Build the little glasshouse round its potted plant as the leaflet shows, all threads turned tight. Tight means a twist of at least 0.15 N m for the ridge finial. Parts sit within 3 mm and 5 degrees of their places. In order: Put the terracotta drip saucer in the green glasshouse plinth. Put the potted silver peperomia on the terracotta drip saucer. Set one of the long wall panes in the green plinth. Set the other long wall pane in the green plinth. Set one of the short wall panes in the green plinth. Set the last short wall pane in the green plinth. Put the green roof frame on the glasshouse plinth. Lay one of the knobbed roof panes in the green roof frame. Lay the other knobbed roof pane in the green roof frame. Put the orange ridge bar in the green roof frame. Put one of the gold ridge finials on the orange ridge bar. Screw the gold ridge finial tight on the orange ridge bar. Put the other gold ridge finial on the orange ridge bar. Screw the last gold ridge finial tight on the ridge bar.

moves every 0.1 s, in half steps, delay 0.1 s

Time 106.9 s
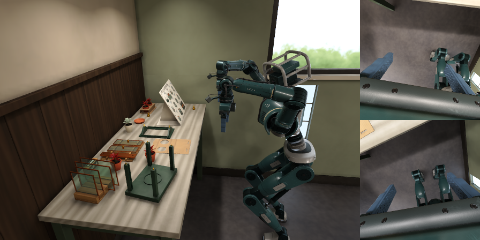C523 R561619609501600501530499595110e617578656 L548621505500600499530501595110e619580483

hold
R500498500 L500498500
R500490500e500490500 L500490500e500490500
R500480500e500478500 L500480500e500478500
R500470500e500468500 L500470500e500470500
R500462500e500464500 L500462500e500464500
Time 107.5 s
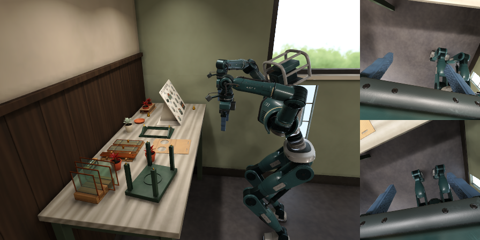C523 R561617609501600501530499595110e617575655 L548619505500600499530501595110e619578483

R500456500e501460498 L500456500e499460502
R500452500e501460498 L500452500e499458502
R500452500e501460498 L500452500e499458502
R500456500e500460500 L500458500e500458500
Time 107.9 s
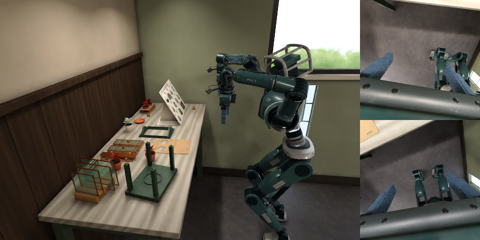C523 R561607609501600501530499595110e617567655 L548609505500600499530501595110e619569483

R500460500e500460500 L500462500e500460500
R500464500e500460500 L500464500e501460498
R500462500e500460500 L500460500e500460500
R500462500e499460502 L500462500e500460500
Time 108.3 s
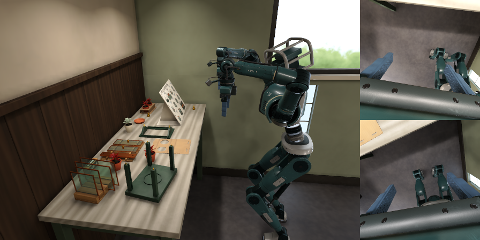C523 R561598609501600501530499595110e617558655 L548600505500600499530501595110e619560483

R500460500e500460500 L500460500e500460500
R500462500e500460500 L500460500e500460500
R500458500e500460500 L500458500e500460500
R500460500e500460500 L500462500e500460500
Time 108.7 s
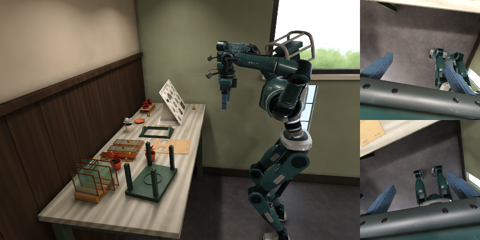C523 R561589609501600501530499595110e617549655 L548591505500600499530501595110e619551483

R500460500e500460500 L500460500e500460500
R500460500e500460500 L500458500e500460500
R500462500e500460500 L500462500e500460500
R500462500e500460500 L500464500e500462500
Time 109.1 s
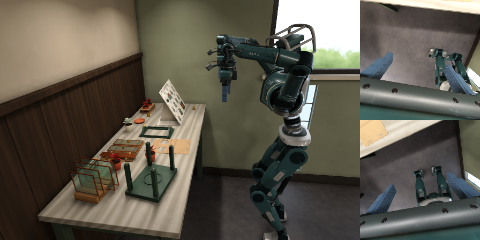C523 R561580609501600501530499595110e617540655 L548582505500600499530501595110e619543483

R500462500e500460500 L500462500e500462500
R500460500e500460500 L500460500e500460500
R500460500e499460502 L500460500e500460500
R500460500e499460502 L500460500e500460500
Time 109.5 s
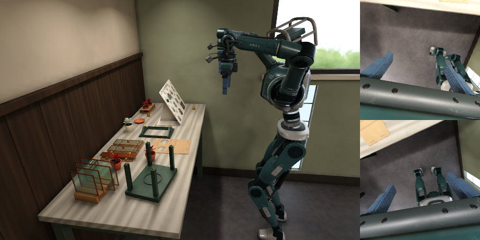C523 R561572609501600501530499595110e617531655 L548573505500600499530501595110e619534483

R500460500e500460500 L500460500e500460500
R500462500e500460500 L500462500e500462500
R500468500e499460502 L500468500e501462498
R500478500e499468504 L500480500e501470496
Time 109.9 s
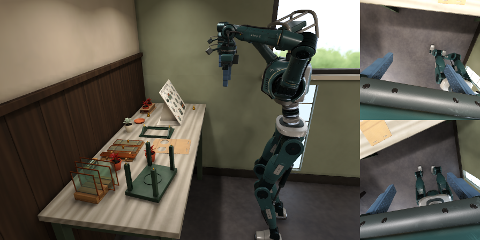C523 R561563609501600501530499595110e617522655 L548565505500600499530501595110e619525483

R500490500e499482504 L500490500e501484496
hold
hold
R500498500
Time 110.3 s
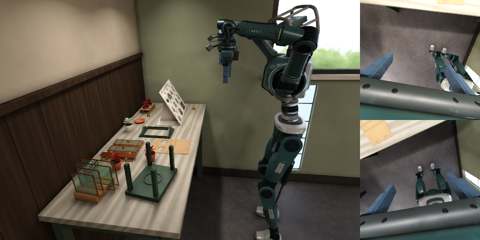C523 R561560609501600501530499595110e617518656 L548562505500600499530501595110e619521483

hold
hold
E491508
E468530
E438557
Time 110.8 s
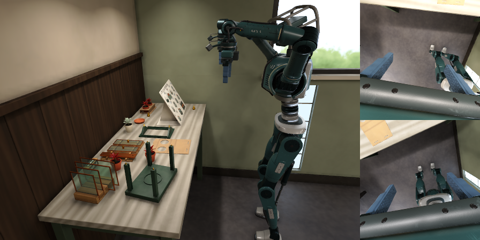C523 R561560609501600501530499595110e617518656 L548562505500600499530501595110e619521483

E418576
E417577
E439557
hold
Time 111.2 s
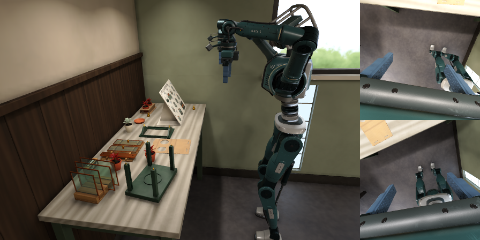C523 R561560609501600501530499595110e617518656 L548562505500600499530501595110e619521483

hold
hold
hold
hold
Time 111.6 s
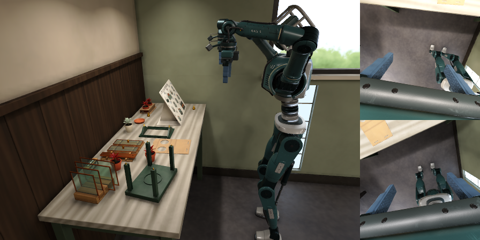C523 R561560609501600501530499595110e617518656 L548562505500600499530501595110e619521483

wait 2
B502499503
B506498510
B511497520
B516495530
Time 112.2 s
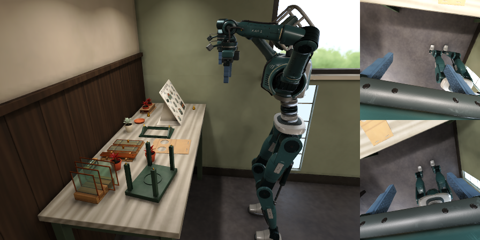C523 R559560608500600501528499596110e615518656 L549562503500600499528501596110e619521483

B521494539
B525492547
B529491554
B533491560
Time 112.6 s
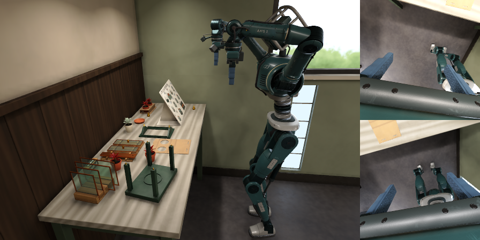C523 R549560600500600501516499599110e600518655 L552562495500600499516501599110e624521484

B537490567
B539489572
B541489575
B543489577
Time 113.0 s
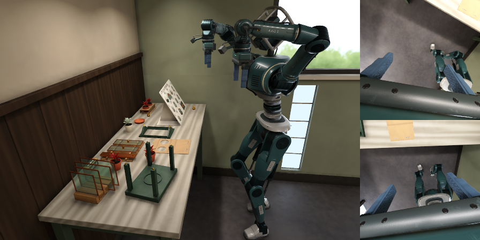C523 R533560585500600501495499600110e573518649 L559562483500600499495501600110e632521487

B544489579
B544489580
B542489578
B541489576
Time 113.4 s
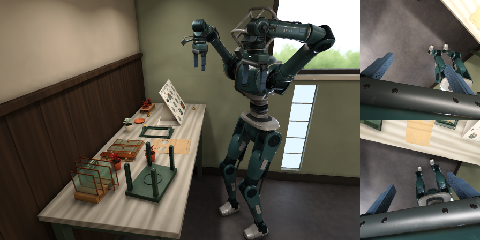C523 R520560564500600501471499596110e543518636 L569562470500600499471501596110e639521492

B540489573
B538490569
B535491564
B531491557
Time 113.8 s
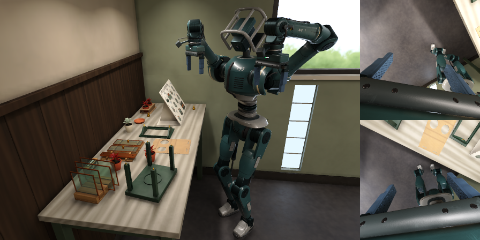C523 R513560542500600501450499587110e520518617 L582562462501600499451501587110e645521498

B527492550
B523493543
B518495534
B513496524
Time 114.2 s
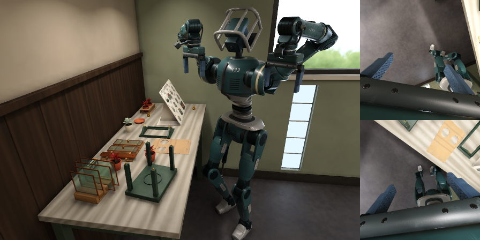C523 R511560527500600501438499578110e506518601 L591562458501600500438501579110e649521503

B508497515
hold
hold
hold
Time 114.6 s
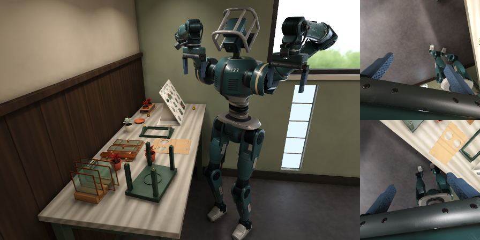C523 R511560523500600501435499576110e502518595 L593562457501600500435501576110e649521505

hold
hold
hold
hold
hold
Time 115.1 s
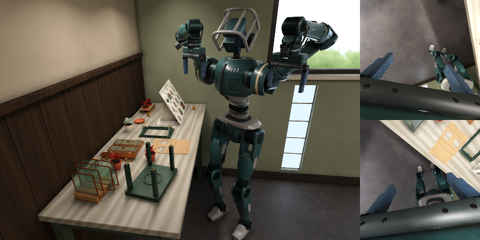C523 R511560523500600501435499576110e502518595 L593562457501600500435501576110e649521505

R487508506500504500500
R469516516500510500500
R442530530500520500500
R420542541500528500500
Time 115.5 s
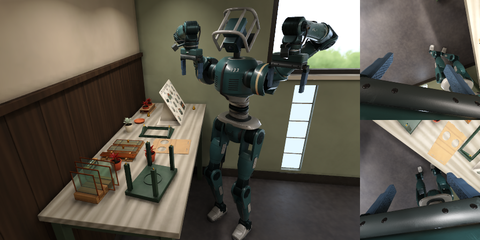C523 R507562526500600501439499580110e499518597 L593562457501600500435501576110e649521505

R406548547500532500500e453508553
R402550548500534500500e457510554
R403550549500534500500e457516551
R402552551500534500500e460520549
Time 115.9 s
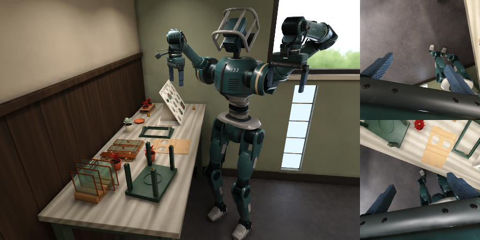C523 R486573536500600501461500592110e489520609 L593562457501600500435501576110e649521505

R403552552500534500500e463522546
R407552554500534500500e459532547
R412554560500536500500e454540551
R416554565501536502500e452550558
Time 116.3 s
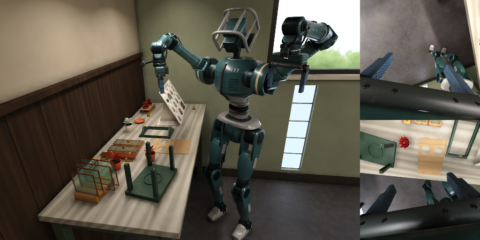C523 R466585548501600500486500599110e480526619 L593562457501600500435501576110e649521505

R422554572501536502500e457552564
R428556579500536500500e465552571
R433556582500538500500e472552573
R435556585501538502500e478554570
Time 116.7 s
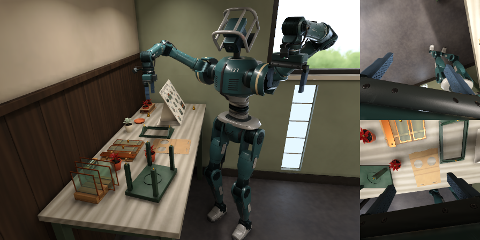C523 R449598564501600500514500599110e470537634 L593562457501600500435501576110e649521505

R437556587501536502500e485554570
R434558586500536500500e490554566
R435556585500538500500e495548559
R435556585500538500500e498550554
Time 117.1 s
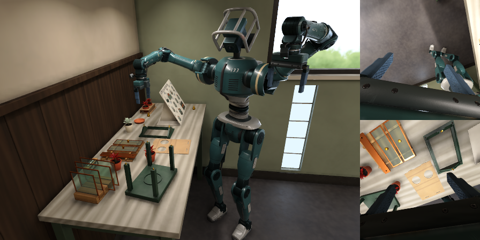C523 R435610583501600500542500591110e467549649 L593562457501600500436501576110e649521505

R438556588500536500500e503546550
R442556590501536502500e506538545
R448554593501536502500
R456556597500536500500
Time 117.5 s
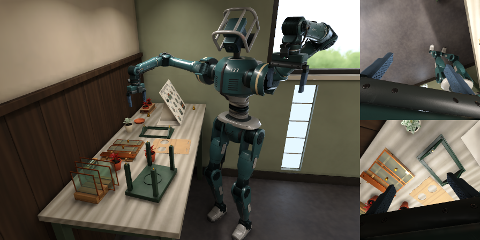C523 R422623603501600500566499575110e467559660 L593562457501600500435501576110e649521505

R464556600500536500500e515544550
R471554602501534502500e521538550
R473552606501534502500
R476550606500534500500
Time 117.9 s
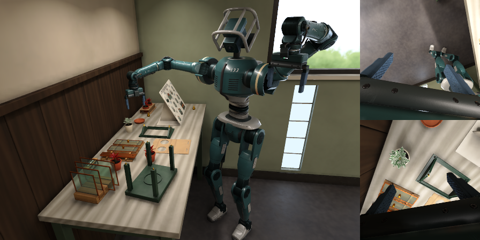C523 R414635625500600500584500555110e470567670 L593562457501600500435501576110e649521505

R477552607500534500500
R478556604501534502500
R481558596501532502500
R486558587501526502500
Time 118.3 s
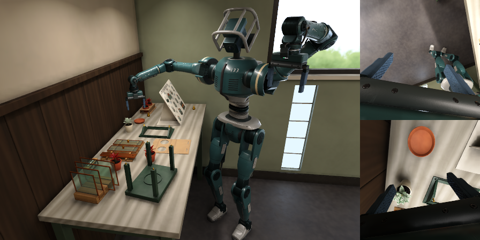C523 R410647648500600500595500531110e475573678 L593562457501600500435501576110e649521505

R491554567500520500500
R494546549500514500500
R498526525500508503500
hold
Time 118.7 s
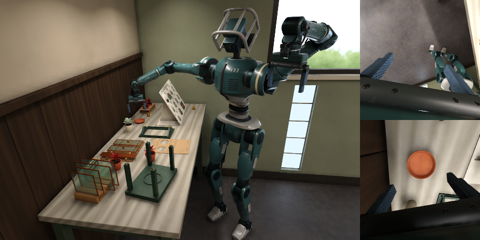C523 R408658662500600500598500518110e475576679 L593562457501600500435501576110e649521505

R500500500500500500500
hold
hold
R501510502
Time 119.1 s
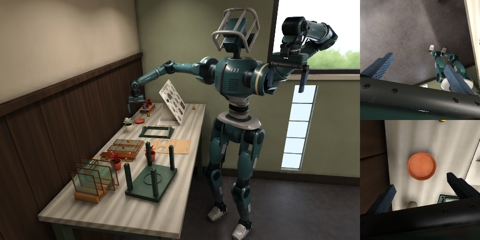C523 R408658662500600500599500517110e475576679 L593562457501600500435501576110e649521505

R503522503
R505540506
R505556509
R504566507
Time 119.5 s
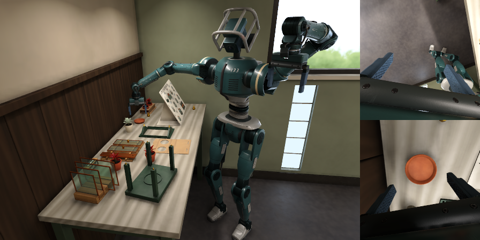C523 R409665663500600500599500517110e475577678 L593562457501600500435501576110e649521505

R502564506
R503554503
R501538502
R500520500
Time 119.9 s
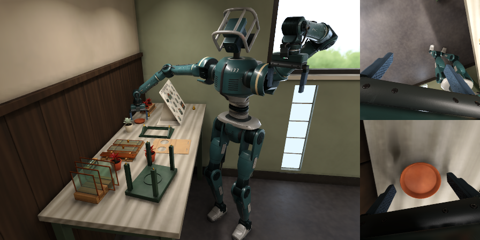C523 R409678664500600500599500517110e472582673 L593562457501600500435501576110e649521505

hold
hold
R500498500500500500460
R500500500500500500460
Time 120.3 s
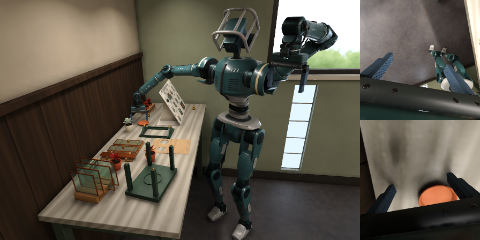C523 R409679664500600500599500517110e471583672 L593562457501600500435501576110e649521505

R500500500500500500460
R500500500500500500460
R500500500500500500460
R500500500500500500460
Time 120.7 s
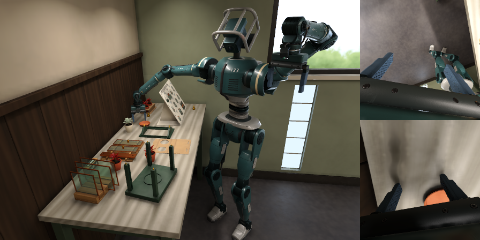C523 R409679664500600500599500517078e471583672 L593562457501600500435501576110e649521505

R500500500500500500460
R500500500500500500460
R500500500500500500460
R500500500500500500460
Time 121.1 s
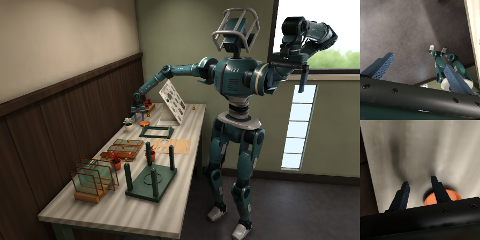C523 R409679664500600500599500517042e471583672 L593562457501600500435501576110e649521505

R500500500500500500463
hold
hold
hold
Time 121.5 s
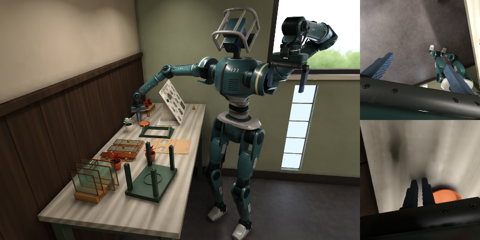C523 R409679664500600500599500517006e471583672 L593562457501600500435501576110e649521505

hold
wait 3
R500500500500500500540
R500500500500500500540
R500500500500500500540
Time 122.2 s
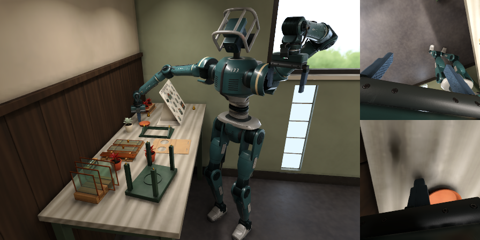C523 R409679664500600500599500517000e471583672 L593562457501600500435501576110e649521505

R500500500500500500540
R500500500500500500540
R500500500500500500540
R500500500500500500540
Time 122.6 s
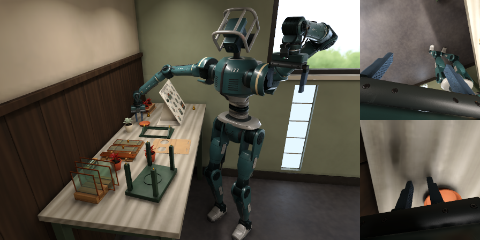C523 R409679664500600500599500517034e471583672 L593562457501600500435501576110e649521505

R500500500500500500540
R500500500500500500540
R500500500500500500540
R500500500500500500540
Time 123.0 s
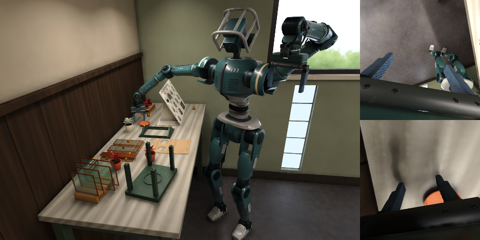C523 R409679664500600500599500517070e471583672 L593562457501600500435501576110e649521505

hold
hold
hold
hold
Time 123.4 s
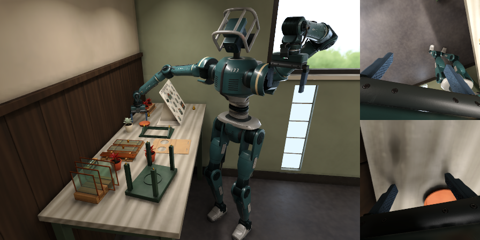C523 R409679664500600500599500517106e471583672 L593562457501600500435501576110e649521505

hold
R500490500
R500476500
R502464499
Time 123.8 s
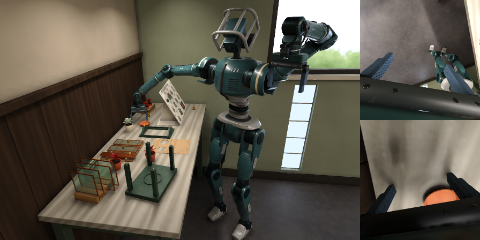C523 R409678664500600500599500517110e471583672 L593562457501600500435501576110e649521505

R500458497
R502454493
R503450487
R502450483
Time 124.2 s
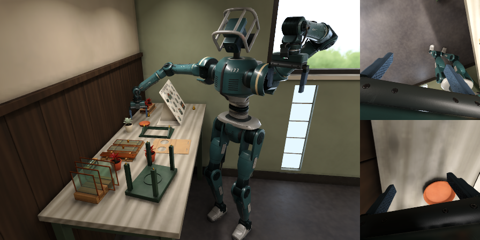C523 R409669663500600500599500517110e474579677 L593562457501600500435501576110e649521505

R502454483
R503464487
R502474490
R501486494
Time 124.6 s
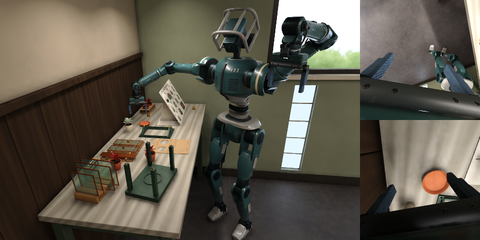C523 R410659660500600500599500517110e476577680 L593562457501600500435501576110e649521505

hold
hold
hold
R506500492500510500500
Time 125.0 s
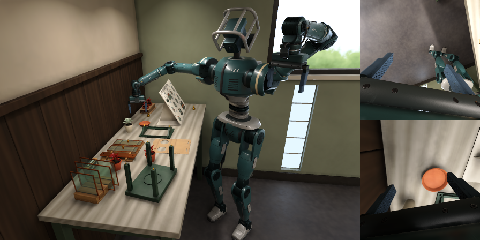C523 R410658659500600500599500517110e477577681 L593562457501600500435501576110e649521505

R512500483500526500500
R518500472500548500500
R525502461500566500500
R530502454500574500500
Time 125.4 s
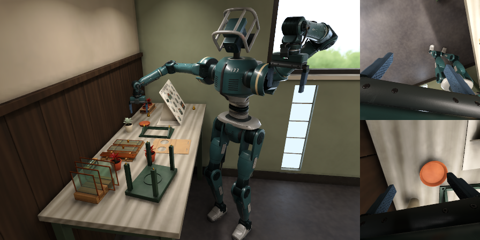C523 R413658655500600500600500490110e477577681 L593562457501600500435501576110e649521505

R528500456500572500500
R522500466499556498500
R515500480499536498500
R507500489500518500500
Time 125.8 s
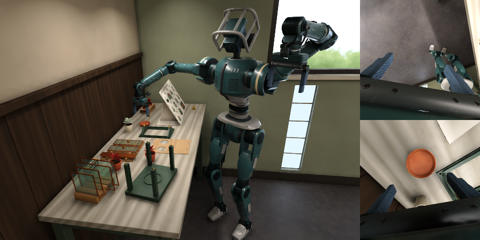C523 R418658646500600500584500446110e478577682 L593562457501600500435501576110e649521505

hold
hold
hold
R501510504
R504524507
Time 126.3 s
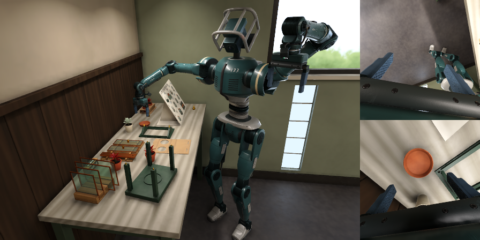C523 R419658646500600500582500442110e478577682 L593562457501600500435501576110e649521505

R507542512
R511556517
R511564517
R509564511
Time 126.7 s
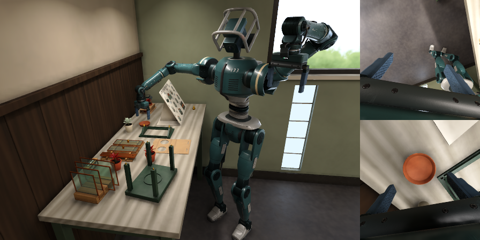C523 R421666648500600501582500442110e478578682 L593562457501600500435501576110e649521505

R504554505
R501540502
R500522500
hold
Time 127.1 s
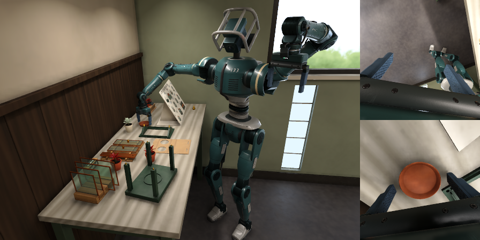C523 R422678650501600500582500442110e475580678 L593562457501600500435501576110e649521505

hold
R500498500500500500460
R500500500500500500460
R500500500500500500460
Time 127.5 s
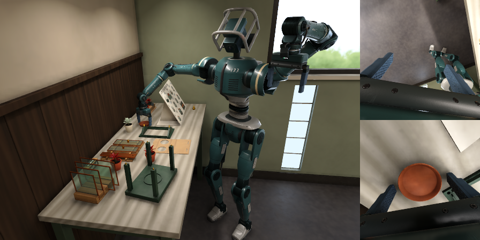C523 R422679650500600500582500442105e475580678 L593562457501600500435501576110e649521505

R500500500500500500460
R500500500500500500460
R500500500500500500490
R500500500500500500490
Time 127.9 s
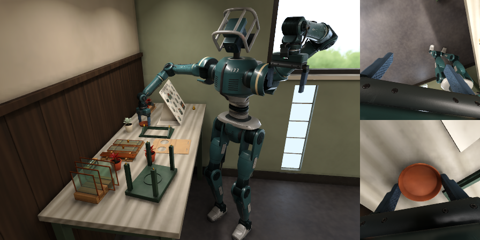C523 R422679650500600500582500442085e475580678 L593562457501600500435501576110e649521505

R500500500500500500490
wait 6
R500490500
R500476500
R499454493498498501500
R499436483500494500500
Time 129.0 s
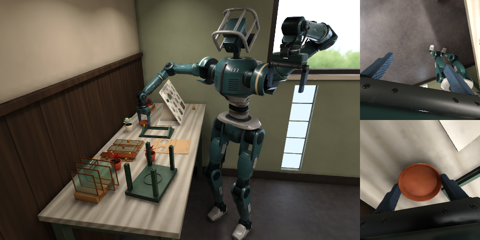C523 R422675649500600500582500443085e476580679 L593562457501600500435501576110e649521505

R497414466500488500500
R496402451500484500500
R495404444502482499500
R497416437502478499500
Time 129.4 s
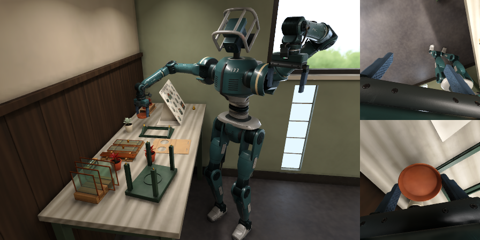C523 R421656641499600500587501451085e478577683 L593562457501600500435501576110e649521505

R504444414499468498500
R510470390499458498500
R518480384500454500500e463482440
R527480386500450500500
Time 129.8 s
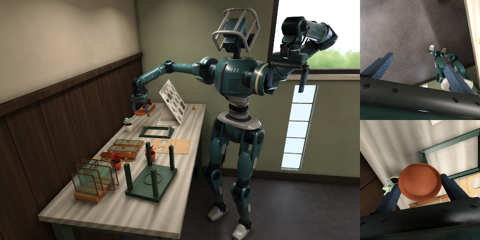C523 R422645621500600500597500476085e473575675 L593562457501600499435501576110e649521505

R542478392500448500500
R558478397500446500500
R568476404500446500500
R575476409499444498500
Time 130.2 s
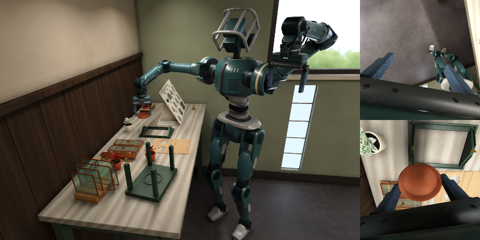C523 R432640598500600501599500516085e467572663 L593562457501600499435501576110e649521505

R580476415499444498500
R587478423499446498500e487482453
R594478435500448500500
R601478447500450500500
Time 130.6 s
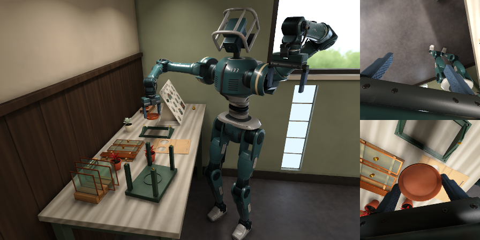C523 R450635580500600500583500555085e463569653 L593562457501600500435501576110e649521505

R610480460499452498500
R613480471499456498500
R612482475500458500500e495484460
R603484477502462499500e496478454
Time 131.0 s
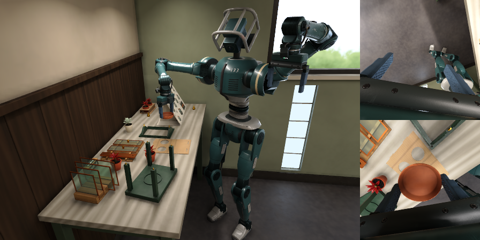C523 R475631572499600500558501581085e462566645 L593562457501600500435501576110e649521505

R577488483500472497500
R549492490499482498500
R522496498499492498500
hold
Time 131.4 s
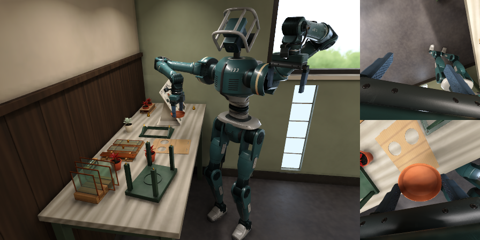C523 R489628569500600500541500591085e461563637 L593562457501600500435501576110e649521505

R499500498
R499500498500500500500
hold
B502502499
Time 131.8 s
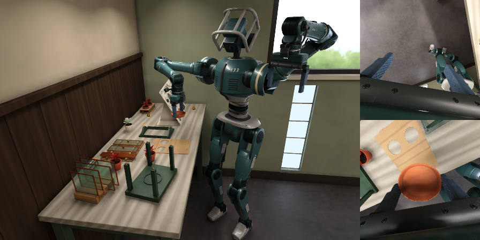C523 R489628568500600500541500591085e461563637 L593562457501600500435501576110e649521505

B506506498
B510510498
B514513497
B518517496
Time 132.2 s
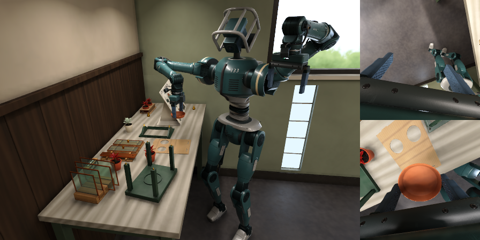C523 R489628565500600500542500591085e461563634 L592562453501600499436501577110e649521502

B522521495
B525524494
B529526493
B532529492
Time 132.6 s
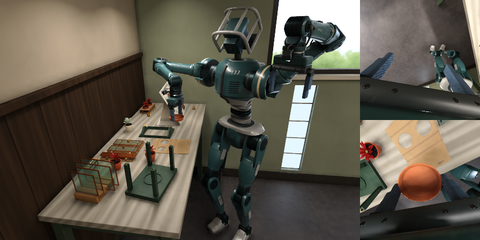C523 R487628552500600500543500590085e460563623 L588562439501600499437501578110e646521488

B534532492
B536534491
B537535491
B538536491
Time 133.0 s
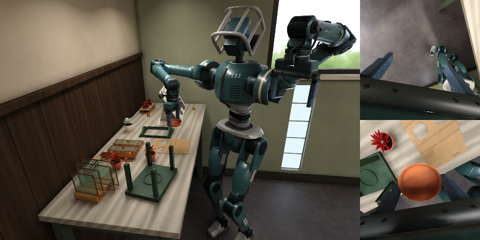C523 R483628534500600500546500589085e458563606 L581562418501600499439501579110e640521466

B540537490
B541537490
B541537490
B539537491
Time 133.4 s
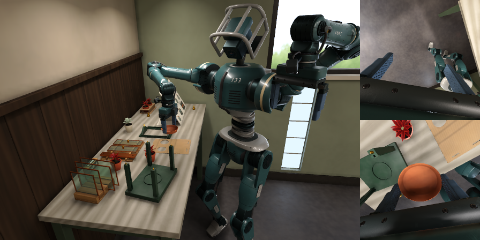C523 R478628513500600500548500588085e456563586 L573562394501600499442501581110e633521441

B538536491
B537535491
B536533491
B533531492
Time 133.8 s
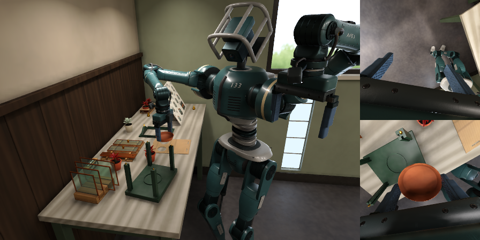C523 R473628493500600500551500586085e453563567 L564562371501600499444501583110e626521416

B531528493
B528526493
B525523494
B521520495
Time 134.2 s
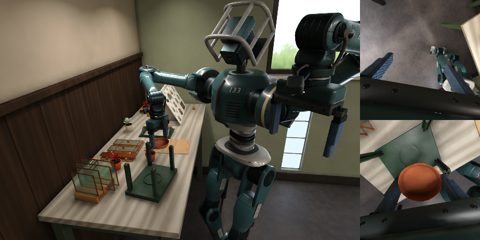C523 R468628478500600500553500585085e449563551 L557562354501600500446501584110e619521397

B517517496
B513513497
B510509498
B506505498
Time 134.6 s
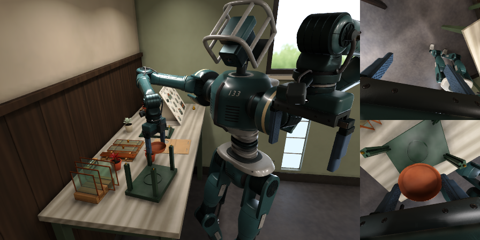C523 R466628469500600500554500584085e448563542 L553562344501600500447501585110e616521385

hold
hold
hold
hold
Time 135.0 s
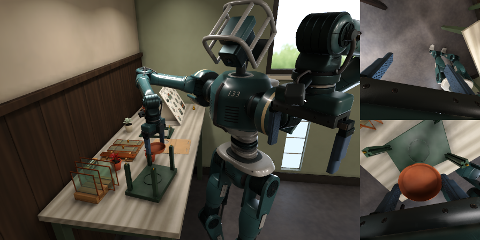C523 R465628469500600500554500584085e447563540 L552562344501600499447501585110e615521383

hold
R494508503
R489520509
R480536517500498500500
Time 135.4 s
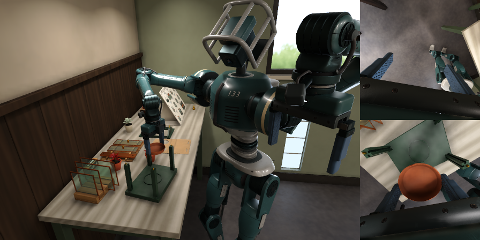C523 R465630469500600500554500584085e447563541 L552562344501600499447501585110e615521383

R471552523501498501500
R470566524
R473572521501498501500
R482578514
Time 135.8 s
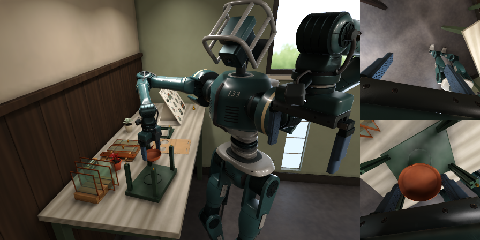C523 R459642474500600500553500585085e447569545 L552562344501600499447501585110e615521383

R492584506e496534496
R497588503499500501500e496532486
R499588501
R500574500
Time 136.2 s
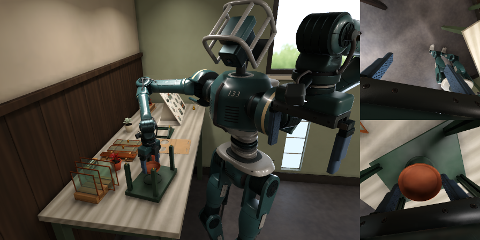C523 R457661475499600500552500585085e447577543 L552562344501600499447501585110e615521383

R501560501
R501542501
R501524499
R500510500
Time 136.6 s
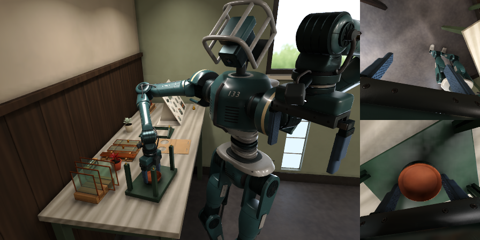C523 R457673475499600500552500585085e447583541 L552562344501600499447501585110e615521383

hold
hold
R500506500500500500519
hold
hold
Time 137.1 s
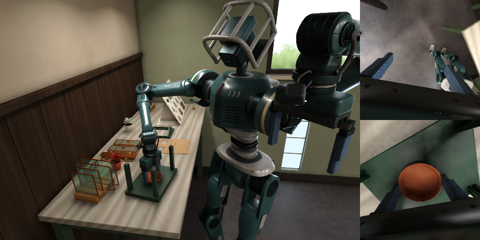C523 R457673475499600500552500585088e447584540 L552562344501600499447501585110e615521383

hold
hold
hold
R500484500
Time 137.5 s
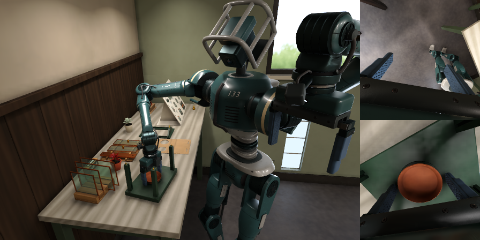C523 R457674475499600500552500585104e447584540 L552562344501600499447501585110e615521383

R499468501
R496444502
R492422503500500500481
R481400510501502501500e506448529 Le500498500
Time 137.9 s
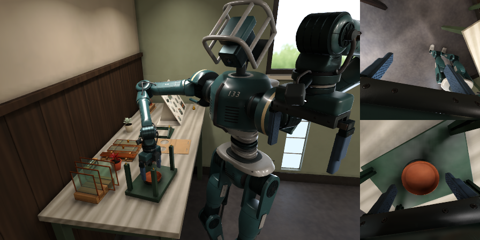C523 R456664475499600500552501585104e447581542 L552562344501600499447501585110e615521383

R474388514503504503500e509444535
R468388517503506503500e512450535
R459400525504508504500
R434432540506510505500
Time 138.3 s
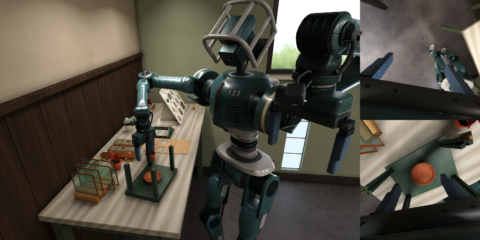C523 R450640479497600501555501583085e449570550 L552562344501600499447501585110e615520383

R412464558508514510500
R403492572509516511500
R402508579509518511500
R407518586511518512500
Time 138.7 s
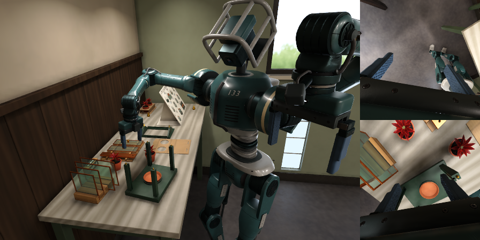C523 R432634492491599507564500577085e453567558 L552562344501600499447501585110e615520383

R413522591512518514500e517506532
R423524595512520511500e517504529
R430522601512520511500
R439520609513520512500
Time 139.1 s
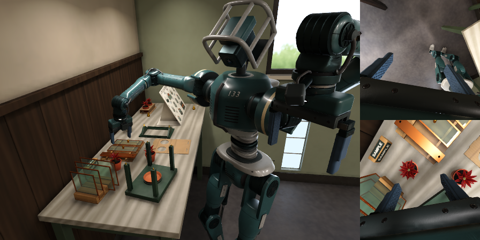C523 R413638512485597517575500567085e456569566 L552562344501600499447501585110e615521383

R447522616513520512500
R449522616515520511500
R452522616515520511500
R455522616515520511500
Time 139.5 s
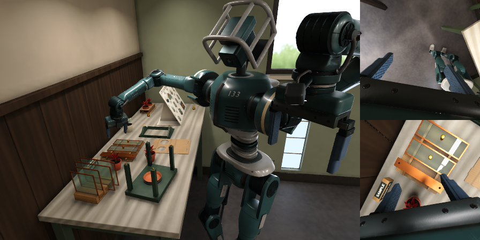C523 R402643537481593530584500554085e461573573 L552562344501600499447501585110e615521383

R459522617515520508500e509506511
R468520616515520508500e509504511
R479520619515518508500e514506515
R494520621515518508500
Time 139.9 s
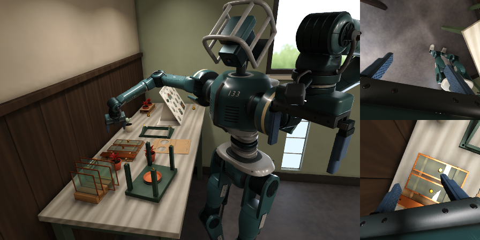C523 R394648563481588543591500541085e464574576 L552562344501600499447501585110e615521383

R504518624514518505500
R509516624514518505500
R512518621514516505500
R515518618514516505500
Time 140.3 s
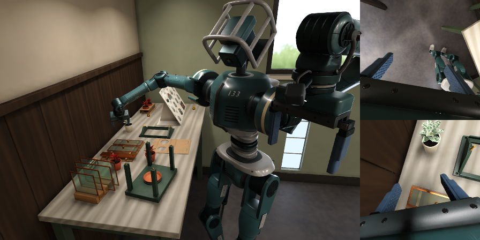C523 R395652591484582554596500528085e468576580 L552562344501600499447501585110e615521383

R514516610513514504500
R510512582509512502500
R505506548506508503500
R503502521
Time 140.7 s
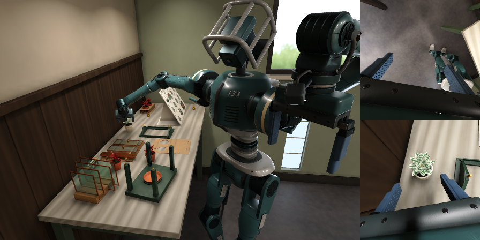C523 R397655612489577562598500518085e470578582 L552562344501600499447501585110e615521383

R500500506
hold
hold
R502514507
R504528517501500499500
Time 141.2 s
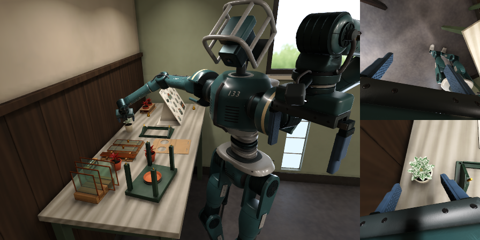C523 R397656613489577563598500517085e470578582 L552562344501600499447501585110e615521383

R503540527
R497544533
R495546536
R495544533
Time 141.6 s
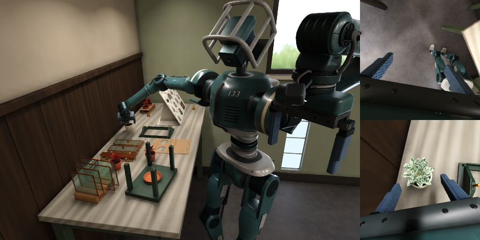C523 R398663619489576564599499517085e466581579 L552562344501600499447501585110e615521383

R497536527
R498524520
R498512509
hold
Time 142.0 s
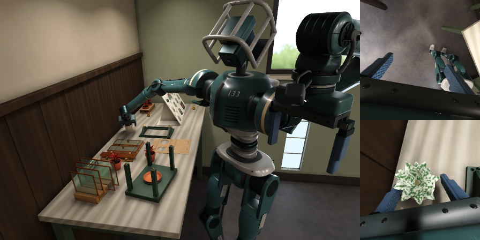C523 R397671625489576564599499517085e463587573 L552562344501600499447501585110e615521383

hold
R500498500499498499469
hold
R500500500500500500500
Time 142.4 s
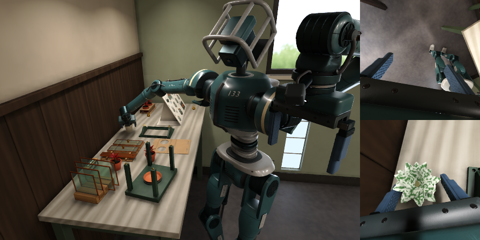C523 R397672625489577563598499518083e462588573 L552562344501600499447501585110e615521383

hold
hold
hold
hold
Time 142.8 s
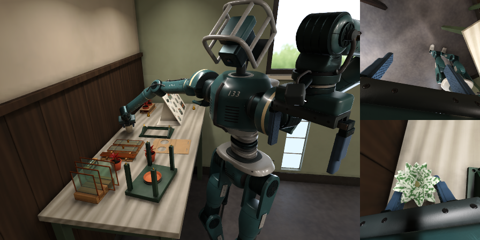C523 R397672625489577563598499518056e462588573 L552562344501600499447501585110e615521383

R500500500500500500497
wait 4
R500490500
R500480497
R499466486500498500500
R497458468500494500500
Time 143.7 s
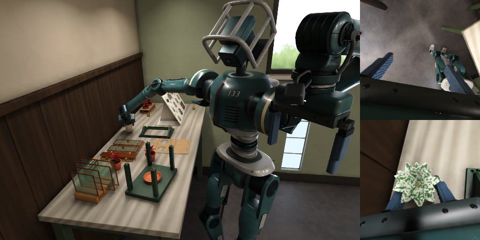C523 R397669625489577563598499518056e463586574 L552562344501600499447501585110e615521383

R492460431500488500500
R489466399500484500500
R487468386500482500500
R487470383500482500500
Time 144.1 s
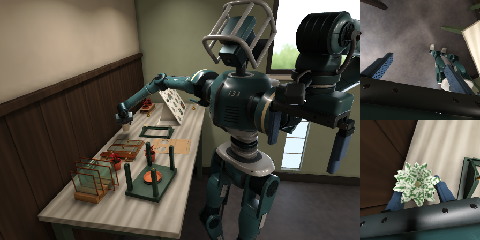C523 R395661607483577562596499528056e467580580 L552562344501600499447501585110e615521383

R487470383500482500500
R489470380500480500500
R495470383500480500500
R502470384500480500500
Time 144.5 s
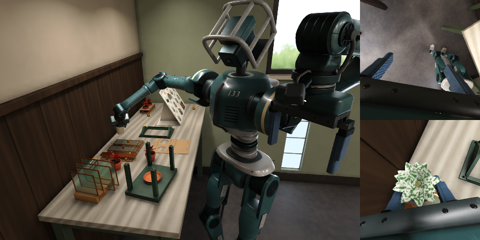C523 R392654581473577558591500542056e467578579 L552562344501600499447501585110e615521383

R511470386500480500500
R519468386500480500500
R527468387500478500500
R531468388499478499500
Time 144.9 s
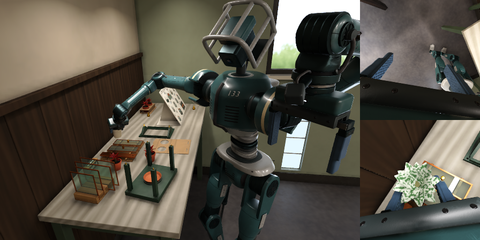C523 R395647556464576554583500556056e464577576 L552562344501600499447501585110e615521383

R535470389499478499500
R540472390500478500500
R548476393500480500500
R554482398501480499500e474490457
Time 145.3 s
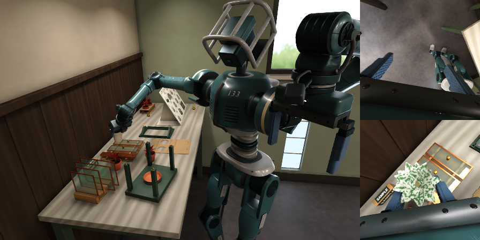C523 R404640532455577546572500569056e460576571 L552562344501600499447501585110e615521383

R564490402501478499500e472490453
R574496405500478500500e474494455
R580498408500480500500e472496448
R580500411500480500500
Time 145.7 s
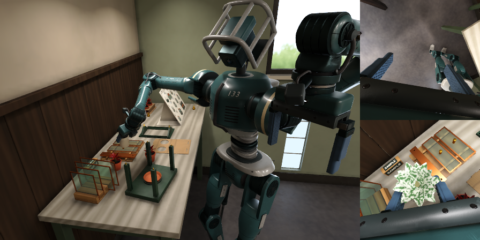C523 R419638510448576539560500580056e454574561 L552562344501600499447501585110e615521383

R582502409499480499500
R580506411499480499500
R581518416500480500500e478504405
R581534425500482500500e482502395
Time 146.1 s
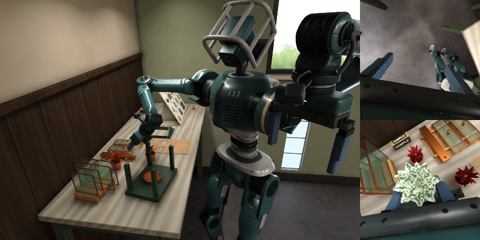C523 R436639491443577530547500588056e447575545 L552562344501600499447501585110e615521383

R577548438500484500500e490518400
R571554448500486500500e498526407
R553546465499490499500e503512425
R533528478499494499500
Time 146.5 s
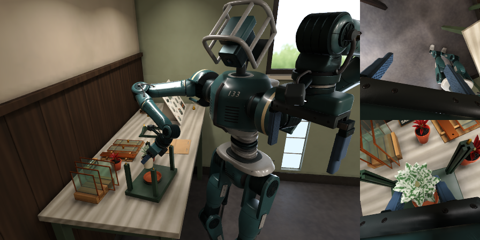C523 R452649478440576523536500593056e445578523 L552562344501600499447501585110e615521383

R514512491
R504504498
R500500500
hold
R500502500
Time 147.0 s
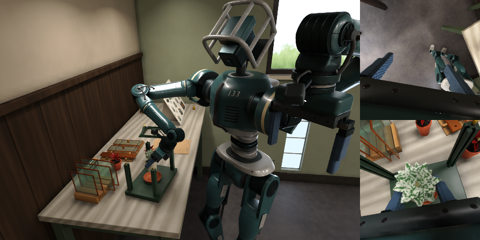C523 R455652476440577522535500594056e445580516 L552562344501600499447501585110e615521383

R499520499501498499500
R497538500
R497544500
R499540499
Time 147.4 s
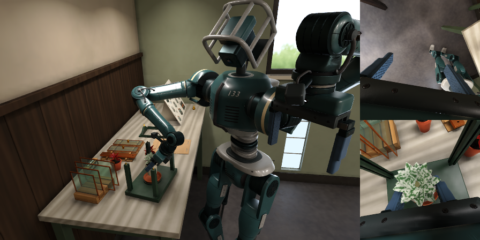C523 R455658476440577522534499594056e446582516 L552562344501600499447501585110e615521383

R501532501
R501522501
R501512499
hold
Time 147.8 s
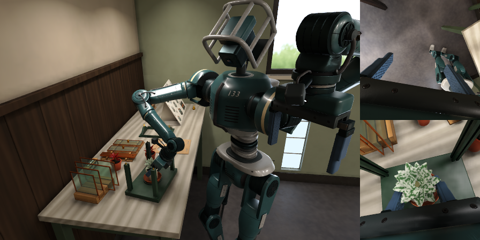C523 R455664476440577522534499594056e446586515 L552562344501600499447501585110e615521383

hold
hold
R500502500500500500524
hold
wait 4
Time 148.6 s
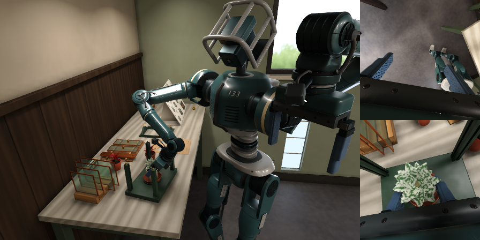C523 R455664476440577522534499594059e446587514 L552562344501600499447501585110e615521383

hold
hold
hold
hold
R504492498
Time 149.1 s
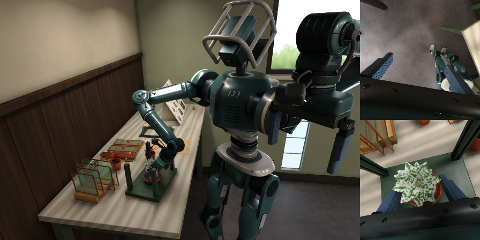C523 R455664476440577522534499594080e446587514 L552562344501600499447501585110e615521383

R512482495
R525470490
R533458487
R537450485e502464464
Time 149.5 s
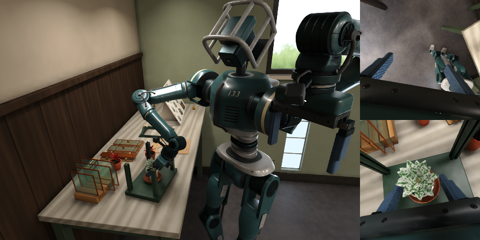C523 R458661475440577522534500594080e446586513 L552562344501600499447501585110e615521383

R536446487499502499500e503436457
R515434495500512497500e504414474
R492426503498526493460e502412507
R467442510492550488460e494444546
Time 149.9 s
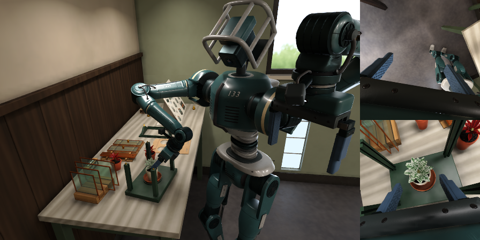C523 R464648472441577524537500593080e447573505 L552562343501600499447501585110e614521383

R444464514488572484460e489480566
R436478515485582481460e490498571
R435482512482584484466
R438488509478584488500
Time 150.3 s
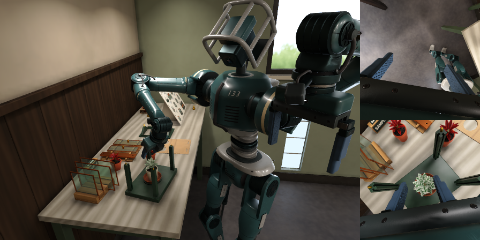C523 R454638475467586540576500564051e446566518 L552562344501600499447501585110e615521383

R437494508477584493500
R434498508477582496500
R432500504476582500500
R432502504478582504500
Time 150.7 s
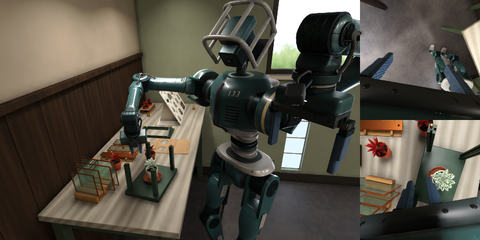C523 R440637477499594535600500505026e445568529 L552562344501600499447501585110e615521383

R431502502478584507500
R426500501478584512500e503502527
R425500503481582515500e504496525
R424500504484582518500
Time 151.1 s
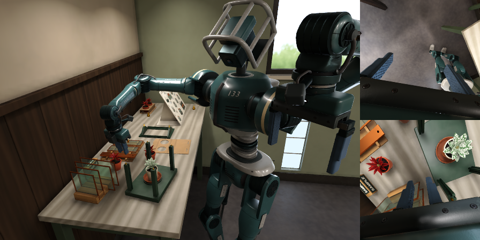C523 R424637477510598515583500444026e446571537 L552562344501600499447501585110e615521383

R424500504485582519500
R422500505488582522500
R421500507493582523500
R424500510496580523500
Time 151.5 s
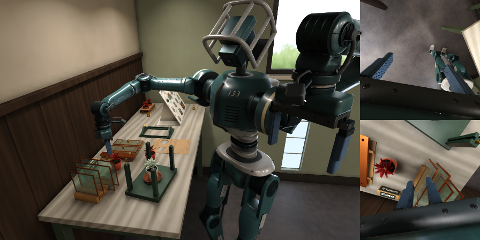C523 R407637478500600500534500406026e446571540 L552562344501600499447501585110e615521383

R430498509500574521500
R448498507501556517500
R469500504501536511500
R486500504502516504500
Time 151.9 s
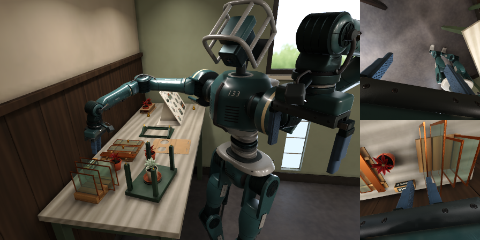C523 R392637480485599503481500402026e446571536 L552562344501600499447501585110e615521383

R496500502501504501500
hold
R500500500
R499502499
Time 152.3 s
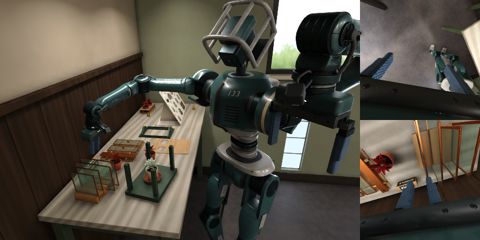C523 R391637480484599505473500404026e445571535 L552562344501600499447501585110e615521383

R494512492
R488528486
R488544486
R491554489
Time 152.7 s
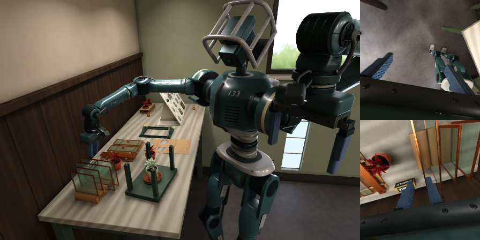C523 R389641478484599505473500404026e445573533 L552562344501600499447501585110e615521383

R494548495
R499538499
R500520500
hold
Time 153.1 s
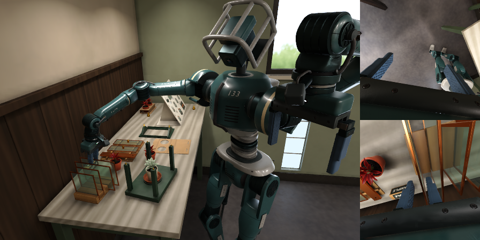C523 R388651478484599505473500404026e445578529 L552562344501600499447501585110e615521383

hold
R500500500500502500474
hold
R500500500500500500500
hold
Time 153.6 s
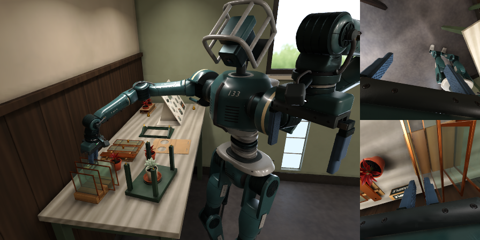C523 R388651477484599505473500404014e445578529 L552562344501600499447501585110e615521383

hold
hold
hold
hold
R500480500
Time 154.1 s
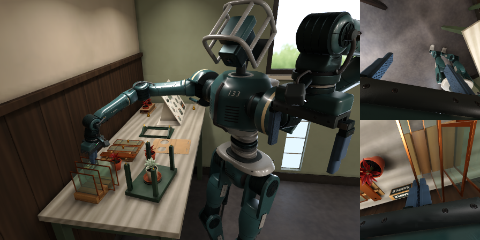C523 R388651477484599505473500404002e445578529 L552562344501600499447501585110e615521383

R503458503500498500500
R513440509500490500500
R525430520500478500500e505458548
R544416534501462499500
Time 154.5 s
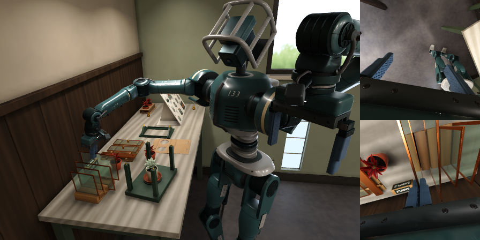C523 R390642479483598504478500402003e445575532 L552562343501600499447501585110e615521383

R560406544501450499500
R567402542500444500500
R571398534500442500500
R573400520501440499500
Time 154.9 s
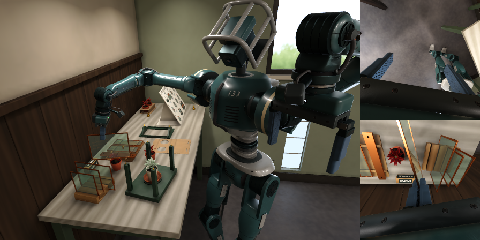C523 R403621487482598497516500401002e450566551 L552562344501600499447501585110e615521383

R575406506500436497500
R581430484499430499500
R590460466500426500500
R595492445501422499500e497490489
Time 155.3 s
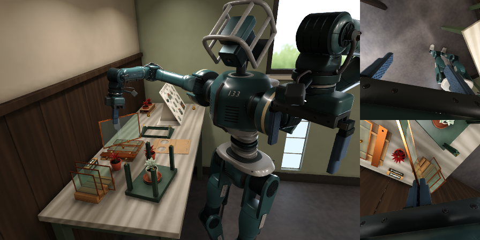C523 R420604487486598489562500422002e455562561 L552562344501600499447501585110e615521383

R593512436501422499500e490492478
R572516447500438500500e490494478
R546510466499462499500e492500482
R522504485499482499500e495502490
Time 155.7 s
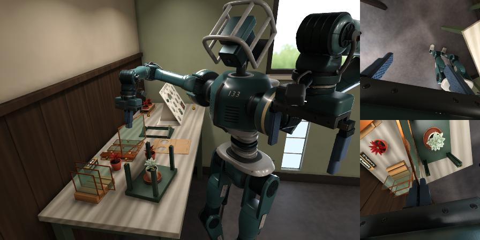C523 R438606475493598484592501461002e454560558 L552562343501600499447501585110e615521383

R507502495
hold
hold
R501510501501500499500
R501520501503498500500
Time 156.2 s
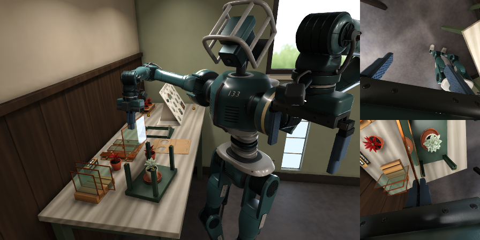C523 R439606474494598483594500466002e453560557 L552562344501600499447501585110e615521383

R501526501503498500500
R503526500
R501524501
R500520500
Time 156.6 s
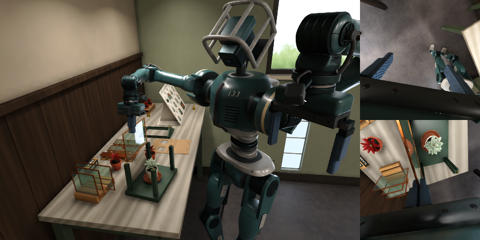C523 R440611474494599485594500467002e453562556 L552562344501600499447501585110e615521383

R500512500
hold
hold
hold
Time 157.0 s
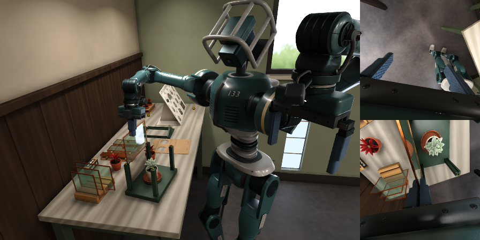C523 R440614474494599485594500467002e452563557 L552562344501600499447501585110e615521383

R500512500
R500530500
R500556500
R500578500
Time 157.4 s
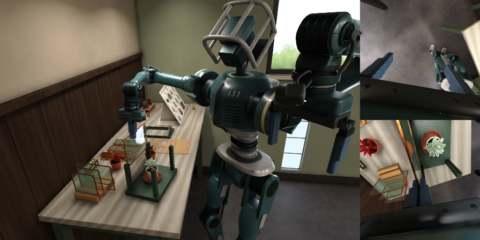C523 R440619474494599485594500467002e452565557 L552562344501600499447501585110e615521383

R500592500e496526499
R500594500e496524496
R500580500
R501562501
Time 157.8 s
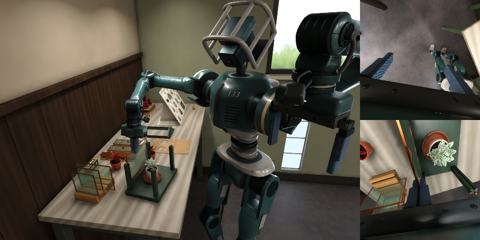C523 R440639474495599485594500467002e451570556 L552562344501600499447501585110e615521383

R500542503
R500526500
R500510500
R501506501
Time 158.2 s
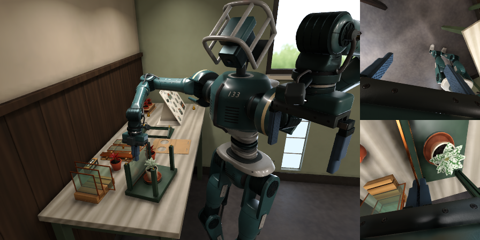C523 R440647474494599484594500467002e450574555 L552562344501600499447501585110e614521383

hold
hold
R501508501500500500523
hold
hold
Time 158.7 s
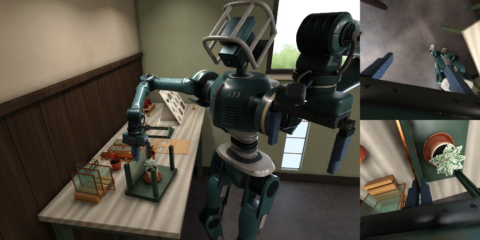C523 R440648474494599485594500467009e450574555 L552562344501600499447501585110e614521383

hold
R500498500
hold
hold
hold
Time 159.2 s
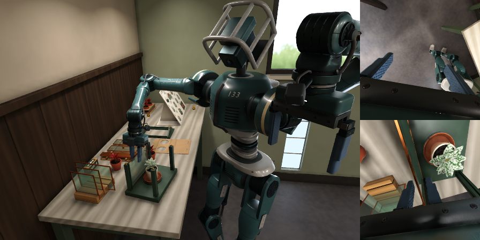C523 R440648474494599485594500467025e450575555 L552562344501600499447501585110e614521383

R500488500
R500472500
R497452500500502500500
R486438498500510500500
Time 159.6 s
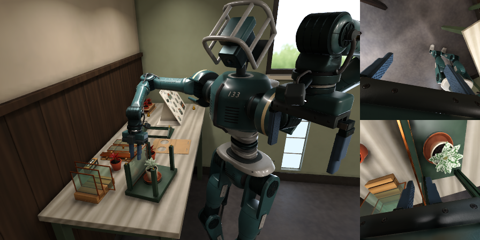C523 R440644474494599485594500467025e451574555 L552562344501600499447501585110e614521383

R449444494500540500500
R410462492500570500500e490480472
R392488489499586499500e485486457
R386504489500592500500
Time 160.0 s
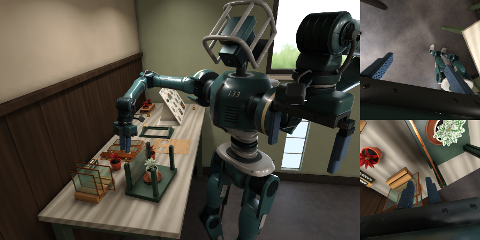C523 R426633473489599488576500435025e450570553 L552562344501600499447501585110e615521383

R386512492500592500500
R386512492499592501500
R389512492500590503500
R398512491500584503500
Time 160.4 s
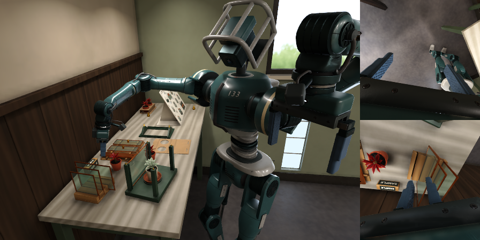C523 R401635471484599497515500401025e446570539 L552562344501600499447501585110e615521383

R423510493500564503500
R453508498501540501500
R479502500501518501500
R493502499
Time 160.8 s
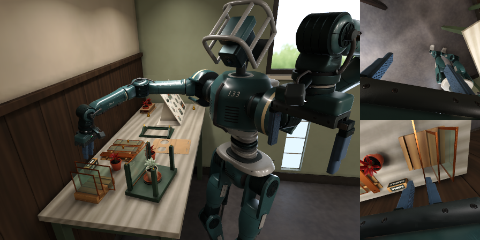C523 R387637470484599505474501403025e445573523 L552562344501600499447501585110e615521383

R497500500499500501500
hold
R500502500
R498516496
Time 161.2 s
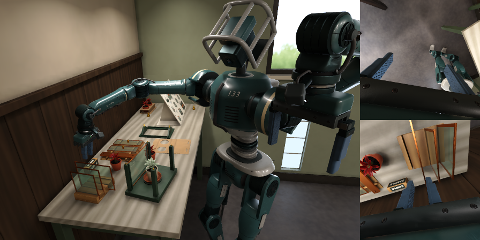C523 R386637470483598505473500404025e445573522 L552562344501600499447501585110e615521383

R494534495
R494548495
R496554496
R499546499500498500500
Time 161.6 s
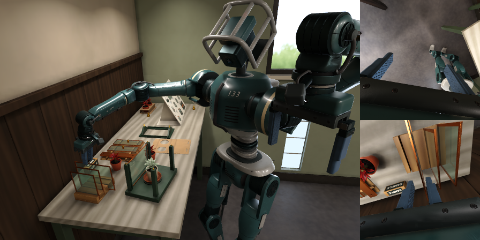C523 R385645469483599505473500404025e445577520 L552562344501600499447501585110e615521383

R500532500
R500516500
hold
hold
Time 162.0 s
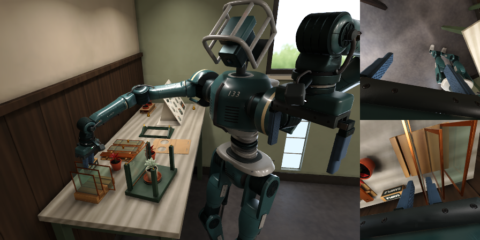C523 R385651469483599504474500403025e445580518 L552562344501600499447501585110e615521383

R501500499500500500474
hold
hold
hold
hold
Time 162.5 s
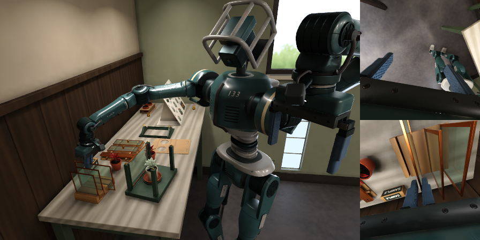C523 R385651469483599504474500403005e445580518 L552562344501600499447501585110e615521383

hold
hold
hold
R500480500
R500460500
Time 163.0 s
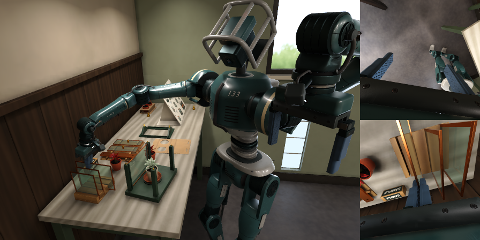C523 R385651469484599505474500403002e445580518 L552562344501600499447501585110e615521383

R500440500
R500428500
R503406500e500452508
R510390501500496500500e501440511
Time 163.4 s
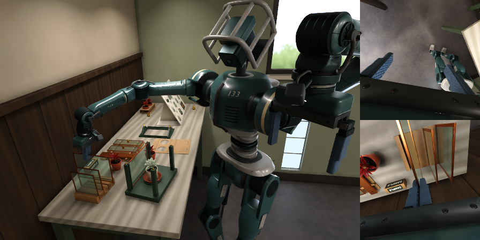C523 R385637469483599504474500403002e445575520 L552562344501600499447501585110e615521383

R528390499500484500500
R551398497500474500500
R572410495501464499500
R587420493501456499500
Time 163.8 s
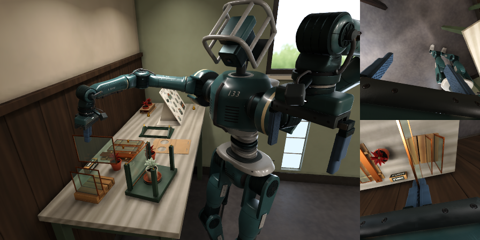C523 R393614468482598502488500401002e446563526 L552562344501600499447501585110e615521383

R597436493499450499500
R605450495499448499500
R609468493501446499500
R614484490501442499500
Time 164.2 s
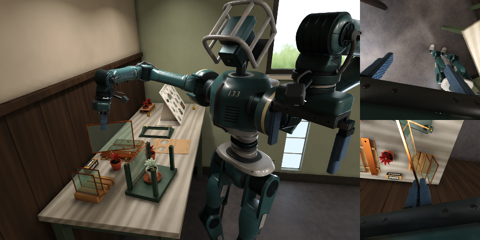C523 R415601467483598495526500403002e448556538 L552562344501600499447501585110e615521383

R620502489500440497500
R623514492499440499500e507500525
R624520493499438499500
R626520492501438499500
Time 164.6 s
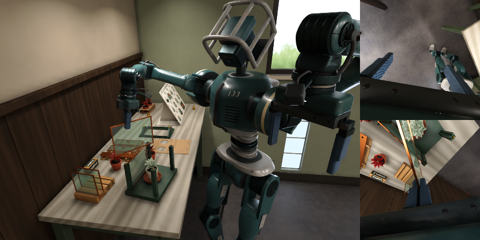C523 R441601465486598488565500424002e450556545 L552562344501600499447501585110e615521383

R621520491501440499500
R611518493500444497500
R585514496500458497500
R555508496500474497500
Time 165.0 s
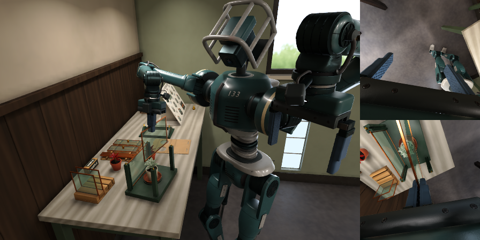C523 R465605464492598484591501458002e450557545 L552562344501600499447501585110e615521383

R525504496500488497500
R507502498500496500500
hold
hold
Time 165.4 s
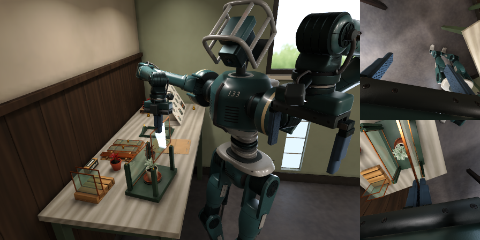C523 R470606464494598484594500466002e449557543 L552562344501600499447501585110e615521383

R500514500501498499500
R500528500e499506499
R499528501
R500520500501500501500
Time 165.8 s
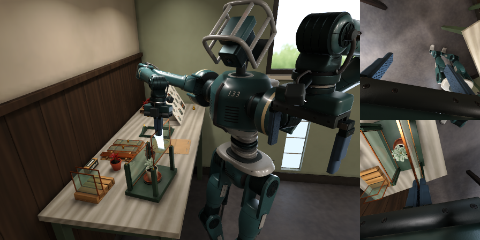C523 R470610464495599484594500467002e449558543 L552562344501600499447501585110e615521383

R500518500
R500516500
R500510500
hold
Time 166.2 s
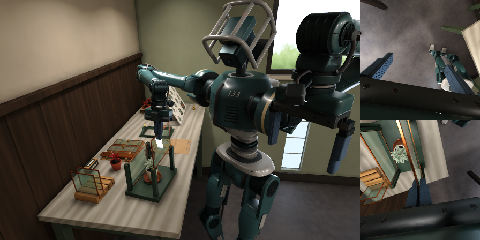C523 R470614464494599485594501467002e448559542 L552562344501600499447501585110e615521383

hold
hold
R500512500
R500530500
R500556503
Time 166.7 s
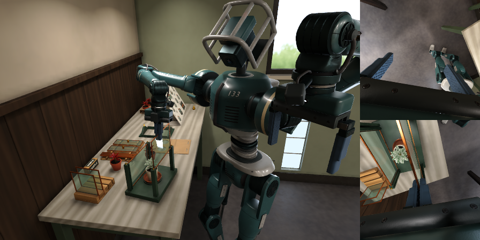C523 R470615463494599485594501467002e448560542 L552562344501600499447501585110e615521383

R500578503
R499590501
R500592500e494540489
R500580500e495534490
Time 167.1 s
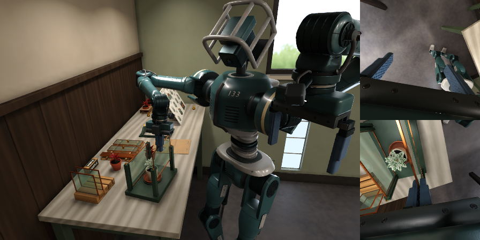C523 R470631464494599485594500467003e447568541 L552562344501600499447501585110e615521383

R499564501e497526492
R499544501
R499526501
R499512501
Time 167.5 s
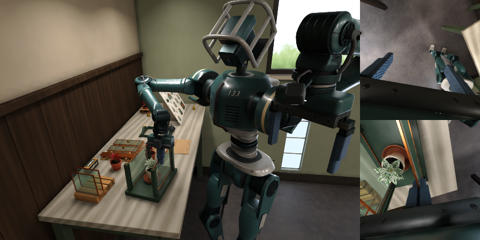C523 R470646464494599484594500467002e446574539 L552562344501600499447501585110e615520383

hold
hold
R499506501500500500523
hold
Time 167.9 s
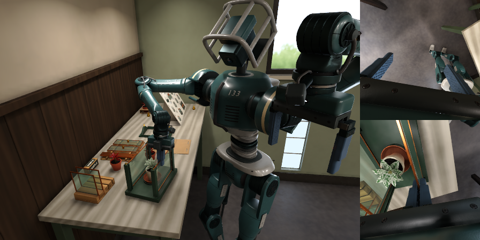C523 R470647464494599484594500467003e446575539 L552562344501600499447501585110e615520383

hold
hold
hold
hold
R500500500
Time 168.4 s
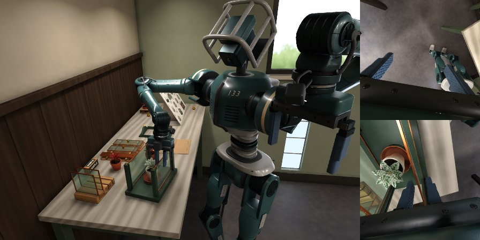C523 R470648464494599484594500467025e446575539 L552562344501600499447501585110e615520383

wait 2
R500488500
R500474500
R499452499
R490436499500504500500
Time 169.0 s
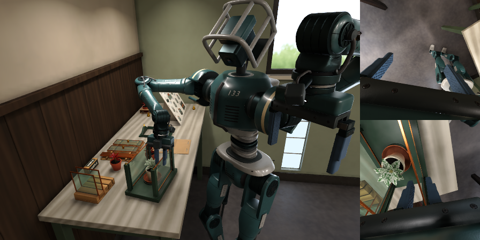C523 R470645464494599484594500467025e446574540 L552562344501600499447501585110e615520383

R459432498500522500500
R423436496500540500500
R395452494500554500500
R379472494500562500500e503482500
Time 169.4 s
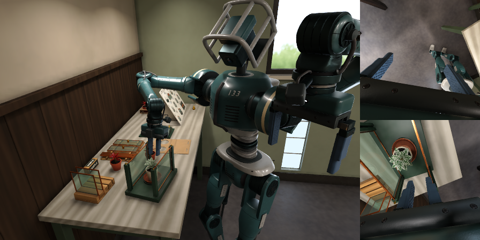C523 R461631463491599485588501453025e447568543 L552562344501600499447501585110e615520383

R374488494500566500500
R375498492500566500500
R376512494500564500500
R377524497499564501500
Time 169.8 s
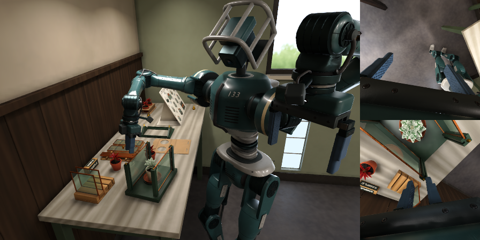C523 R434627462486599491555500417025e447566541 L552562344501600499447501585110e614521383

R377530497500564503500
R378530495501564501500
R382530493500564503500
R392528494500558503500
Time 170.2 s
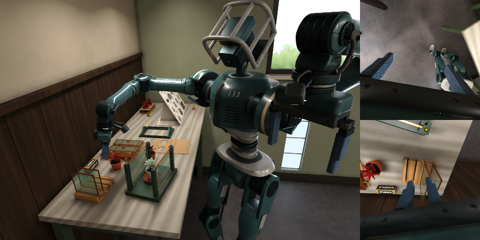C523 R407632461484599499509500400025e445570530 L552562344501600499447501585110e614521383

R420522496500542503500
R452514497499526501500
R477508498499514501500
R493502499
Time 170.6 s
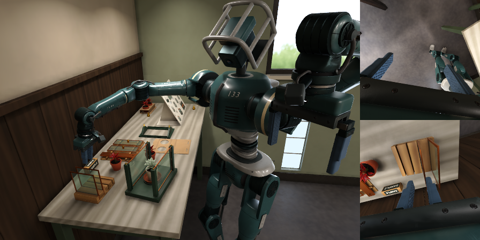C523 R389637460484599504476500403025e445574515 L552562344501600499447501585110e614521383

hold
R500502500501498501500
R500504500
R498516496
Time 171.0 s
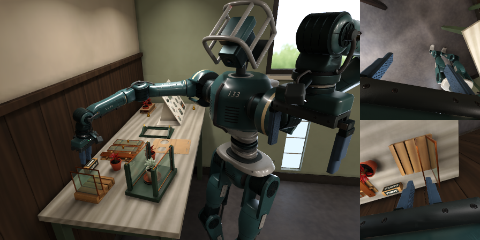C523 R388637460483598504474500403025e446575514 L552562344501600499447501585110e614521383

R497532492
R498548493501500499500
R498554496
R499546499
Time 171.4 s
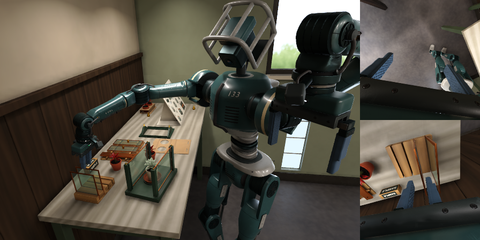C523 R387643459484599505474501403025e446578511 L552562344501600499447501585110e614521383

R499530501
R500514500
hold
hold
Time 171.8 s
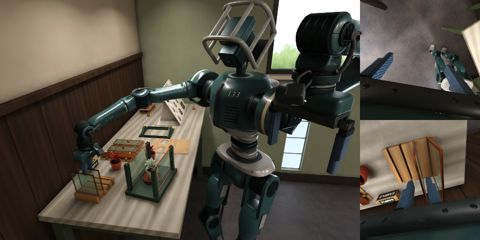C523 R387651459484599505474501403025e447582509 L552562344501600499447501585110e614521383

R500500500500500500474
hold
hold
hold
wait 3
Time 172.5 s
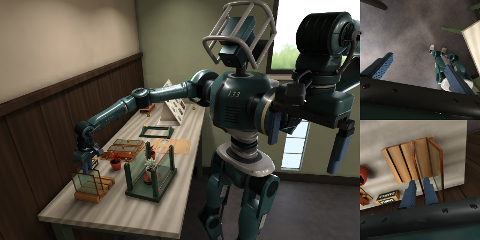C523 R387651459484599505474501403013e447582509 L552562344501600499447501585110e614521383

hold
hold
hold
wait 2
R500482500
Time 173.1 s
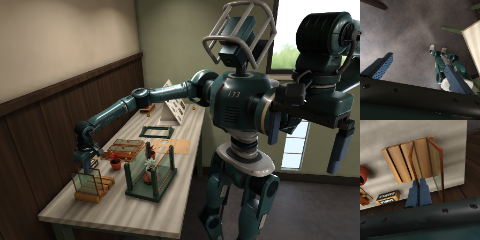C523 R387651459484599505474501403002e447582509 L552562344501600499447501585110e614521383

R503462500
R508446500
R518436498
R537416495500502500500e496446531
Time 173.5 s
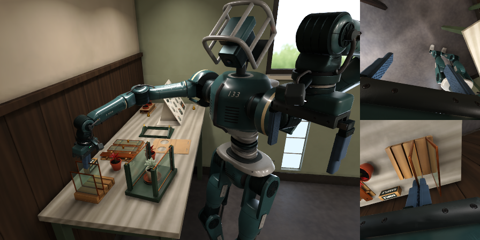C523 R389642459484599505474501403002e446578511 L552562344501600499447501585110e614521383

R552402493e498438536
R559396494500502500500e502440534
R561396493499504499500
R563402492
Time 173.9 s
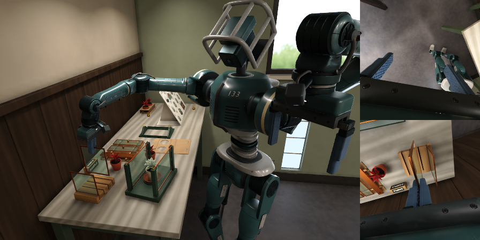C523 R400621457483598505473500404002e446566519 L552562344501600499447501585110e615521383

R566410492501502499500
R575430492501504499500
R587452490
R599480489500504500500
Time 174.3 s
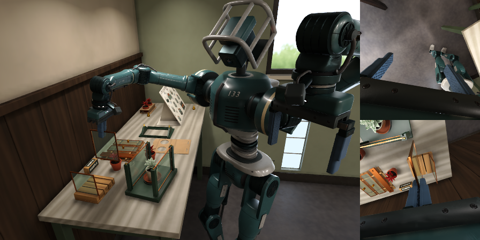C523 R415604456484598505470500405002e447556523 L552562344501600499447501585110e615521383

R606502487500504500500
R607514486499504499500
R600520488500504497500
R576518490501504499500
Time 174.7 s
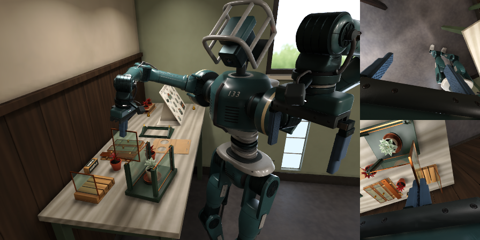C523 R438604453483598505468499405002e448554525 L552562344501600499447501585110e615521383

R549512493
R524506497e501494499
hold
hold
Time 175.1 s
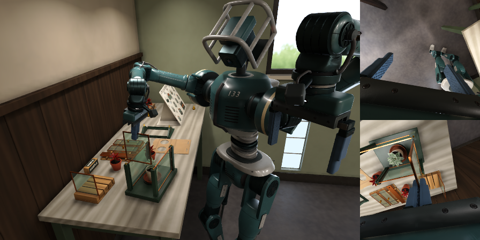C523 R447606452483598506466500406002e448553523 L552562344501600499447501585110e615521383

hold
R499510499
R499520499
R500524500499498499500
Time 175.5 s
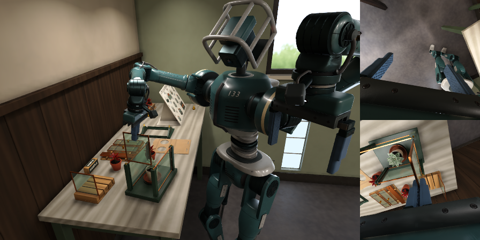C523 R447608452484598506466500406002e448554523 L552562344501600499447501585110e615521383

R500522500
R500522500
R500520500
hold
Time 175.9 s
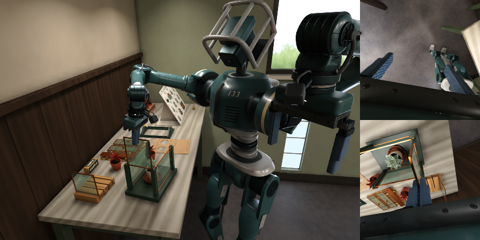C523 R447613452484599505467500406002e447556523 L552562344501600499447501585110e615521383

R500502500
hold
hold
R500512500
R500530500
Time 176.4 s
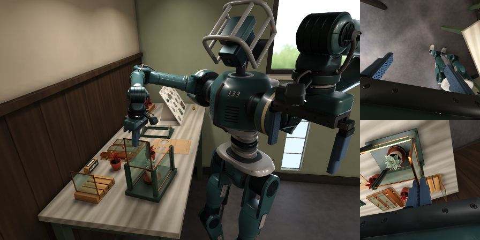C523 R447614452484599505467500406002e447557523 L552562344501600499447501585110e615521383

R500558500
R500578500
R500592500
R500592500
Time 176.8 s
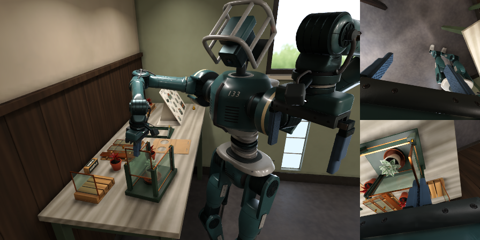C523 R447628452484599506467500406002e446562522 L552562344501600499447501585110e615521383

R500580500e497532492
R500564500
R500542500
R500526500
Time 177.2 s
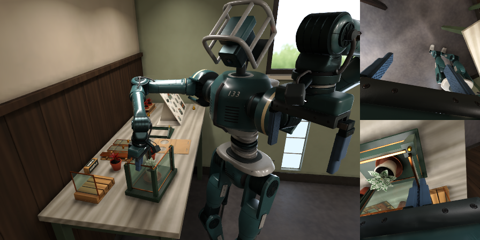C523 R447645452484599506467500406002e445570520 L552562344501600499447501585110e615521383

R500512500
hold
R499504501500500500500
hold
R499504501500500500524
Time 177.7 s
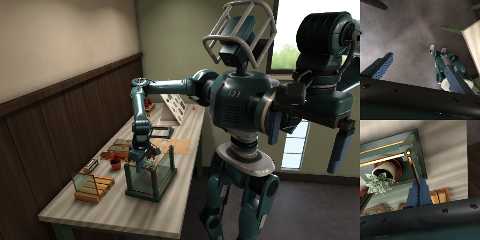C523 R447647452484599505467500406002e445572520 L552562344501600499447501585110e615521383

hold
R500502500
hold
hold
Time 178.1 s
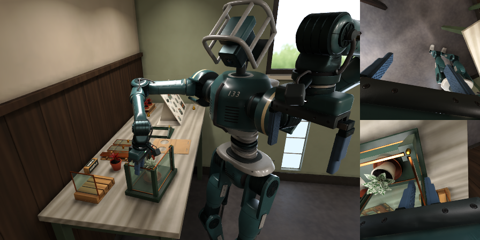C523 R447647452484599505467500406025e445572520 L552562344501600499447501585110e615521383

hold
R500490500
R500476500
R499458501
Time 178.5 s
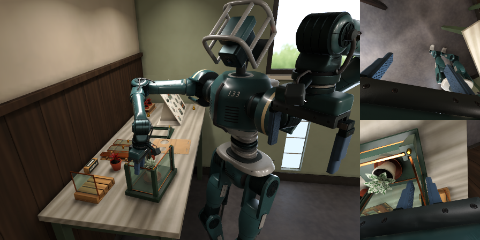C523 R447646452484599506467500406026e445572520 L552562344501600499447501585110e615521383

R492444503
R465438512
R436440520
R412462532
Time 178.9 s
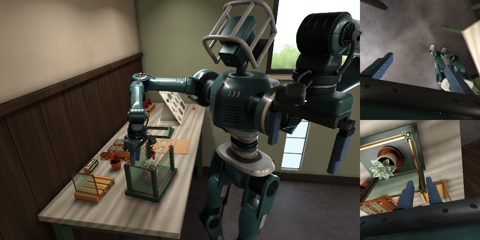C523 R442634454484599505467500406026e445567523 L552562344501600499447501585110e615521383

R400488536
R394508537e500506521
R391518537e499510513
R397522537e499514507
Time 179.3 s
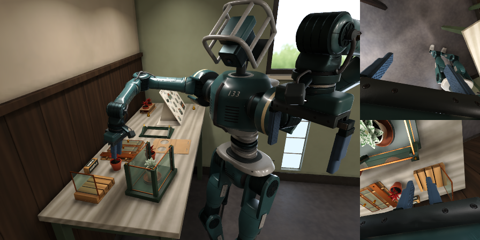C523 R420632461484599505467500406026e445566530 L552562344501600499447501585110e615521383

R407524535
R433516523500500503500
R458510514
R482504505
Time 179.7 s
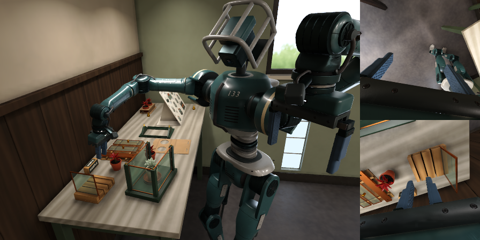C523 R402636468484599506467500406026e445569530 L552562344501600499447501585110e615521383

hold
hold
B502502505
B508508516
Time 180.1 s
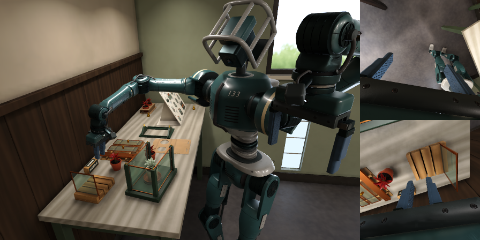C523 R401636468484598506467500406026e445570530 L552562344501600499447501585110e615521383

R500500497 B514514528
B516516531
B511511522
hold
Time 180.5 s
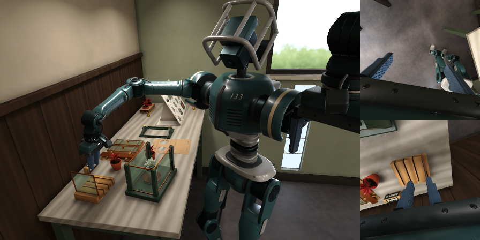C523 R401636447483598505475500403026e441570515 L562562334501600500440501580110e620521380

hold
hold
hold
hold
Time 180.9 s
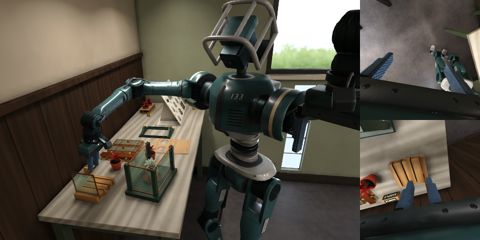C523 R401636447483598504475500403026e440570512 L562561336501600499440501580110e621521380

hold
hold
hold
hold
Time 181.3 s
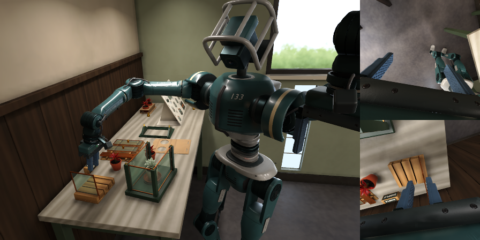C523 R401636447483598504475500403026e440570512 L562562335501600499440501580110e621521380

R487500504
R469502510
R446504515
R433504519
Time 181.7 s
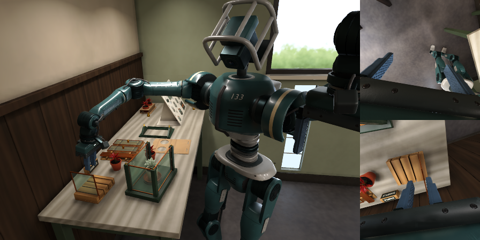C523 R396636448483598504475500403026e440570511 L562562335501600499440501580110e621521380

R443504518
R461502512
R480500505
hold
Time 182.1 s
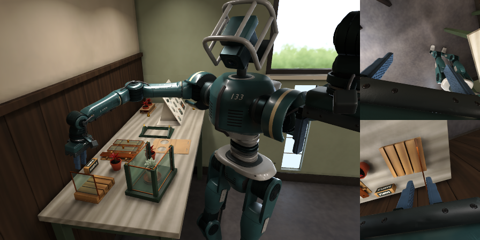C523 R385637451484599504475500403026e440573508 L562562335501600499440501580110e621521380

hold
hold
R500516497500502500500
R502534493
R502550493
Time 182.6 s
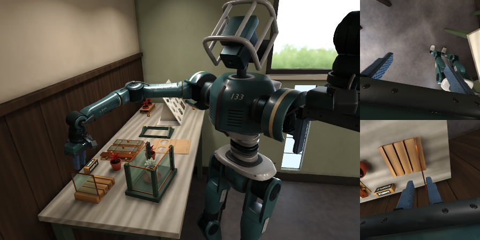C523 R385638451483599504474500403026e440573507 L562562335501600499440501580110e621521380

R500554497
R501548499501500499500
R500534500
R499516499
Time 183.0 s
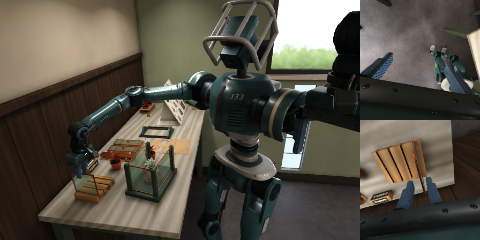C523 R385649450484599505474501403026e440579504 L562562335501600499440501580110e621521380

R500504500
hold
R500500500501500501474
hold
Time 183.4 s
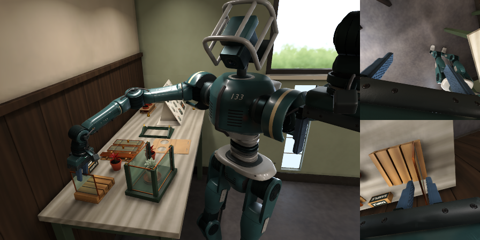C523 R385651450484599505474501403026e440580503 L562562335501600499440501580110e621521380

hold
hold
hold
hold
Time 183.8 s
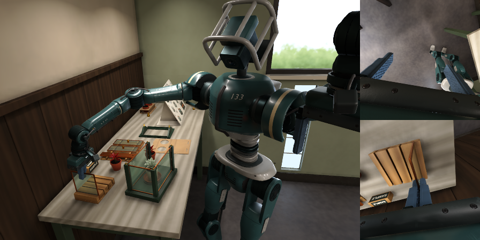C523 R385651450484598506474501403003e440580503 L562562335501600499440501580110e621521380

hold
hold
R500480500
R503462500
R510452499
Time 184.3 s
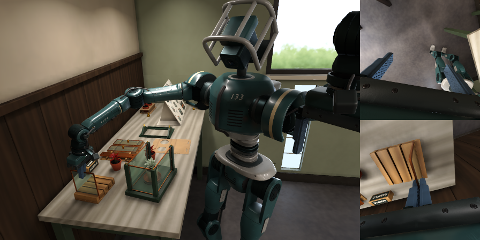C523 R385648450484598506474501403002e440579503 L562562335501600499440501580110e621521380

R524448497499498499500
R551436490499494499500
R577426485500490500500
R588422486500488500500
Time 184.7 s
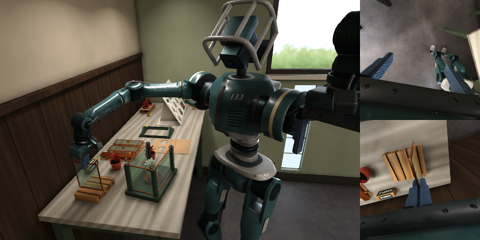C523 R394636448483599504477501403002e440573509 L562562335501600500440501580110e621521380

R590424484500490500500
R591428483500490500500e507456519
R594432483500488497500
R600438483500488497500
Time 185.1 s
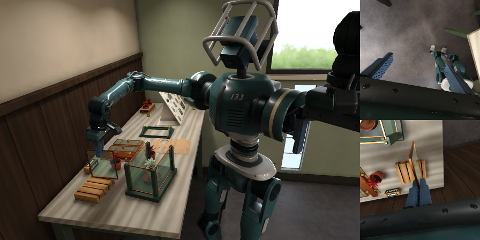C523 R413620445482598503485500401002e441563515 L562562335501600500440501580110e621521380

R604444482500488500500
R605452481500486500500
R608460481500486497500
R607466479500488497500
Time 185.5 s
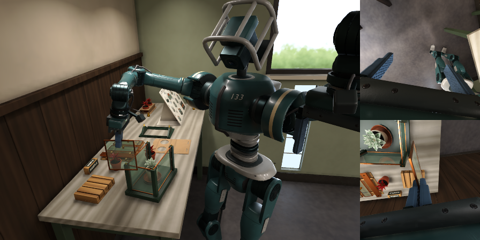C523 R436608442482598501495500400002e442556516 L562562335501600499440501580110e621521380

R600470480500488500500
R574478488500490500500
R545486493e506482486
R521494496500498497500
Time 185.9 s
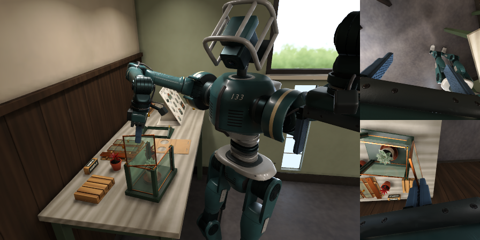C523 R454602438482598500503500400002e444552511 L562562335501600500440501580110e621521380

hold
hold
hold
B500499496
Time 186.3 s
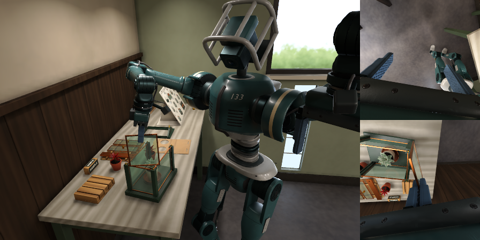C523 R456602438483599500504500400002e444550510 L562562335501600499440501580110e621521380

B499495486
B498490471
B497485456
B497481444
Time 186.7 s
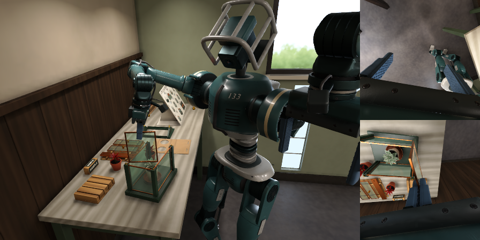C523 R453602447483598501497500400002e445550517 L553562338501600500445501584110e616521379

B496479436
B495477431
B495477429
B496477431
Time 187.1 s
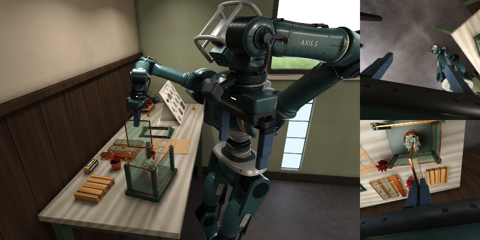C523 R445602478483599504478500403002e451550546 L521562351501600499463501593110e593521379

B496479438
B496482447
B497487459
B499491472
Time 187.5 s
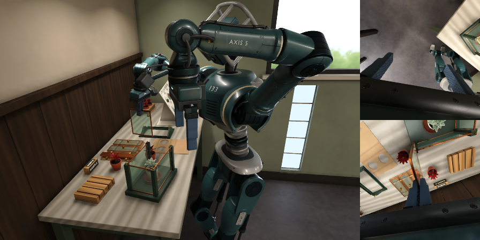C523 R444602508484599507460500408002e463550575 L496562369501600499480501598110e570521384

B500496487
hold
hold
hold
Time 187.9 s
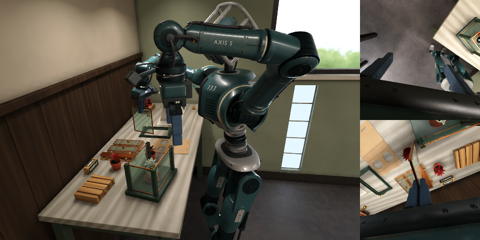C523 R444602513485599507457500410002e467550582 L491562373501600499484501599110e564521385

hold
hold
hold
hold
R520502484500498500500
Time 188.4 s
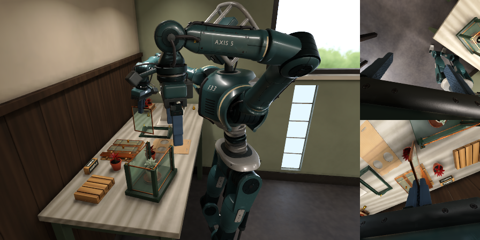C523 R444602513485599508457500410002e467550582 L491562373500600499484501599110e564521385

R544508467500494500500
R567512449500492500500
R581516437500490500500
R572516445500490500500
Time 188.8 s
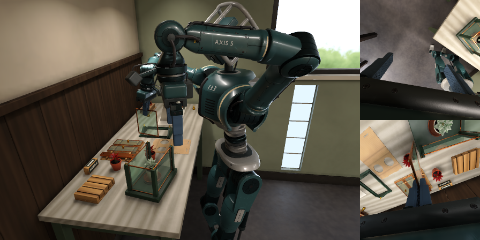C523 R453604507484598507460500408002e465549577 L491562373500600499484501599110e564521385

R555514458500492500500
R531508479
hold
hold
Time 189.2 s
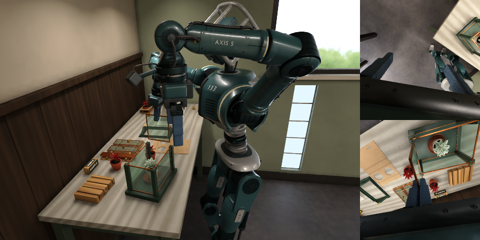C523 R465607498483598507466500406002e463548568 L491562373501600499484501599110e564521385

hold
R497512503
R495524509500498500500
R495526509
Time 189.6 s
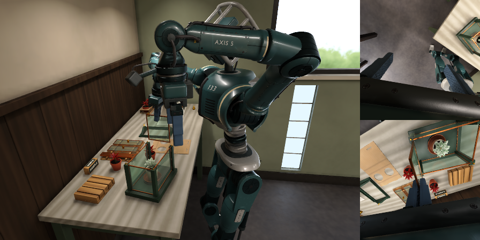C523 R465608498483598506465500406002e463549568 L491562373500600499484501599110e564521385

R499522504
R500518500
R501516498
R500510500
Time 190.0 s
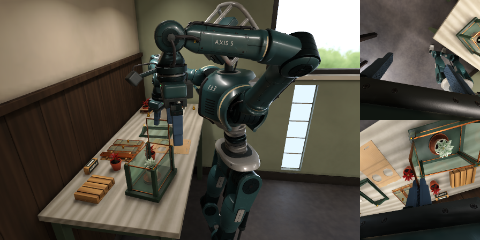C523 R464613499483598506466500406002e462551569 L491562373500600499484501599110e564521385

hold
hold
hold
R500512500
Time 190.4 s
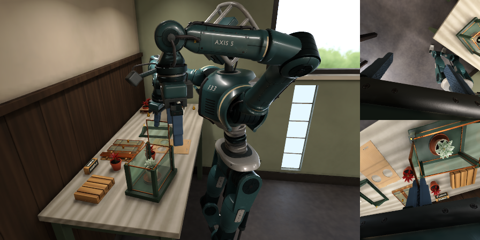C523 R464614499483598506466500406002e462552569 L491562373500600499484501599110e564521385

R500530500
R500556500
R500580500e489534490
R500592500
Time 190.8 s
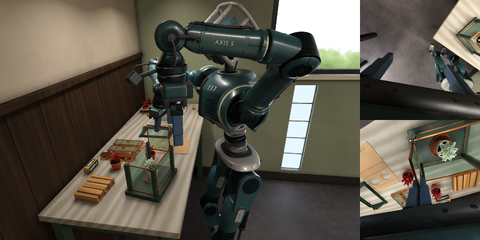C523 R464624499483598506466500406002e461556568 L491562373500600499484501599110e564521385

R500592500
R500580500
R500564500
R500542500
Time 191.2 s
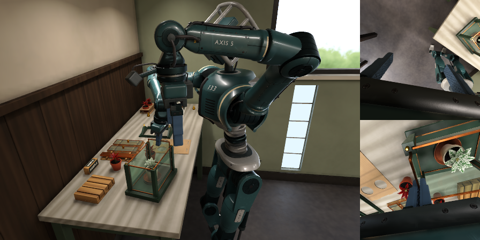C523 R464643499484598506466500406002e458566565 L491562373500600499484501599110e564521385

R500526500
R500512500
hold
hold
R500504500500500500523
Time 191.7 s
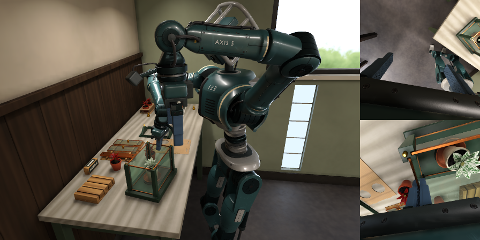C523 R464647499484598506466500406002e458570564 L491562373500600499484501599110e564521385

hold
hold
hold
hold
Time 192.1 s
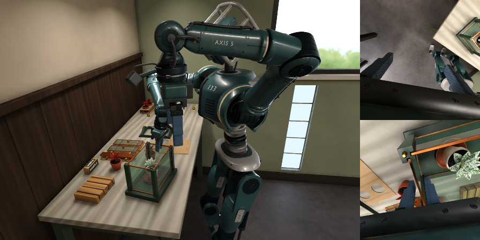C523 R464648499484598506466500406025e457570564 L491562373500600499484501599110e564521385

hold
hold
R500488500
R500474500
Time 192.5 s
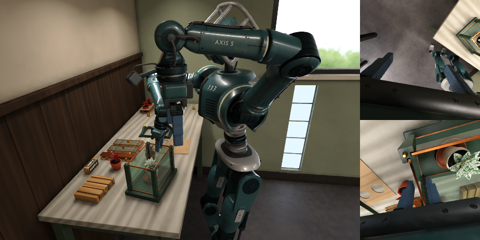C523 R464648499484598506466500406025e457570564 L491562373500600499484501599110e564521385

R497456503500498500500
R490442511500494500500e510460520
R468442536501482498500
R446452564499468496509
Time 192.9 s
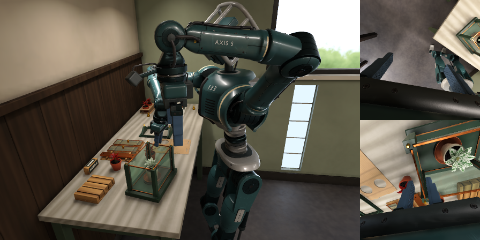C523 R463639500483598506468500405025e459564567 L491562373500600499484501599110e564521385

R432474584499458496500
R431498594499452496500
R435514600501450496500
R440522604501450496500
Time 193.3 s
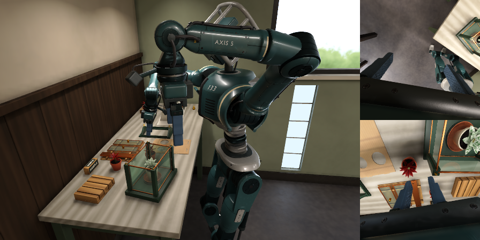C523 R450633517486599500497500400034e467563589 L491562373500600499484501599110e564521385

R452526608501448496500e558518577
R458526613501448496500e557514567
R462524614503448497500
R468526616504448495500
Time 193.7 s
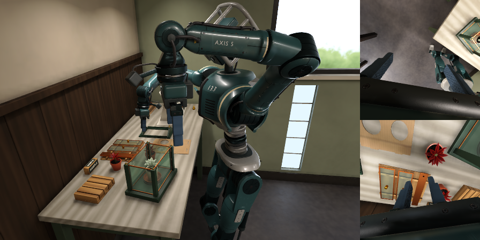C523 R439638540490599496535499406034e479568606 L491562373500600499484501599110e564521385

R470526617504448495500
R472524617505448498500
R480524618505448498500
R486524618505448498500
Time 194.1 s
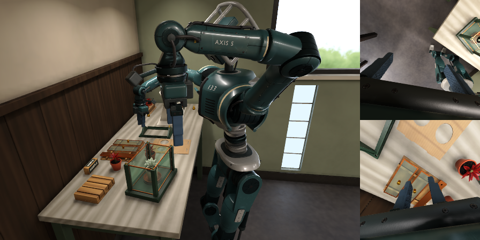C523 R432643566496600495568500426034e490572616 L491562373500600499484501599110e564521385

R494524621505448498500
R500524621505450498500
R506522616507454498500
R505520606506456500500
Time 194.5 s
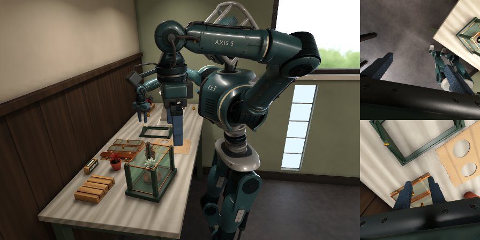C523 R431649592499600497590499457034e498575621 L491562373500600499484501599110e564521385

R505516578504466499500
R502510549503480499500
R500504523502490501500e502494501 Le500502500
R500500506
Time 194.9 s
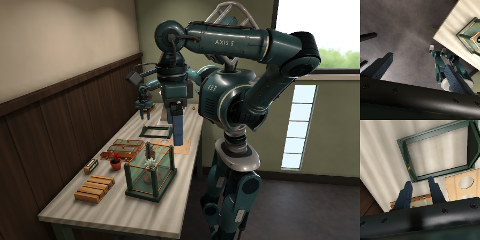C523 R432652610500600500598499481034e502576623 L491562373500600499484501599110e564521385

hold
hold
R497508503
R490518509
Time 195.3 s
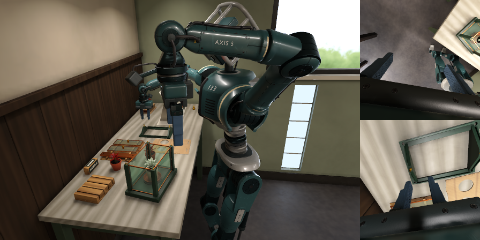C523 R432652611500600500598500482034e502575623 L491562373500600499484501599110e564521385

R482532515
R474542519
R480552516501498498500
R488558511
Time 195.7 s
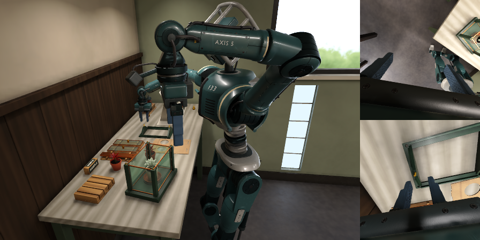C523 R428659614500600500598500482034e497577620 L491562373500600499484501599110e564521385

R494562504
R497560501
R499550502
R500536500
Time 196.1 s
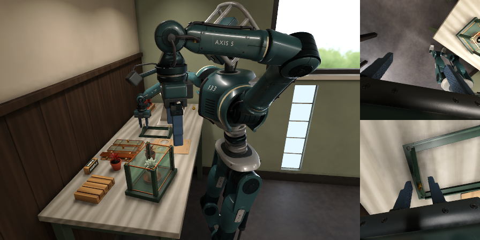C523 R427672615501600500599499483034e491581617 L491562373500600499484501599110e564521385

R499518497
R500504500
hold
R500500500499500502465
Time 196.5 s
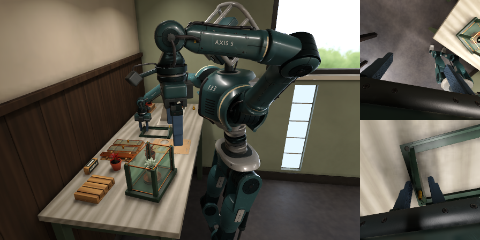C523 R427677615501600500599499483034e490583615 L491562373500600499484501599110e564521385

hold
hold
hold
hold
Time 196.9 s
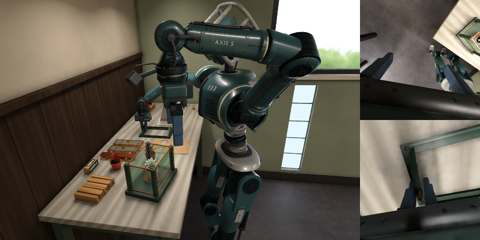C523 R426677615500600500599500483011e490583616 L491562373500600499484501599110e564521385

hold
R500500500500500500500
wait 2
R499490502
R501476498
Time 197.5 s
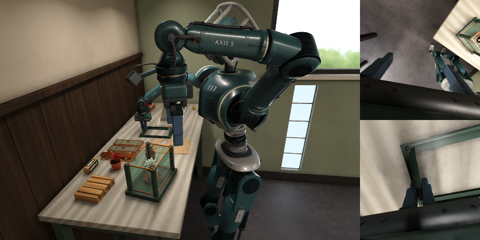C523 R427677615500600500598499483011e490583615 L491562373500600499484501599110e564521385

R503460484501496498500
R509448463499492497500
R515442433499484497500
R520444405501476498500e512476508
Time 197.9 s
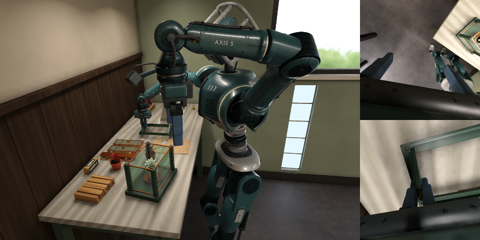C523 R428668610500600500599500487011e493580618 L491562373501600499484501599110e564521385

R523446392501472498500e500476500 Le500496500
R524446390499472497500
R523446392499474496500
R524446390499474497500
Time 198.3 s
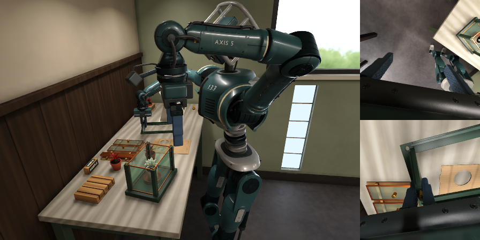C523 R433656586499600500600501508011e495575619 L491562373501600499484501599110e564520385

R524448390499472497500
R524448390499472497500e461476472
R522446389499472497500
R524446390501472498500
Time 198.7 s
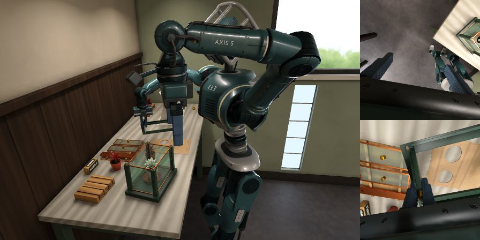C523 R438645562499600500596501529011e489572615 L491562373500600499484501599110e564521385

R524446390501472498500
R524448390501472498500
R524450388499472497500
R525456386499472497500e445468426
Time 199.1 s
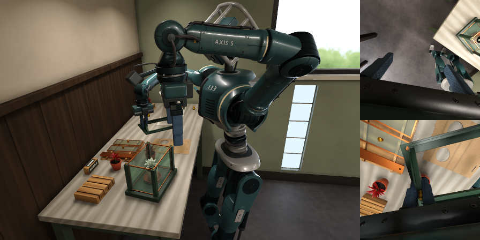C523 R442634538499600500587501549011e478566605 L491562373501600499484501599110e564521385

R526468384501470498500e445470415
R526480384501470498500e448482407
R527490380501470498500e451490398
R525496380501470498500e457494392
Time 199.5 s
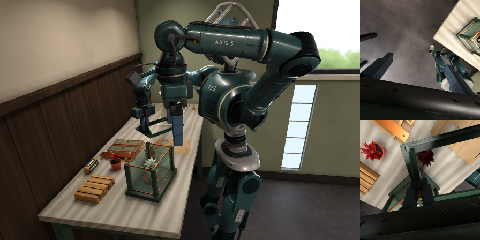C523 R448628513500600500574500567011e466561587 L491562373501600499484501599110e564521385

R528498378501470498500e466498386
R527498380501470498500e476500388
R527496380500470500500e485502387
R526498382500470500500e494506385
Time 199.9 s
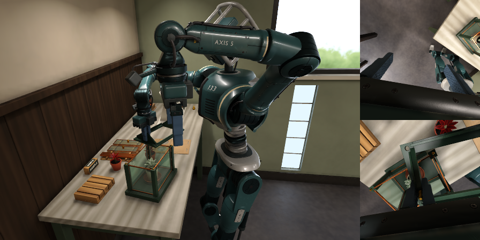C523 R453628486500600500557500582011e459560563 L491562373500600499484501599110e564521385

R525498386501470498500e502508384
R522498393501472498500
R517496421500480500500
R510498455500488500500
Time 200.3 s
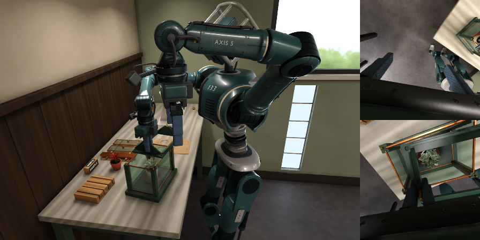C523 R459628462500600500537500593011e459562538 L491562373501600499484501599110e564521385

R502498482
hold
hold
R499498502504500499500
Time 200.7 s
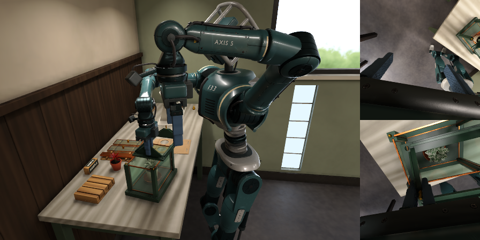C523 R459628458500600499534501594011e460563532 L491562373501600499484501599110e564521385

hold
hold
R494500498
R485504495
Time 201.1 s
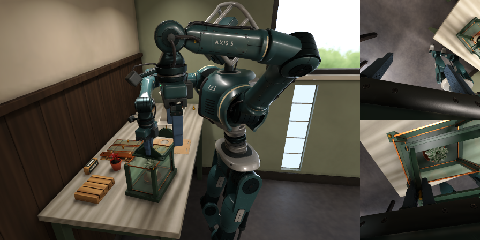C523 R459628458500600500534500594011e460563532 L491562373500600499484501599110e564521385

R472510488504498499500
R464514483
R464516481504500499500
R470516483
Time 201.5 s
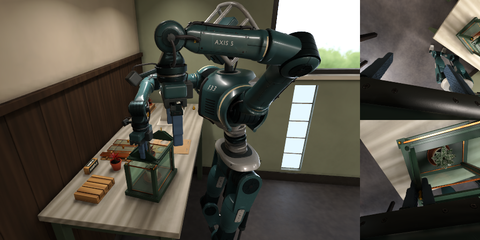C523 R453631455500600501533499594011e461565528 L491562373500600499484501599110e564521385

R482516490503500499500
R494516498
R499514502
R499514502
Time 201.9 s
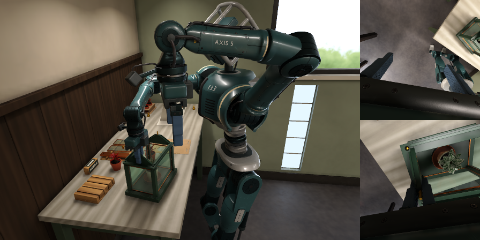C523 R449635453501600502533498594011e462569524 L491562373500600499484501599110e564521385

hold
hold
hold
R502504501500500500519
hold
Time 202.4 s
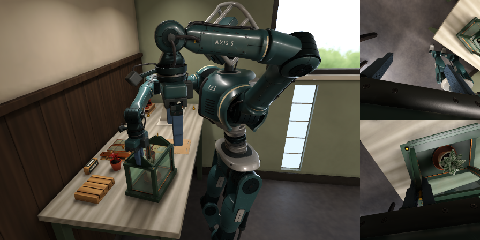C523 R449636453500600501533499594011e462570524 L491562373500600499484501599110e564521385

hold
R500500500
hold
hold
hold
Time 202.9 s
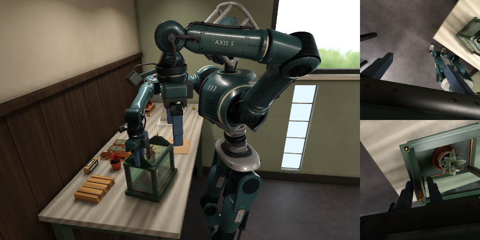C523 R449637453501600501533499594030e461570525 L491562373500600499484501599110e564521385

hold
R500490500
R500478500
R500460500
R500446500
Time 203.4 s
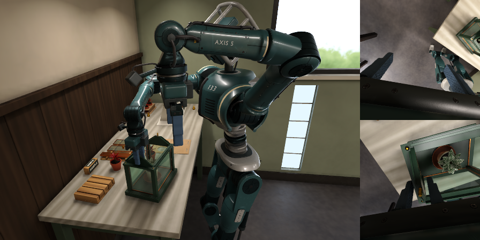C523 R449633453501600501533499594030e462569525 L491562373500600499484501599110e564521385

R499436504
R493436513502504501505
R478452543503518503500
R460478577504530508500
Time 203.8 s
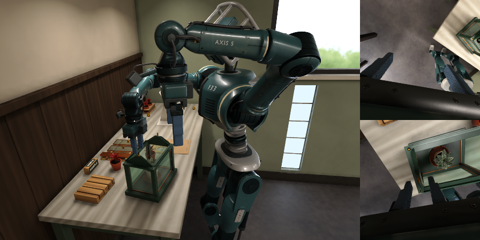C523 R448620455500600502536498593035e462562526 L491562373500600499484501599110e564521385

R448510594504536508500
R446536600504540508500
R448548600506540508500e489504573
R450548601508540507500
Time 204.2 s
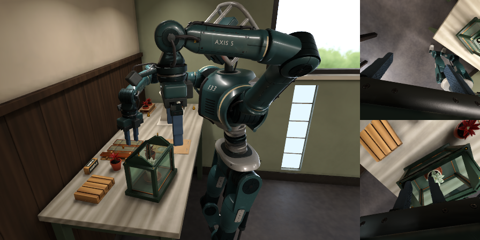C523 R437623476495600506561499579035e458560542 L491562373500600499484501599110e564521385

R450546601508540507500
R450548601508540507500
R448546600508538507500
R450548601509538505500
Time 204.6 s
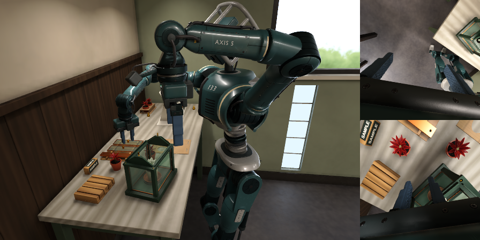C523 R426634498492599513582499557035e458562557 L491562373500600499484501599110e564521385

R452548602509540505500
R450546601509540505500
R452546602509540503500
R452546602509538503500
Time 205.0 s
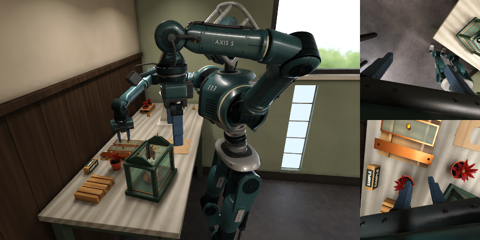C523 R415644521494597522596499529035e458567566 L491562373500600499484501599110e564521385

R452546600509538503500
R452546600509538503500
R456544597510538501500
R461540588510534501500
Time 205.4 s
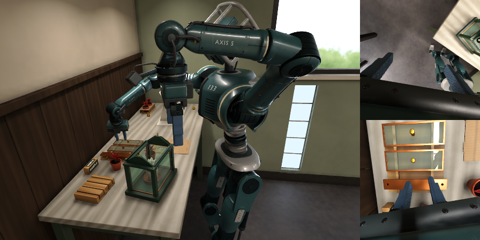C523 R405655543500595530600499500035e459574571 L491562373500600499484501599110e564521385

R471530564506524500500
R482518538504516499500
R490508516
R497502503
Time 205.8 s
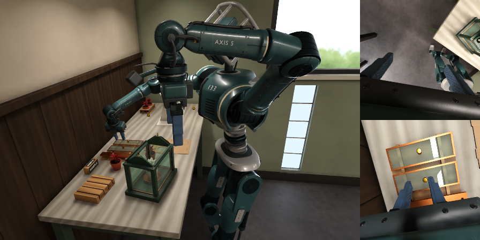C523 R400661555507594534598499483035e458581568 L491562373500600499484501599110e564521385

hold
hold
R504512499
R510528497
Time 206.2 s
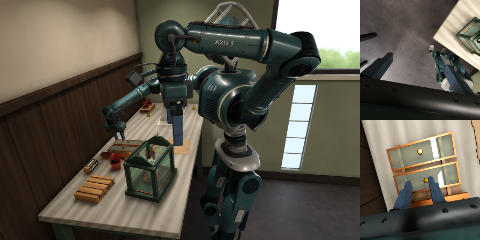C523 R400661556506594534599500483035e458582568 L491562373500600499484501599110e564521385

R514546496
R514556496
R509552499
R504540501
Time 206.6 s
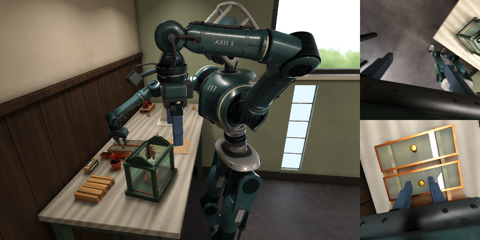C523 R402671555506594534599500483035e459586568 L491562373500600499484501599110e564521385

R502522501
hold
hold
R500498500498500499465
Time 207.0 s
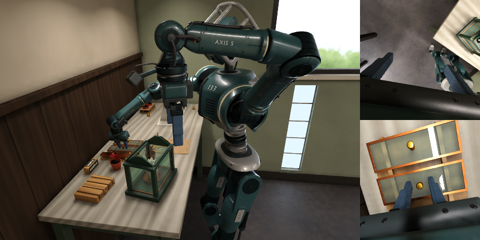C523 R403675555506594534599500483035e459590566 L491562373500600499484501599110e564521385

hold
hold
hold
hold
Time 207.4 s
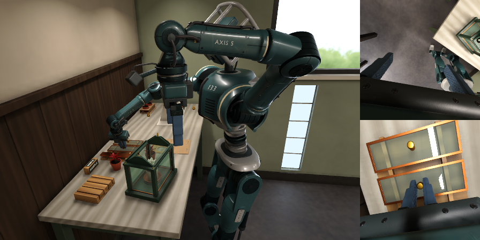C523 R403675555506594533599499483013e459589566 L491562373500600499484501599110e564521385

hold
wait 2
R500492500e496490499
R501480498500498500500
R503460492500496500500
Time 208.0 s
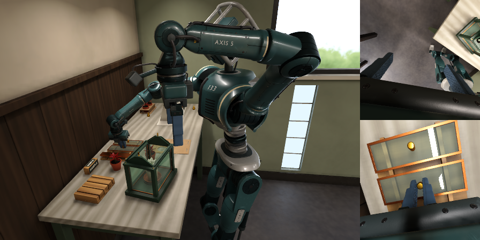C523 R403674555506594533599499483012e459589566 L491562373500600499484501599110e564521385

R507440486497492501500
R516422467491482501500
R526412450487474500500
R533412437485468499500
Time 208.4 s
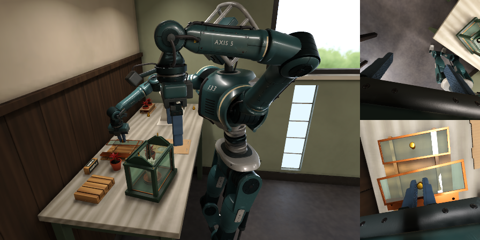C523 R405660550502596529600500494012e459579572 L491562373501600499484501599110e564521385

R536418428484464498500
R541430419482460496500
R547442413480456495500
R552450406479452493500e503476499
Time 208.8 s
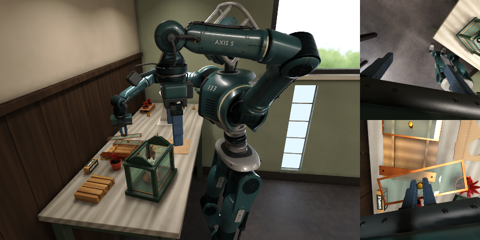C523 R414643533497599517597499522012e461568578 L491562373501600499484501599110e564521385

R554456400478450490500e498478487
R557460399479448488500
R558462400479448486500
R560462400480450485500
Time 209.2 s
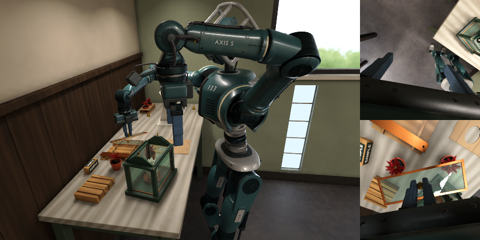C523 R426633512501600500581499558012e461564576 L491562373501600499484501599110e564521385

R563460399481450483500
R562462401483448481500
R561468405488448481500
R551480420490456481500
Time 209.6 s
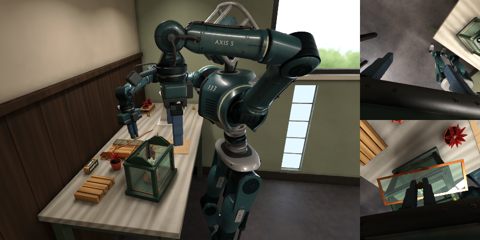C523 R439625490516598490553500585012e458565566 L491562373501600499484501599110e564521385

R540490440492468487500
R521496469496484492500
hold
hold
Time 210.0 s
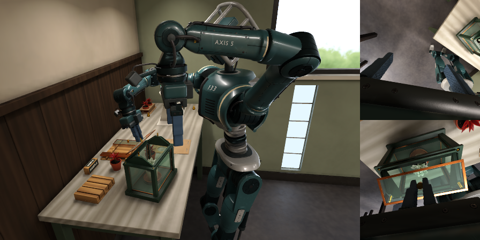C523 R446623479527596490534500594012e457567554 L491562373500600499484501599110e564521385

hold
R498516499500500500500
R496532499500498500500
R497532501e499510497
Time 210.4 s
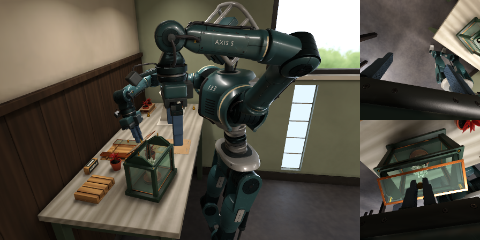C523 R446626479527596490534500594012e457568554 L491562373500600499484501599110e564521385

R497526501
R500520500
R500516500
R500508500
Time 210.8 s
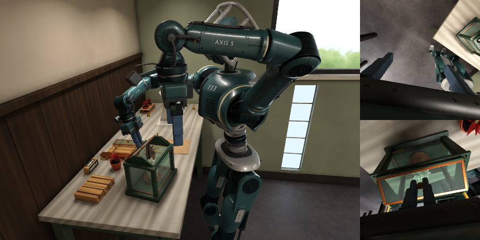C523 R446631479527596490534500594012e456570554 L491562373500600499484501599110e564521385

R500502500501500498500
hold
hold
R500500500500500500517
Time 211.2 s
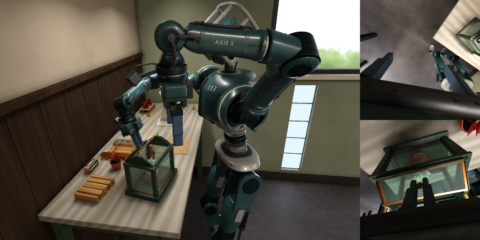C523 R446632479528596491534499594012e456571554 L491562373500600499484501599110e564521385

hold
hold
hold
hold
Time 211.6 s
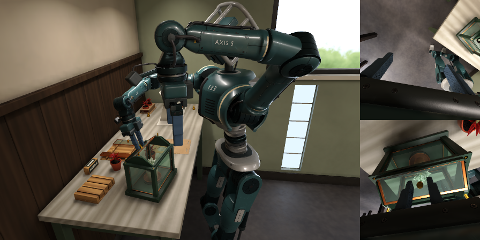C523 R446632479528596491534499594029e456571554 L491562373500600499484501599110e564521385

hold
R497490501
R493478502
R487462506499502502500
R481456519499506502505
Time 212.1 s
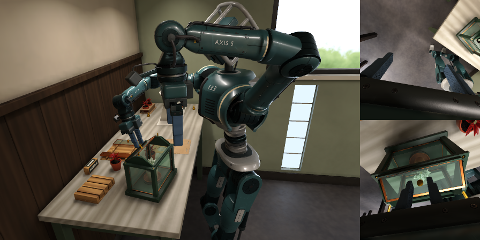C523 R445629480527596491534499594029e456570554 L491562373500600499484501599110e564521385

R471480551501522503500
R459512585504536506500
R454532601506542508500
R454542602506544508500e519506585
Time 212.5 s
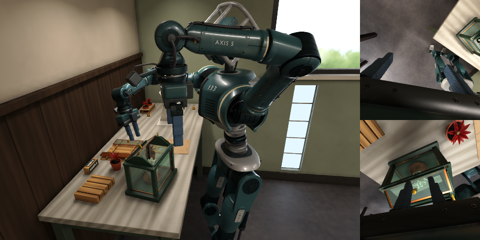C523 R438627493522597488551499586034e458568564 L491562373500600499484501599110e564521385

R454544601506544506500e523504578
R455544603506544506500
R456544601506544506500
R455546603508544507500
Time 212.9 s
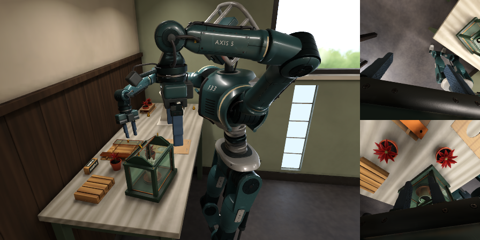C523 R428636515512598486577500564034e462569582 L491562373500600499484501599110e564521385

R455546603509544505500
R457546604509544503500
R457544604509544503500
R457544604509544503500e515512524
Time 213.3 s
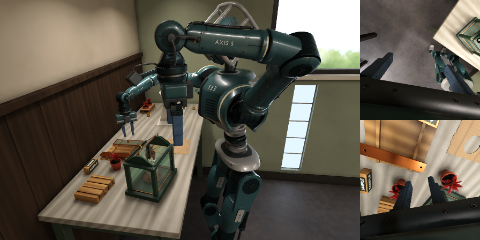C523 R418646538504599489594500534034e468573593 L491562373500600499484501599110e564521385

R457544604509544503500e511508517
R458544602510542501500
R461542599510540501500
R464538589508538501500
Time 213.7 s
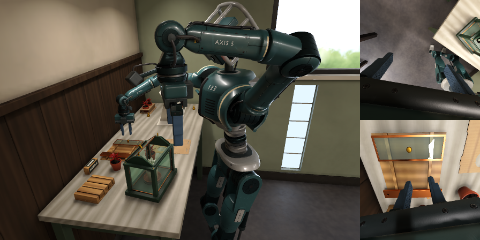C523 R409656561501600496600499502034e470576597 L491562373500600499484501599110e564521385

R474528567506528500500
R484516539504516501500
R492506518502508501500
hold
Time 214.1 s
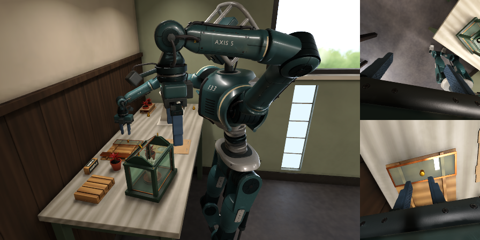C523 R404661574500600500599500483034e470580596 L491562373500600499484501599110e564521385

hold
R501500498
hold
hold
R503512499
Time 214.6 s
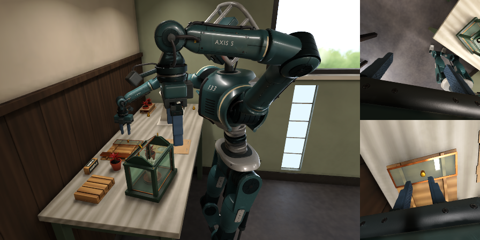C523 R404661574500600500598500483034e470580596 L491562373500600499484501599110e564521385

R505528498
R510548497500498500500
R510558497
R507552498
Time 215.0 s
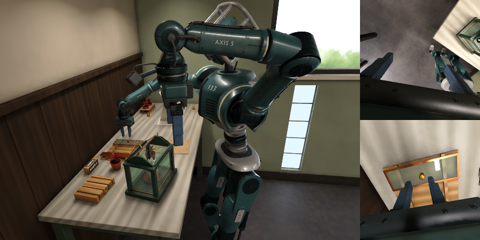C523 R405667573500600500599500483034e470583595 L491562373500600499484501599110e564521385

R503538499
R500520500
hold
hold
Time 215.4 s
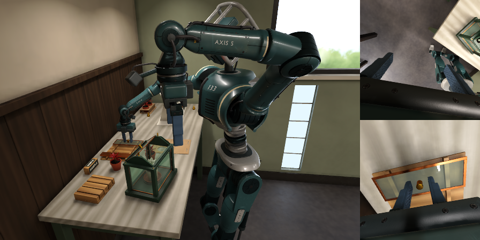C523 R406676573500600500599500484034e469587593 L491562373500600499484501599110e564521385

R500498500500500500465
hold
R500500500
hold
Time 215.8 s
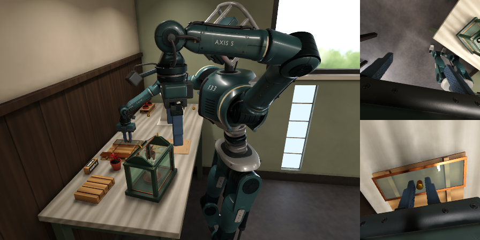C523 R406676573500600500599500484017e469587594 L491562373500600499484501599110e564521385

hold
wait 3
R500490500
R501478498500498500500
R507460487502494501500
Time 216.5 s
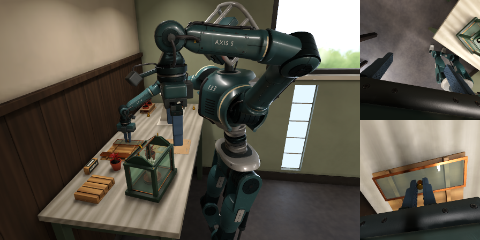C523 R406675573500600500599500484012e469587594 L491562373500600499484501599110e564521385

R517444474504490499500
R532432450509480499500
R546430429513472498500e499448504
R553430421515470499500
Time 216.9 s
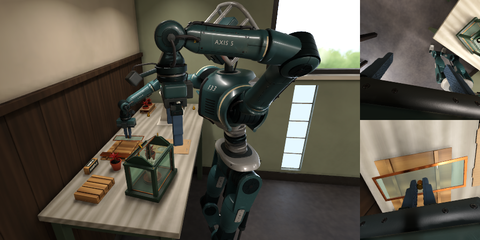C523 R410664567500600503600500493012e471580597 L491562373501600499484501599110e564521385

R554426419515468499500
R554428419515468501500
R552428419515468501500
R551426416514466503500
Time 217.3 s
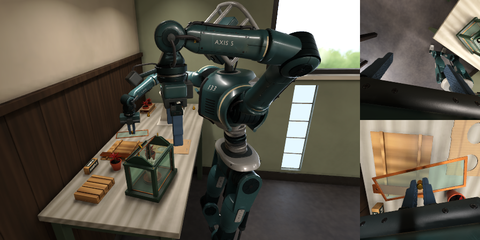C523 R422648549497599515599500517012e469570595 L491562373501600499484501599110e564521385

R551426416514468503500e482450454
R552428417513468505500
R552428417513468505500
R550428418513468507500
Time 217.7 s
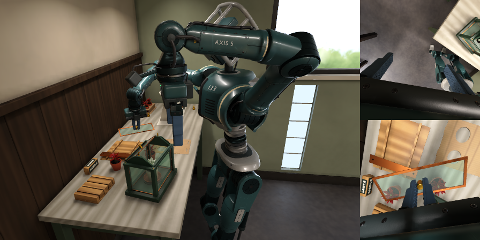C523 R433632531489597524591500541012e466559585 L491562373501600499484501599110e564521385

R551430416513468507500
R552438412514466509500
R553450408513464511500
R556466405511464510500e499462400
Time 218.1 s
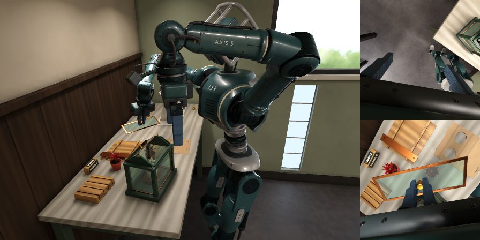C523 R444617513476593529578500563012e463550569 L491562373501600499484501599110e564521385

R558480400511464512500
R559494398510462514500
R558510400510462514500
R553534408508464513500
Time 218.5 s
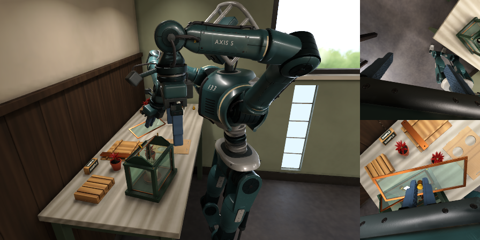C523 R456612491459587528557500582012e464543545 L491562373501600499484501599110e564521385

R547552419506470513500
R534550440503478510500
R521536463501486504500
R510518484499492502500
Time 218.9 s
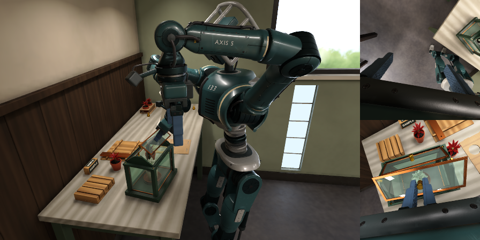C523 R466621474445581522537500593012e467547524 L491562373501600499484501599110e564521385

R501506496
hold
hold
R496514501
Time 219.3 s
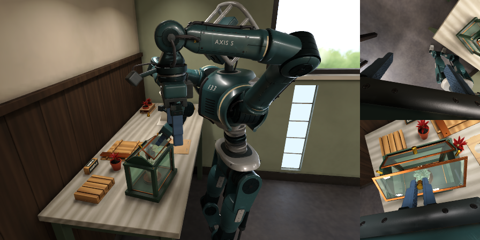C523 R468623471444580520534500594012e468548521 L491562373500600499484501599110e564521385

R491530501
R493532502502498501500
R496524501
R498518499
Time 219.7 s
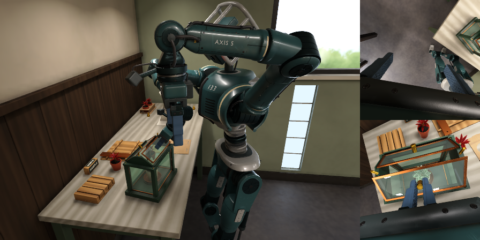C523 R466628472444580520534500594012e467551520 L491562373500600499484501599110e564521385

R500516500
R500510500
hold
hold
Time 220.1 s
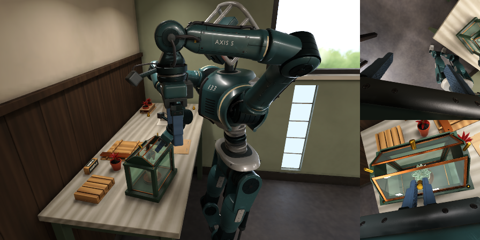C523 R466632472444580520533500594012e467553519 L491562373500600499484501599110e564521385

hold
R499502502500500500517
hold
R498500499
hold
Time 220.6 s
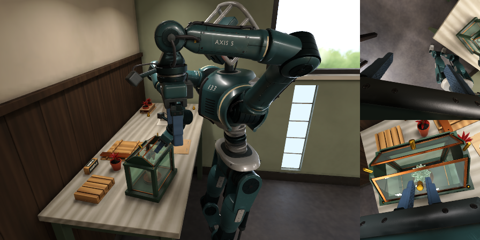C523 R466632472444580520533500594028e467553519 L491562373500600499484501599110e564521385

hold
hold
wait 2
R507492498
R514480496
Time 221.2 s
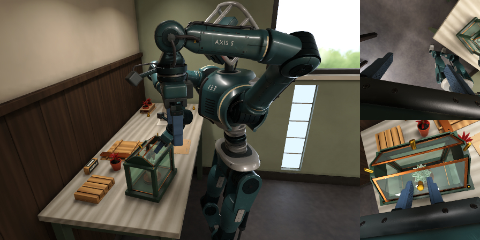C523 R466632472444580520533500594029e467553519 L491562373500600499484501599110e564521385

R517464500499500497500
R511454506498500495530
R478452533496498488500
R442458562495496483500
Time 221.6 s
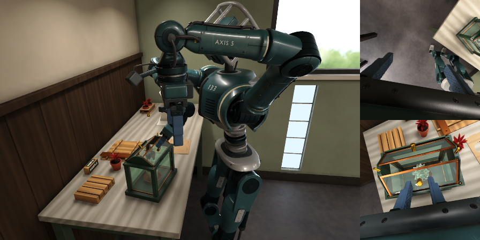C523 R468623472446582519533500594038e468549521 L491562373500600499484501599110e564521385

R424474579493494478500
R420492582493494478500
R421516580495494479500
R424536577495494479500
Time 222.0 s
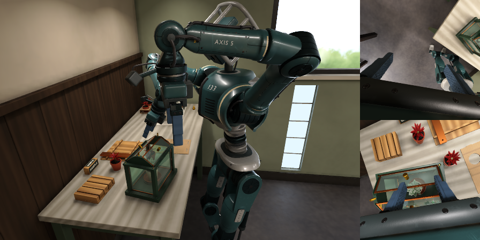C523 R452619489459590512529500596059e462547549 L491562373500600499484501599110e564521385

R424550577495494479500
R426556578495494479500
R426556578495494479500
R426556578495494479500
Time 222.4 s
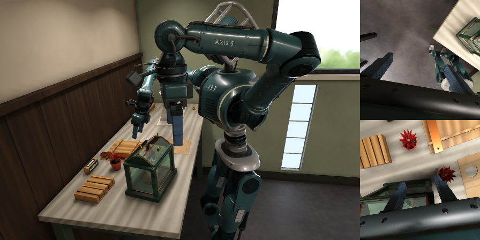C523 R436630506475597506524500597059e461557572 L491562373500600499484501599110e564521385

R427556576497494480500e510536544
R429556577497494480500
R432554574496494482500
R438550567496494482500
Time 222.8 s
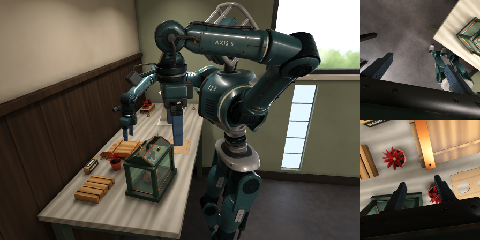C523 R420643523491600502520500598059e463566582 L491562373500600499484501599110e564521385

R452536551498496487500
R470522530498498493500
R487510512499498497500
R497502503
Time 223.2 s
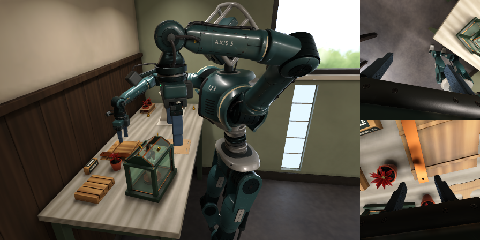C523 R411650533500600500518500598059e463573583 L491562373500600499484501599110e564521385

hold
hold
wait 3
R499500497
hold
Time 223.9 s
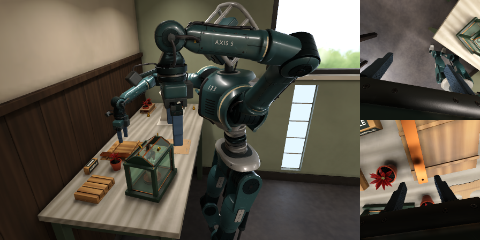C523 R411650533500600500517500598059e463574583 L491562373500600499484501599110e564521385

hold
hold
R500508500
R499520502
R496540501
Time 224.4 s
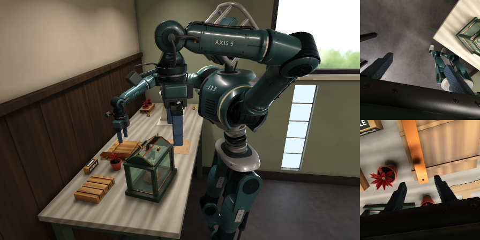C523 R411650533500600500518500598059e462574582 L491562373500600499484501599110e564521385

R494554500
R493564502
R493568502
R494568500500498500500
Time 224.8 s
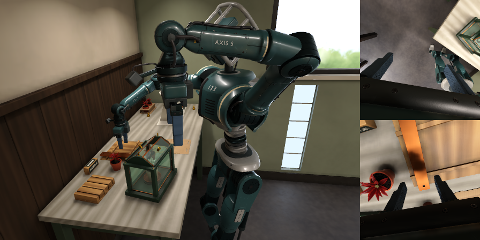C523 R410661533500600500517500598059e462580580 L491562373500600499484501599110e564521385

R496564501
R498550499
R498536499
R498518499
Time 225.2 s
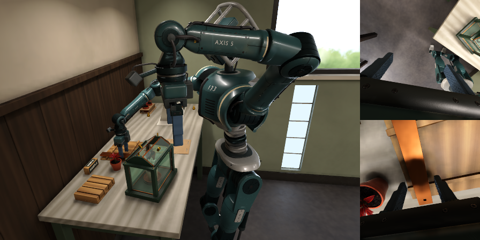C523 R409675533500600500517500599059e461588576 L491562373500600499484501599110e564521385

R500506500
hold
R502500501500500500460
R500500500500500500460
R500498500500500500460
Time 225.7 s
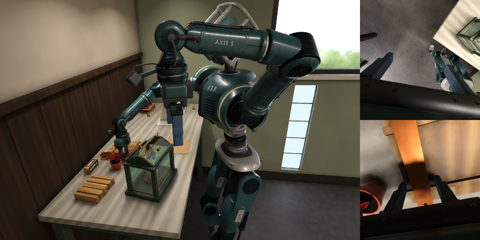C523 R409678533500600500517500599059e461589575 L491562373500600499484501599110e564521385

R500498500500500500460
R500500500500500500460
R500500500500500500490
R500500500500500500490
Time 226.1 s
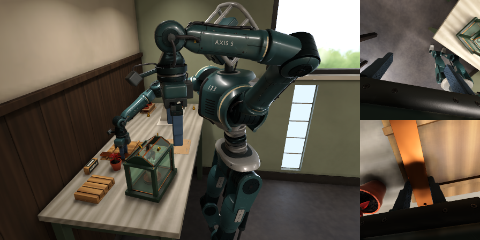C523 R409677533500600500517500599035e461589575 L491562373500600499484501599110e564521385

R500500500500500500490
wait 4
R500490500
R500474500e497478503
R501446498500498500500
R506422494500496500500
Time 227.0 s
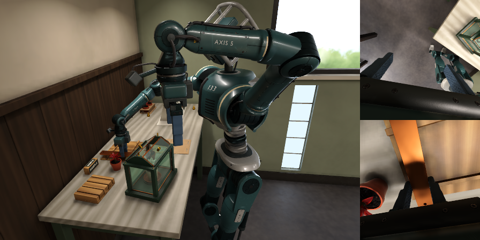C523 R409674533500600500516500599035e461587575 L491562373501600499484501599110e564521385

R513400486500490500500
R522388478500482500500
R538396465500470500500
R554408449500458500500
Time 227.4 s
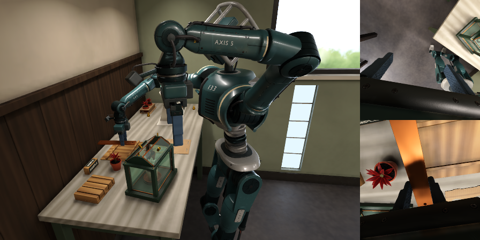C523 R413652529500600500506500600035e462576580 L491562373501600499484501599110e564521385

R569422435502448501500
R577430425500440500500
R582436423501438498500e496460475
R582436423501438498500
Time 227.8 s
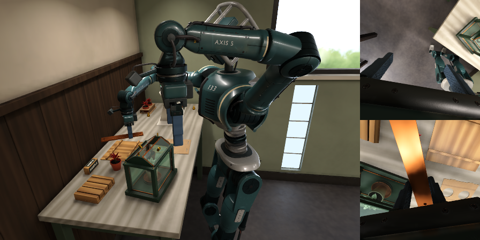C523 R428635515500600500465500594035e462567580 L491562373501600499484501599110e564521385

R582436423500438500500
R583436421498436499500
R582442423500436500500
R579452426500440500500
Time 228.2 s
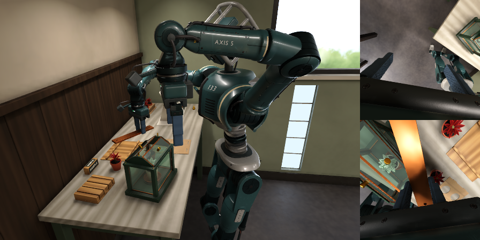C523 R446621498500600500425500566035e461559572 L491562373501600499484501599110e564521385

R572484434498448499500e494486445
R556512448498458499500e494498451
R531516471500476500500
hold
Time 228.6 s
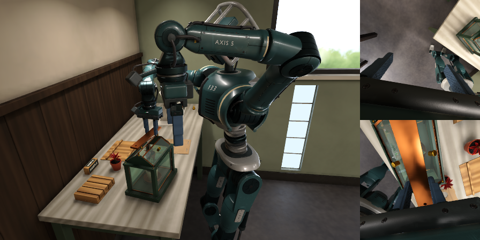C523 R460619485500600500406500535035e459556560 L491562373501600499484501599110e564521385

hold
hold
hold
hold
R498508499
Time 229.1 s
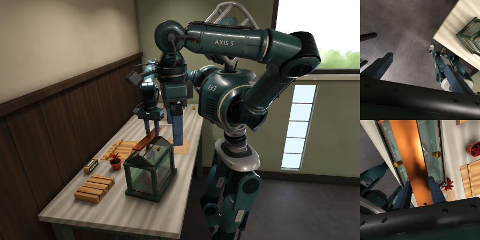C523 R461619485500600500406500534035e459556558 L491562373500600499484501599110e564521385

R496516501498498499500
R496518501
R497516501
R500514500
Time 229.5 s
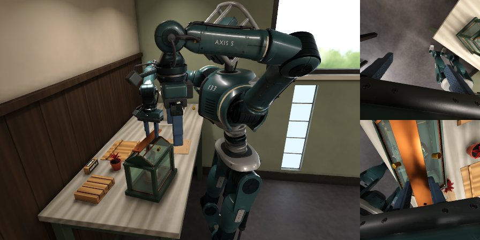C523 R460622485500600500406500533035e459558559 L491562373500600499484501599110e564521385

R500512500
R500508500
hold
hold
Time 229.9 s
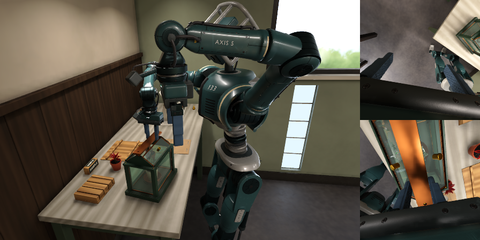C523 R460625485500600500406500533035e458559558 L491562373500600499484501599110e564521385

hold
R500512500
R500524500
R500518500
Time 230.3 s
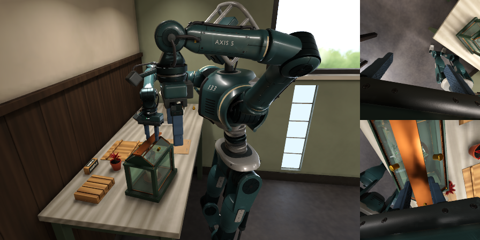C523 R460627485500600500406500533035e458560558 L491562373500600499484501599110e564521385

hold
hold
R500504500500500500515
hold
hold
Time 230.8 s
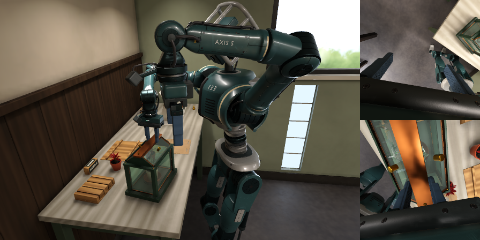C523 R460628485500600500406500533039e458561558 L491562373500600499484501599110e564521385

hold
R500498500
hold
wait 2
R500488500
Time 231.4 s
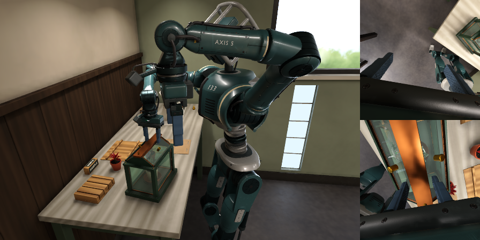C523 R460628485500600500406500533050e458561558 L491562373500600499484501599110e564521385

R499472502
R497458516499508502500
R495452539500522500495
R490460571500538500500
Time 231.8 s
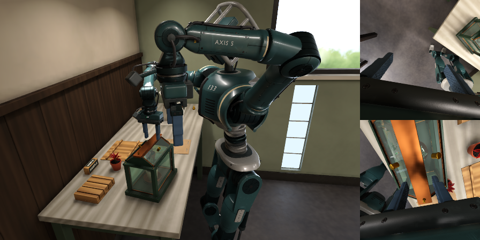C523 R460623486500600500407500536050e459558560 L491562373500600499484501599110e564521385

R487474597500552500500e527480592
R484500607501558498500e533494600
R484528605501558498500e535512595
R486554595503552499500
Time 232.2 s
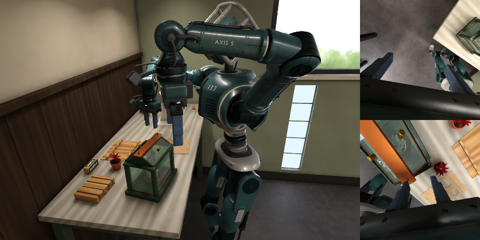C523 R457617505500600499425500566045e464555579 L491562373500600499484501599110e564521385

R489564579502544501500
R493556557500532500500
R494536536500520500500
R497518516502510501500
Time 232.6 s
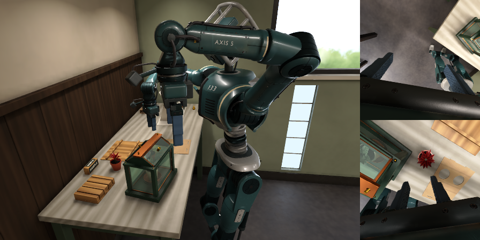C523 R455629522500600499452500588045e470561594 L491562373500600499484501599110e564521385

R499506504
hold
hold
hold
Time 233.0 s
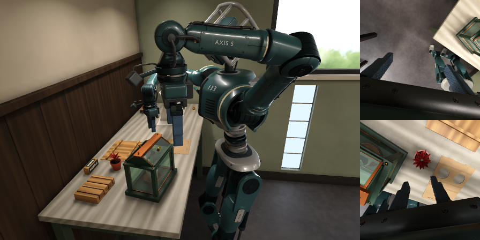C523 R455632524500600500456500590045e471563595 L491562373500600499484501599110e564521385

B499497498
B496493493
B493487488
B491482483
B488477479
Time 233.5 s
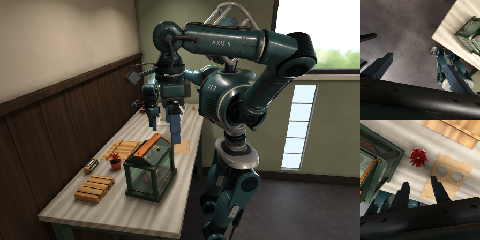C523 R456632529500600501457499590045e474563600 L490562377501600499486501599110e563521388

B486474476
B484470473
B483468470
B482466468
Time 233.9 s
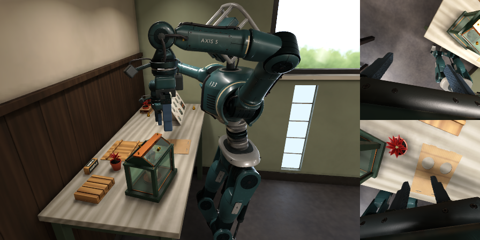C523 R463632548500600500464500593045e486563618 L486562394500600499493501600110e559521400

B481465467
B481465467
B481466468
B482467470
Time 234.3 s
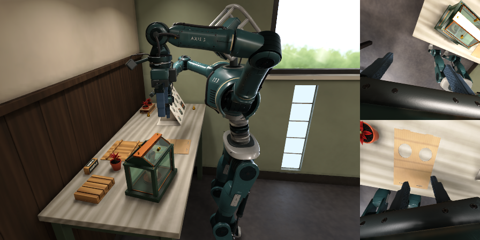C523 R475632574500600500474500596045e504563641 L482562418500600499503501600110e556521417

B483469471
B485472473
B487475477
B489479481
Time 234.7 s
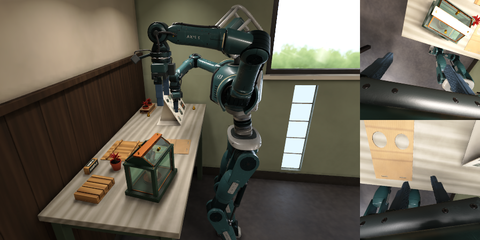C523 R487632596500600500482500598045e523563659 L480562440500600499512501599110e554521432

B492484485
B494489490
B497494495
hold
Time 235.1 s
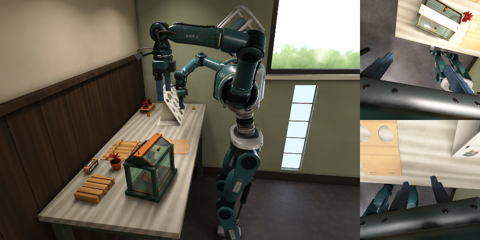C523 R495632607500600500487500599045e533563669 L481562452500600499517501599110e553521440

hold
R496500516500508500500
R496500538500520500500
R492500572500536500500
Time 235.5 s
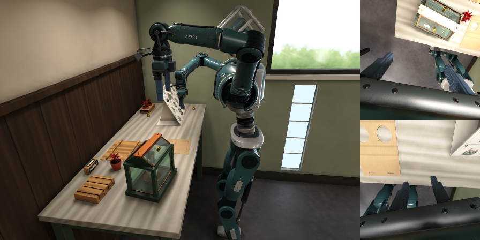C523 R495632608500600500489500599045e535563670 L480562452500600499517501599110e553521440

R488500600500550500500
R486502614500560500500
R488500618500564500500
R496500620500564500500e564510526
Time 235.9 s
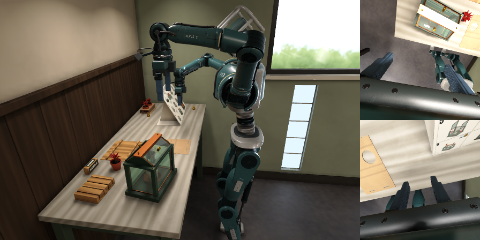C523 R493632628500600500525500597045e547566678 L480562452500600499517501599110e553521440

R504500620502564500500e564506522
R512500620502566500500e562510518
R520500620500566500500e564514516
R526502620500566500500
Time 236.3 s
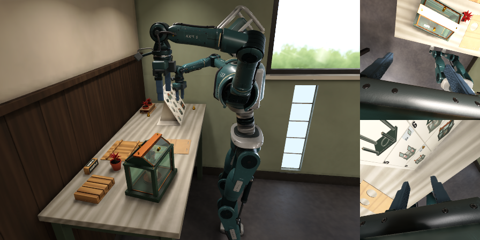C523 R493632654500600500568500573045e561568683 L480562452500600499517501599110e553521440

R528502618502566500500
R530500618502568500500
R530502618502568500500
R532510614502564500500
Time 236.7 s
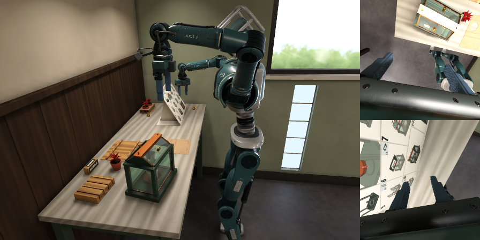C523 R499632681500600500596500529045e573572685 L480562452500600499517501599110e553521440

R536520608500562500500
R540540600500558502500
R542558590502552502500
R544574578502546500500
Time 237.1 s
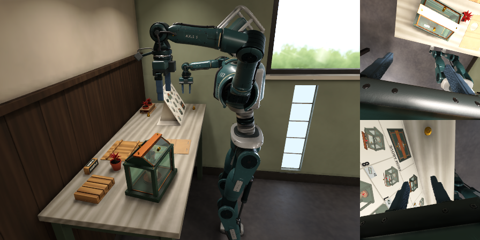C523 R507637705500600499598500482045e578574685 L480562452500600499517501599110e553521440

R542584568502542500500
R538592558502534500500
R530590546500528500500e474508502
R520570530500518500500e474506498
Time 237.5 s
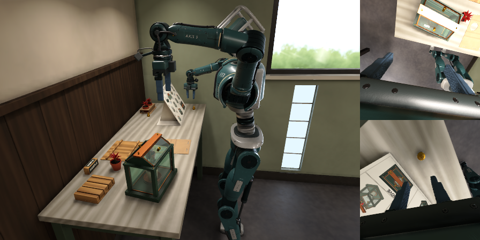C523 R516655720500600500587500452045e578577685 L480562452500600499517501599110e553521440

R512542518502510502500e484506500
R506520508
R502506502500502500500
hold
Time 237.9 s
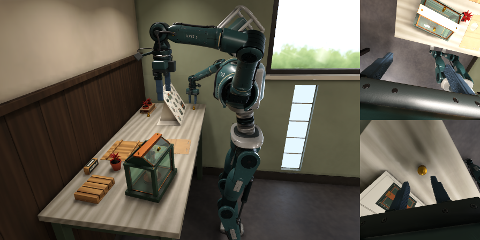C523 R519666725500600500582500443045e574578685 L480562452500600499517501599110e553521440

hold
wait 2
R500498502
R502500502
hold
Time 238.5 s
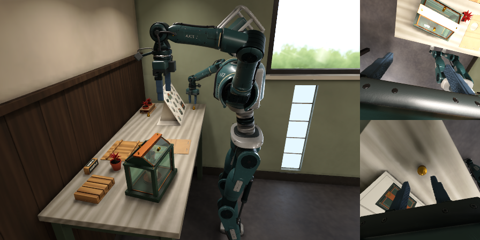C523 R519666725500600500582500443045e573578685 L480562452500600499517501599110e553521440

hold
hold
R508514502
R516532502
R514550502
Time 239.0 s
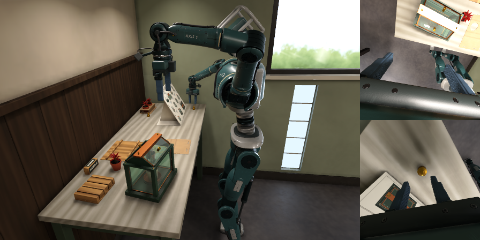C523 R520667725500600500582500443045e573578685 L480562452500600499517501599110e553521440

R508558500
R504550500
R500536500
R500518500
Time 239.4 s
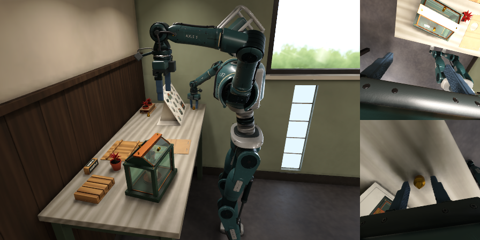C523 R523678725500600500582500443045e569582684 L480562452500600499517501599110e553521440

hold
hold
R500500500500500500460
R500500500500500500460
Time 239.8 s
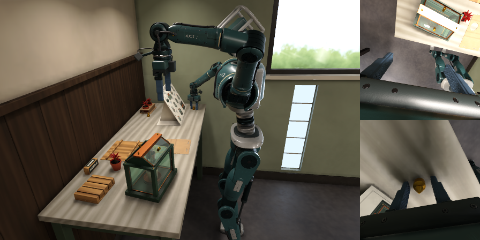C523 R523681725500600500582500443045e568583684 L480562452500600499517501599110e553521440

R500500500500500500460
R500500500500500500466
hold
hold
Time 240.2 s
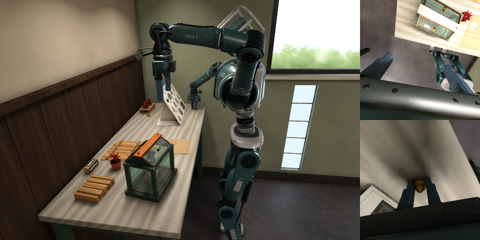C523 R522681725500600500582500443023e568583684 L480562452500600499517501599110e553521440

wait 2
R500490500
R500476500
R494452496500498500500
R486428492500494500500
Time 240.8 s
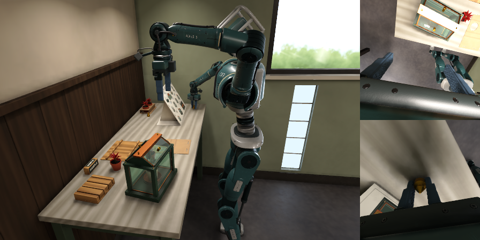C523 R522677725500600500582500443023e570582684 L480562452500600499517501599110e553521440

R476404484500488500500
R468390476500484500500
R464384474500482500500
R464382474498482500500
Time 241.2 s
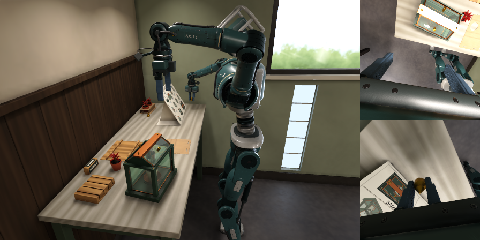C523 R517655721500600501587501451023e577577685 L480562452500600499517501599110e553521440

R464384474498482498500
R462386472500482498500
R458392466500480500500
R456402460500476500500
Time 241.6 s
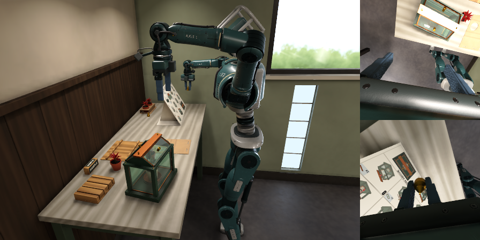C523 R508630715500600501593500464023e577574685 L480562452500600499517501599110e553521440

R450418446500468500500
R440434432500462500500
R434456420500456500500
R430468408498450500500e446472488
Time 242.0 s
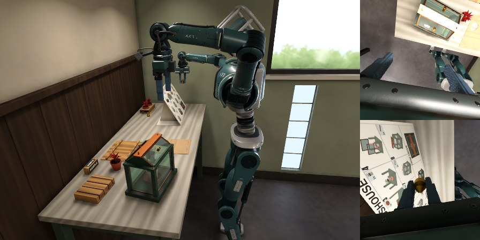C523 R497613703500600501599501489023e570569684 L480562452500600499517501599110e553521440

R428476402498448500500
R426476400500448500500
R428480402500448500500
R428478400500446500500
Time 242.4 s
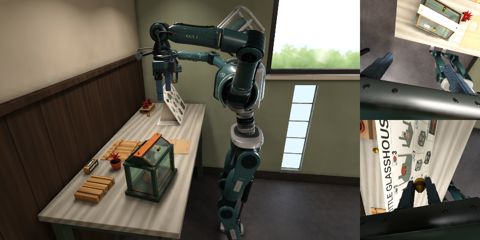C523 R481607681500600500596500529023e557564681 L480562452500600499517501599110e553521440

R434478398500446500500
R440478394500448500500
R450480388500450500500e438478458
R460482386500450500500e446478458
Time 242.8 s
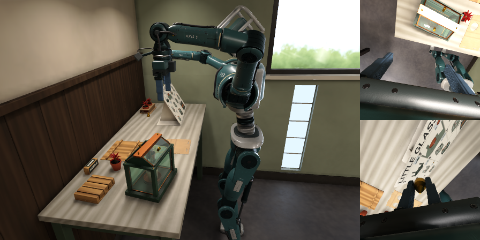C523 R467603658500600501576499565023e541560673 L480562452500600499517501599110e553521440

R470500392498454500500e456490464
R476526402498458500500
R482558420500466500500
R488578438500474502500
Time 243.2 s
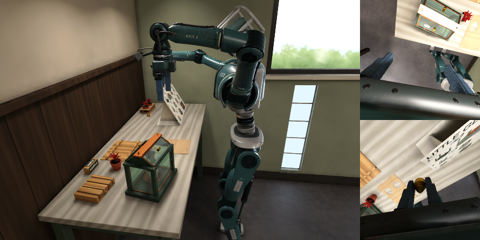C523 R460605636500600500550499586023e530557665 L480562452500600499517501599110e553521440

R494568456500482502500
R496542474498490500500
R498518488498496500500
R500506498
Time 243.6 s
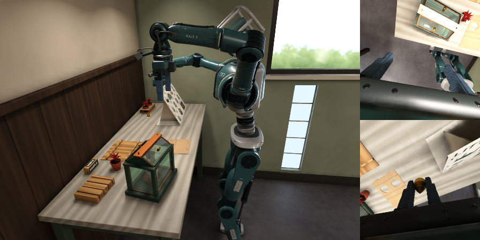C523 R459618627500600500540500592023e525563662 L480562452500600499517501599110e553521440

hold
hold
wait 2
B500500502
B500501509
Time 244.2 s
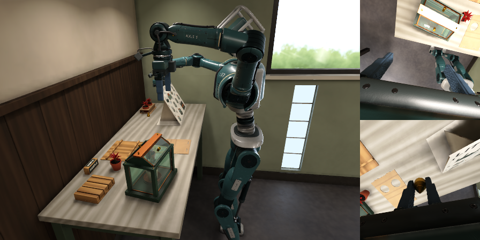C523 R459618627500600500540500592023e525563662 L480562452500600499517501599110e553521440

B501503520
B503505532
R500498496502500500500 B503507542
B504509550
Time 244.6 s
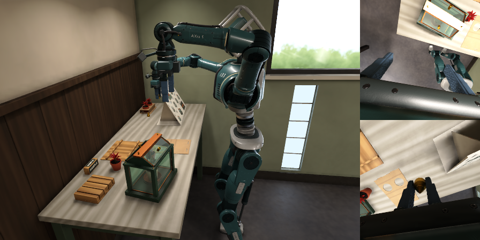C523 R454618619500600500534500594023e518563657 L486562446500600499511501599110e559521438

B504510558
B504511565
R500500500 B505512570
B505512575
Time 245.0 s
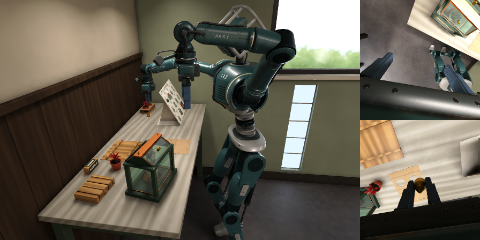C523 R442618592500600500518500598023e498563640 L503562426500600499494501600110e576521432

B505513577
B505513578
B505513577
B505513576
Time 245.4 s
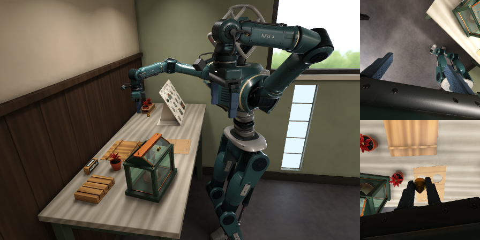C523 R433618552500600500494500600023e476563613 L530562406500600499471501596110e601521428

B505512572
B505511567
B504510560
B504509553
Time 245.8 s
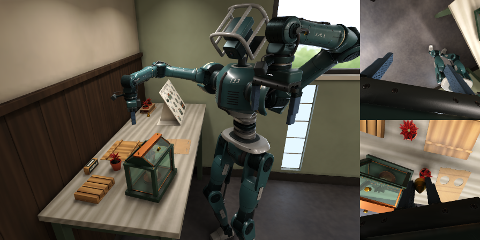C523 R433618514500600500472499596023e461563583 L561562393501600500450501587110e625521430

B503507545
B502506535
B502504524
B501502513
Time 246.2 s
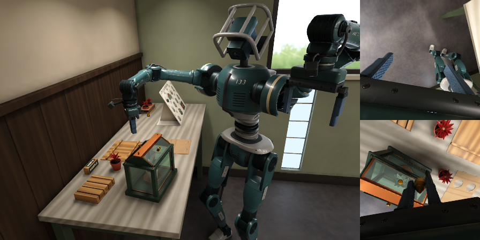C523 R438618490499600500459499591023e456563562 L581562388501600500438501579110e639521435

hold
hold
hold
hold
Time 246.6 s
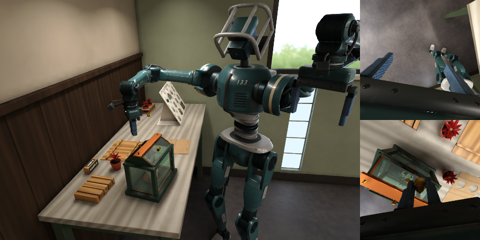C523 R438618487499600500457500590023e455563559 L585562388501600500437501577110e641521435

hold
R506498482500492500500
R513496460500480500500
R521494426500464500500
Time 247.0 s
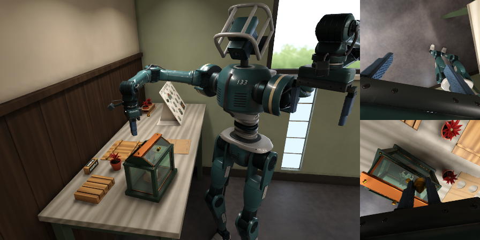C523 R439618485500600500455500589023e456563558 L585562388501600499437501577110e641521435

R529492399500450500500
R533490388501444502500
R532492393500448503500
R525494418498460501500
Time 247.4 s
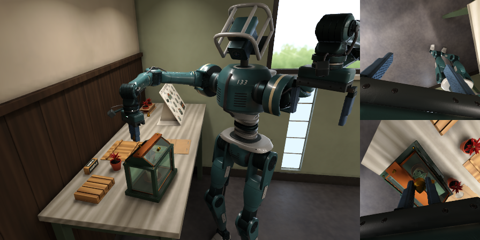C523 R444616465500600501427499568023e460563538 L585562388501600499437501577110e641521435

R517494449498474501500
R506496476500488500500
R500500494500496500500
hold
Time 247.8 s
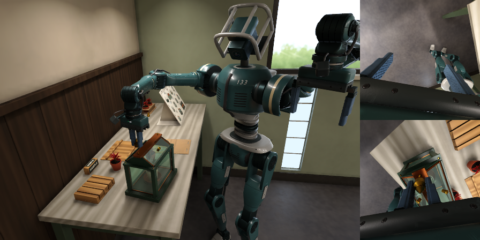C523 R448615452499600501414499551023e466564525 L585562388501600499437501577110e641521435

hold
hold
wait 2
R497500500
hold
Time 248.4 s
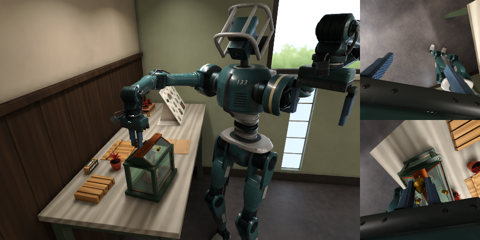C523 R448615453499600500414499551023e466564525 L585562388501600500437501577110e641521435

hold
hold
R503514500
R504530502
R503532503
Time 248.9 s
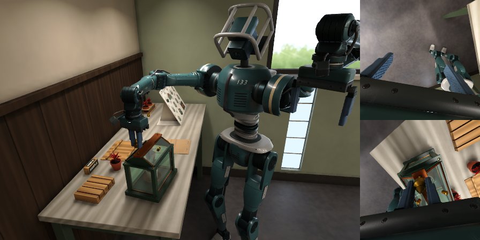C523 R448616452499600500414499551023e466565525 L585562388501600500437501577110e641521435

R501524502500498500500
R501520502
R500516500
R500508500
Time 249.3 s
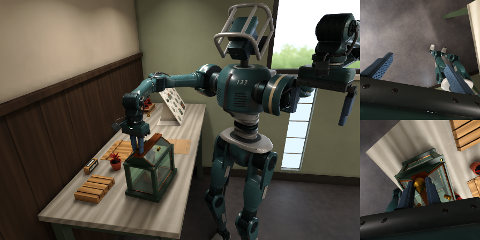C523 R448623453499600501414499550023e465567525 L585562388501600500437501577110e641521435

hold
hold
R500502500
R500504500500508500500
R500504500500548500500
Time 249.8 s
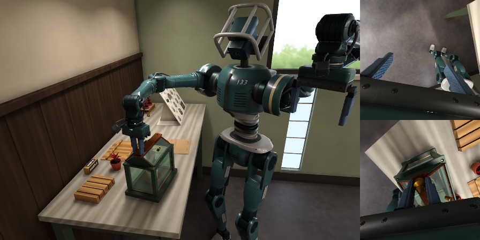C523 R448624453499600501414499550023e465568525 L585562388501600500437501577110e641521435

R500502500498592501500
R500502500498612501500
R502502499500614500500e503492497
R500502497500614500500
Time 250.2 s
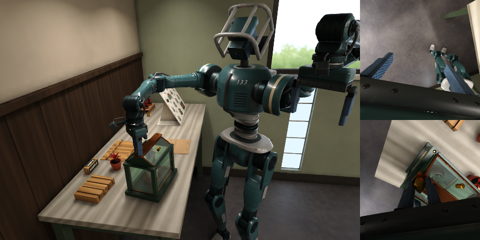C523 R448624453499600500455499589023e465568526 L585562388501600499437501577110e641521435

R500502497498616501500
R500502497498616501500
R500502497497614500500
R499502496497614500500
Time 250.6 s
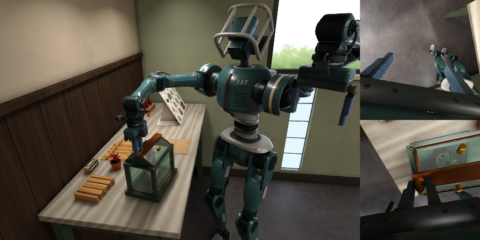C523 R448624453499600501540499592023e466567525 L585562388501600499437501577110e641521435

R499502496497616500500
R499502496498616501500e505488496
R497502497498616501500
R497502497498614501500
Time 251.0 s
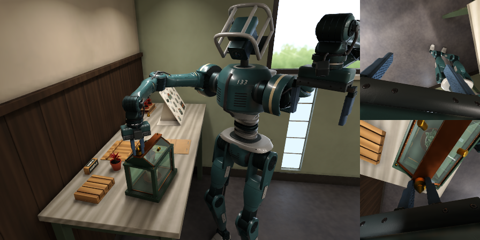C523 R449624453499600502596500529023e466565524 L585562388501600499437501577110e641521435

R497502497498614501500
R497502497497616503500
R497502497497616503500
R496502498498616501500
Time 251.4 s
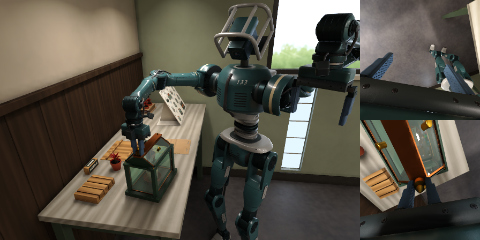C523 R449625453500600501584501445023e467564524 L585562388501600499437501577110e641521435

R496500498498614501500
R496500498498616501500
R496500498498616501500
R496500498498616501500
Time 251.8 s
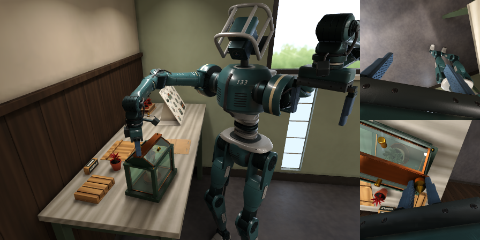C523 R449625453500600501512501401023e467563524 L585562388501600499437501577110e641521435

R496500501498614501500e503484500
R496500501498616501500
R497500500498608501500
R497500500498566501500
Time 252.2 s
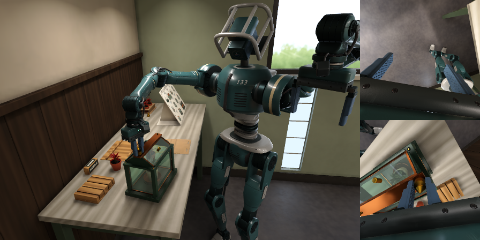C523 R449625453500600501431501427023e467560524 L585562388501600500437501577110e641521435

R497500500498522501500
hold
hold
hold
R497500500498500501510
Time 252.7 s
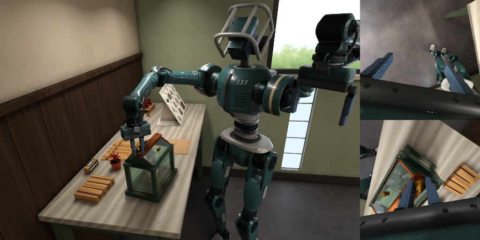C523 R449625453500600501413500450023e468560524 L585562388501600500437501577110e641521435

R497500500498500501508
hold
hold
R500500500500490500500
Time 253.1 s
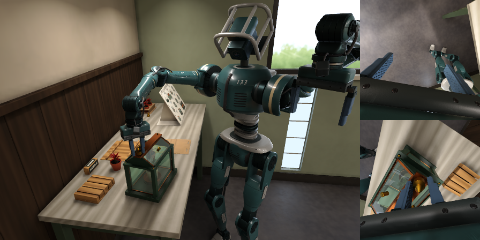C523 R448625453500600500413500450031e467560524 L584562388501600500437501577110e641521435

R500500500500448500500
R502500499503406500500
R502500499503388500500
R502502499500384500500
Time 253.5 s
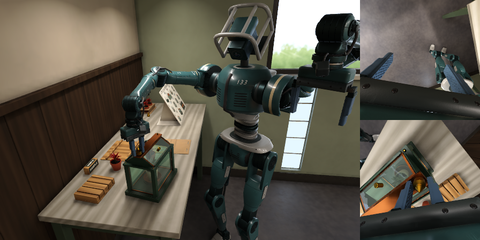C523 R448625453500600501437500422031e467561524 L585562388501600499437501577110e641521435

R500500500500384500500
R500500500500386500500
R502500499500386500500
R502500499501386502500
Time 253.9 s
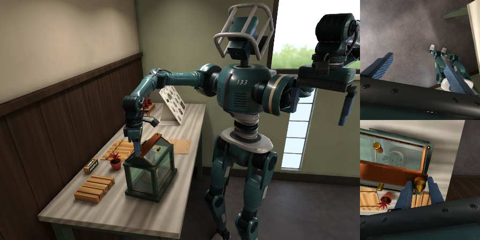C523 R448625453500600500520501402031e467563524 L585562388501600500437501577110e641521435

R500498500501386502500
R500500500502384499500
R500500500502386499500
R500500500500386500500
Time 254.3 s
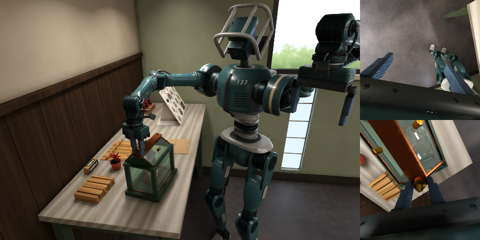C523 R448624453499600501588501452031e466565524 L585562388501600500437501577110e641521435

R500500500500386500500
R501500502500384500500e498498501
R500498500500384500500
R500498500500386500500
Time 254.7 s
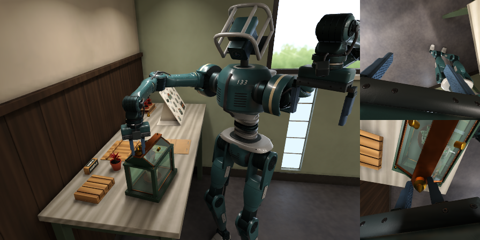C523 R449624453499600501593500537031e466566525 L585562388501600500437501577110e641521435

R500500500500386500500
R500500500501384502500
R498500501501384502500
R500500500502384499500
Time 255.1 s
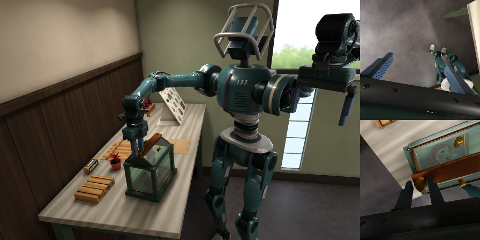C523 R448624453499600500532500595031e466566525 L585562388501600500437501577110e641521435

R500500500502386499500
R500500500500384500500
R500498500500384500500
R500500500501398502469
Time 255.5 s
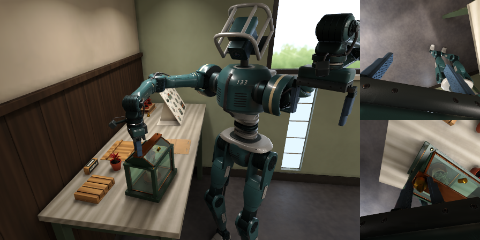C523 R448624453499600500448500585031e465568525 L585562388501600500437501577110e641521435

R500500500501438502500
hold
hold
R500500500500512500500
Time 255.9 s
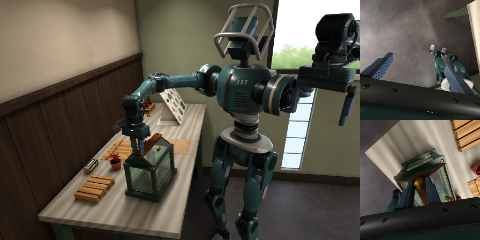C523 R448624453499600501414499550024e465568525 L585562388501600500437501577110e641521435

R500500500500554500500
R502500499500594500500
R502500499499610498500e502490499
R502500499499614498500
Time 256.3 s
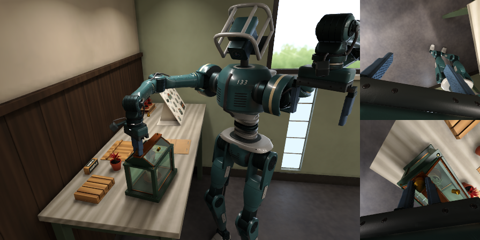C523 R448624453499600501439499579023e465568525 L585562388501600500437501577110e641521435

R502500499498616501500
R500500500498614501500
R500500500497614500500
R502500499497616500500
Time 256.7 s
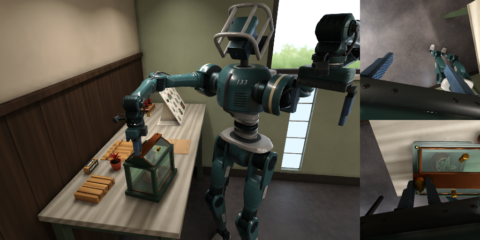C523 R448624453499600501520499598023e466566525 L585562388501600500437501577110e641521435

R502500499497616500500
R500500497498616501500
R500500497498614501500
R499500498498614501500
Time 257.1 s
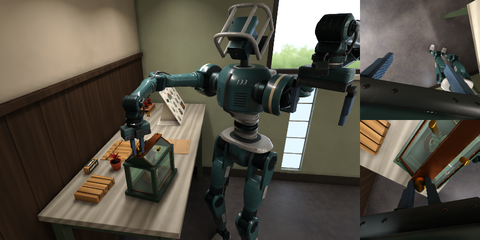C523 R449624453500600501588500547023e466566525 L584562388501600499437501577110e641521435

R499500498498614501500e503486500
R499500498498616501500
R499500498498616501500
R499500498498616501500
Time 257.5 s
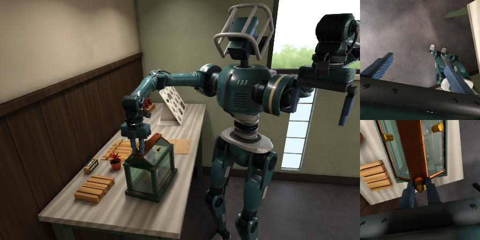C523 R449624453500600501593500463023e466564525 L585562388501600499437501577110e641521435

R499500498498614501500
R499500498498614501500
R499498498498616501500
R499498498498616501500
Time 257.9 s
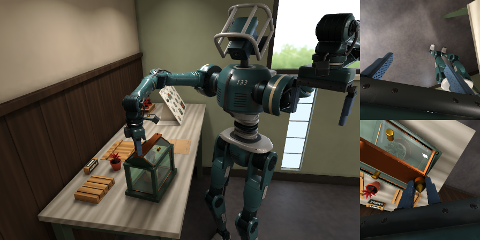C523 R449624453500600501531501405023e467563525 L585562388501600499437501577110e641521435

R499498498498616501500
R499498498498614501500
R499498498498614501500
R499498498498604501500
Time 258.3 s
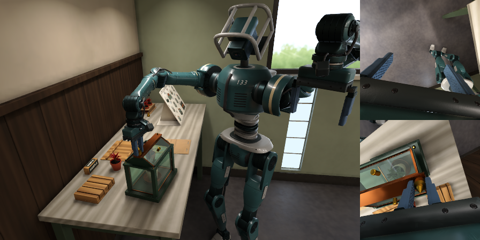C523 R449624453499600501447501415023e467561524 L585562388501600500437501577110e641521436

R499498498498564501500
hold
hold
R499498498498500501510
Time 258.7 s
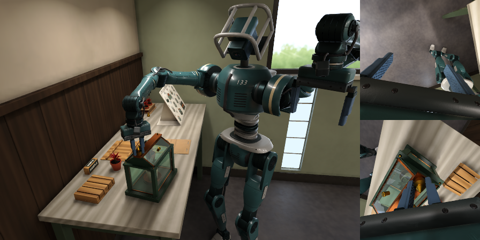C523 R449624453500600501413500451023e468561524 L585562388501600500437501577110e641521436

R499498498498500501507
hold
R501502502500468500500e500496500
R501502502500422500500
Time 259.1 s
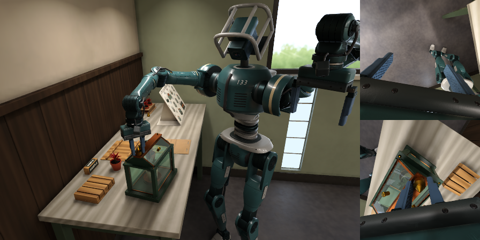C523 R449624452499600501413500451030e468560524 L585562388501600500437501577110e641521436

R500500500500394500500
R500500500502388499500
R500502500503386500500
R500502500501384502500
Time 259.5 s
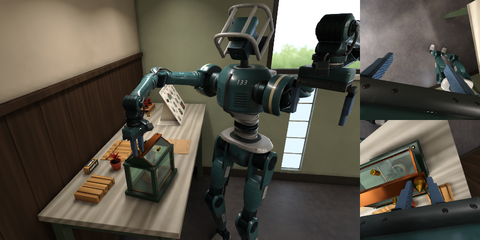C523 R449624453500600501466500406030e467561524 L585562388501600500437501577110e641521435

R500500500500384500500
R500500500500386500500
R500500500500386500500
R501500502502384499500
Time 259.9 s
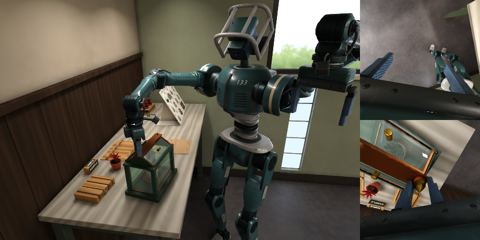C523 R449624453499600500550501413030e466563525 L585562388501600500437501577110e641521435

R500500500501384502500
R500500500500386500500
R500500500502384499500
R498502501500384500500
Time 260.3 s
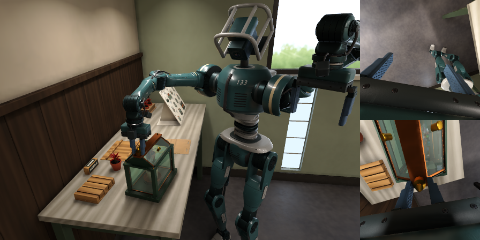C523 R449624453499600501598501483030e466565525 L585562388501600500437501577110e641521435

R500502500500386500500e499500498
R500500500501386502500
R502498499500386500500
R500500500502384499500
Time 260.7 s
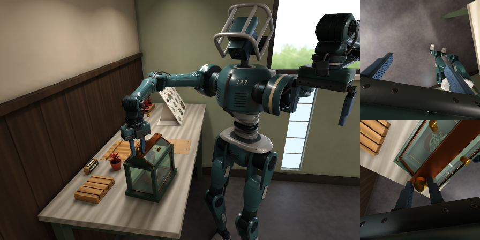C523 R449624453499600501577500564030e466566525 L585562388501600499437501577110e641521435

R498500501500384500500
R502500499500384500500
R500500500501386502500
R500500500503386500500
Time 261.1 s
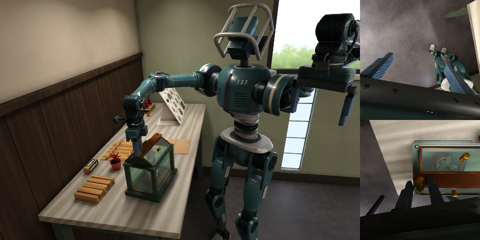C523 R449624453499600500500500600030e465567525 L585562388501600500437501577110e641521435

R500500500502386499500
R500500500500386500469
R500500500500414500500
R500500500500460500500
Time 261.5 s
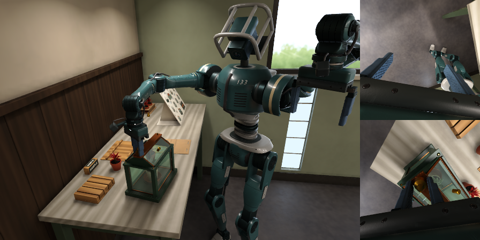C523 R449624453499600501424499565028e465568525 L585562388501600500437501577110e641521435

hold
hold
R500500500500532500500
R500500500500578500500
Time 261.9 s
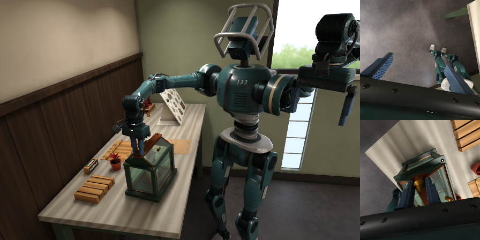C523 R449624453499600500414499550024e465569525 L585562388501600500437501577110e641521435

R502502499500606500500e503490497
R502502499500612500500
R502502499500614500500
R500500500498616501500
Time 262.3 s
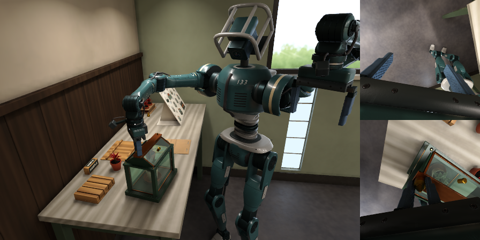C523 R449624453499600501467499594024e466567525 L585562388501600499437501577110e641521435

R500500500498614501500
R502500499497616500500
R502500499497616500500
R502500499497614500500
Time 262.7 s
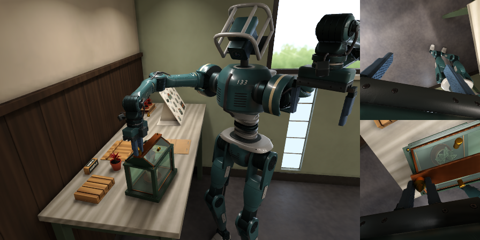C523 R449624453499600501551499586024e466566525 L585562388501600500437501577110e641521435

R502500499498614501500
R502500499498614501500
R500500497498614501500
R500500497498616501500e503490497
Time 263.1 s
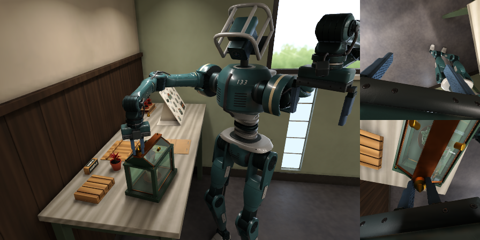C523 R449624453499600501599500517024e466566525 L584562388501600499437501577110e641521435

R500500497498616501500
R499500498498616501500
R499500498498614501500
R500500497498614501500
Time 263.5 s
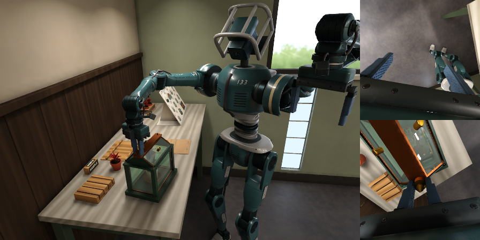C523 R449624453500600501576501435024e466564524 L585562388501600499437501577110e641521435

R500500497498616501500
R500500497498614501500e504486499
R500500497498616501500
R500500497498616501500
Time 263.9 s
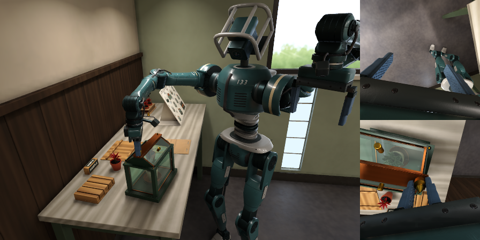C523 R449624453499600501499501400024e467562524 L585562388501600499437501577110e641521435

R500500497497616500500
R500500497497614500500
R500500497498584501500
R500500497498538501500
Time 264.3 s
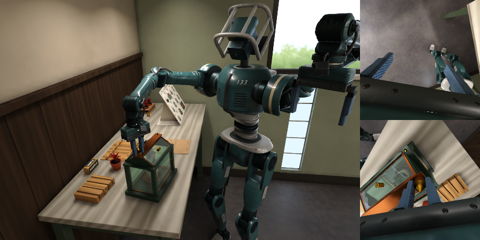C523 R449624453500600501423500436024e467561524 L585562388501600499437501577110e641521435

hold
hold
hold
R500500497498500501510
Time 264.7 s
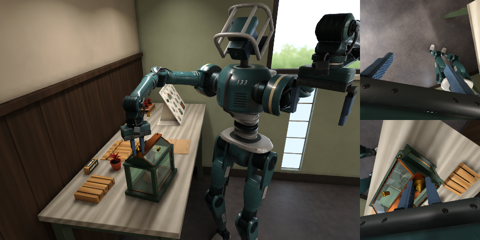C523 R449625453499600501413500450024e468560524 L585562388501600499437501577110e641521435

R500500497498500501507
hold
R498500501
R498500501500482500500
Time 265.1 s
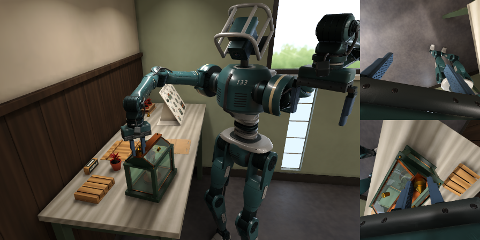C523 R449625452499600501413499451031e468560524 L585562388501600500437501577110e641521435

R498500501500436500500
R500500500502400499500
R500500500502388499500
R500500500500386500500
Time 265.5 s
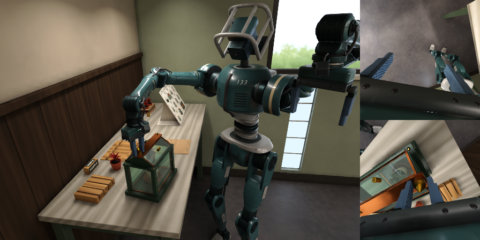C523 R449624453499600501450500413031e467561524 L585562388501600500437501577110e641521435

R500500500501384502500
R500502500501384502500
R500502500502386499500
R501500502502386499500
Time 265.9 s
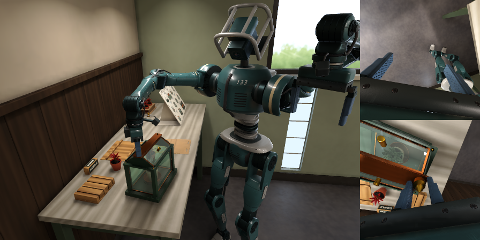C523 R449625453499600501535501406031e467563524 L585562388501600500437501577110e641521435

R500500500500384500500
R500500500500384500500e500498503
R500500500500386500500
R500500500500386500500
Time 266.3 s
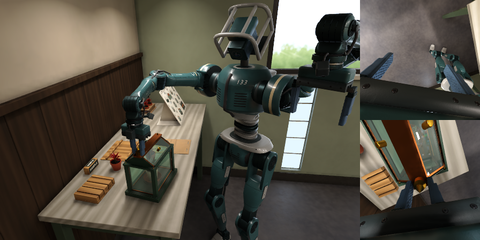C523 R449624453499600501594501466031e466564525 L585562388501600500437501577110e641521435

R498502501501386502500
R500500500500386500500
R500500500502384499500
R500500500503384500500
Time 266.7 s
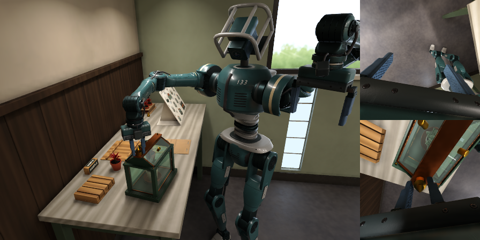C523 R449625453499600500586500550031e466566525 L585562388501600500437501577110e641521435

R500500500500386500500
R500500500500386500500
R500500500500384500500
R500500500500386500500
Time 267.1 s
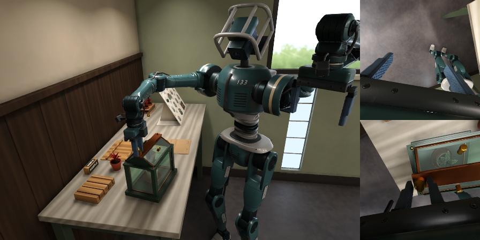C523 R449624453499600500517500599031e465567525 L585562388501600500437501577110e641521435

R500500500503386500500
R500500500503386500500
R502500499500384500500
R500500500500402500469
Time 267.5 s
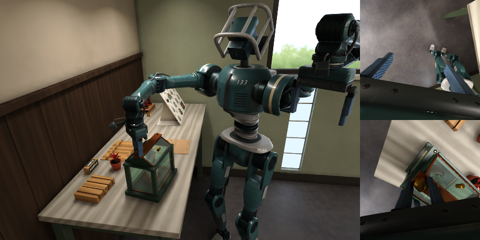C523 R449624453499600501436499577031e466568525 L585562388501600500437501577110e641521435

R500500500500446500500
hold
hold
R500500500500518500500
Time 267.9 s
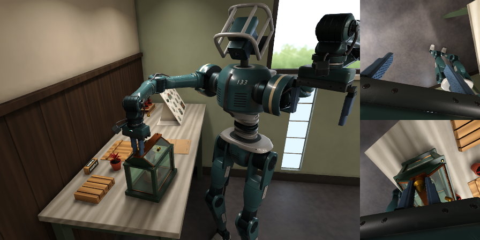C523 R449624453499600501413499550023e465569525 L585562388501600500437501577110e641521435

R500500500500562500500
R500500500500600500500e503488500
R500500500500612500500
R502500499498612501500
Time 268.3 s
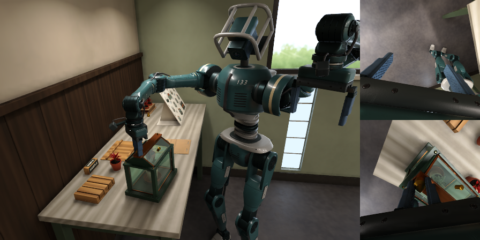C523 R449624453499600501451499587023e466568525 L585562388501600500437501577110e641521435

R502500499498614501500
R500500500497614500500
R502500499497614500500
R502500499497612500500
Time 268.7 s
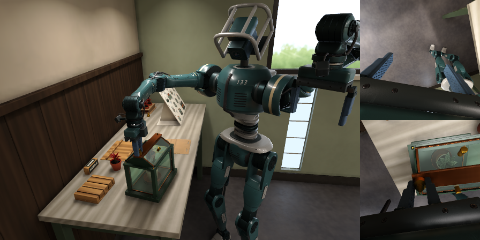C523 R449625453499600501534499594023e466567525 L585562388501600500437501577110e641521435

R502500499498614501500
R502500499498614501500
R502500499498614501500
R502500499498614501500
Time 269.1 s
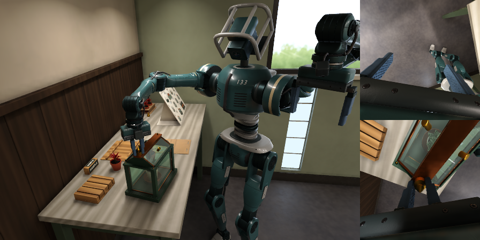C523 R449625453500600501593500536023e466566525 L584562388501600499437501577110e641521435

R502500499498614501500
R500500497498614501500e503488500
R499500498498614501500
R499500498498614501500
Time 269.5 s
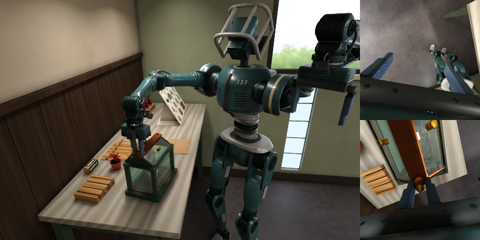C523 R449625453500600501588501452023e466565525 L585562388501600499437501577110e641521435

R499500498498614501500
R500500497498614501500
R502500499498616501500
R502500499500598500500
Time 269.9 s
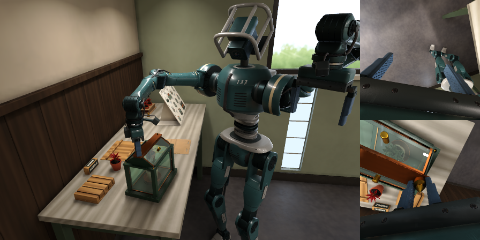C523 R448625453499600501522501402025e466563525 L584562388501600499437501577110e641521435

R499500498500554500500
R499500498
hold
R502500499500502500500
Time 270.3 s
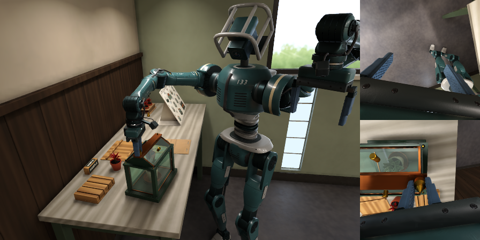C523 R449625453499600501488501401023e467563524 L585562388501600499437501577110e641521435

hold
hold
hold
R500500497499548498500
R500500497499588498500
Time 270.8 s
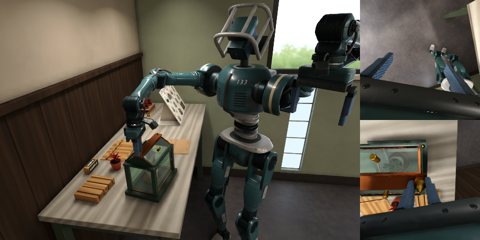C523 R449625453499600501487501401023e467563524 L585562388501600499437501577110e641521435

R499500498498568501500
R499500498498526501500
hold
hold
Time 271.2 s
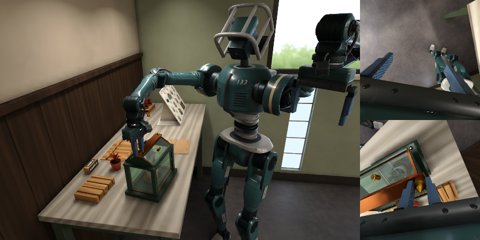C523 R449625453499600501447500415024e467562524 L585562388501600499437501577110e641521435

R499500498500502500510
hold
hold
hold
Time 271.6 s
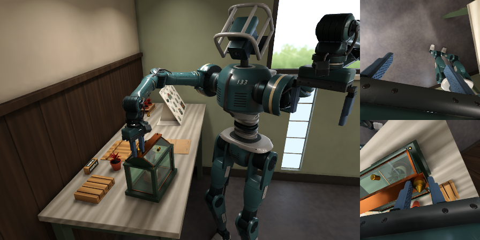C523 R448625453499600501447500415034e467562524 L585562388501600500437501577110e641521435

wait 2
R500490500
R500478500
R500460500e507474502
R501444504500498500500
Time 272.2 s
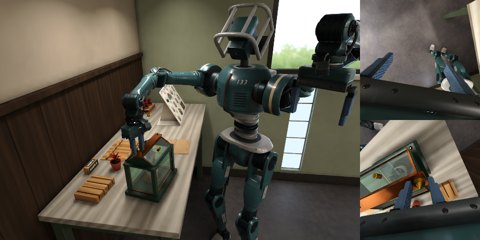C523 R449621453499600501447500416034e467561524 L585562388501600500437501577110e641521435

R497428521500494500500
R488424542499486498511
R479448568499478496500
R476482589499472496500
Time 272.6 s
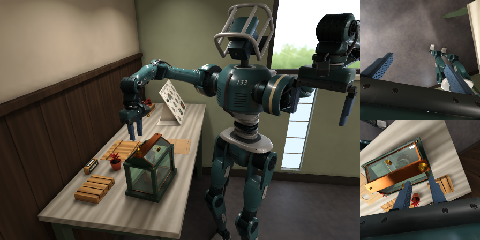C523 R447606459500600500453500412041e467553529 L585562388501600500437501577110e641521435

R473518600499468496500
R471542601499468496500
R474552602500468494500
R472554603500466494500
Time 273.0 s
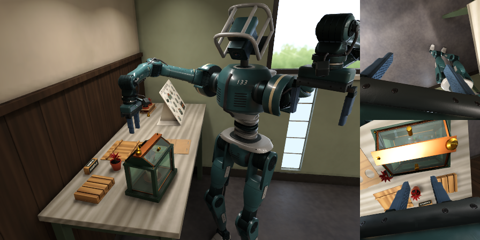C523 R441611481503600499476500403045e459553551 L585562388501600500437501577110e641521435

R472554603500466494500
R472552603500468494500
R474554604500468494500
R474554604500466494500e508524580
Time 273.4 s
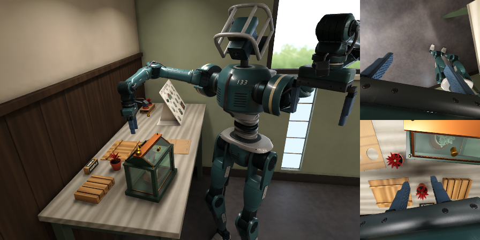C523 R436623504508600500501500400045e456561571 L585562388501600500437501577110e641521435

R472552603502466496500
R472550603502468496500
R474554604503466495500
R472554606502466496500
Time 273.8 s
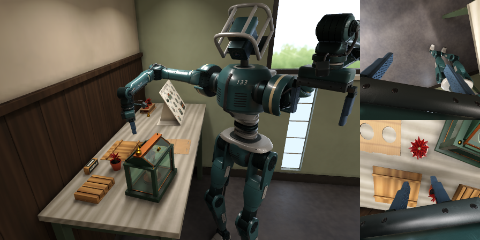C523 R430635527511599503526500403045e458566588 L585562388501600500437501577110e641521435

R471552604502466496500
R474552604505468496500
R474550599505468496500
R476544589503470497500
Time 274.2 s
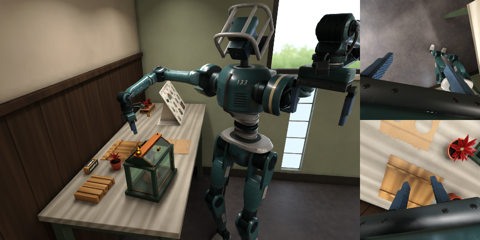C523 R424647550514599508549500413045e462572599 L585562388501600500437501577110e641521435

R482532568502478499500
R488520542502486499500e507498508
R494510518
hold
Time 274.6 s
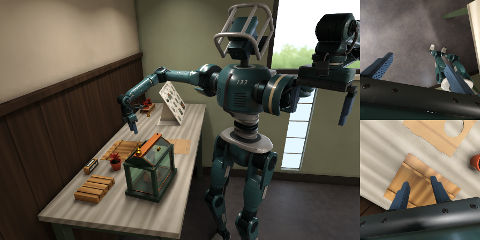C523 R421653562514598511562500421045e465574604 L585562388501600499437501577110e641521435

hold
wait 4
R502500499
hold
hold
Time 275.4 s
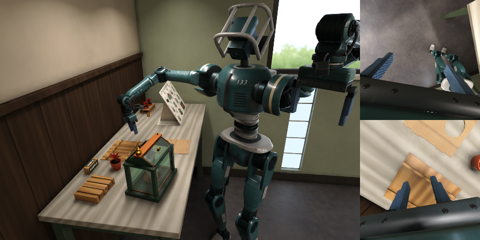C523 R421653562514598511562500421045e465574604 L585562388501600500437501577110e641521435

hold
B499499500
B496496500
B491491500
B486487500
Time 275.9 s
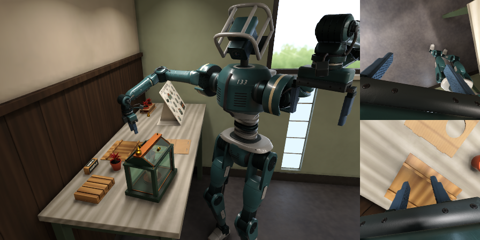C523 R421653564514598511562500421045e465574605 L585562389501600500437501577110e642521436

B482482501
B478478501
B474475501
B470472501
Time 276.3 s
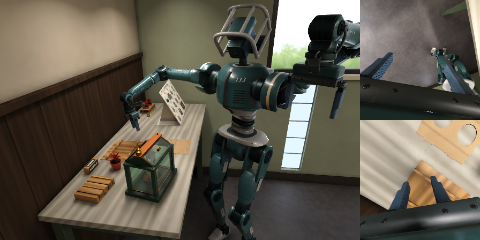C523 R422653575514598511562500421045e466574615 L586562401501600500437501577110e643521447

B468469501
B466466501
B464465501
B462464501
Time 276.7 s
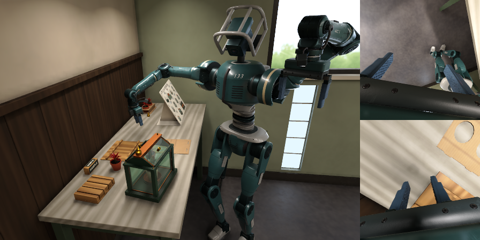C523 R425653595514598511562500422045e468574634 L589562422501600500436501577110e645521467

B462463501
B462463501
B463464501
B464464501
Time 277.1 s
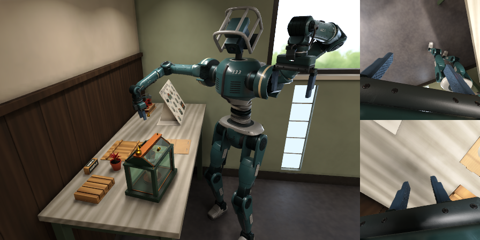C523 R427653618514598511562500422045e470574657 L592562445501600499436501577110e648521490

B465466501
B467468501
B470471501
B473474501
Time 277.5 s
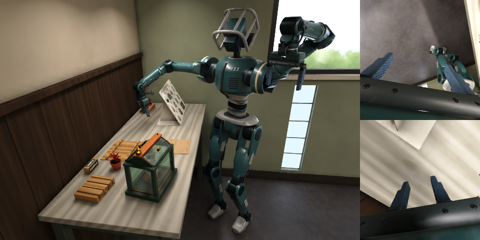C523 R429653639514598511562500422045e472574678 L595562467501600499436501577110e651521512

B477478500
B481482500
B485485501
B489489501
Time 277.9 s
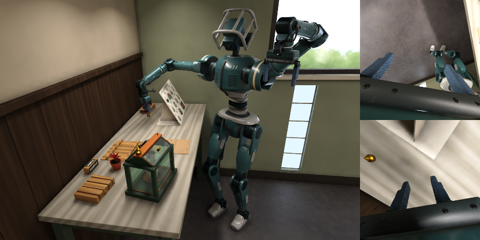C523 R431653652514598511563500422045e474574693 L596562480501600499436501577110e652521527

B494494500
hold
hold
hold
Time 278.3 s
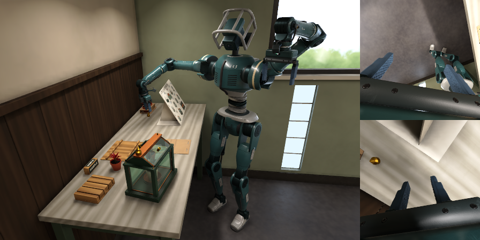C523 R431653655514598511563500422045e474574697 L597562483501600499436501577110e653521531

hold
hold
R497504513500496500500
R493510529502490499500
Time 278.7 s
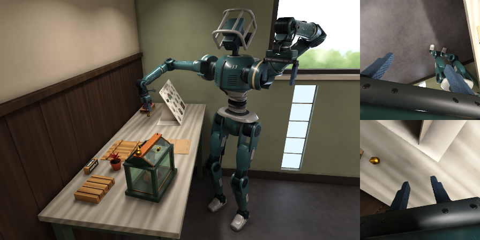C523 R431653655514598511563500422045e474574697 L597562483501600500436501577110e653521531

R488520557503484497500
R481528581503476497500
R477534597503470497500
R477534603503468497500
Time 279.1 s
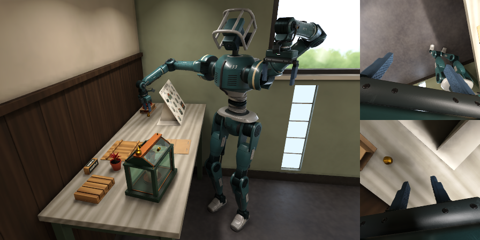C523 R428658669514598515574500432045e476575700 L597562483501600500436501577110e653521531

R478532599503470497500
R479530588504472499500
R484522565504480499500
R491512539503488500500
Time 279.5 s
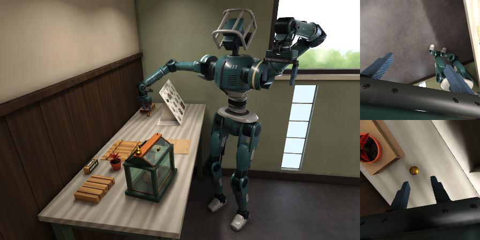C523 R423665689512597520586500450045e478578703 L597562483501600500436501577110e653521531

R496506517
R498502504500498500500
hold
hold
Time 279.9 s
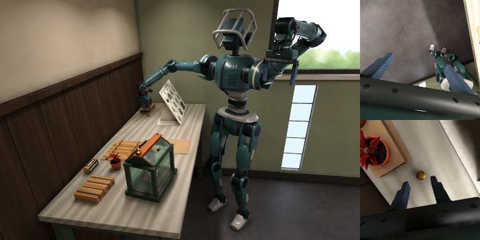C523 R422666693511597521588500453045e478578704 L597562483501600500436501577110e653521531

hold
hold
hold
R500500497
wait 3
R504516507
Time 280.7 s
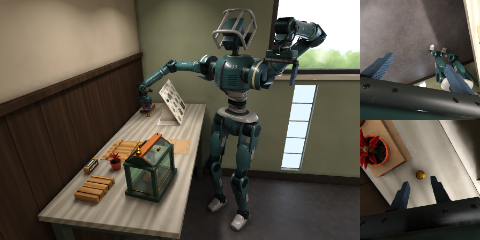C523 R422666692511597521588500453045e478578704 L597562483501600500436501577110e653521531

R507534512
R508548509
R504554505
R503548503
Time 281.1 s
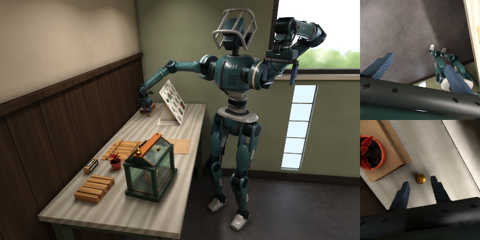C523 R423673694511597521588500453045e478580702 L597562483501600500436501577110e653521531

R501534502
R500518500
hold
hold
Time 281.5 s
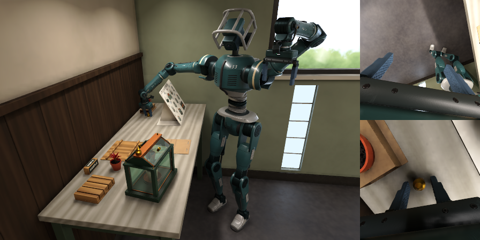C523 R424680694511597521588500453045e476583699 L597562483501600500436501577110e653521531

R500500500500500500460
R500500500500500500460
R498500501500500500461
hold
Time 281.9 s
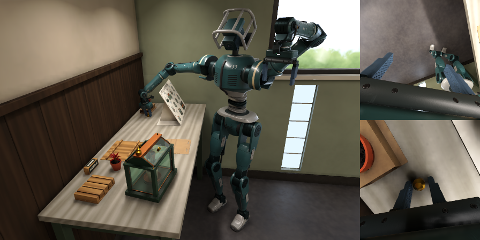C523 R424680694511597521588500453030e476583699 L597562483501600500436501577110e653521531

hold
hold
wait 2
R500490500
R500478497500498500500
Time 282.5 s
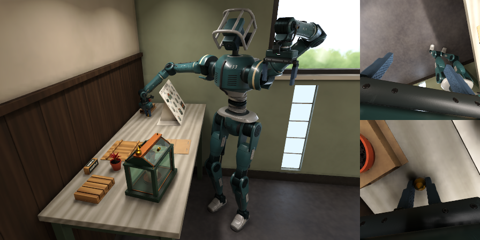C523 R424680695511597521588500453024e476583699 L597562483501600500436501577110e653521531

R500464482501490502500
R498456460502478499500
R495454426502460499500
R495456397500442500500
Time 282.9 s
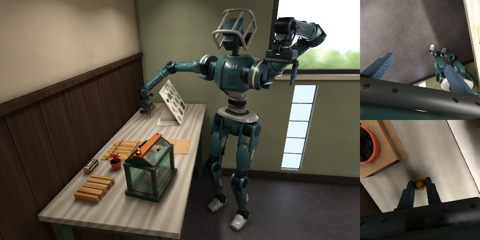C523 R423673690509597522592500461024e477580701 L597562483501600499436501577110e653521531

R495458385500434500500
R496460383500432500500
R503460382500432500500
R511458382502432499500
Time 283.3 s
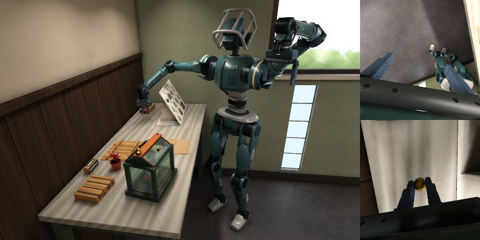C523 R422664666498597524600501508024e474578697 L597562483501600500436501577110e653521531

R517458384502432499500e479480460 Le501500502
R526458384499432498500e482478460
R530458386499432498500
R533458386500430500500
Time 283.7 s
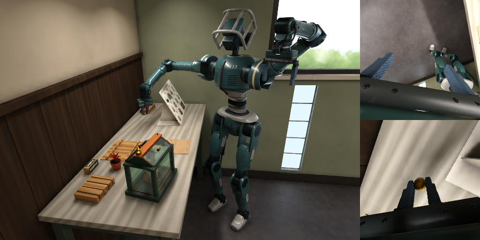C523 R426655641486597520582500557024e470574688 L597562483501600500436501577110e653521531

R536458384500430500500
R538458387500432500500
R547458391500430500500
R555458394500432500500e490478448
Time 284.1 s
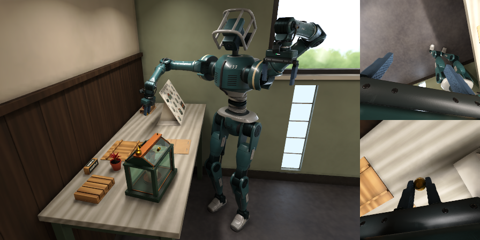C523 R433645616478597510541500591024e467571678 L597562483501600500436501577110e653521531

R562458396499432498500e493474448
R567460399499434498500e495478444
R568462404500436500500e498478444
R565464412500440500500
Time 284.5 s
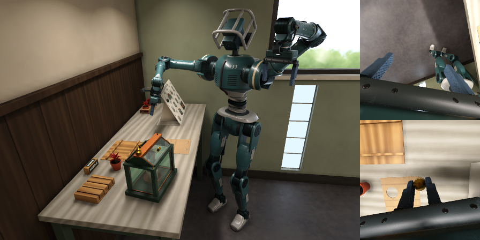C523 R447636593476597498490500600024e465566666 L597562483501600500436501577110e653521531

R550472435500456500500
R531482459500472500500
R513492481
hold
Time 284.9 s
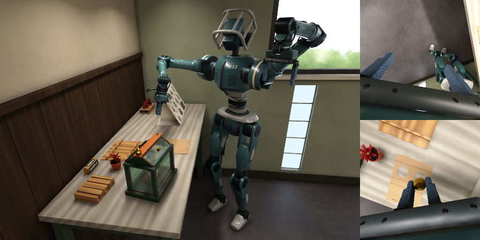C523 R457630578478597490457499590024e465563656 L597562483501600500436501577110e653521531

R500500500499500498500
hold
hold
B501501500
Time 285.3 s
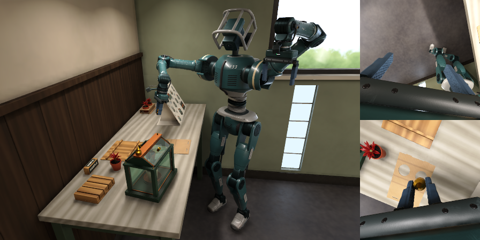C523 R458630577478597489456500590024e465563656 L597562483501600500436501577110e653521531

B505504500
B512510500
B521518500
B528525500
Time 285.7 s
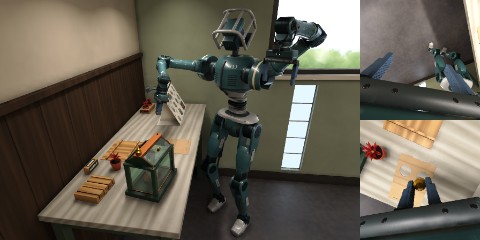C523 R457630575478597489456500590024e465563653 L596561481501600499436501577110e652521528

B534529500
B537531500
R498500501 B537532500
B535531500
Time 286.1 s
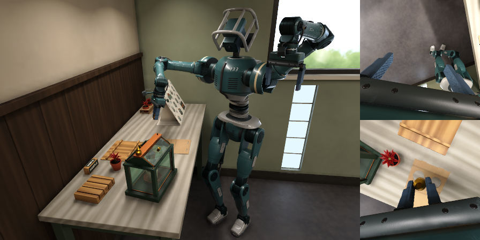C523 R454630556478597489456500590024e461563635 L593562461501600499436501577110e649521510

B532528500
B526522500
B518516500
B510508500
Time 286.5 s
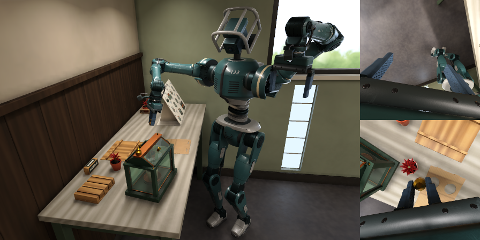C523 R451630537478597490456500590024e459563616 L590562442501600500436501577110e646521491

hold
hold
hold
hold
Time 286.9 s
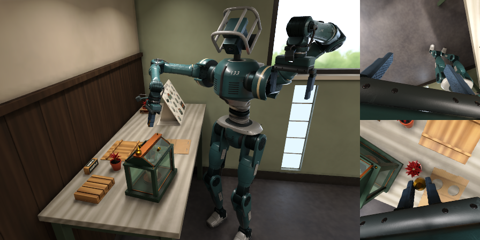C523 R451630534478597489456500590024e458563613 L590562440501600500436501577110e646521488

hold
hold
hold
R506492485500490500500
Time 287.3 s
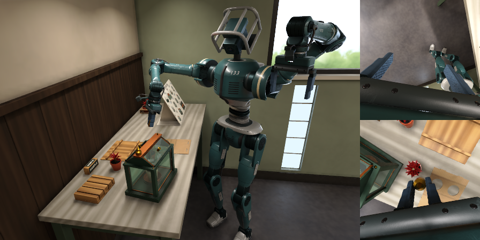C523 R451630534478597489456500590024e458563613 L590562440501600500436501577110e646521488

R512484464500478500500
R522472432500460500500
R530462407500444500500
R535456392498436501500
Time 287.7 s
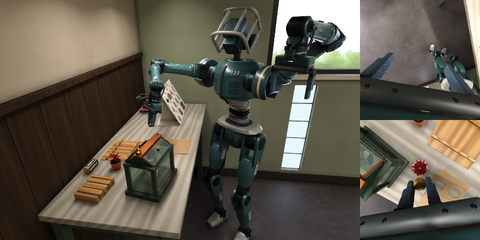C523 R453626526481597486441500581024e458562607 L590562440501600499436501577110e646521488

R537454388498434501500
R537460391498434501500
R534470404498438501500
R519484442500462500500
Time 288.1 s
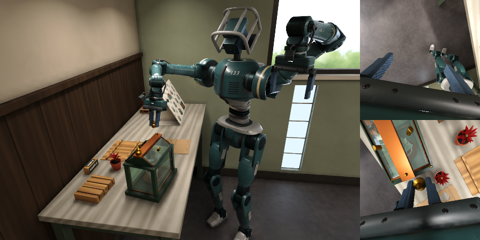C523 R461617502490597478410500543024e463561589 L590562440501600499436501577110e646521488

R506494482
R500500500498498501500
hold
R498502501
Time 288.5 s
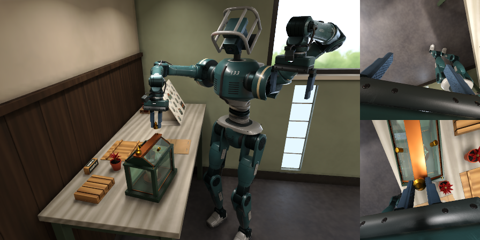C523 R463615495493597477404500527024e466562582 L590562440501600499436501577110e646521488

R501510504496500501500
R504522507494500502500
R504526507493500504500
R502524506493498504500
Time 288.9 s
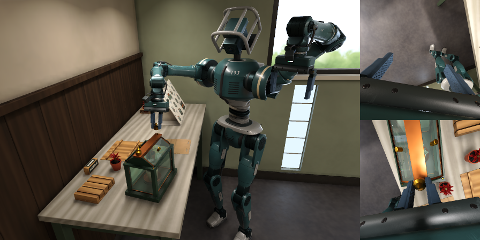C523 R464617496492596474404500527024e464563584 L590562440501600500436501577110e646521488

R504518505
R503514503e498500504
R500514500e502496499
R500512500e500502500
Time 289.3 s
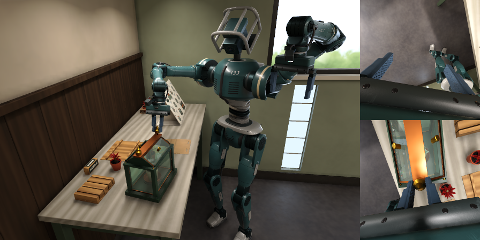C523 R464622497491595471403499526024e463564587 L590562440501600500436501577110e646521488

R500506500
hold
hold
hold
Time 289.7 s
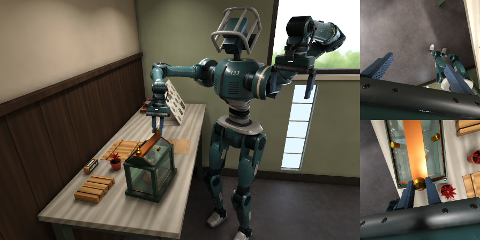C523 R464624497491595471403499526024e463565586 L590562440501600500436501577110e646521488

hold
R500500503
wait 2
R500502503
R500506503500508500500
R501506502500546500500
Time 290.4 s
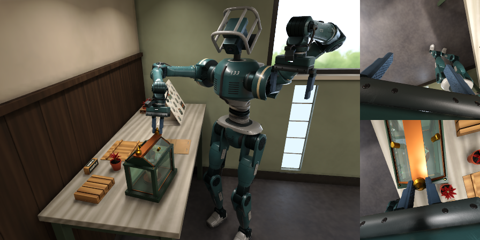C523 R464624497491595471403499526024e463565587 L590562439501600500436501577110e646521488

R501502502500588500500
R501502502499608498500
R501502502499614498500
R501504502499616498500
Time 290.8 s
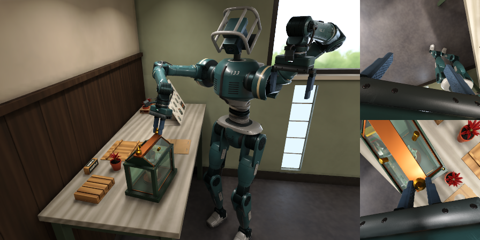C523 R464624497477595479431499573024e466562581 L590562440501600500436501577110e646521488

R503504500499616498500
R503504500499616498500
R503504500497616500500
R503504500497618500500
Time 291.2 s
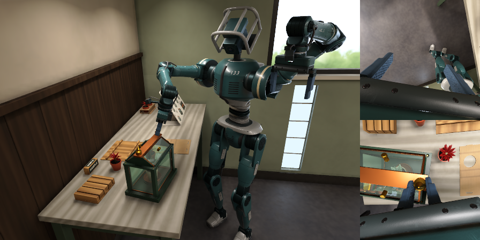C523 R464624497469595504511499599024e474562568 L590562440501600499436501577110e646521488

R503504500497616500500
R503504500497616500500
R503504500497612500500
R503504500497586500500
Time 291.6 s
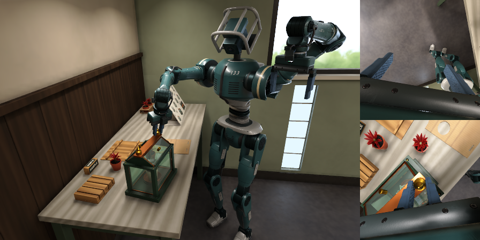C523 R464624497483595527584500555024e485567556 L590562440501600499436501577110e646521488

R503504500498558501500
R503504500498542501500
R503504500500538500500
R503504500500538500500e550522469
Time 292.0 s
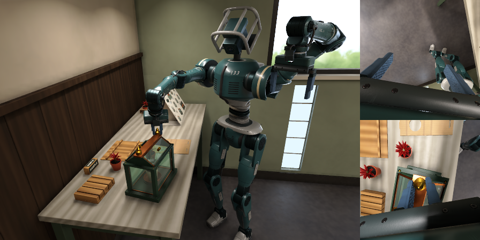C523 R464624497497595531600501507024e491571551 L590562439501600500436501577110e646521488

R504502502500538500500e555522469
R504502505500524500500
hold
R504502505500502500500
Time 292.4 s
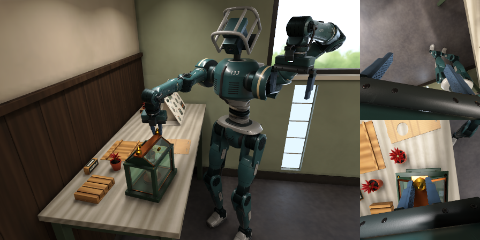C523 R464624497504595530599501483024e500574545 L589562439501600500436501577110e646521488

hold
hold
hold
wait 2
R504502505502500499510
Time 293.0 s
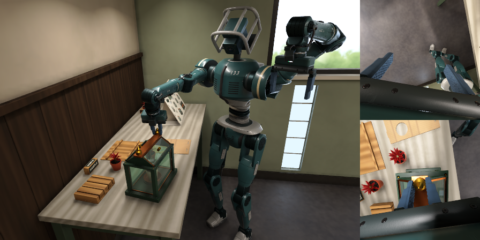C523 R464624497504595529598501482024e501575545 L589562439501600500436501577110e646521488

R504502505502500499507
hold
hold
R499502498
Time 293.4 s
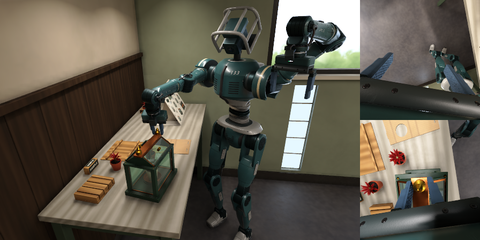C523 R465624498505595530598500482031e501575545 L590562440501600500436501577110e646521488

R497502497500492500500e457486523
R499498498498484501500
R501498502497480500500
R503500500499480498500
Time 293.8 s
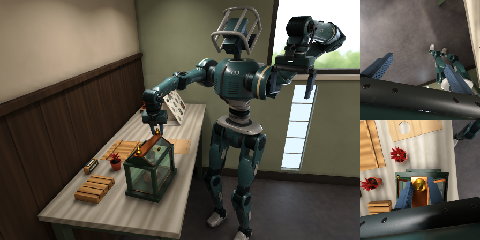C523 R464624497502595530600501490031e493572549 L590562440501600500436501577110e646521488

R502500499499480498500
R500500497498480501500
R500500500498480501500
R500500500499480498500
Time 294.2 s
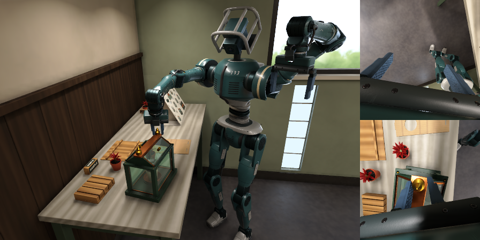C523 R465624497497596529600501506031e489570552 L590562440501600500436501577110e646521488

R500500500499482498500
R500500500498482501500
R500500500498480501500
R499500498496458498500
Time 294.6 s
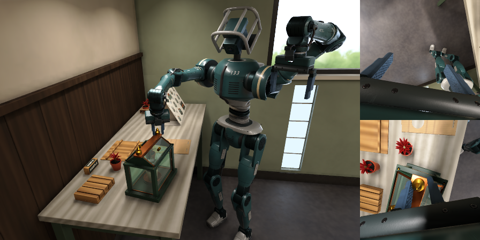C523 R465624497493596527598501520031e486569555 L590562440501600500436501577110e646521488

R499500498493420495500
R499500498492394494500
R500500500492388491500
R500500500495388488500
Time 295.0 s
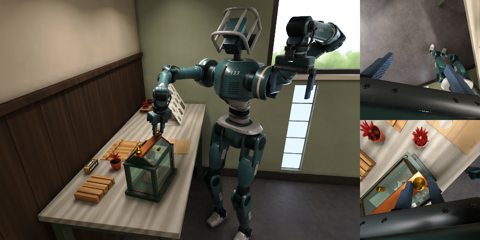C523 R465624497484598515567500574031e479565562 L590562440501600500436501577110e646521488

R500500500497386487500
R500500500500386487500
R500500500501386489500
R500500500504386489500
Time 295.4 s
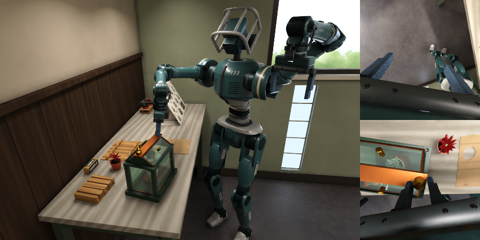C523 R465624497487599500487499599031e472565571 L590562440501600500436501577110e646521488

R500500500507386489500
R500500500509386489500
R502502499511384491500
R502500499509412495469
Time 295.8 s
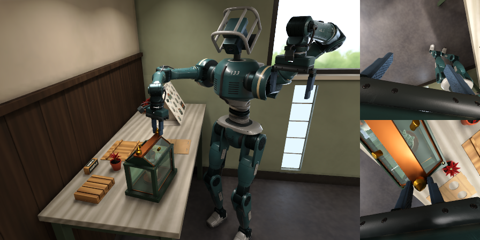C523 R465624497498600499415499553031e470568573 L590562440501600500436501577110e646521488

R500500500504458499500
hold
hold
R503500500500526500500
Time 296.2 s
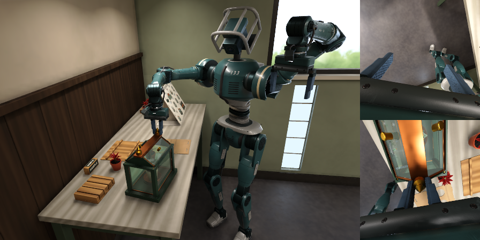C523 R464624497499600501404499526024e471569571 L589562440501600500436501577110e646521488

R503500500500572500500
R503500500500604500500
R502500499500614500500
R500500500498616501500
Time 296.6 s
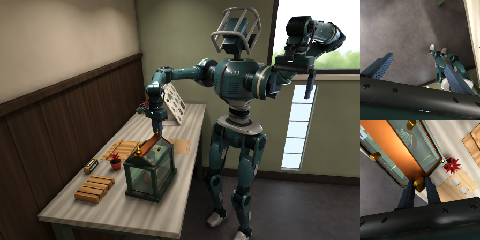C523 R465624497499600501433499574023e471568571 L590562440501600500436501577110e646521488

R500500500498616501500
R501500502500616500500
R501500502500616500500
R500500503500616500500
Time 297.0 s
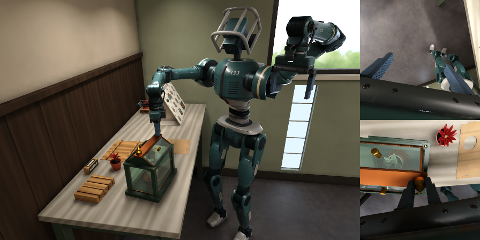C523 R465624497499600501514499599023e471568571 L590562439501600500436501577110e646521488

R500500503498614501500
R500500503498614501500
R501500504500616500500e501486502
R501500504500616500500
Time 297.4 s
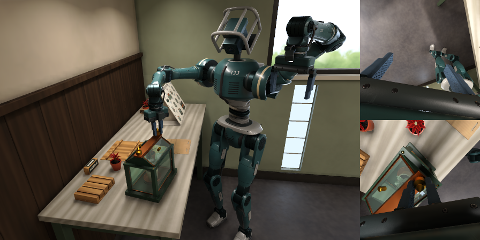C523 R465624497499600501585500553023e471567571 L589562439501600500436501577110e646521488

R501500504500616500500
R502500506500614500500
R504500505500614500500
R504500505500616500500
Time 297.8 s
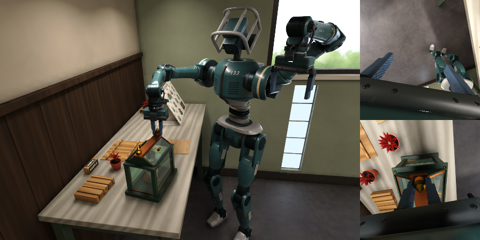C523 R464625497499600500595501469023e472565571 L589562439501600500436501577110e646521488

R504500505500616500500
R504500505502614499500
R505500503502614499500
R505500503500616500500
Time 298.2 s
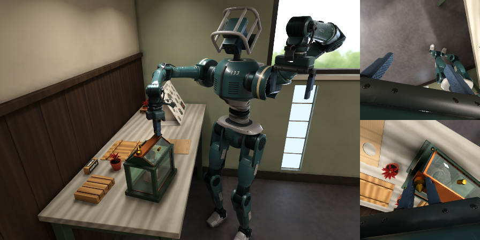C523 R464625497499600501537501407023e472564571 L589562439501600500436501577110e646521488

R505500503500614500500
R507500502499614498500
R506500501499614498500
R506500501499588498500
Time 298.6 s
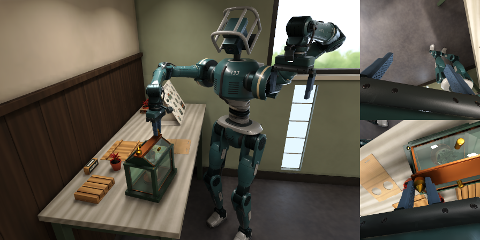C523 R464625497499600501453500412023e472562570 L589562439501600500436501577110e646521488

R506500501500542500500
hold
hold
hold
R504500499499500498510
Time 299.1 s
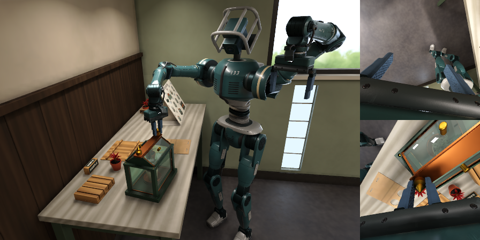C523 R464625497499600501429500430023e473562570 L589562440501600500436501577110e646521488

R504500499499500498508
R500498500500498500500
hold
R500500500500492500500
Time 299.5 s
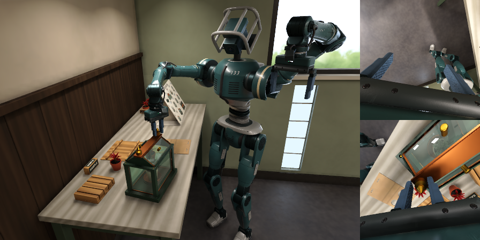C523 R465625497499600501429500430031e473562570 L590562440501600500436501577110e646521488

R501500502500452500500
R500500503500408500500
R498500501500388500500e497504500
R498502501502386499500
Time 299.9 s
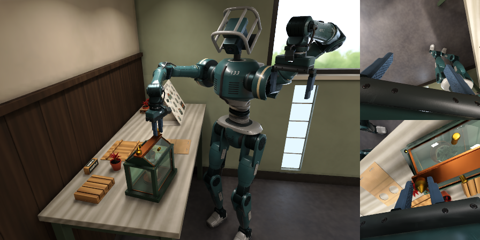C523 R465624497499600501458500409031e472562571 L590562440501600500436501577110e646521488

R500500500502386499500
R500500500500384500500
R498500501500386500500
R500500500500386500500
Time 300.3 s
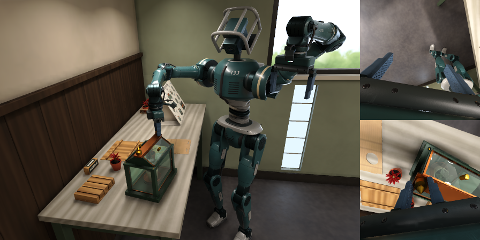C523 R465625497499600501543501410031e472564571 L590562440501600500436501577110e646521488

R500500500500384500500
R500502500500384500500
R500500500502384499500
R500500500503386500500
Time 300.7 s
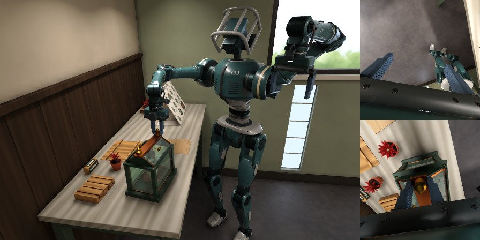C523 R465625497499600501597501475031e471566571 L590562440501600500436501577110e646521488

R502500499500386500500
R502500499500386500500
R498500501500386500500
R500500500502384499500
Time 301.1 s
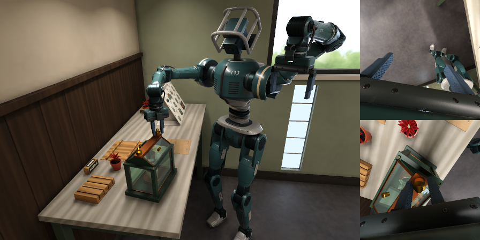C523 R465625497499600501582500557031e471567571 L590562440501600500436501577110e646521488

R500500500502384499500e502498499
R500500500500384500500
R500500500500386500500
R501500502502384499500
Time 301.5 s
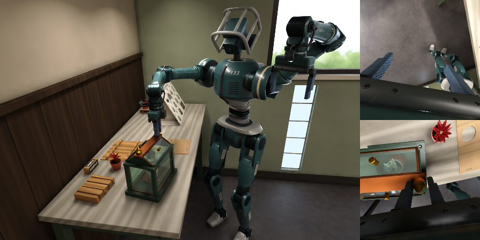C523 R465624497499600501508499600031e471567571 L590562440501600500436501577110e646521488

R500500500502384499500
R500500500500384500500
R500502500500386500500
R500502500500394500469
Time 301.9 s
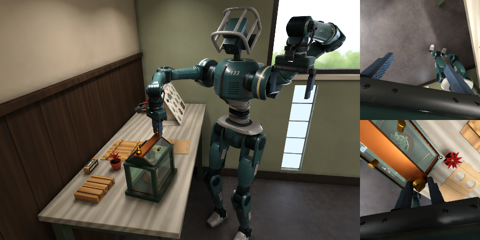C523 R465624497499600501429499570031e471569571 L590562440501600500436501577110e646521488

R500500500500434500500
R500500500501476502500
hold
R502500499500508500500
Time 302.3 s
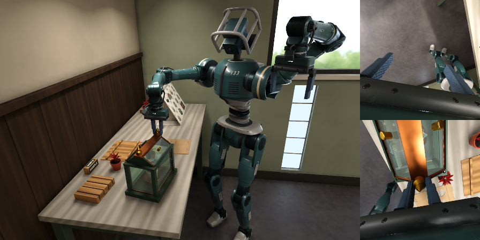C523 R465625498499600501403499526024e471569571 L589562440501600500436501577110e646521488

R502500499500550500500
R502500499500592500500
R500500500500610500500
R500500500500616500500
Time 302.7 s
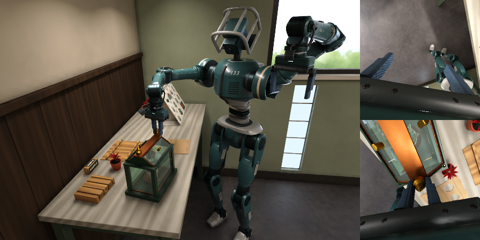C523 R465625497499600501419499558023e471569571 L590562440501600500436501577110e646521488

R498500501498616501500
R498500501498616501500e500488503
R497500503498616501500
R497500503500616500500
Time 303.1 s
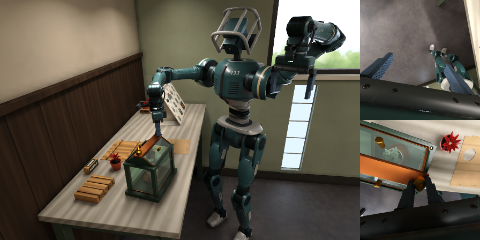C523 R465625497499600501492499600023e471568571 L590562439501600500436501577110e646521488

R498500504500616500500
R498500504500616500500
R499498506500614500500
R499498508500616500500
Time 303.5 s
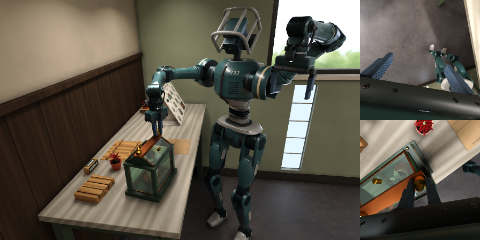C523 R465625496499600501571500570023e471567571 L590562439501600500436501576110e646521488

R501498507501616502500
R502498509501616502500
R502498509500614500500
R505498509502614499500
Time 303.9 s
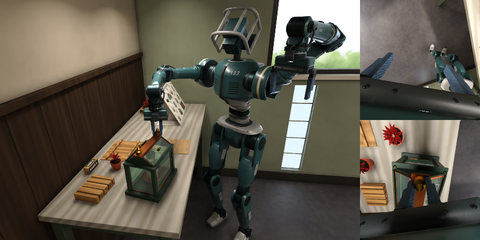C523 R464625496499600500599501490023e472566571 L589562439501600500436501577110e646521488

R505498509502616499500e503486500
R506498508502614499500
R506498508502614499500
R508498506502614499500
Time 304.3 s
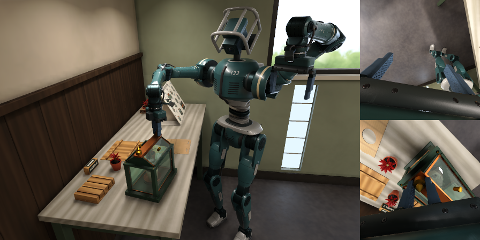C523 R464625497499600500556501417023e472564571 L589562439501600500436501577110e646521488

R508498506499616498500
R508498504499614498500
R508498504499614498500
R508498501499606498500
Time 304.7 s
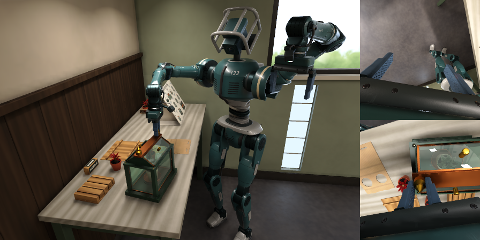C523 R464625497499600501473501404023e472563571 L589562439501600500436501577110e646521488

R508498501499566498500
hold
R506498501500504500500
hold
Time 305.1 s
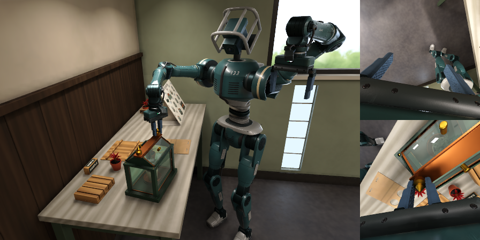C523 R464625497499600501429500430023e473562571 L589562439501600500436501577110e646521488

hold
R506498501500498500510
R506498501500498500508
hold
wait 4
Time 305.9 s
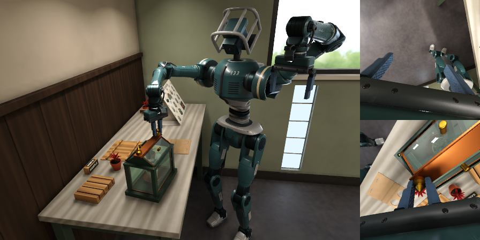C523 R464625498499600501428500430027e473562571 L589562440501600500436501577110e646521488

R500500500
R499502498500492500500
R498500501500450500500
R500500503502408499500
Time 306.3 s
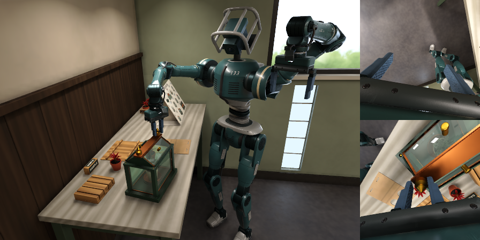C523 R465625497499600501430500428031e473562570 L590562440501600500436501577110e646521488

R500500503502388499500
R500500500500384500500
R500500500500386500500
R500500500502386499500
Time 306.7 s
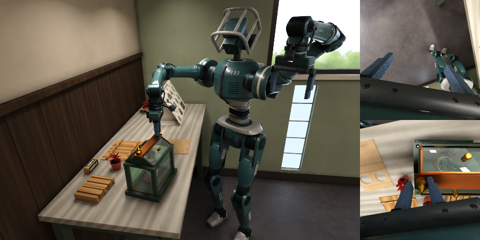C523 R465625498499600501501501400031e472563571 L590562440501600500436501577110e646521488

R500500500502384499500
R500502500500384500500
R500502500500384500500e498502501
R500500500502384499500
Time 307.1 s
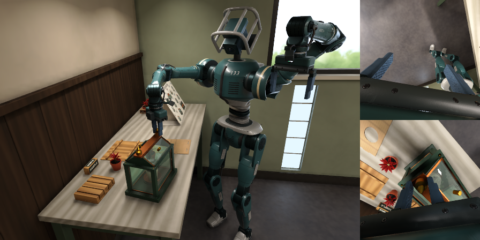C523 R464625498499600501577501436031e471565571 L590562440501600500436501577110e646521488

R500498500500386500500
R500500500500386500500
R500500500500386500500
R502500499502386499500
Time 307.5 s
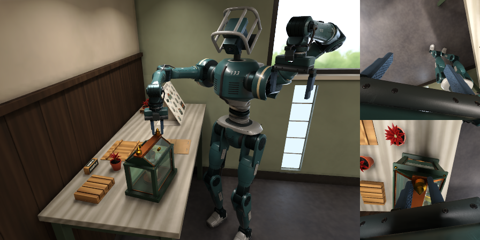C523 R464625498499600501598501518031e471566572 L590562440501600500436501577110e646521488

R500502500502386499500
R500502500500386500500
R500500500500386500500
R500498500500384500500
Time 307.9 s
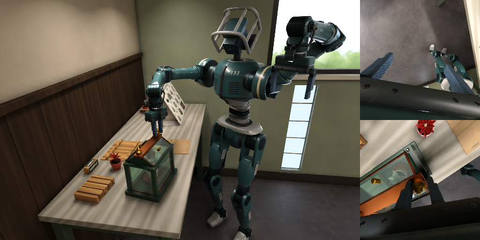C523 R465625498499600501550500587031e471568572 L590562440501600500436501577110e646521488

R500500500502384499500
R500500500502384499500
R500500500500386500500
R500500500500386500500
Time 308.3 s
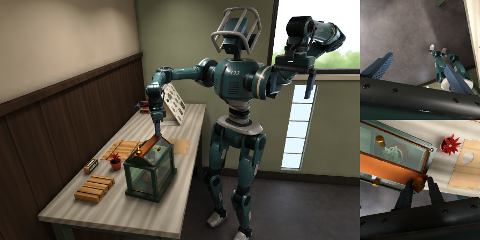C523 R465625498500600501465499594031e471569571 L590562440501600500436501577110e646521488

R500500500500384500500
R500500500500394500469e500494500
R500500500501434502500
R500500500
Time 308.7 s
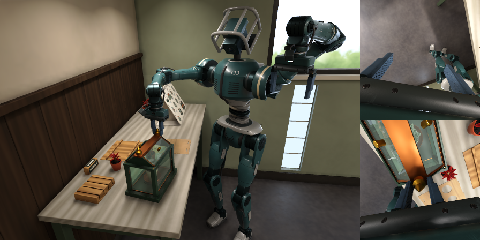C523 R465625498500600501407499536027e470569572 L590562440501600500436501577110e646521488

R500500500500496500500
R500500500500508500500
R500500500500548500500
R500500500500592500500
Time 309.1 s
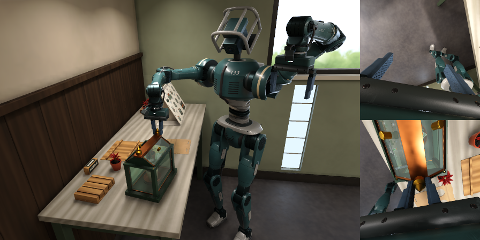C523 R464625498499600501404499528024e471569572 L590562440501600500436501577110e646521488

R500500500500612500500
R498500501498614501500
R498500501498614501500
R497500503500616500500
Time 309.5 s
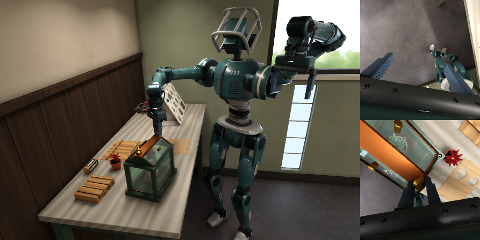C523 R465625497499600501451499587024e471568571 L590562439501600500436501577110e646521488

R497500503500616500500
R497500505500616500500
R497500505500616500500
R496500508501616502500
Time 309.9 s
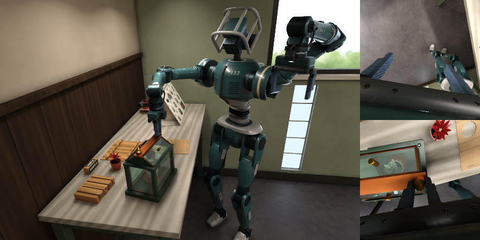C523 R465625497500600501535500594024e471568571 L590562439501600500436501576110e646521488

R498500510501616502500
R498500510501614502500
R499500511501616502500e500488503
R501500510500614500500e500486503
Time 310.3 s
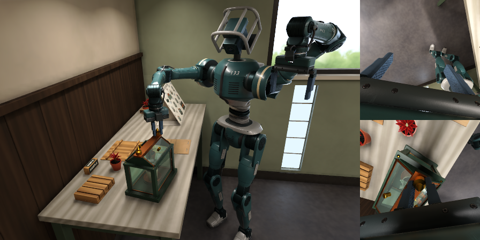C523 R464625496499600500594501533024e471567571 L589562439501600500436501577110e646521488

R502500512502614499500
R503500510502614499500
R505500509503616500500
R505500509502616499500
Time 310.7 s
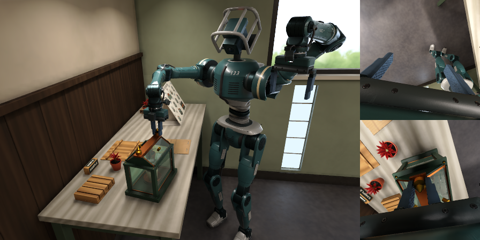C523 R464625497499600500586501449023e471565571 L589562439501600500436501577110e646521488

R504500507502616499500
R504500507502614499500
R505500506502614499500
R505500506502614499500
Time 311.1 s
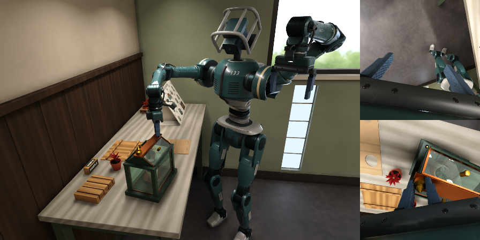C523 R464625497499600500516500401023e472564571 L589562439501600500436501577110e646521488

R504500505500616500500
R504500505499608498500
R504500505499566498500
R504500505500524500500
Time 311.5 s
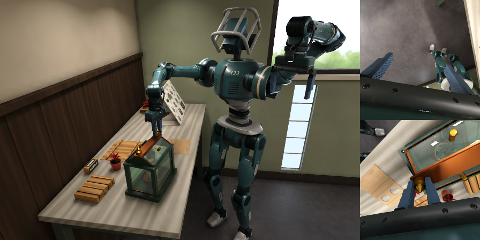C523 R464625497499600501437500423023e472562571 L589562439501600500436501577110e646521488

hold
hold
R503500503500498500510
R503500503500498500508
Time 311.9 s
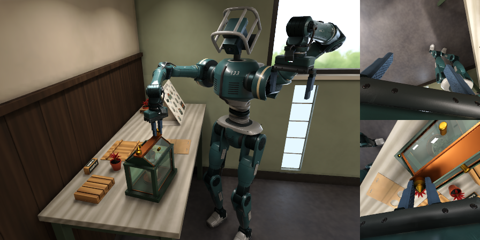C523 R464625497499600501428500430023e472562571 L589562439501600500436501577110e646521488

hold
hold
R500500500500492500500
R500500500502454499500
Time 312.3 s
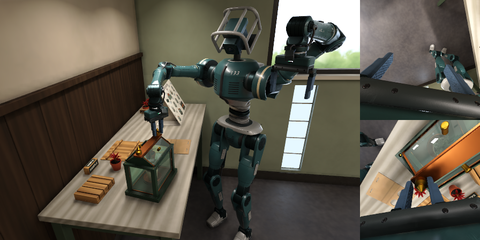C523 R464625498499600501429500430031e472562571 L590562440501600500436501577110e646521488

R500500500502412499500
R500500500500396500500
R500500500500392500500
R500500500500390500500
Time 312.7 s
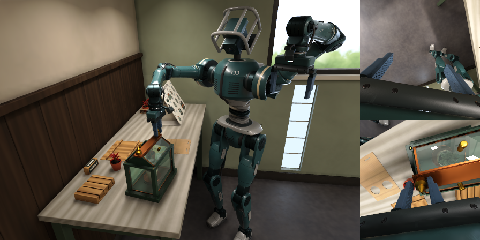C523 R464625498499600501476501403031e472563571 L590562440501600500436501577110e646521488

R500500500500392500500
R500500500502392499500e502500499
R500502500501392502500
R502500499500392500500
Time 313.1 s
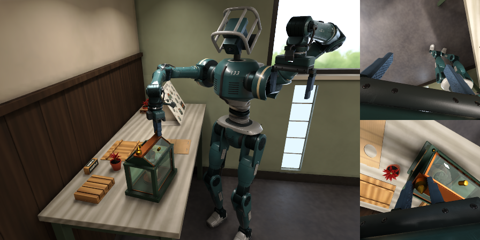C523 R464625498500600501555501417031e472565571 L590562440501600500436501577110e646521488

R500500500502392499500
R500500500500390500500
R500500500500398500469
R500500500500438500500
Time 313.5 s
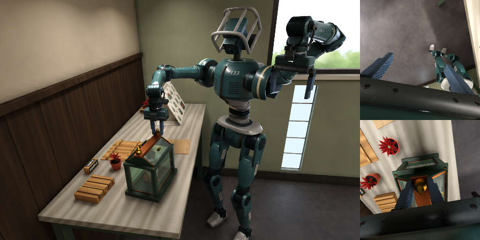C523 R465625498499600501599501484031e471566571 L590562440501600500436501577110e646521488

R500500500500478500500
R503500500
R503500500500508500500
R503500500500546500500
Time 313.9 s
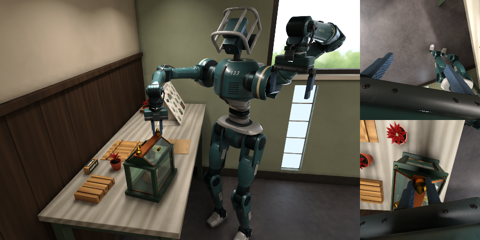C523 R464625498499600501599501512023e471566572 L589562440501600500436501577110e646521488

R503500500500588500500
R502500499500608500500
R502500499500610500500
R500500500498612501500
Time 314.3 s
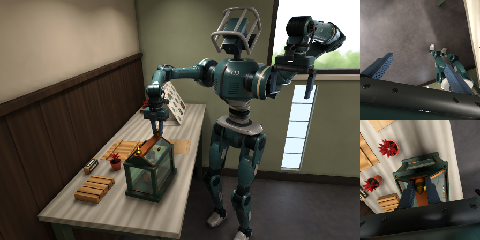C523 R465625498499600501591501458023e471566571 L590562440501600500436501577110e646521488

R498500501498604501500
R498500501500566500500
R497500503501526502500
hold
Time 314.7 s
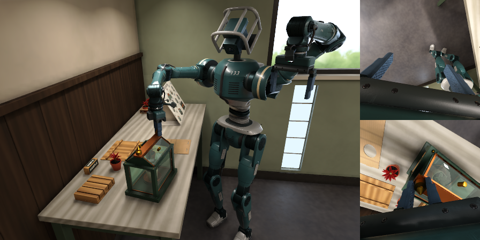C523 R465625497500600501545501411024e472565571 L590562440501600500436501577110e646521488

hold
hold
R496500501500502500510
hold
hold
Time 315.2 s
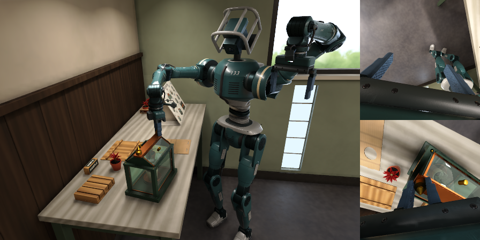C523 R465625497499600501542501409026e471565571 L590562439501600500436501577110e646521488

hold
hold
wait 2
R500492500
R500482500
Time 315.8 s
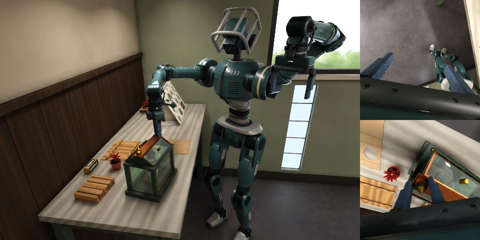C523 R464625498499600501542501409034e471565571 L590562440501600500436501577110e646521488

R500466500
R500450503
R500440518e497460518
R496436539
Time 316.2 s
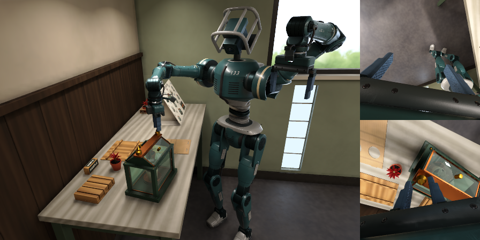C523 R465616498499600501542501409034e472561572 L590562439501600500436501577110e646521488

R493434560
R490432576
R490434579
R492442572
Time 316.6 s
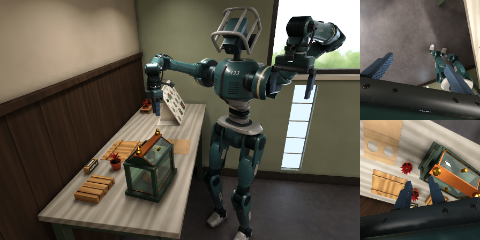C523 R463602512499600500542501409034e467552584 L590562440501600500436501577110e646521488

R494458552
R497476531
R499490514
hold
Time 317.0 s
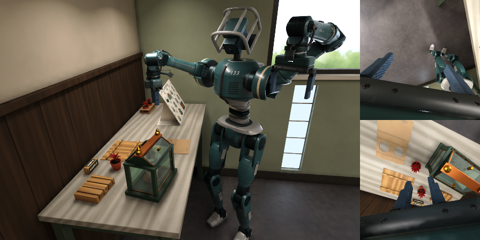C523 R462594522499600500542501409034e465548595 L590562440501600500436501577110e646521488

hold
hold
R500500500
hold
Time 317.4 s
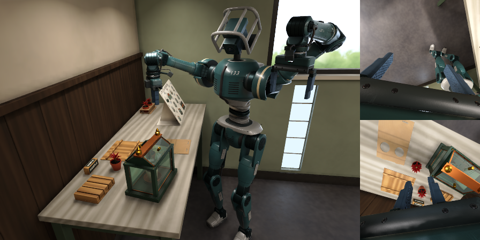C523 R462594522499600501542501409034e465548596 L590562440501600500436501577110e646521488

hold
hold
hold
hold
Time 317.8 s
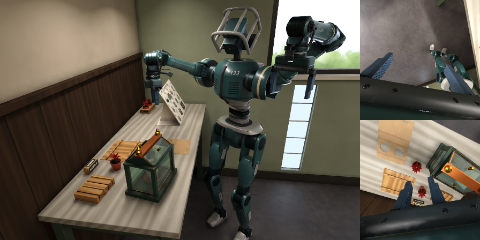C523 R462594522499600501542501409034e465548596 L590562440501600500436501577110e646521488

done
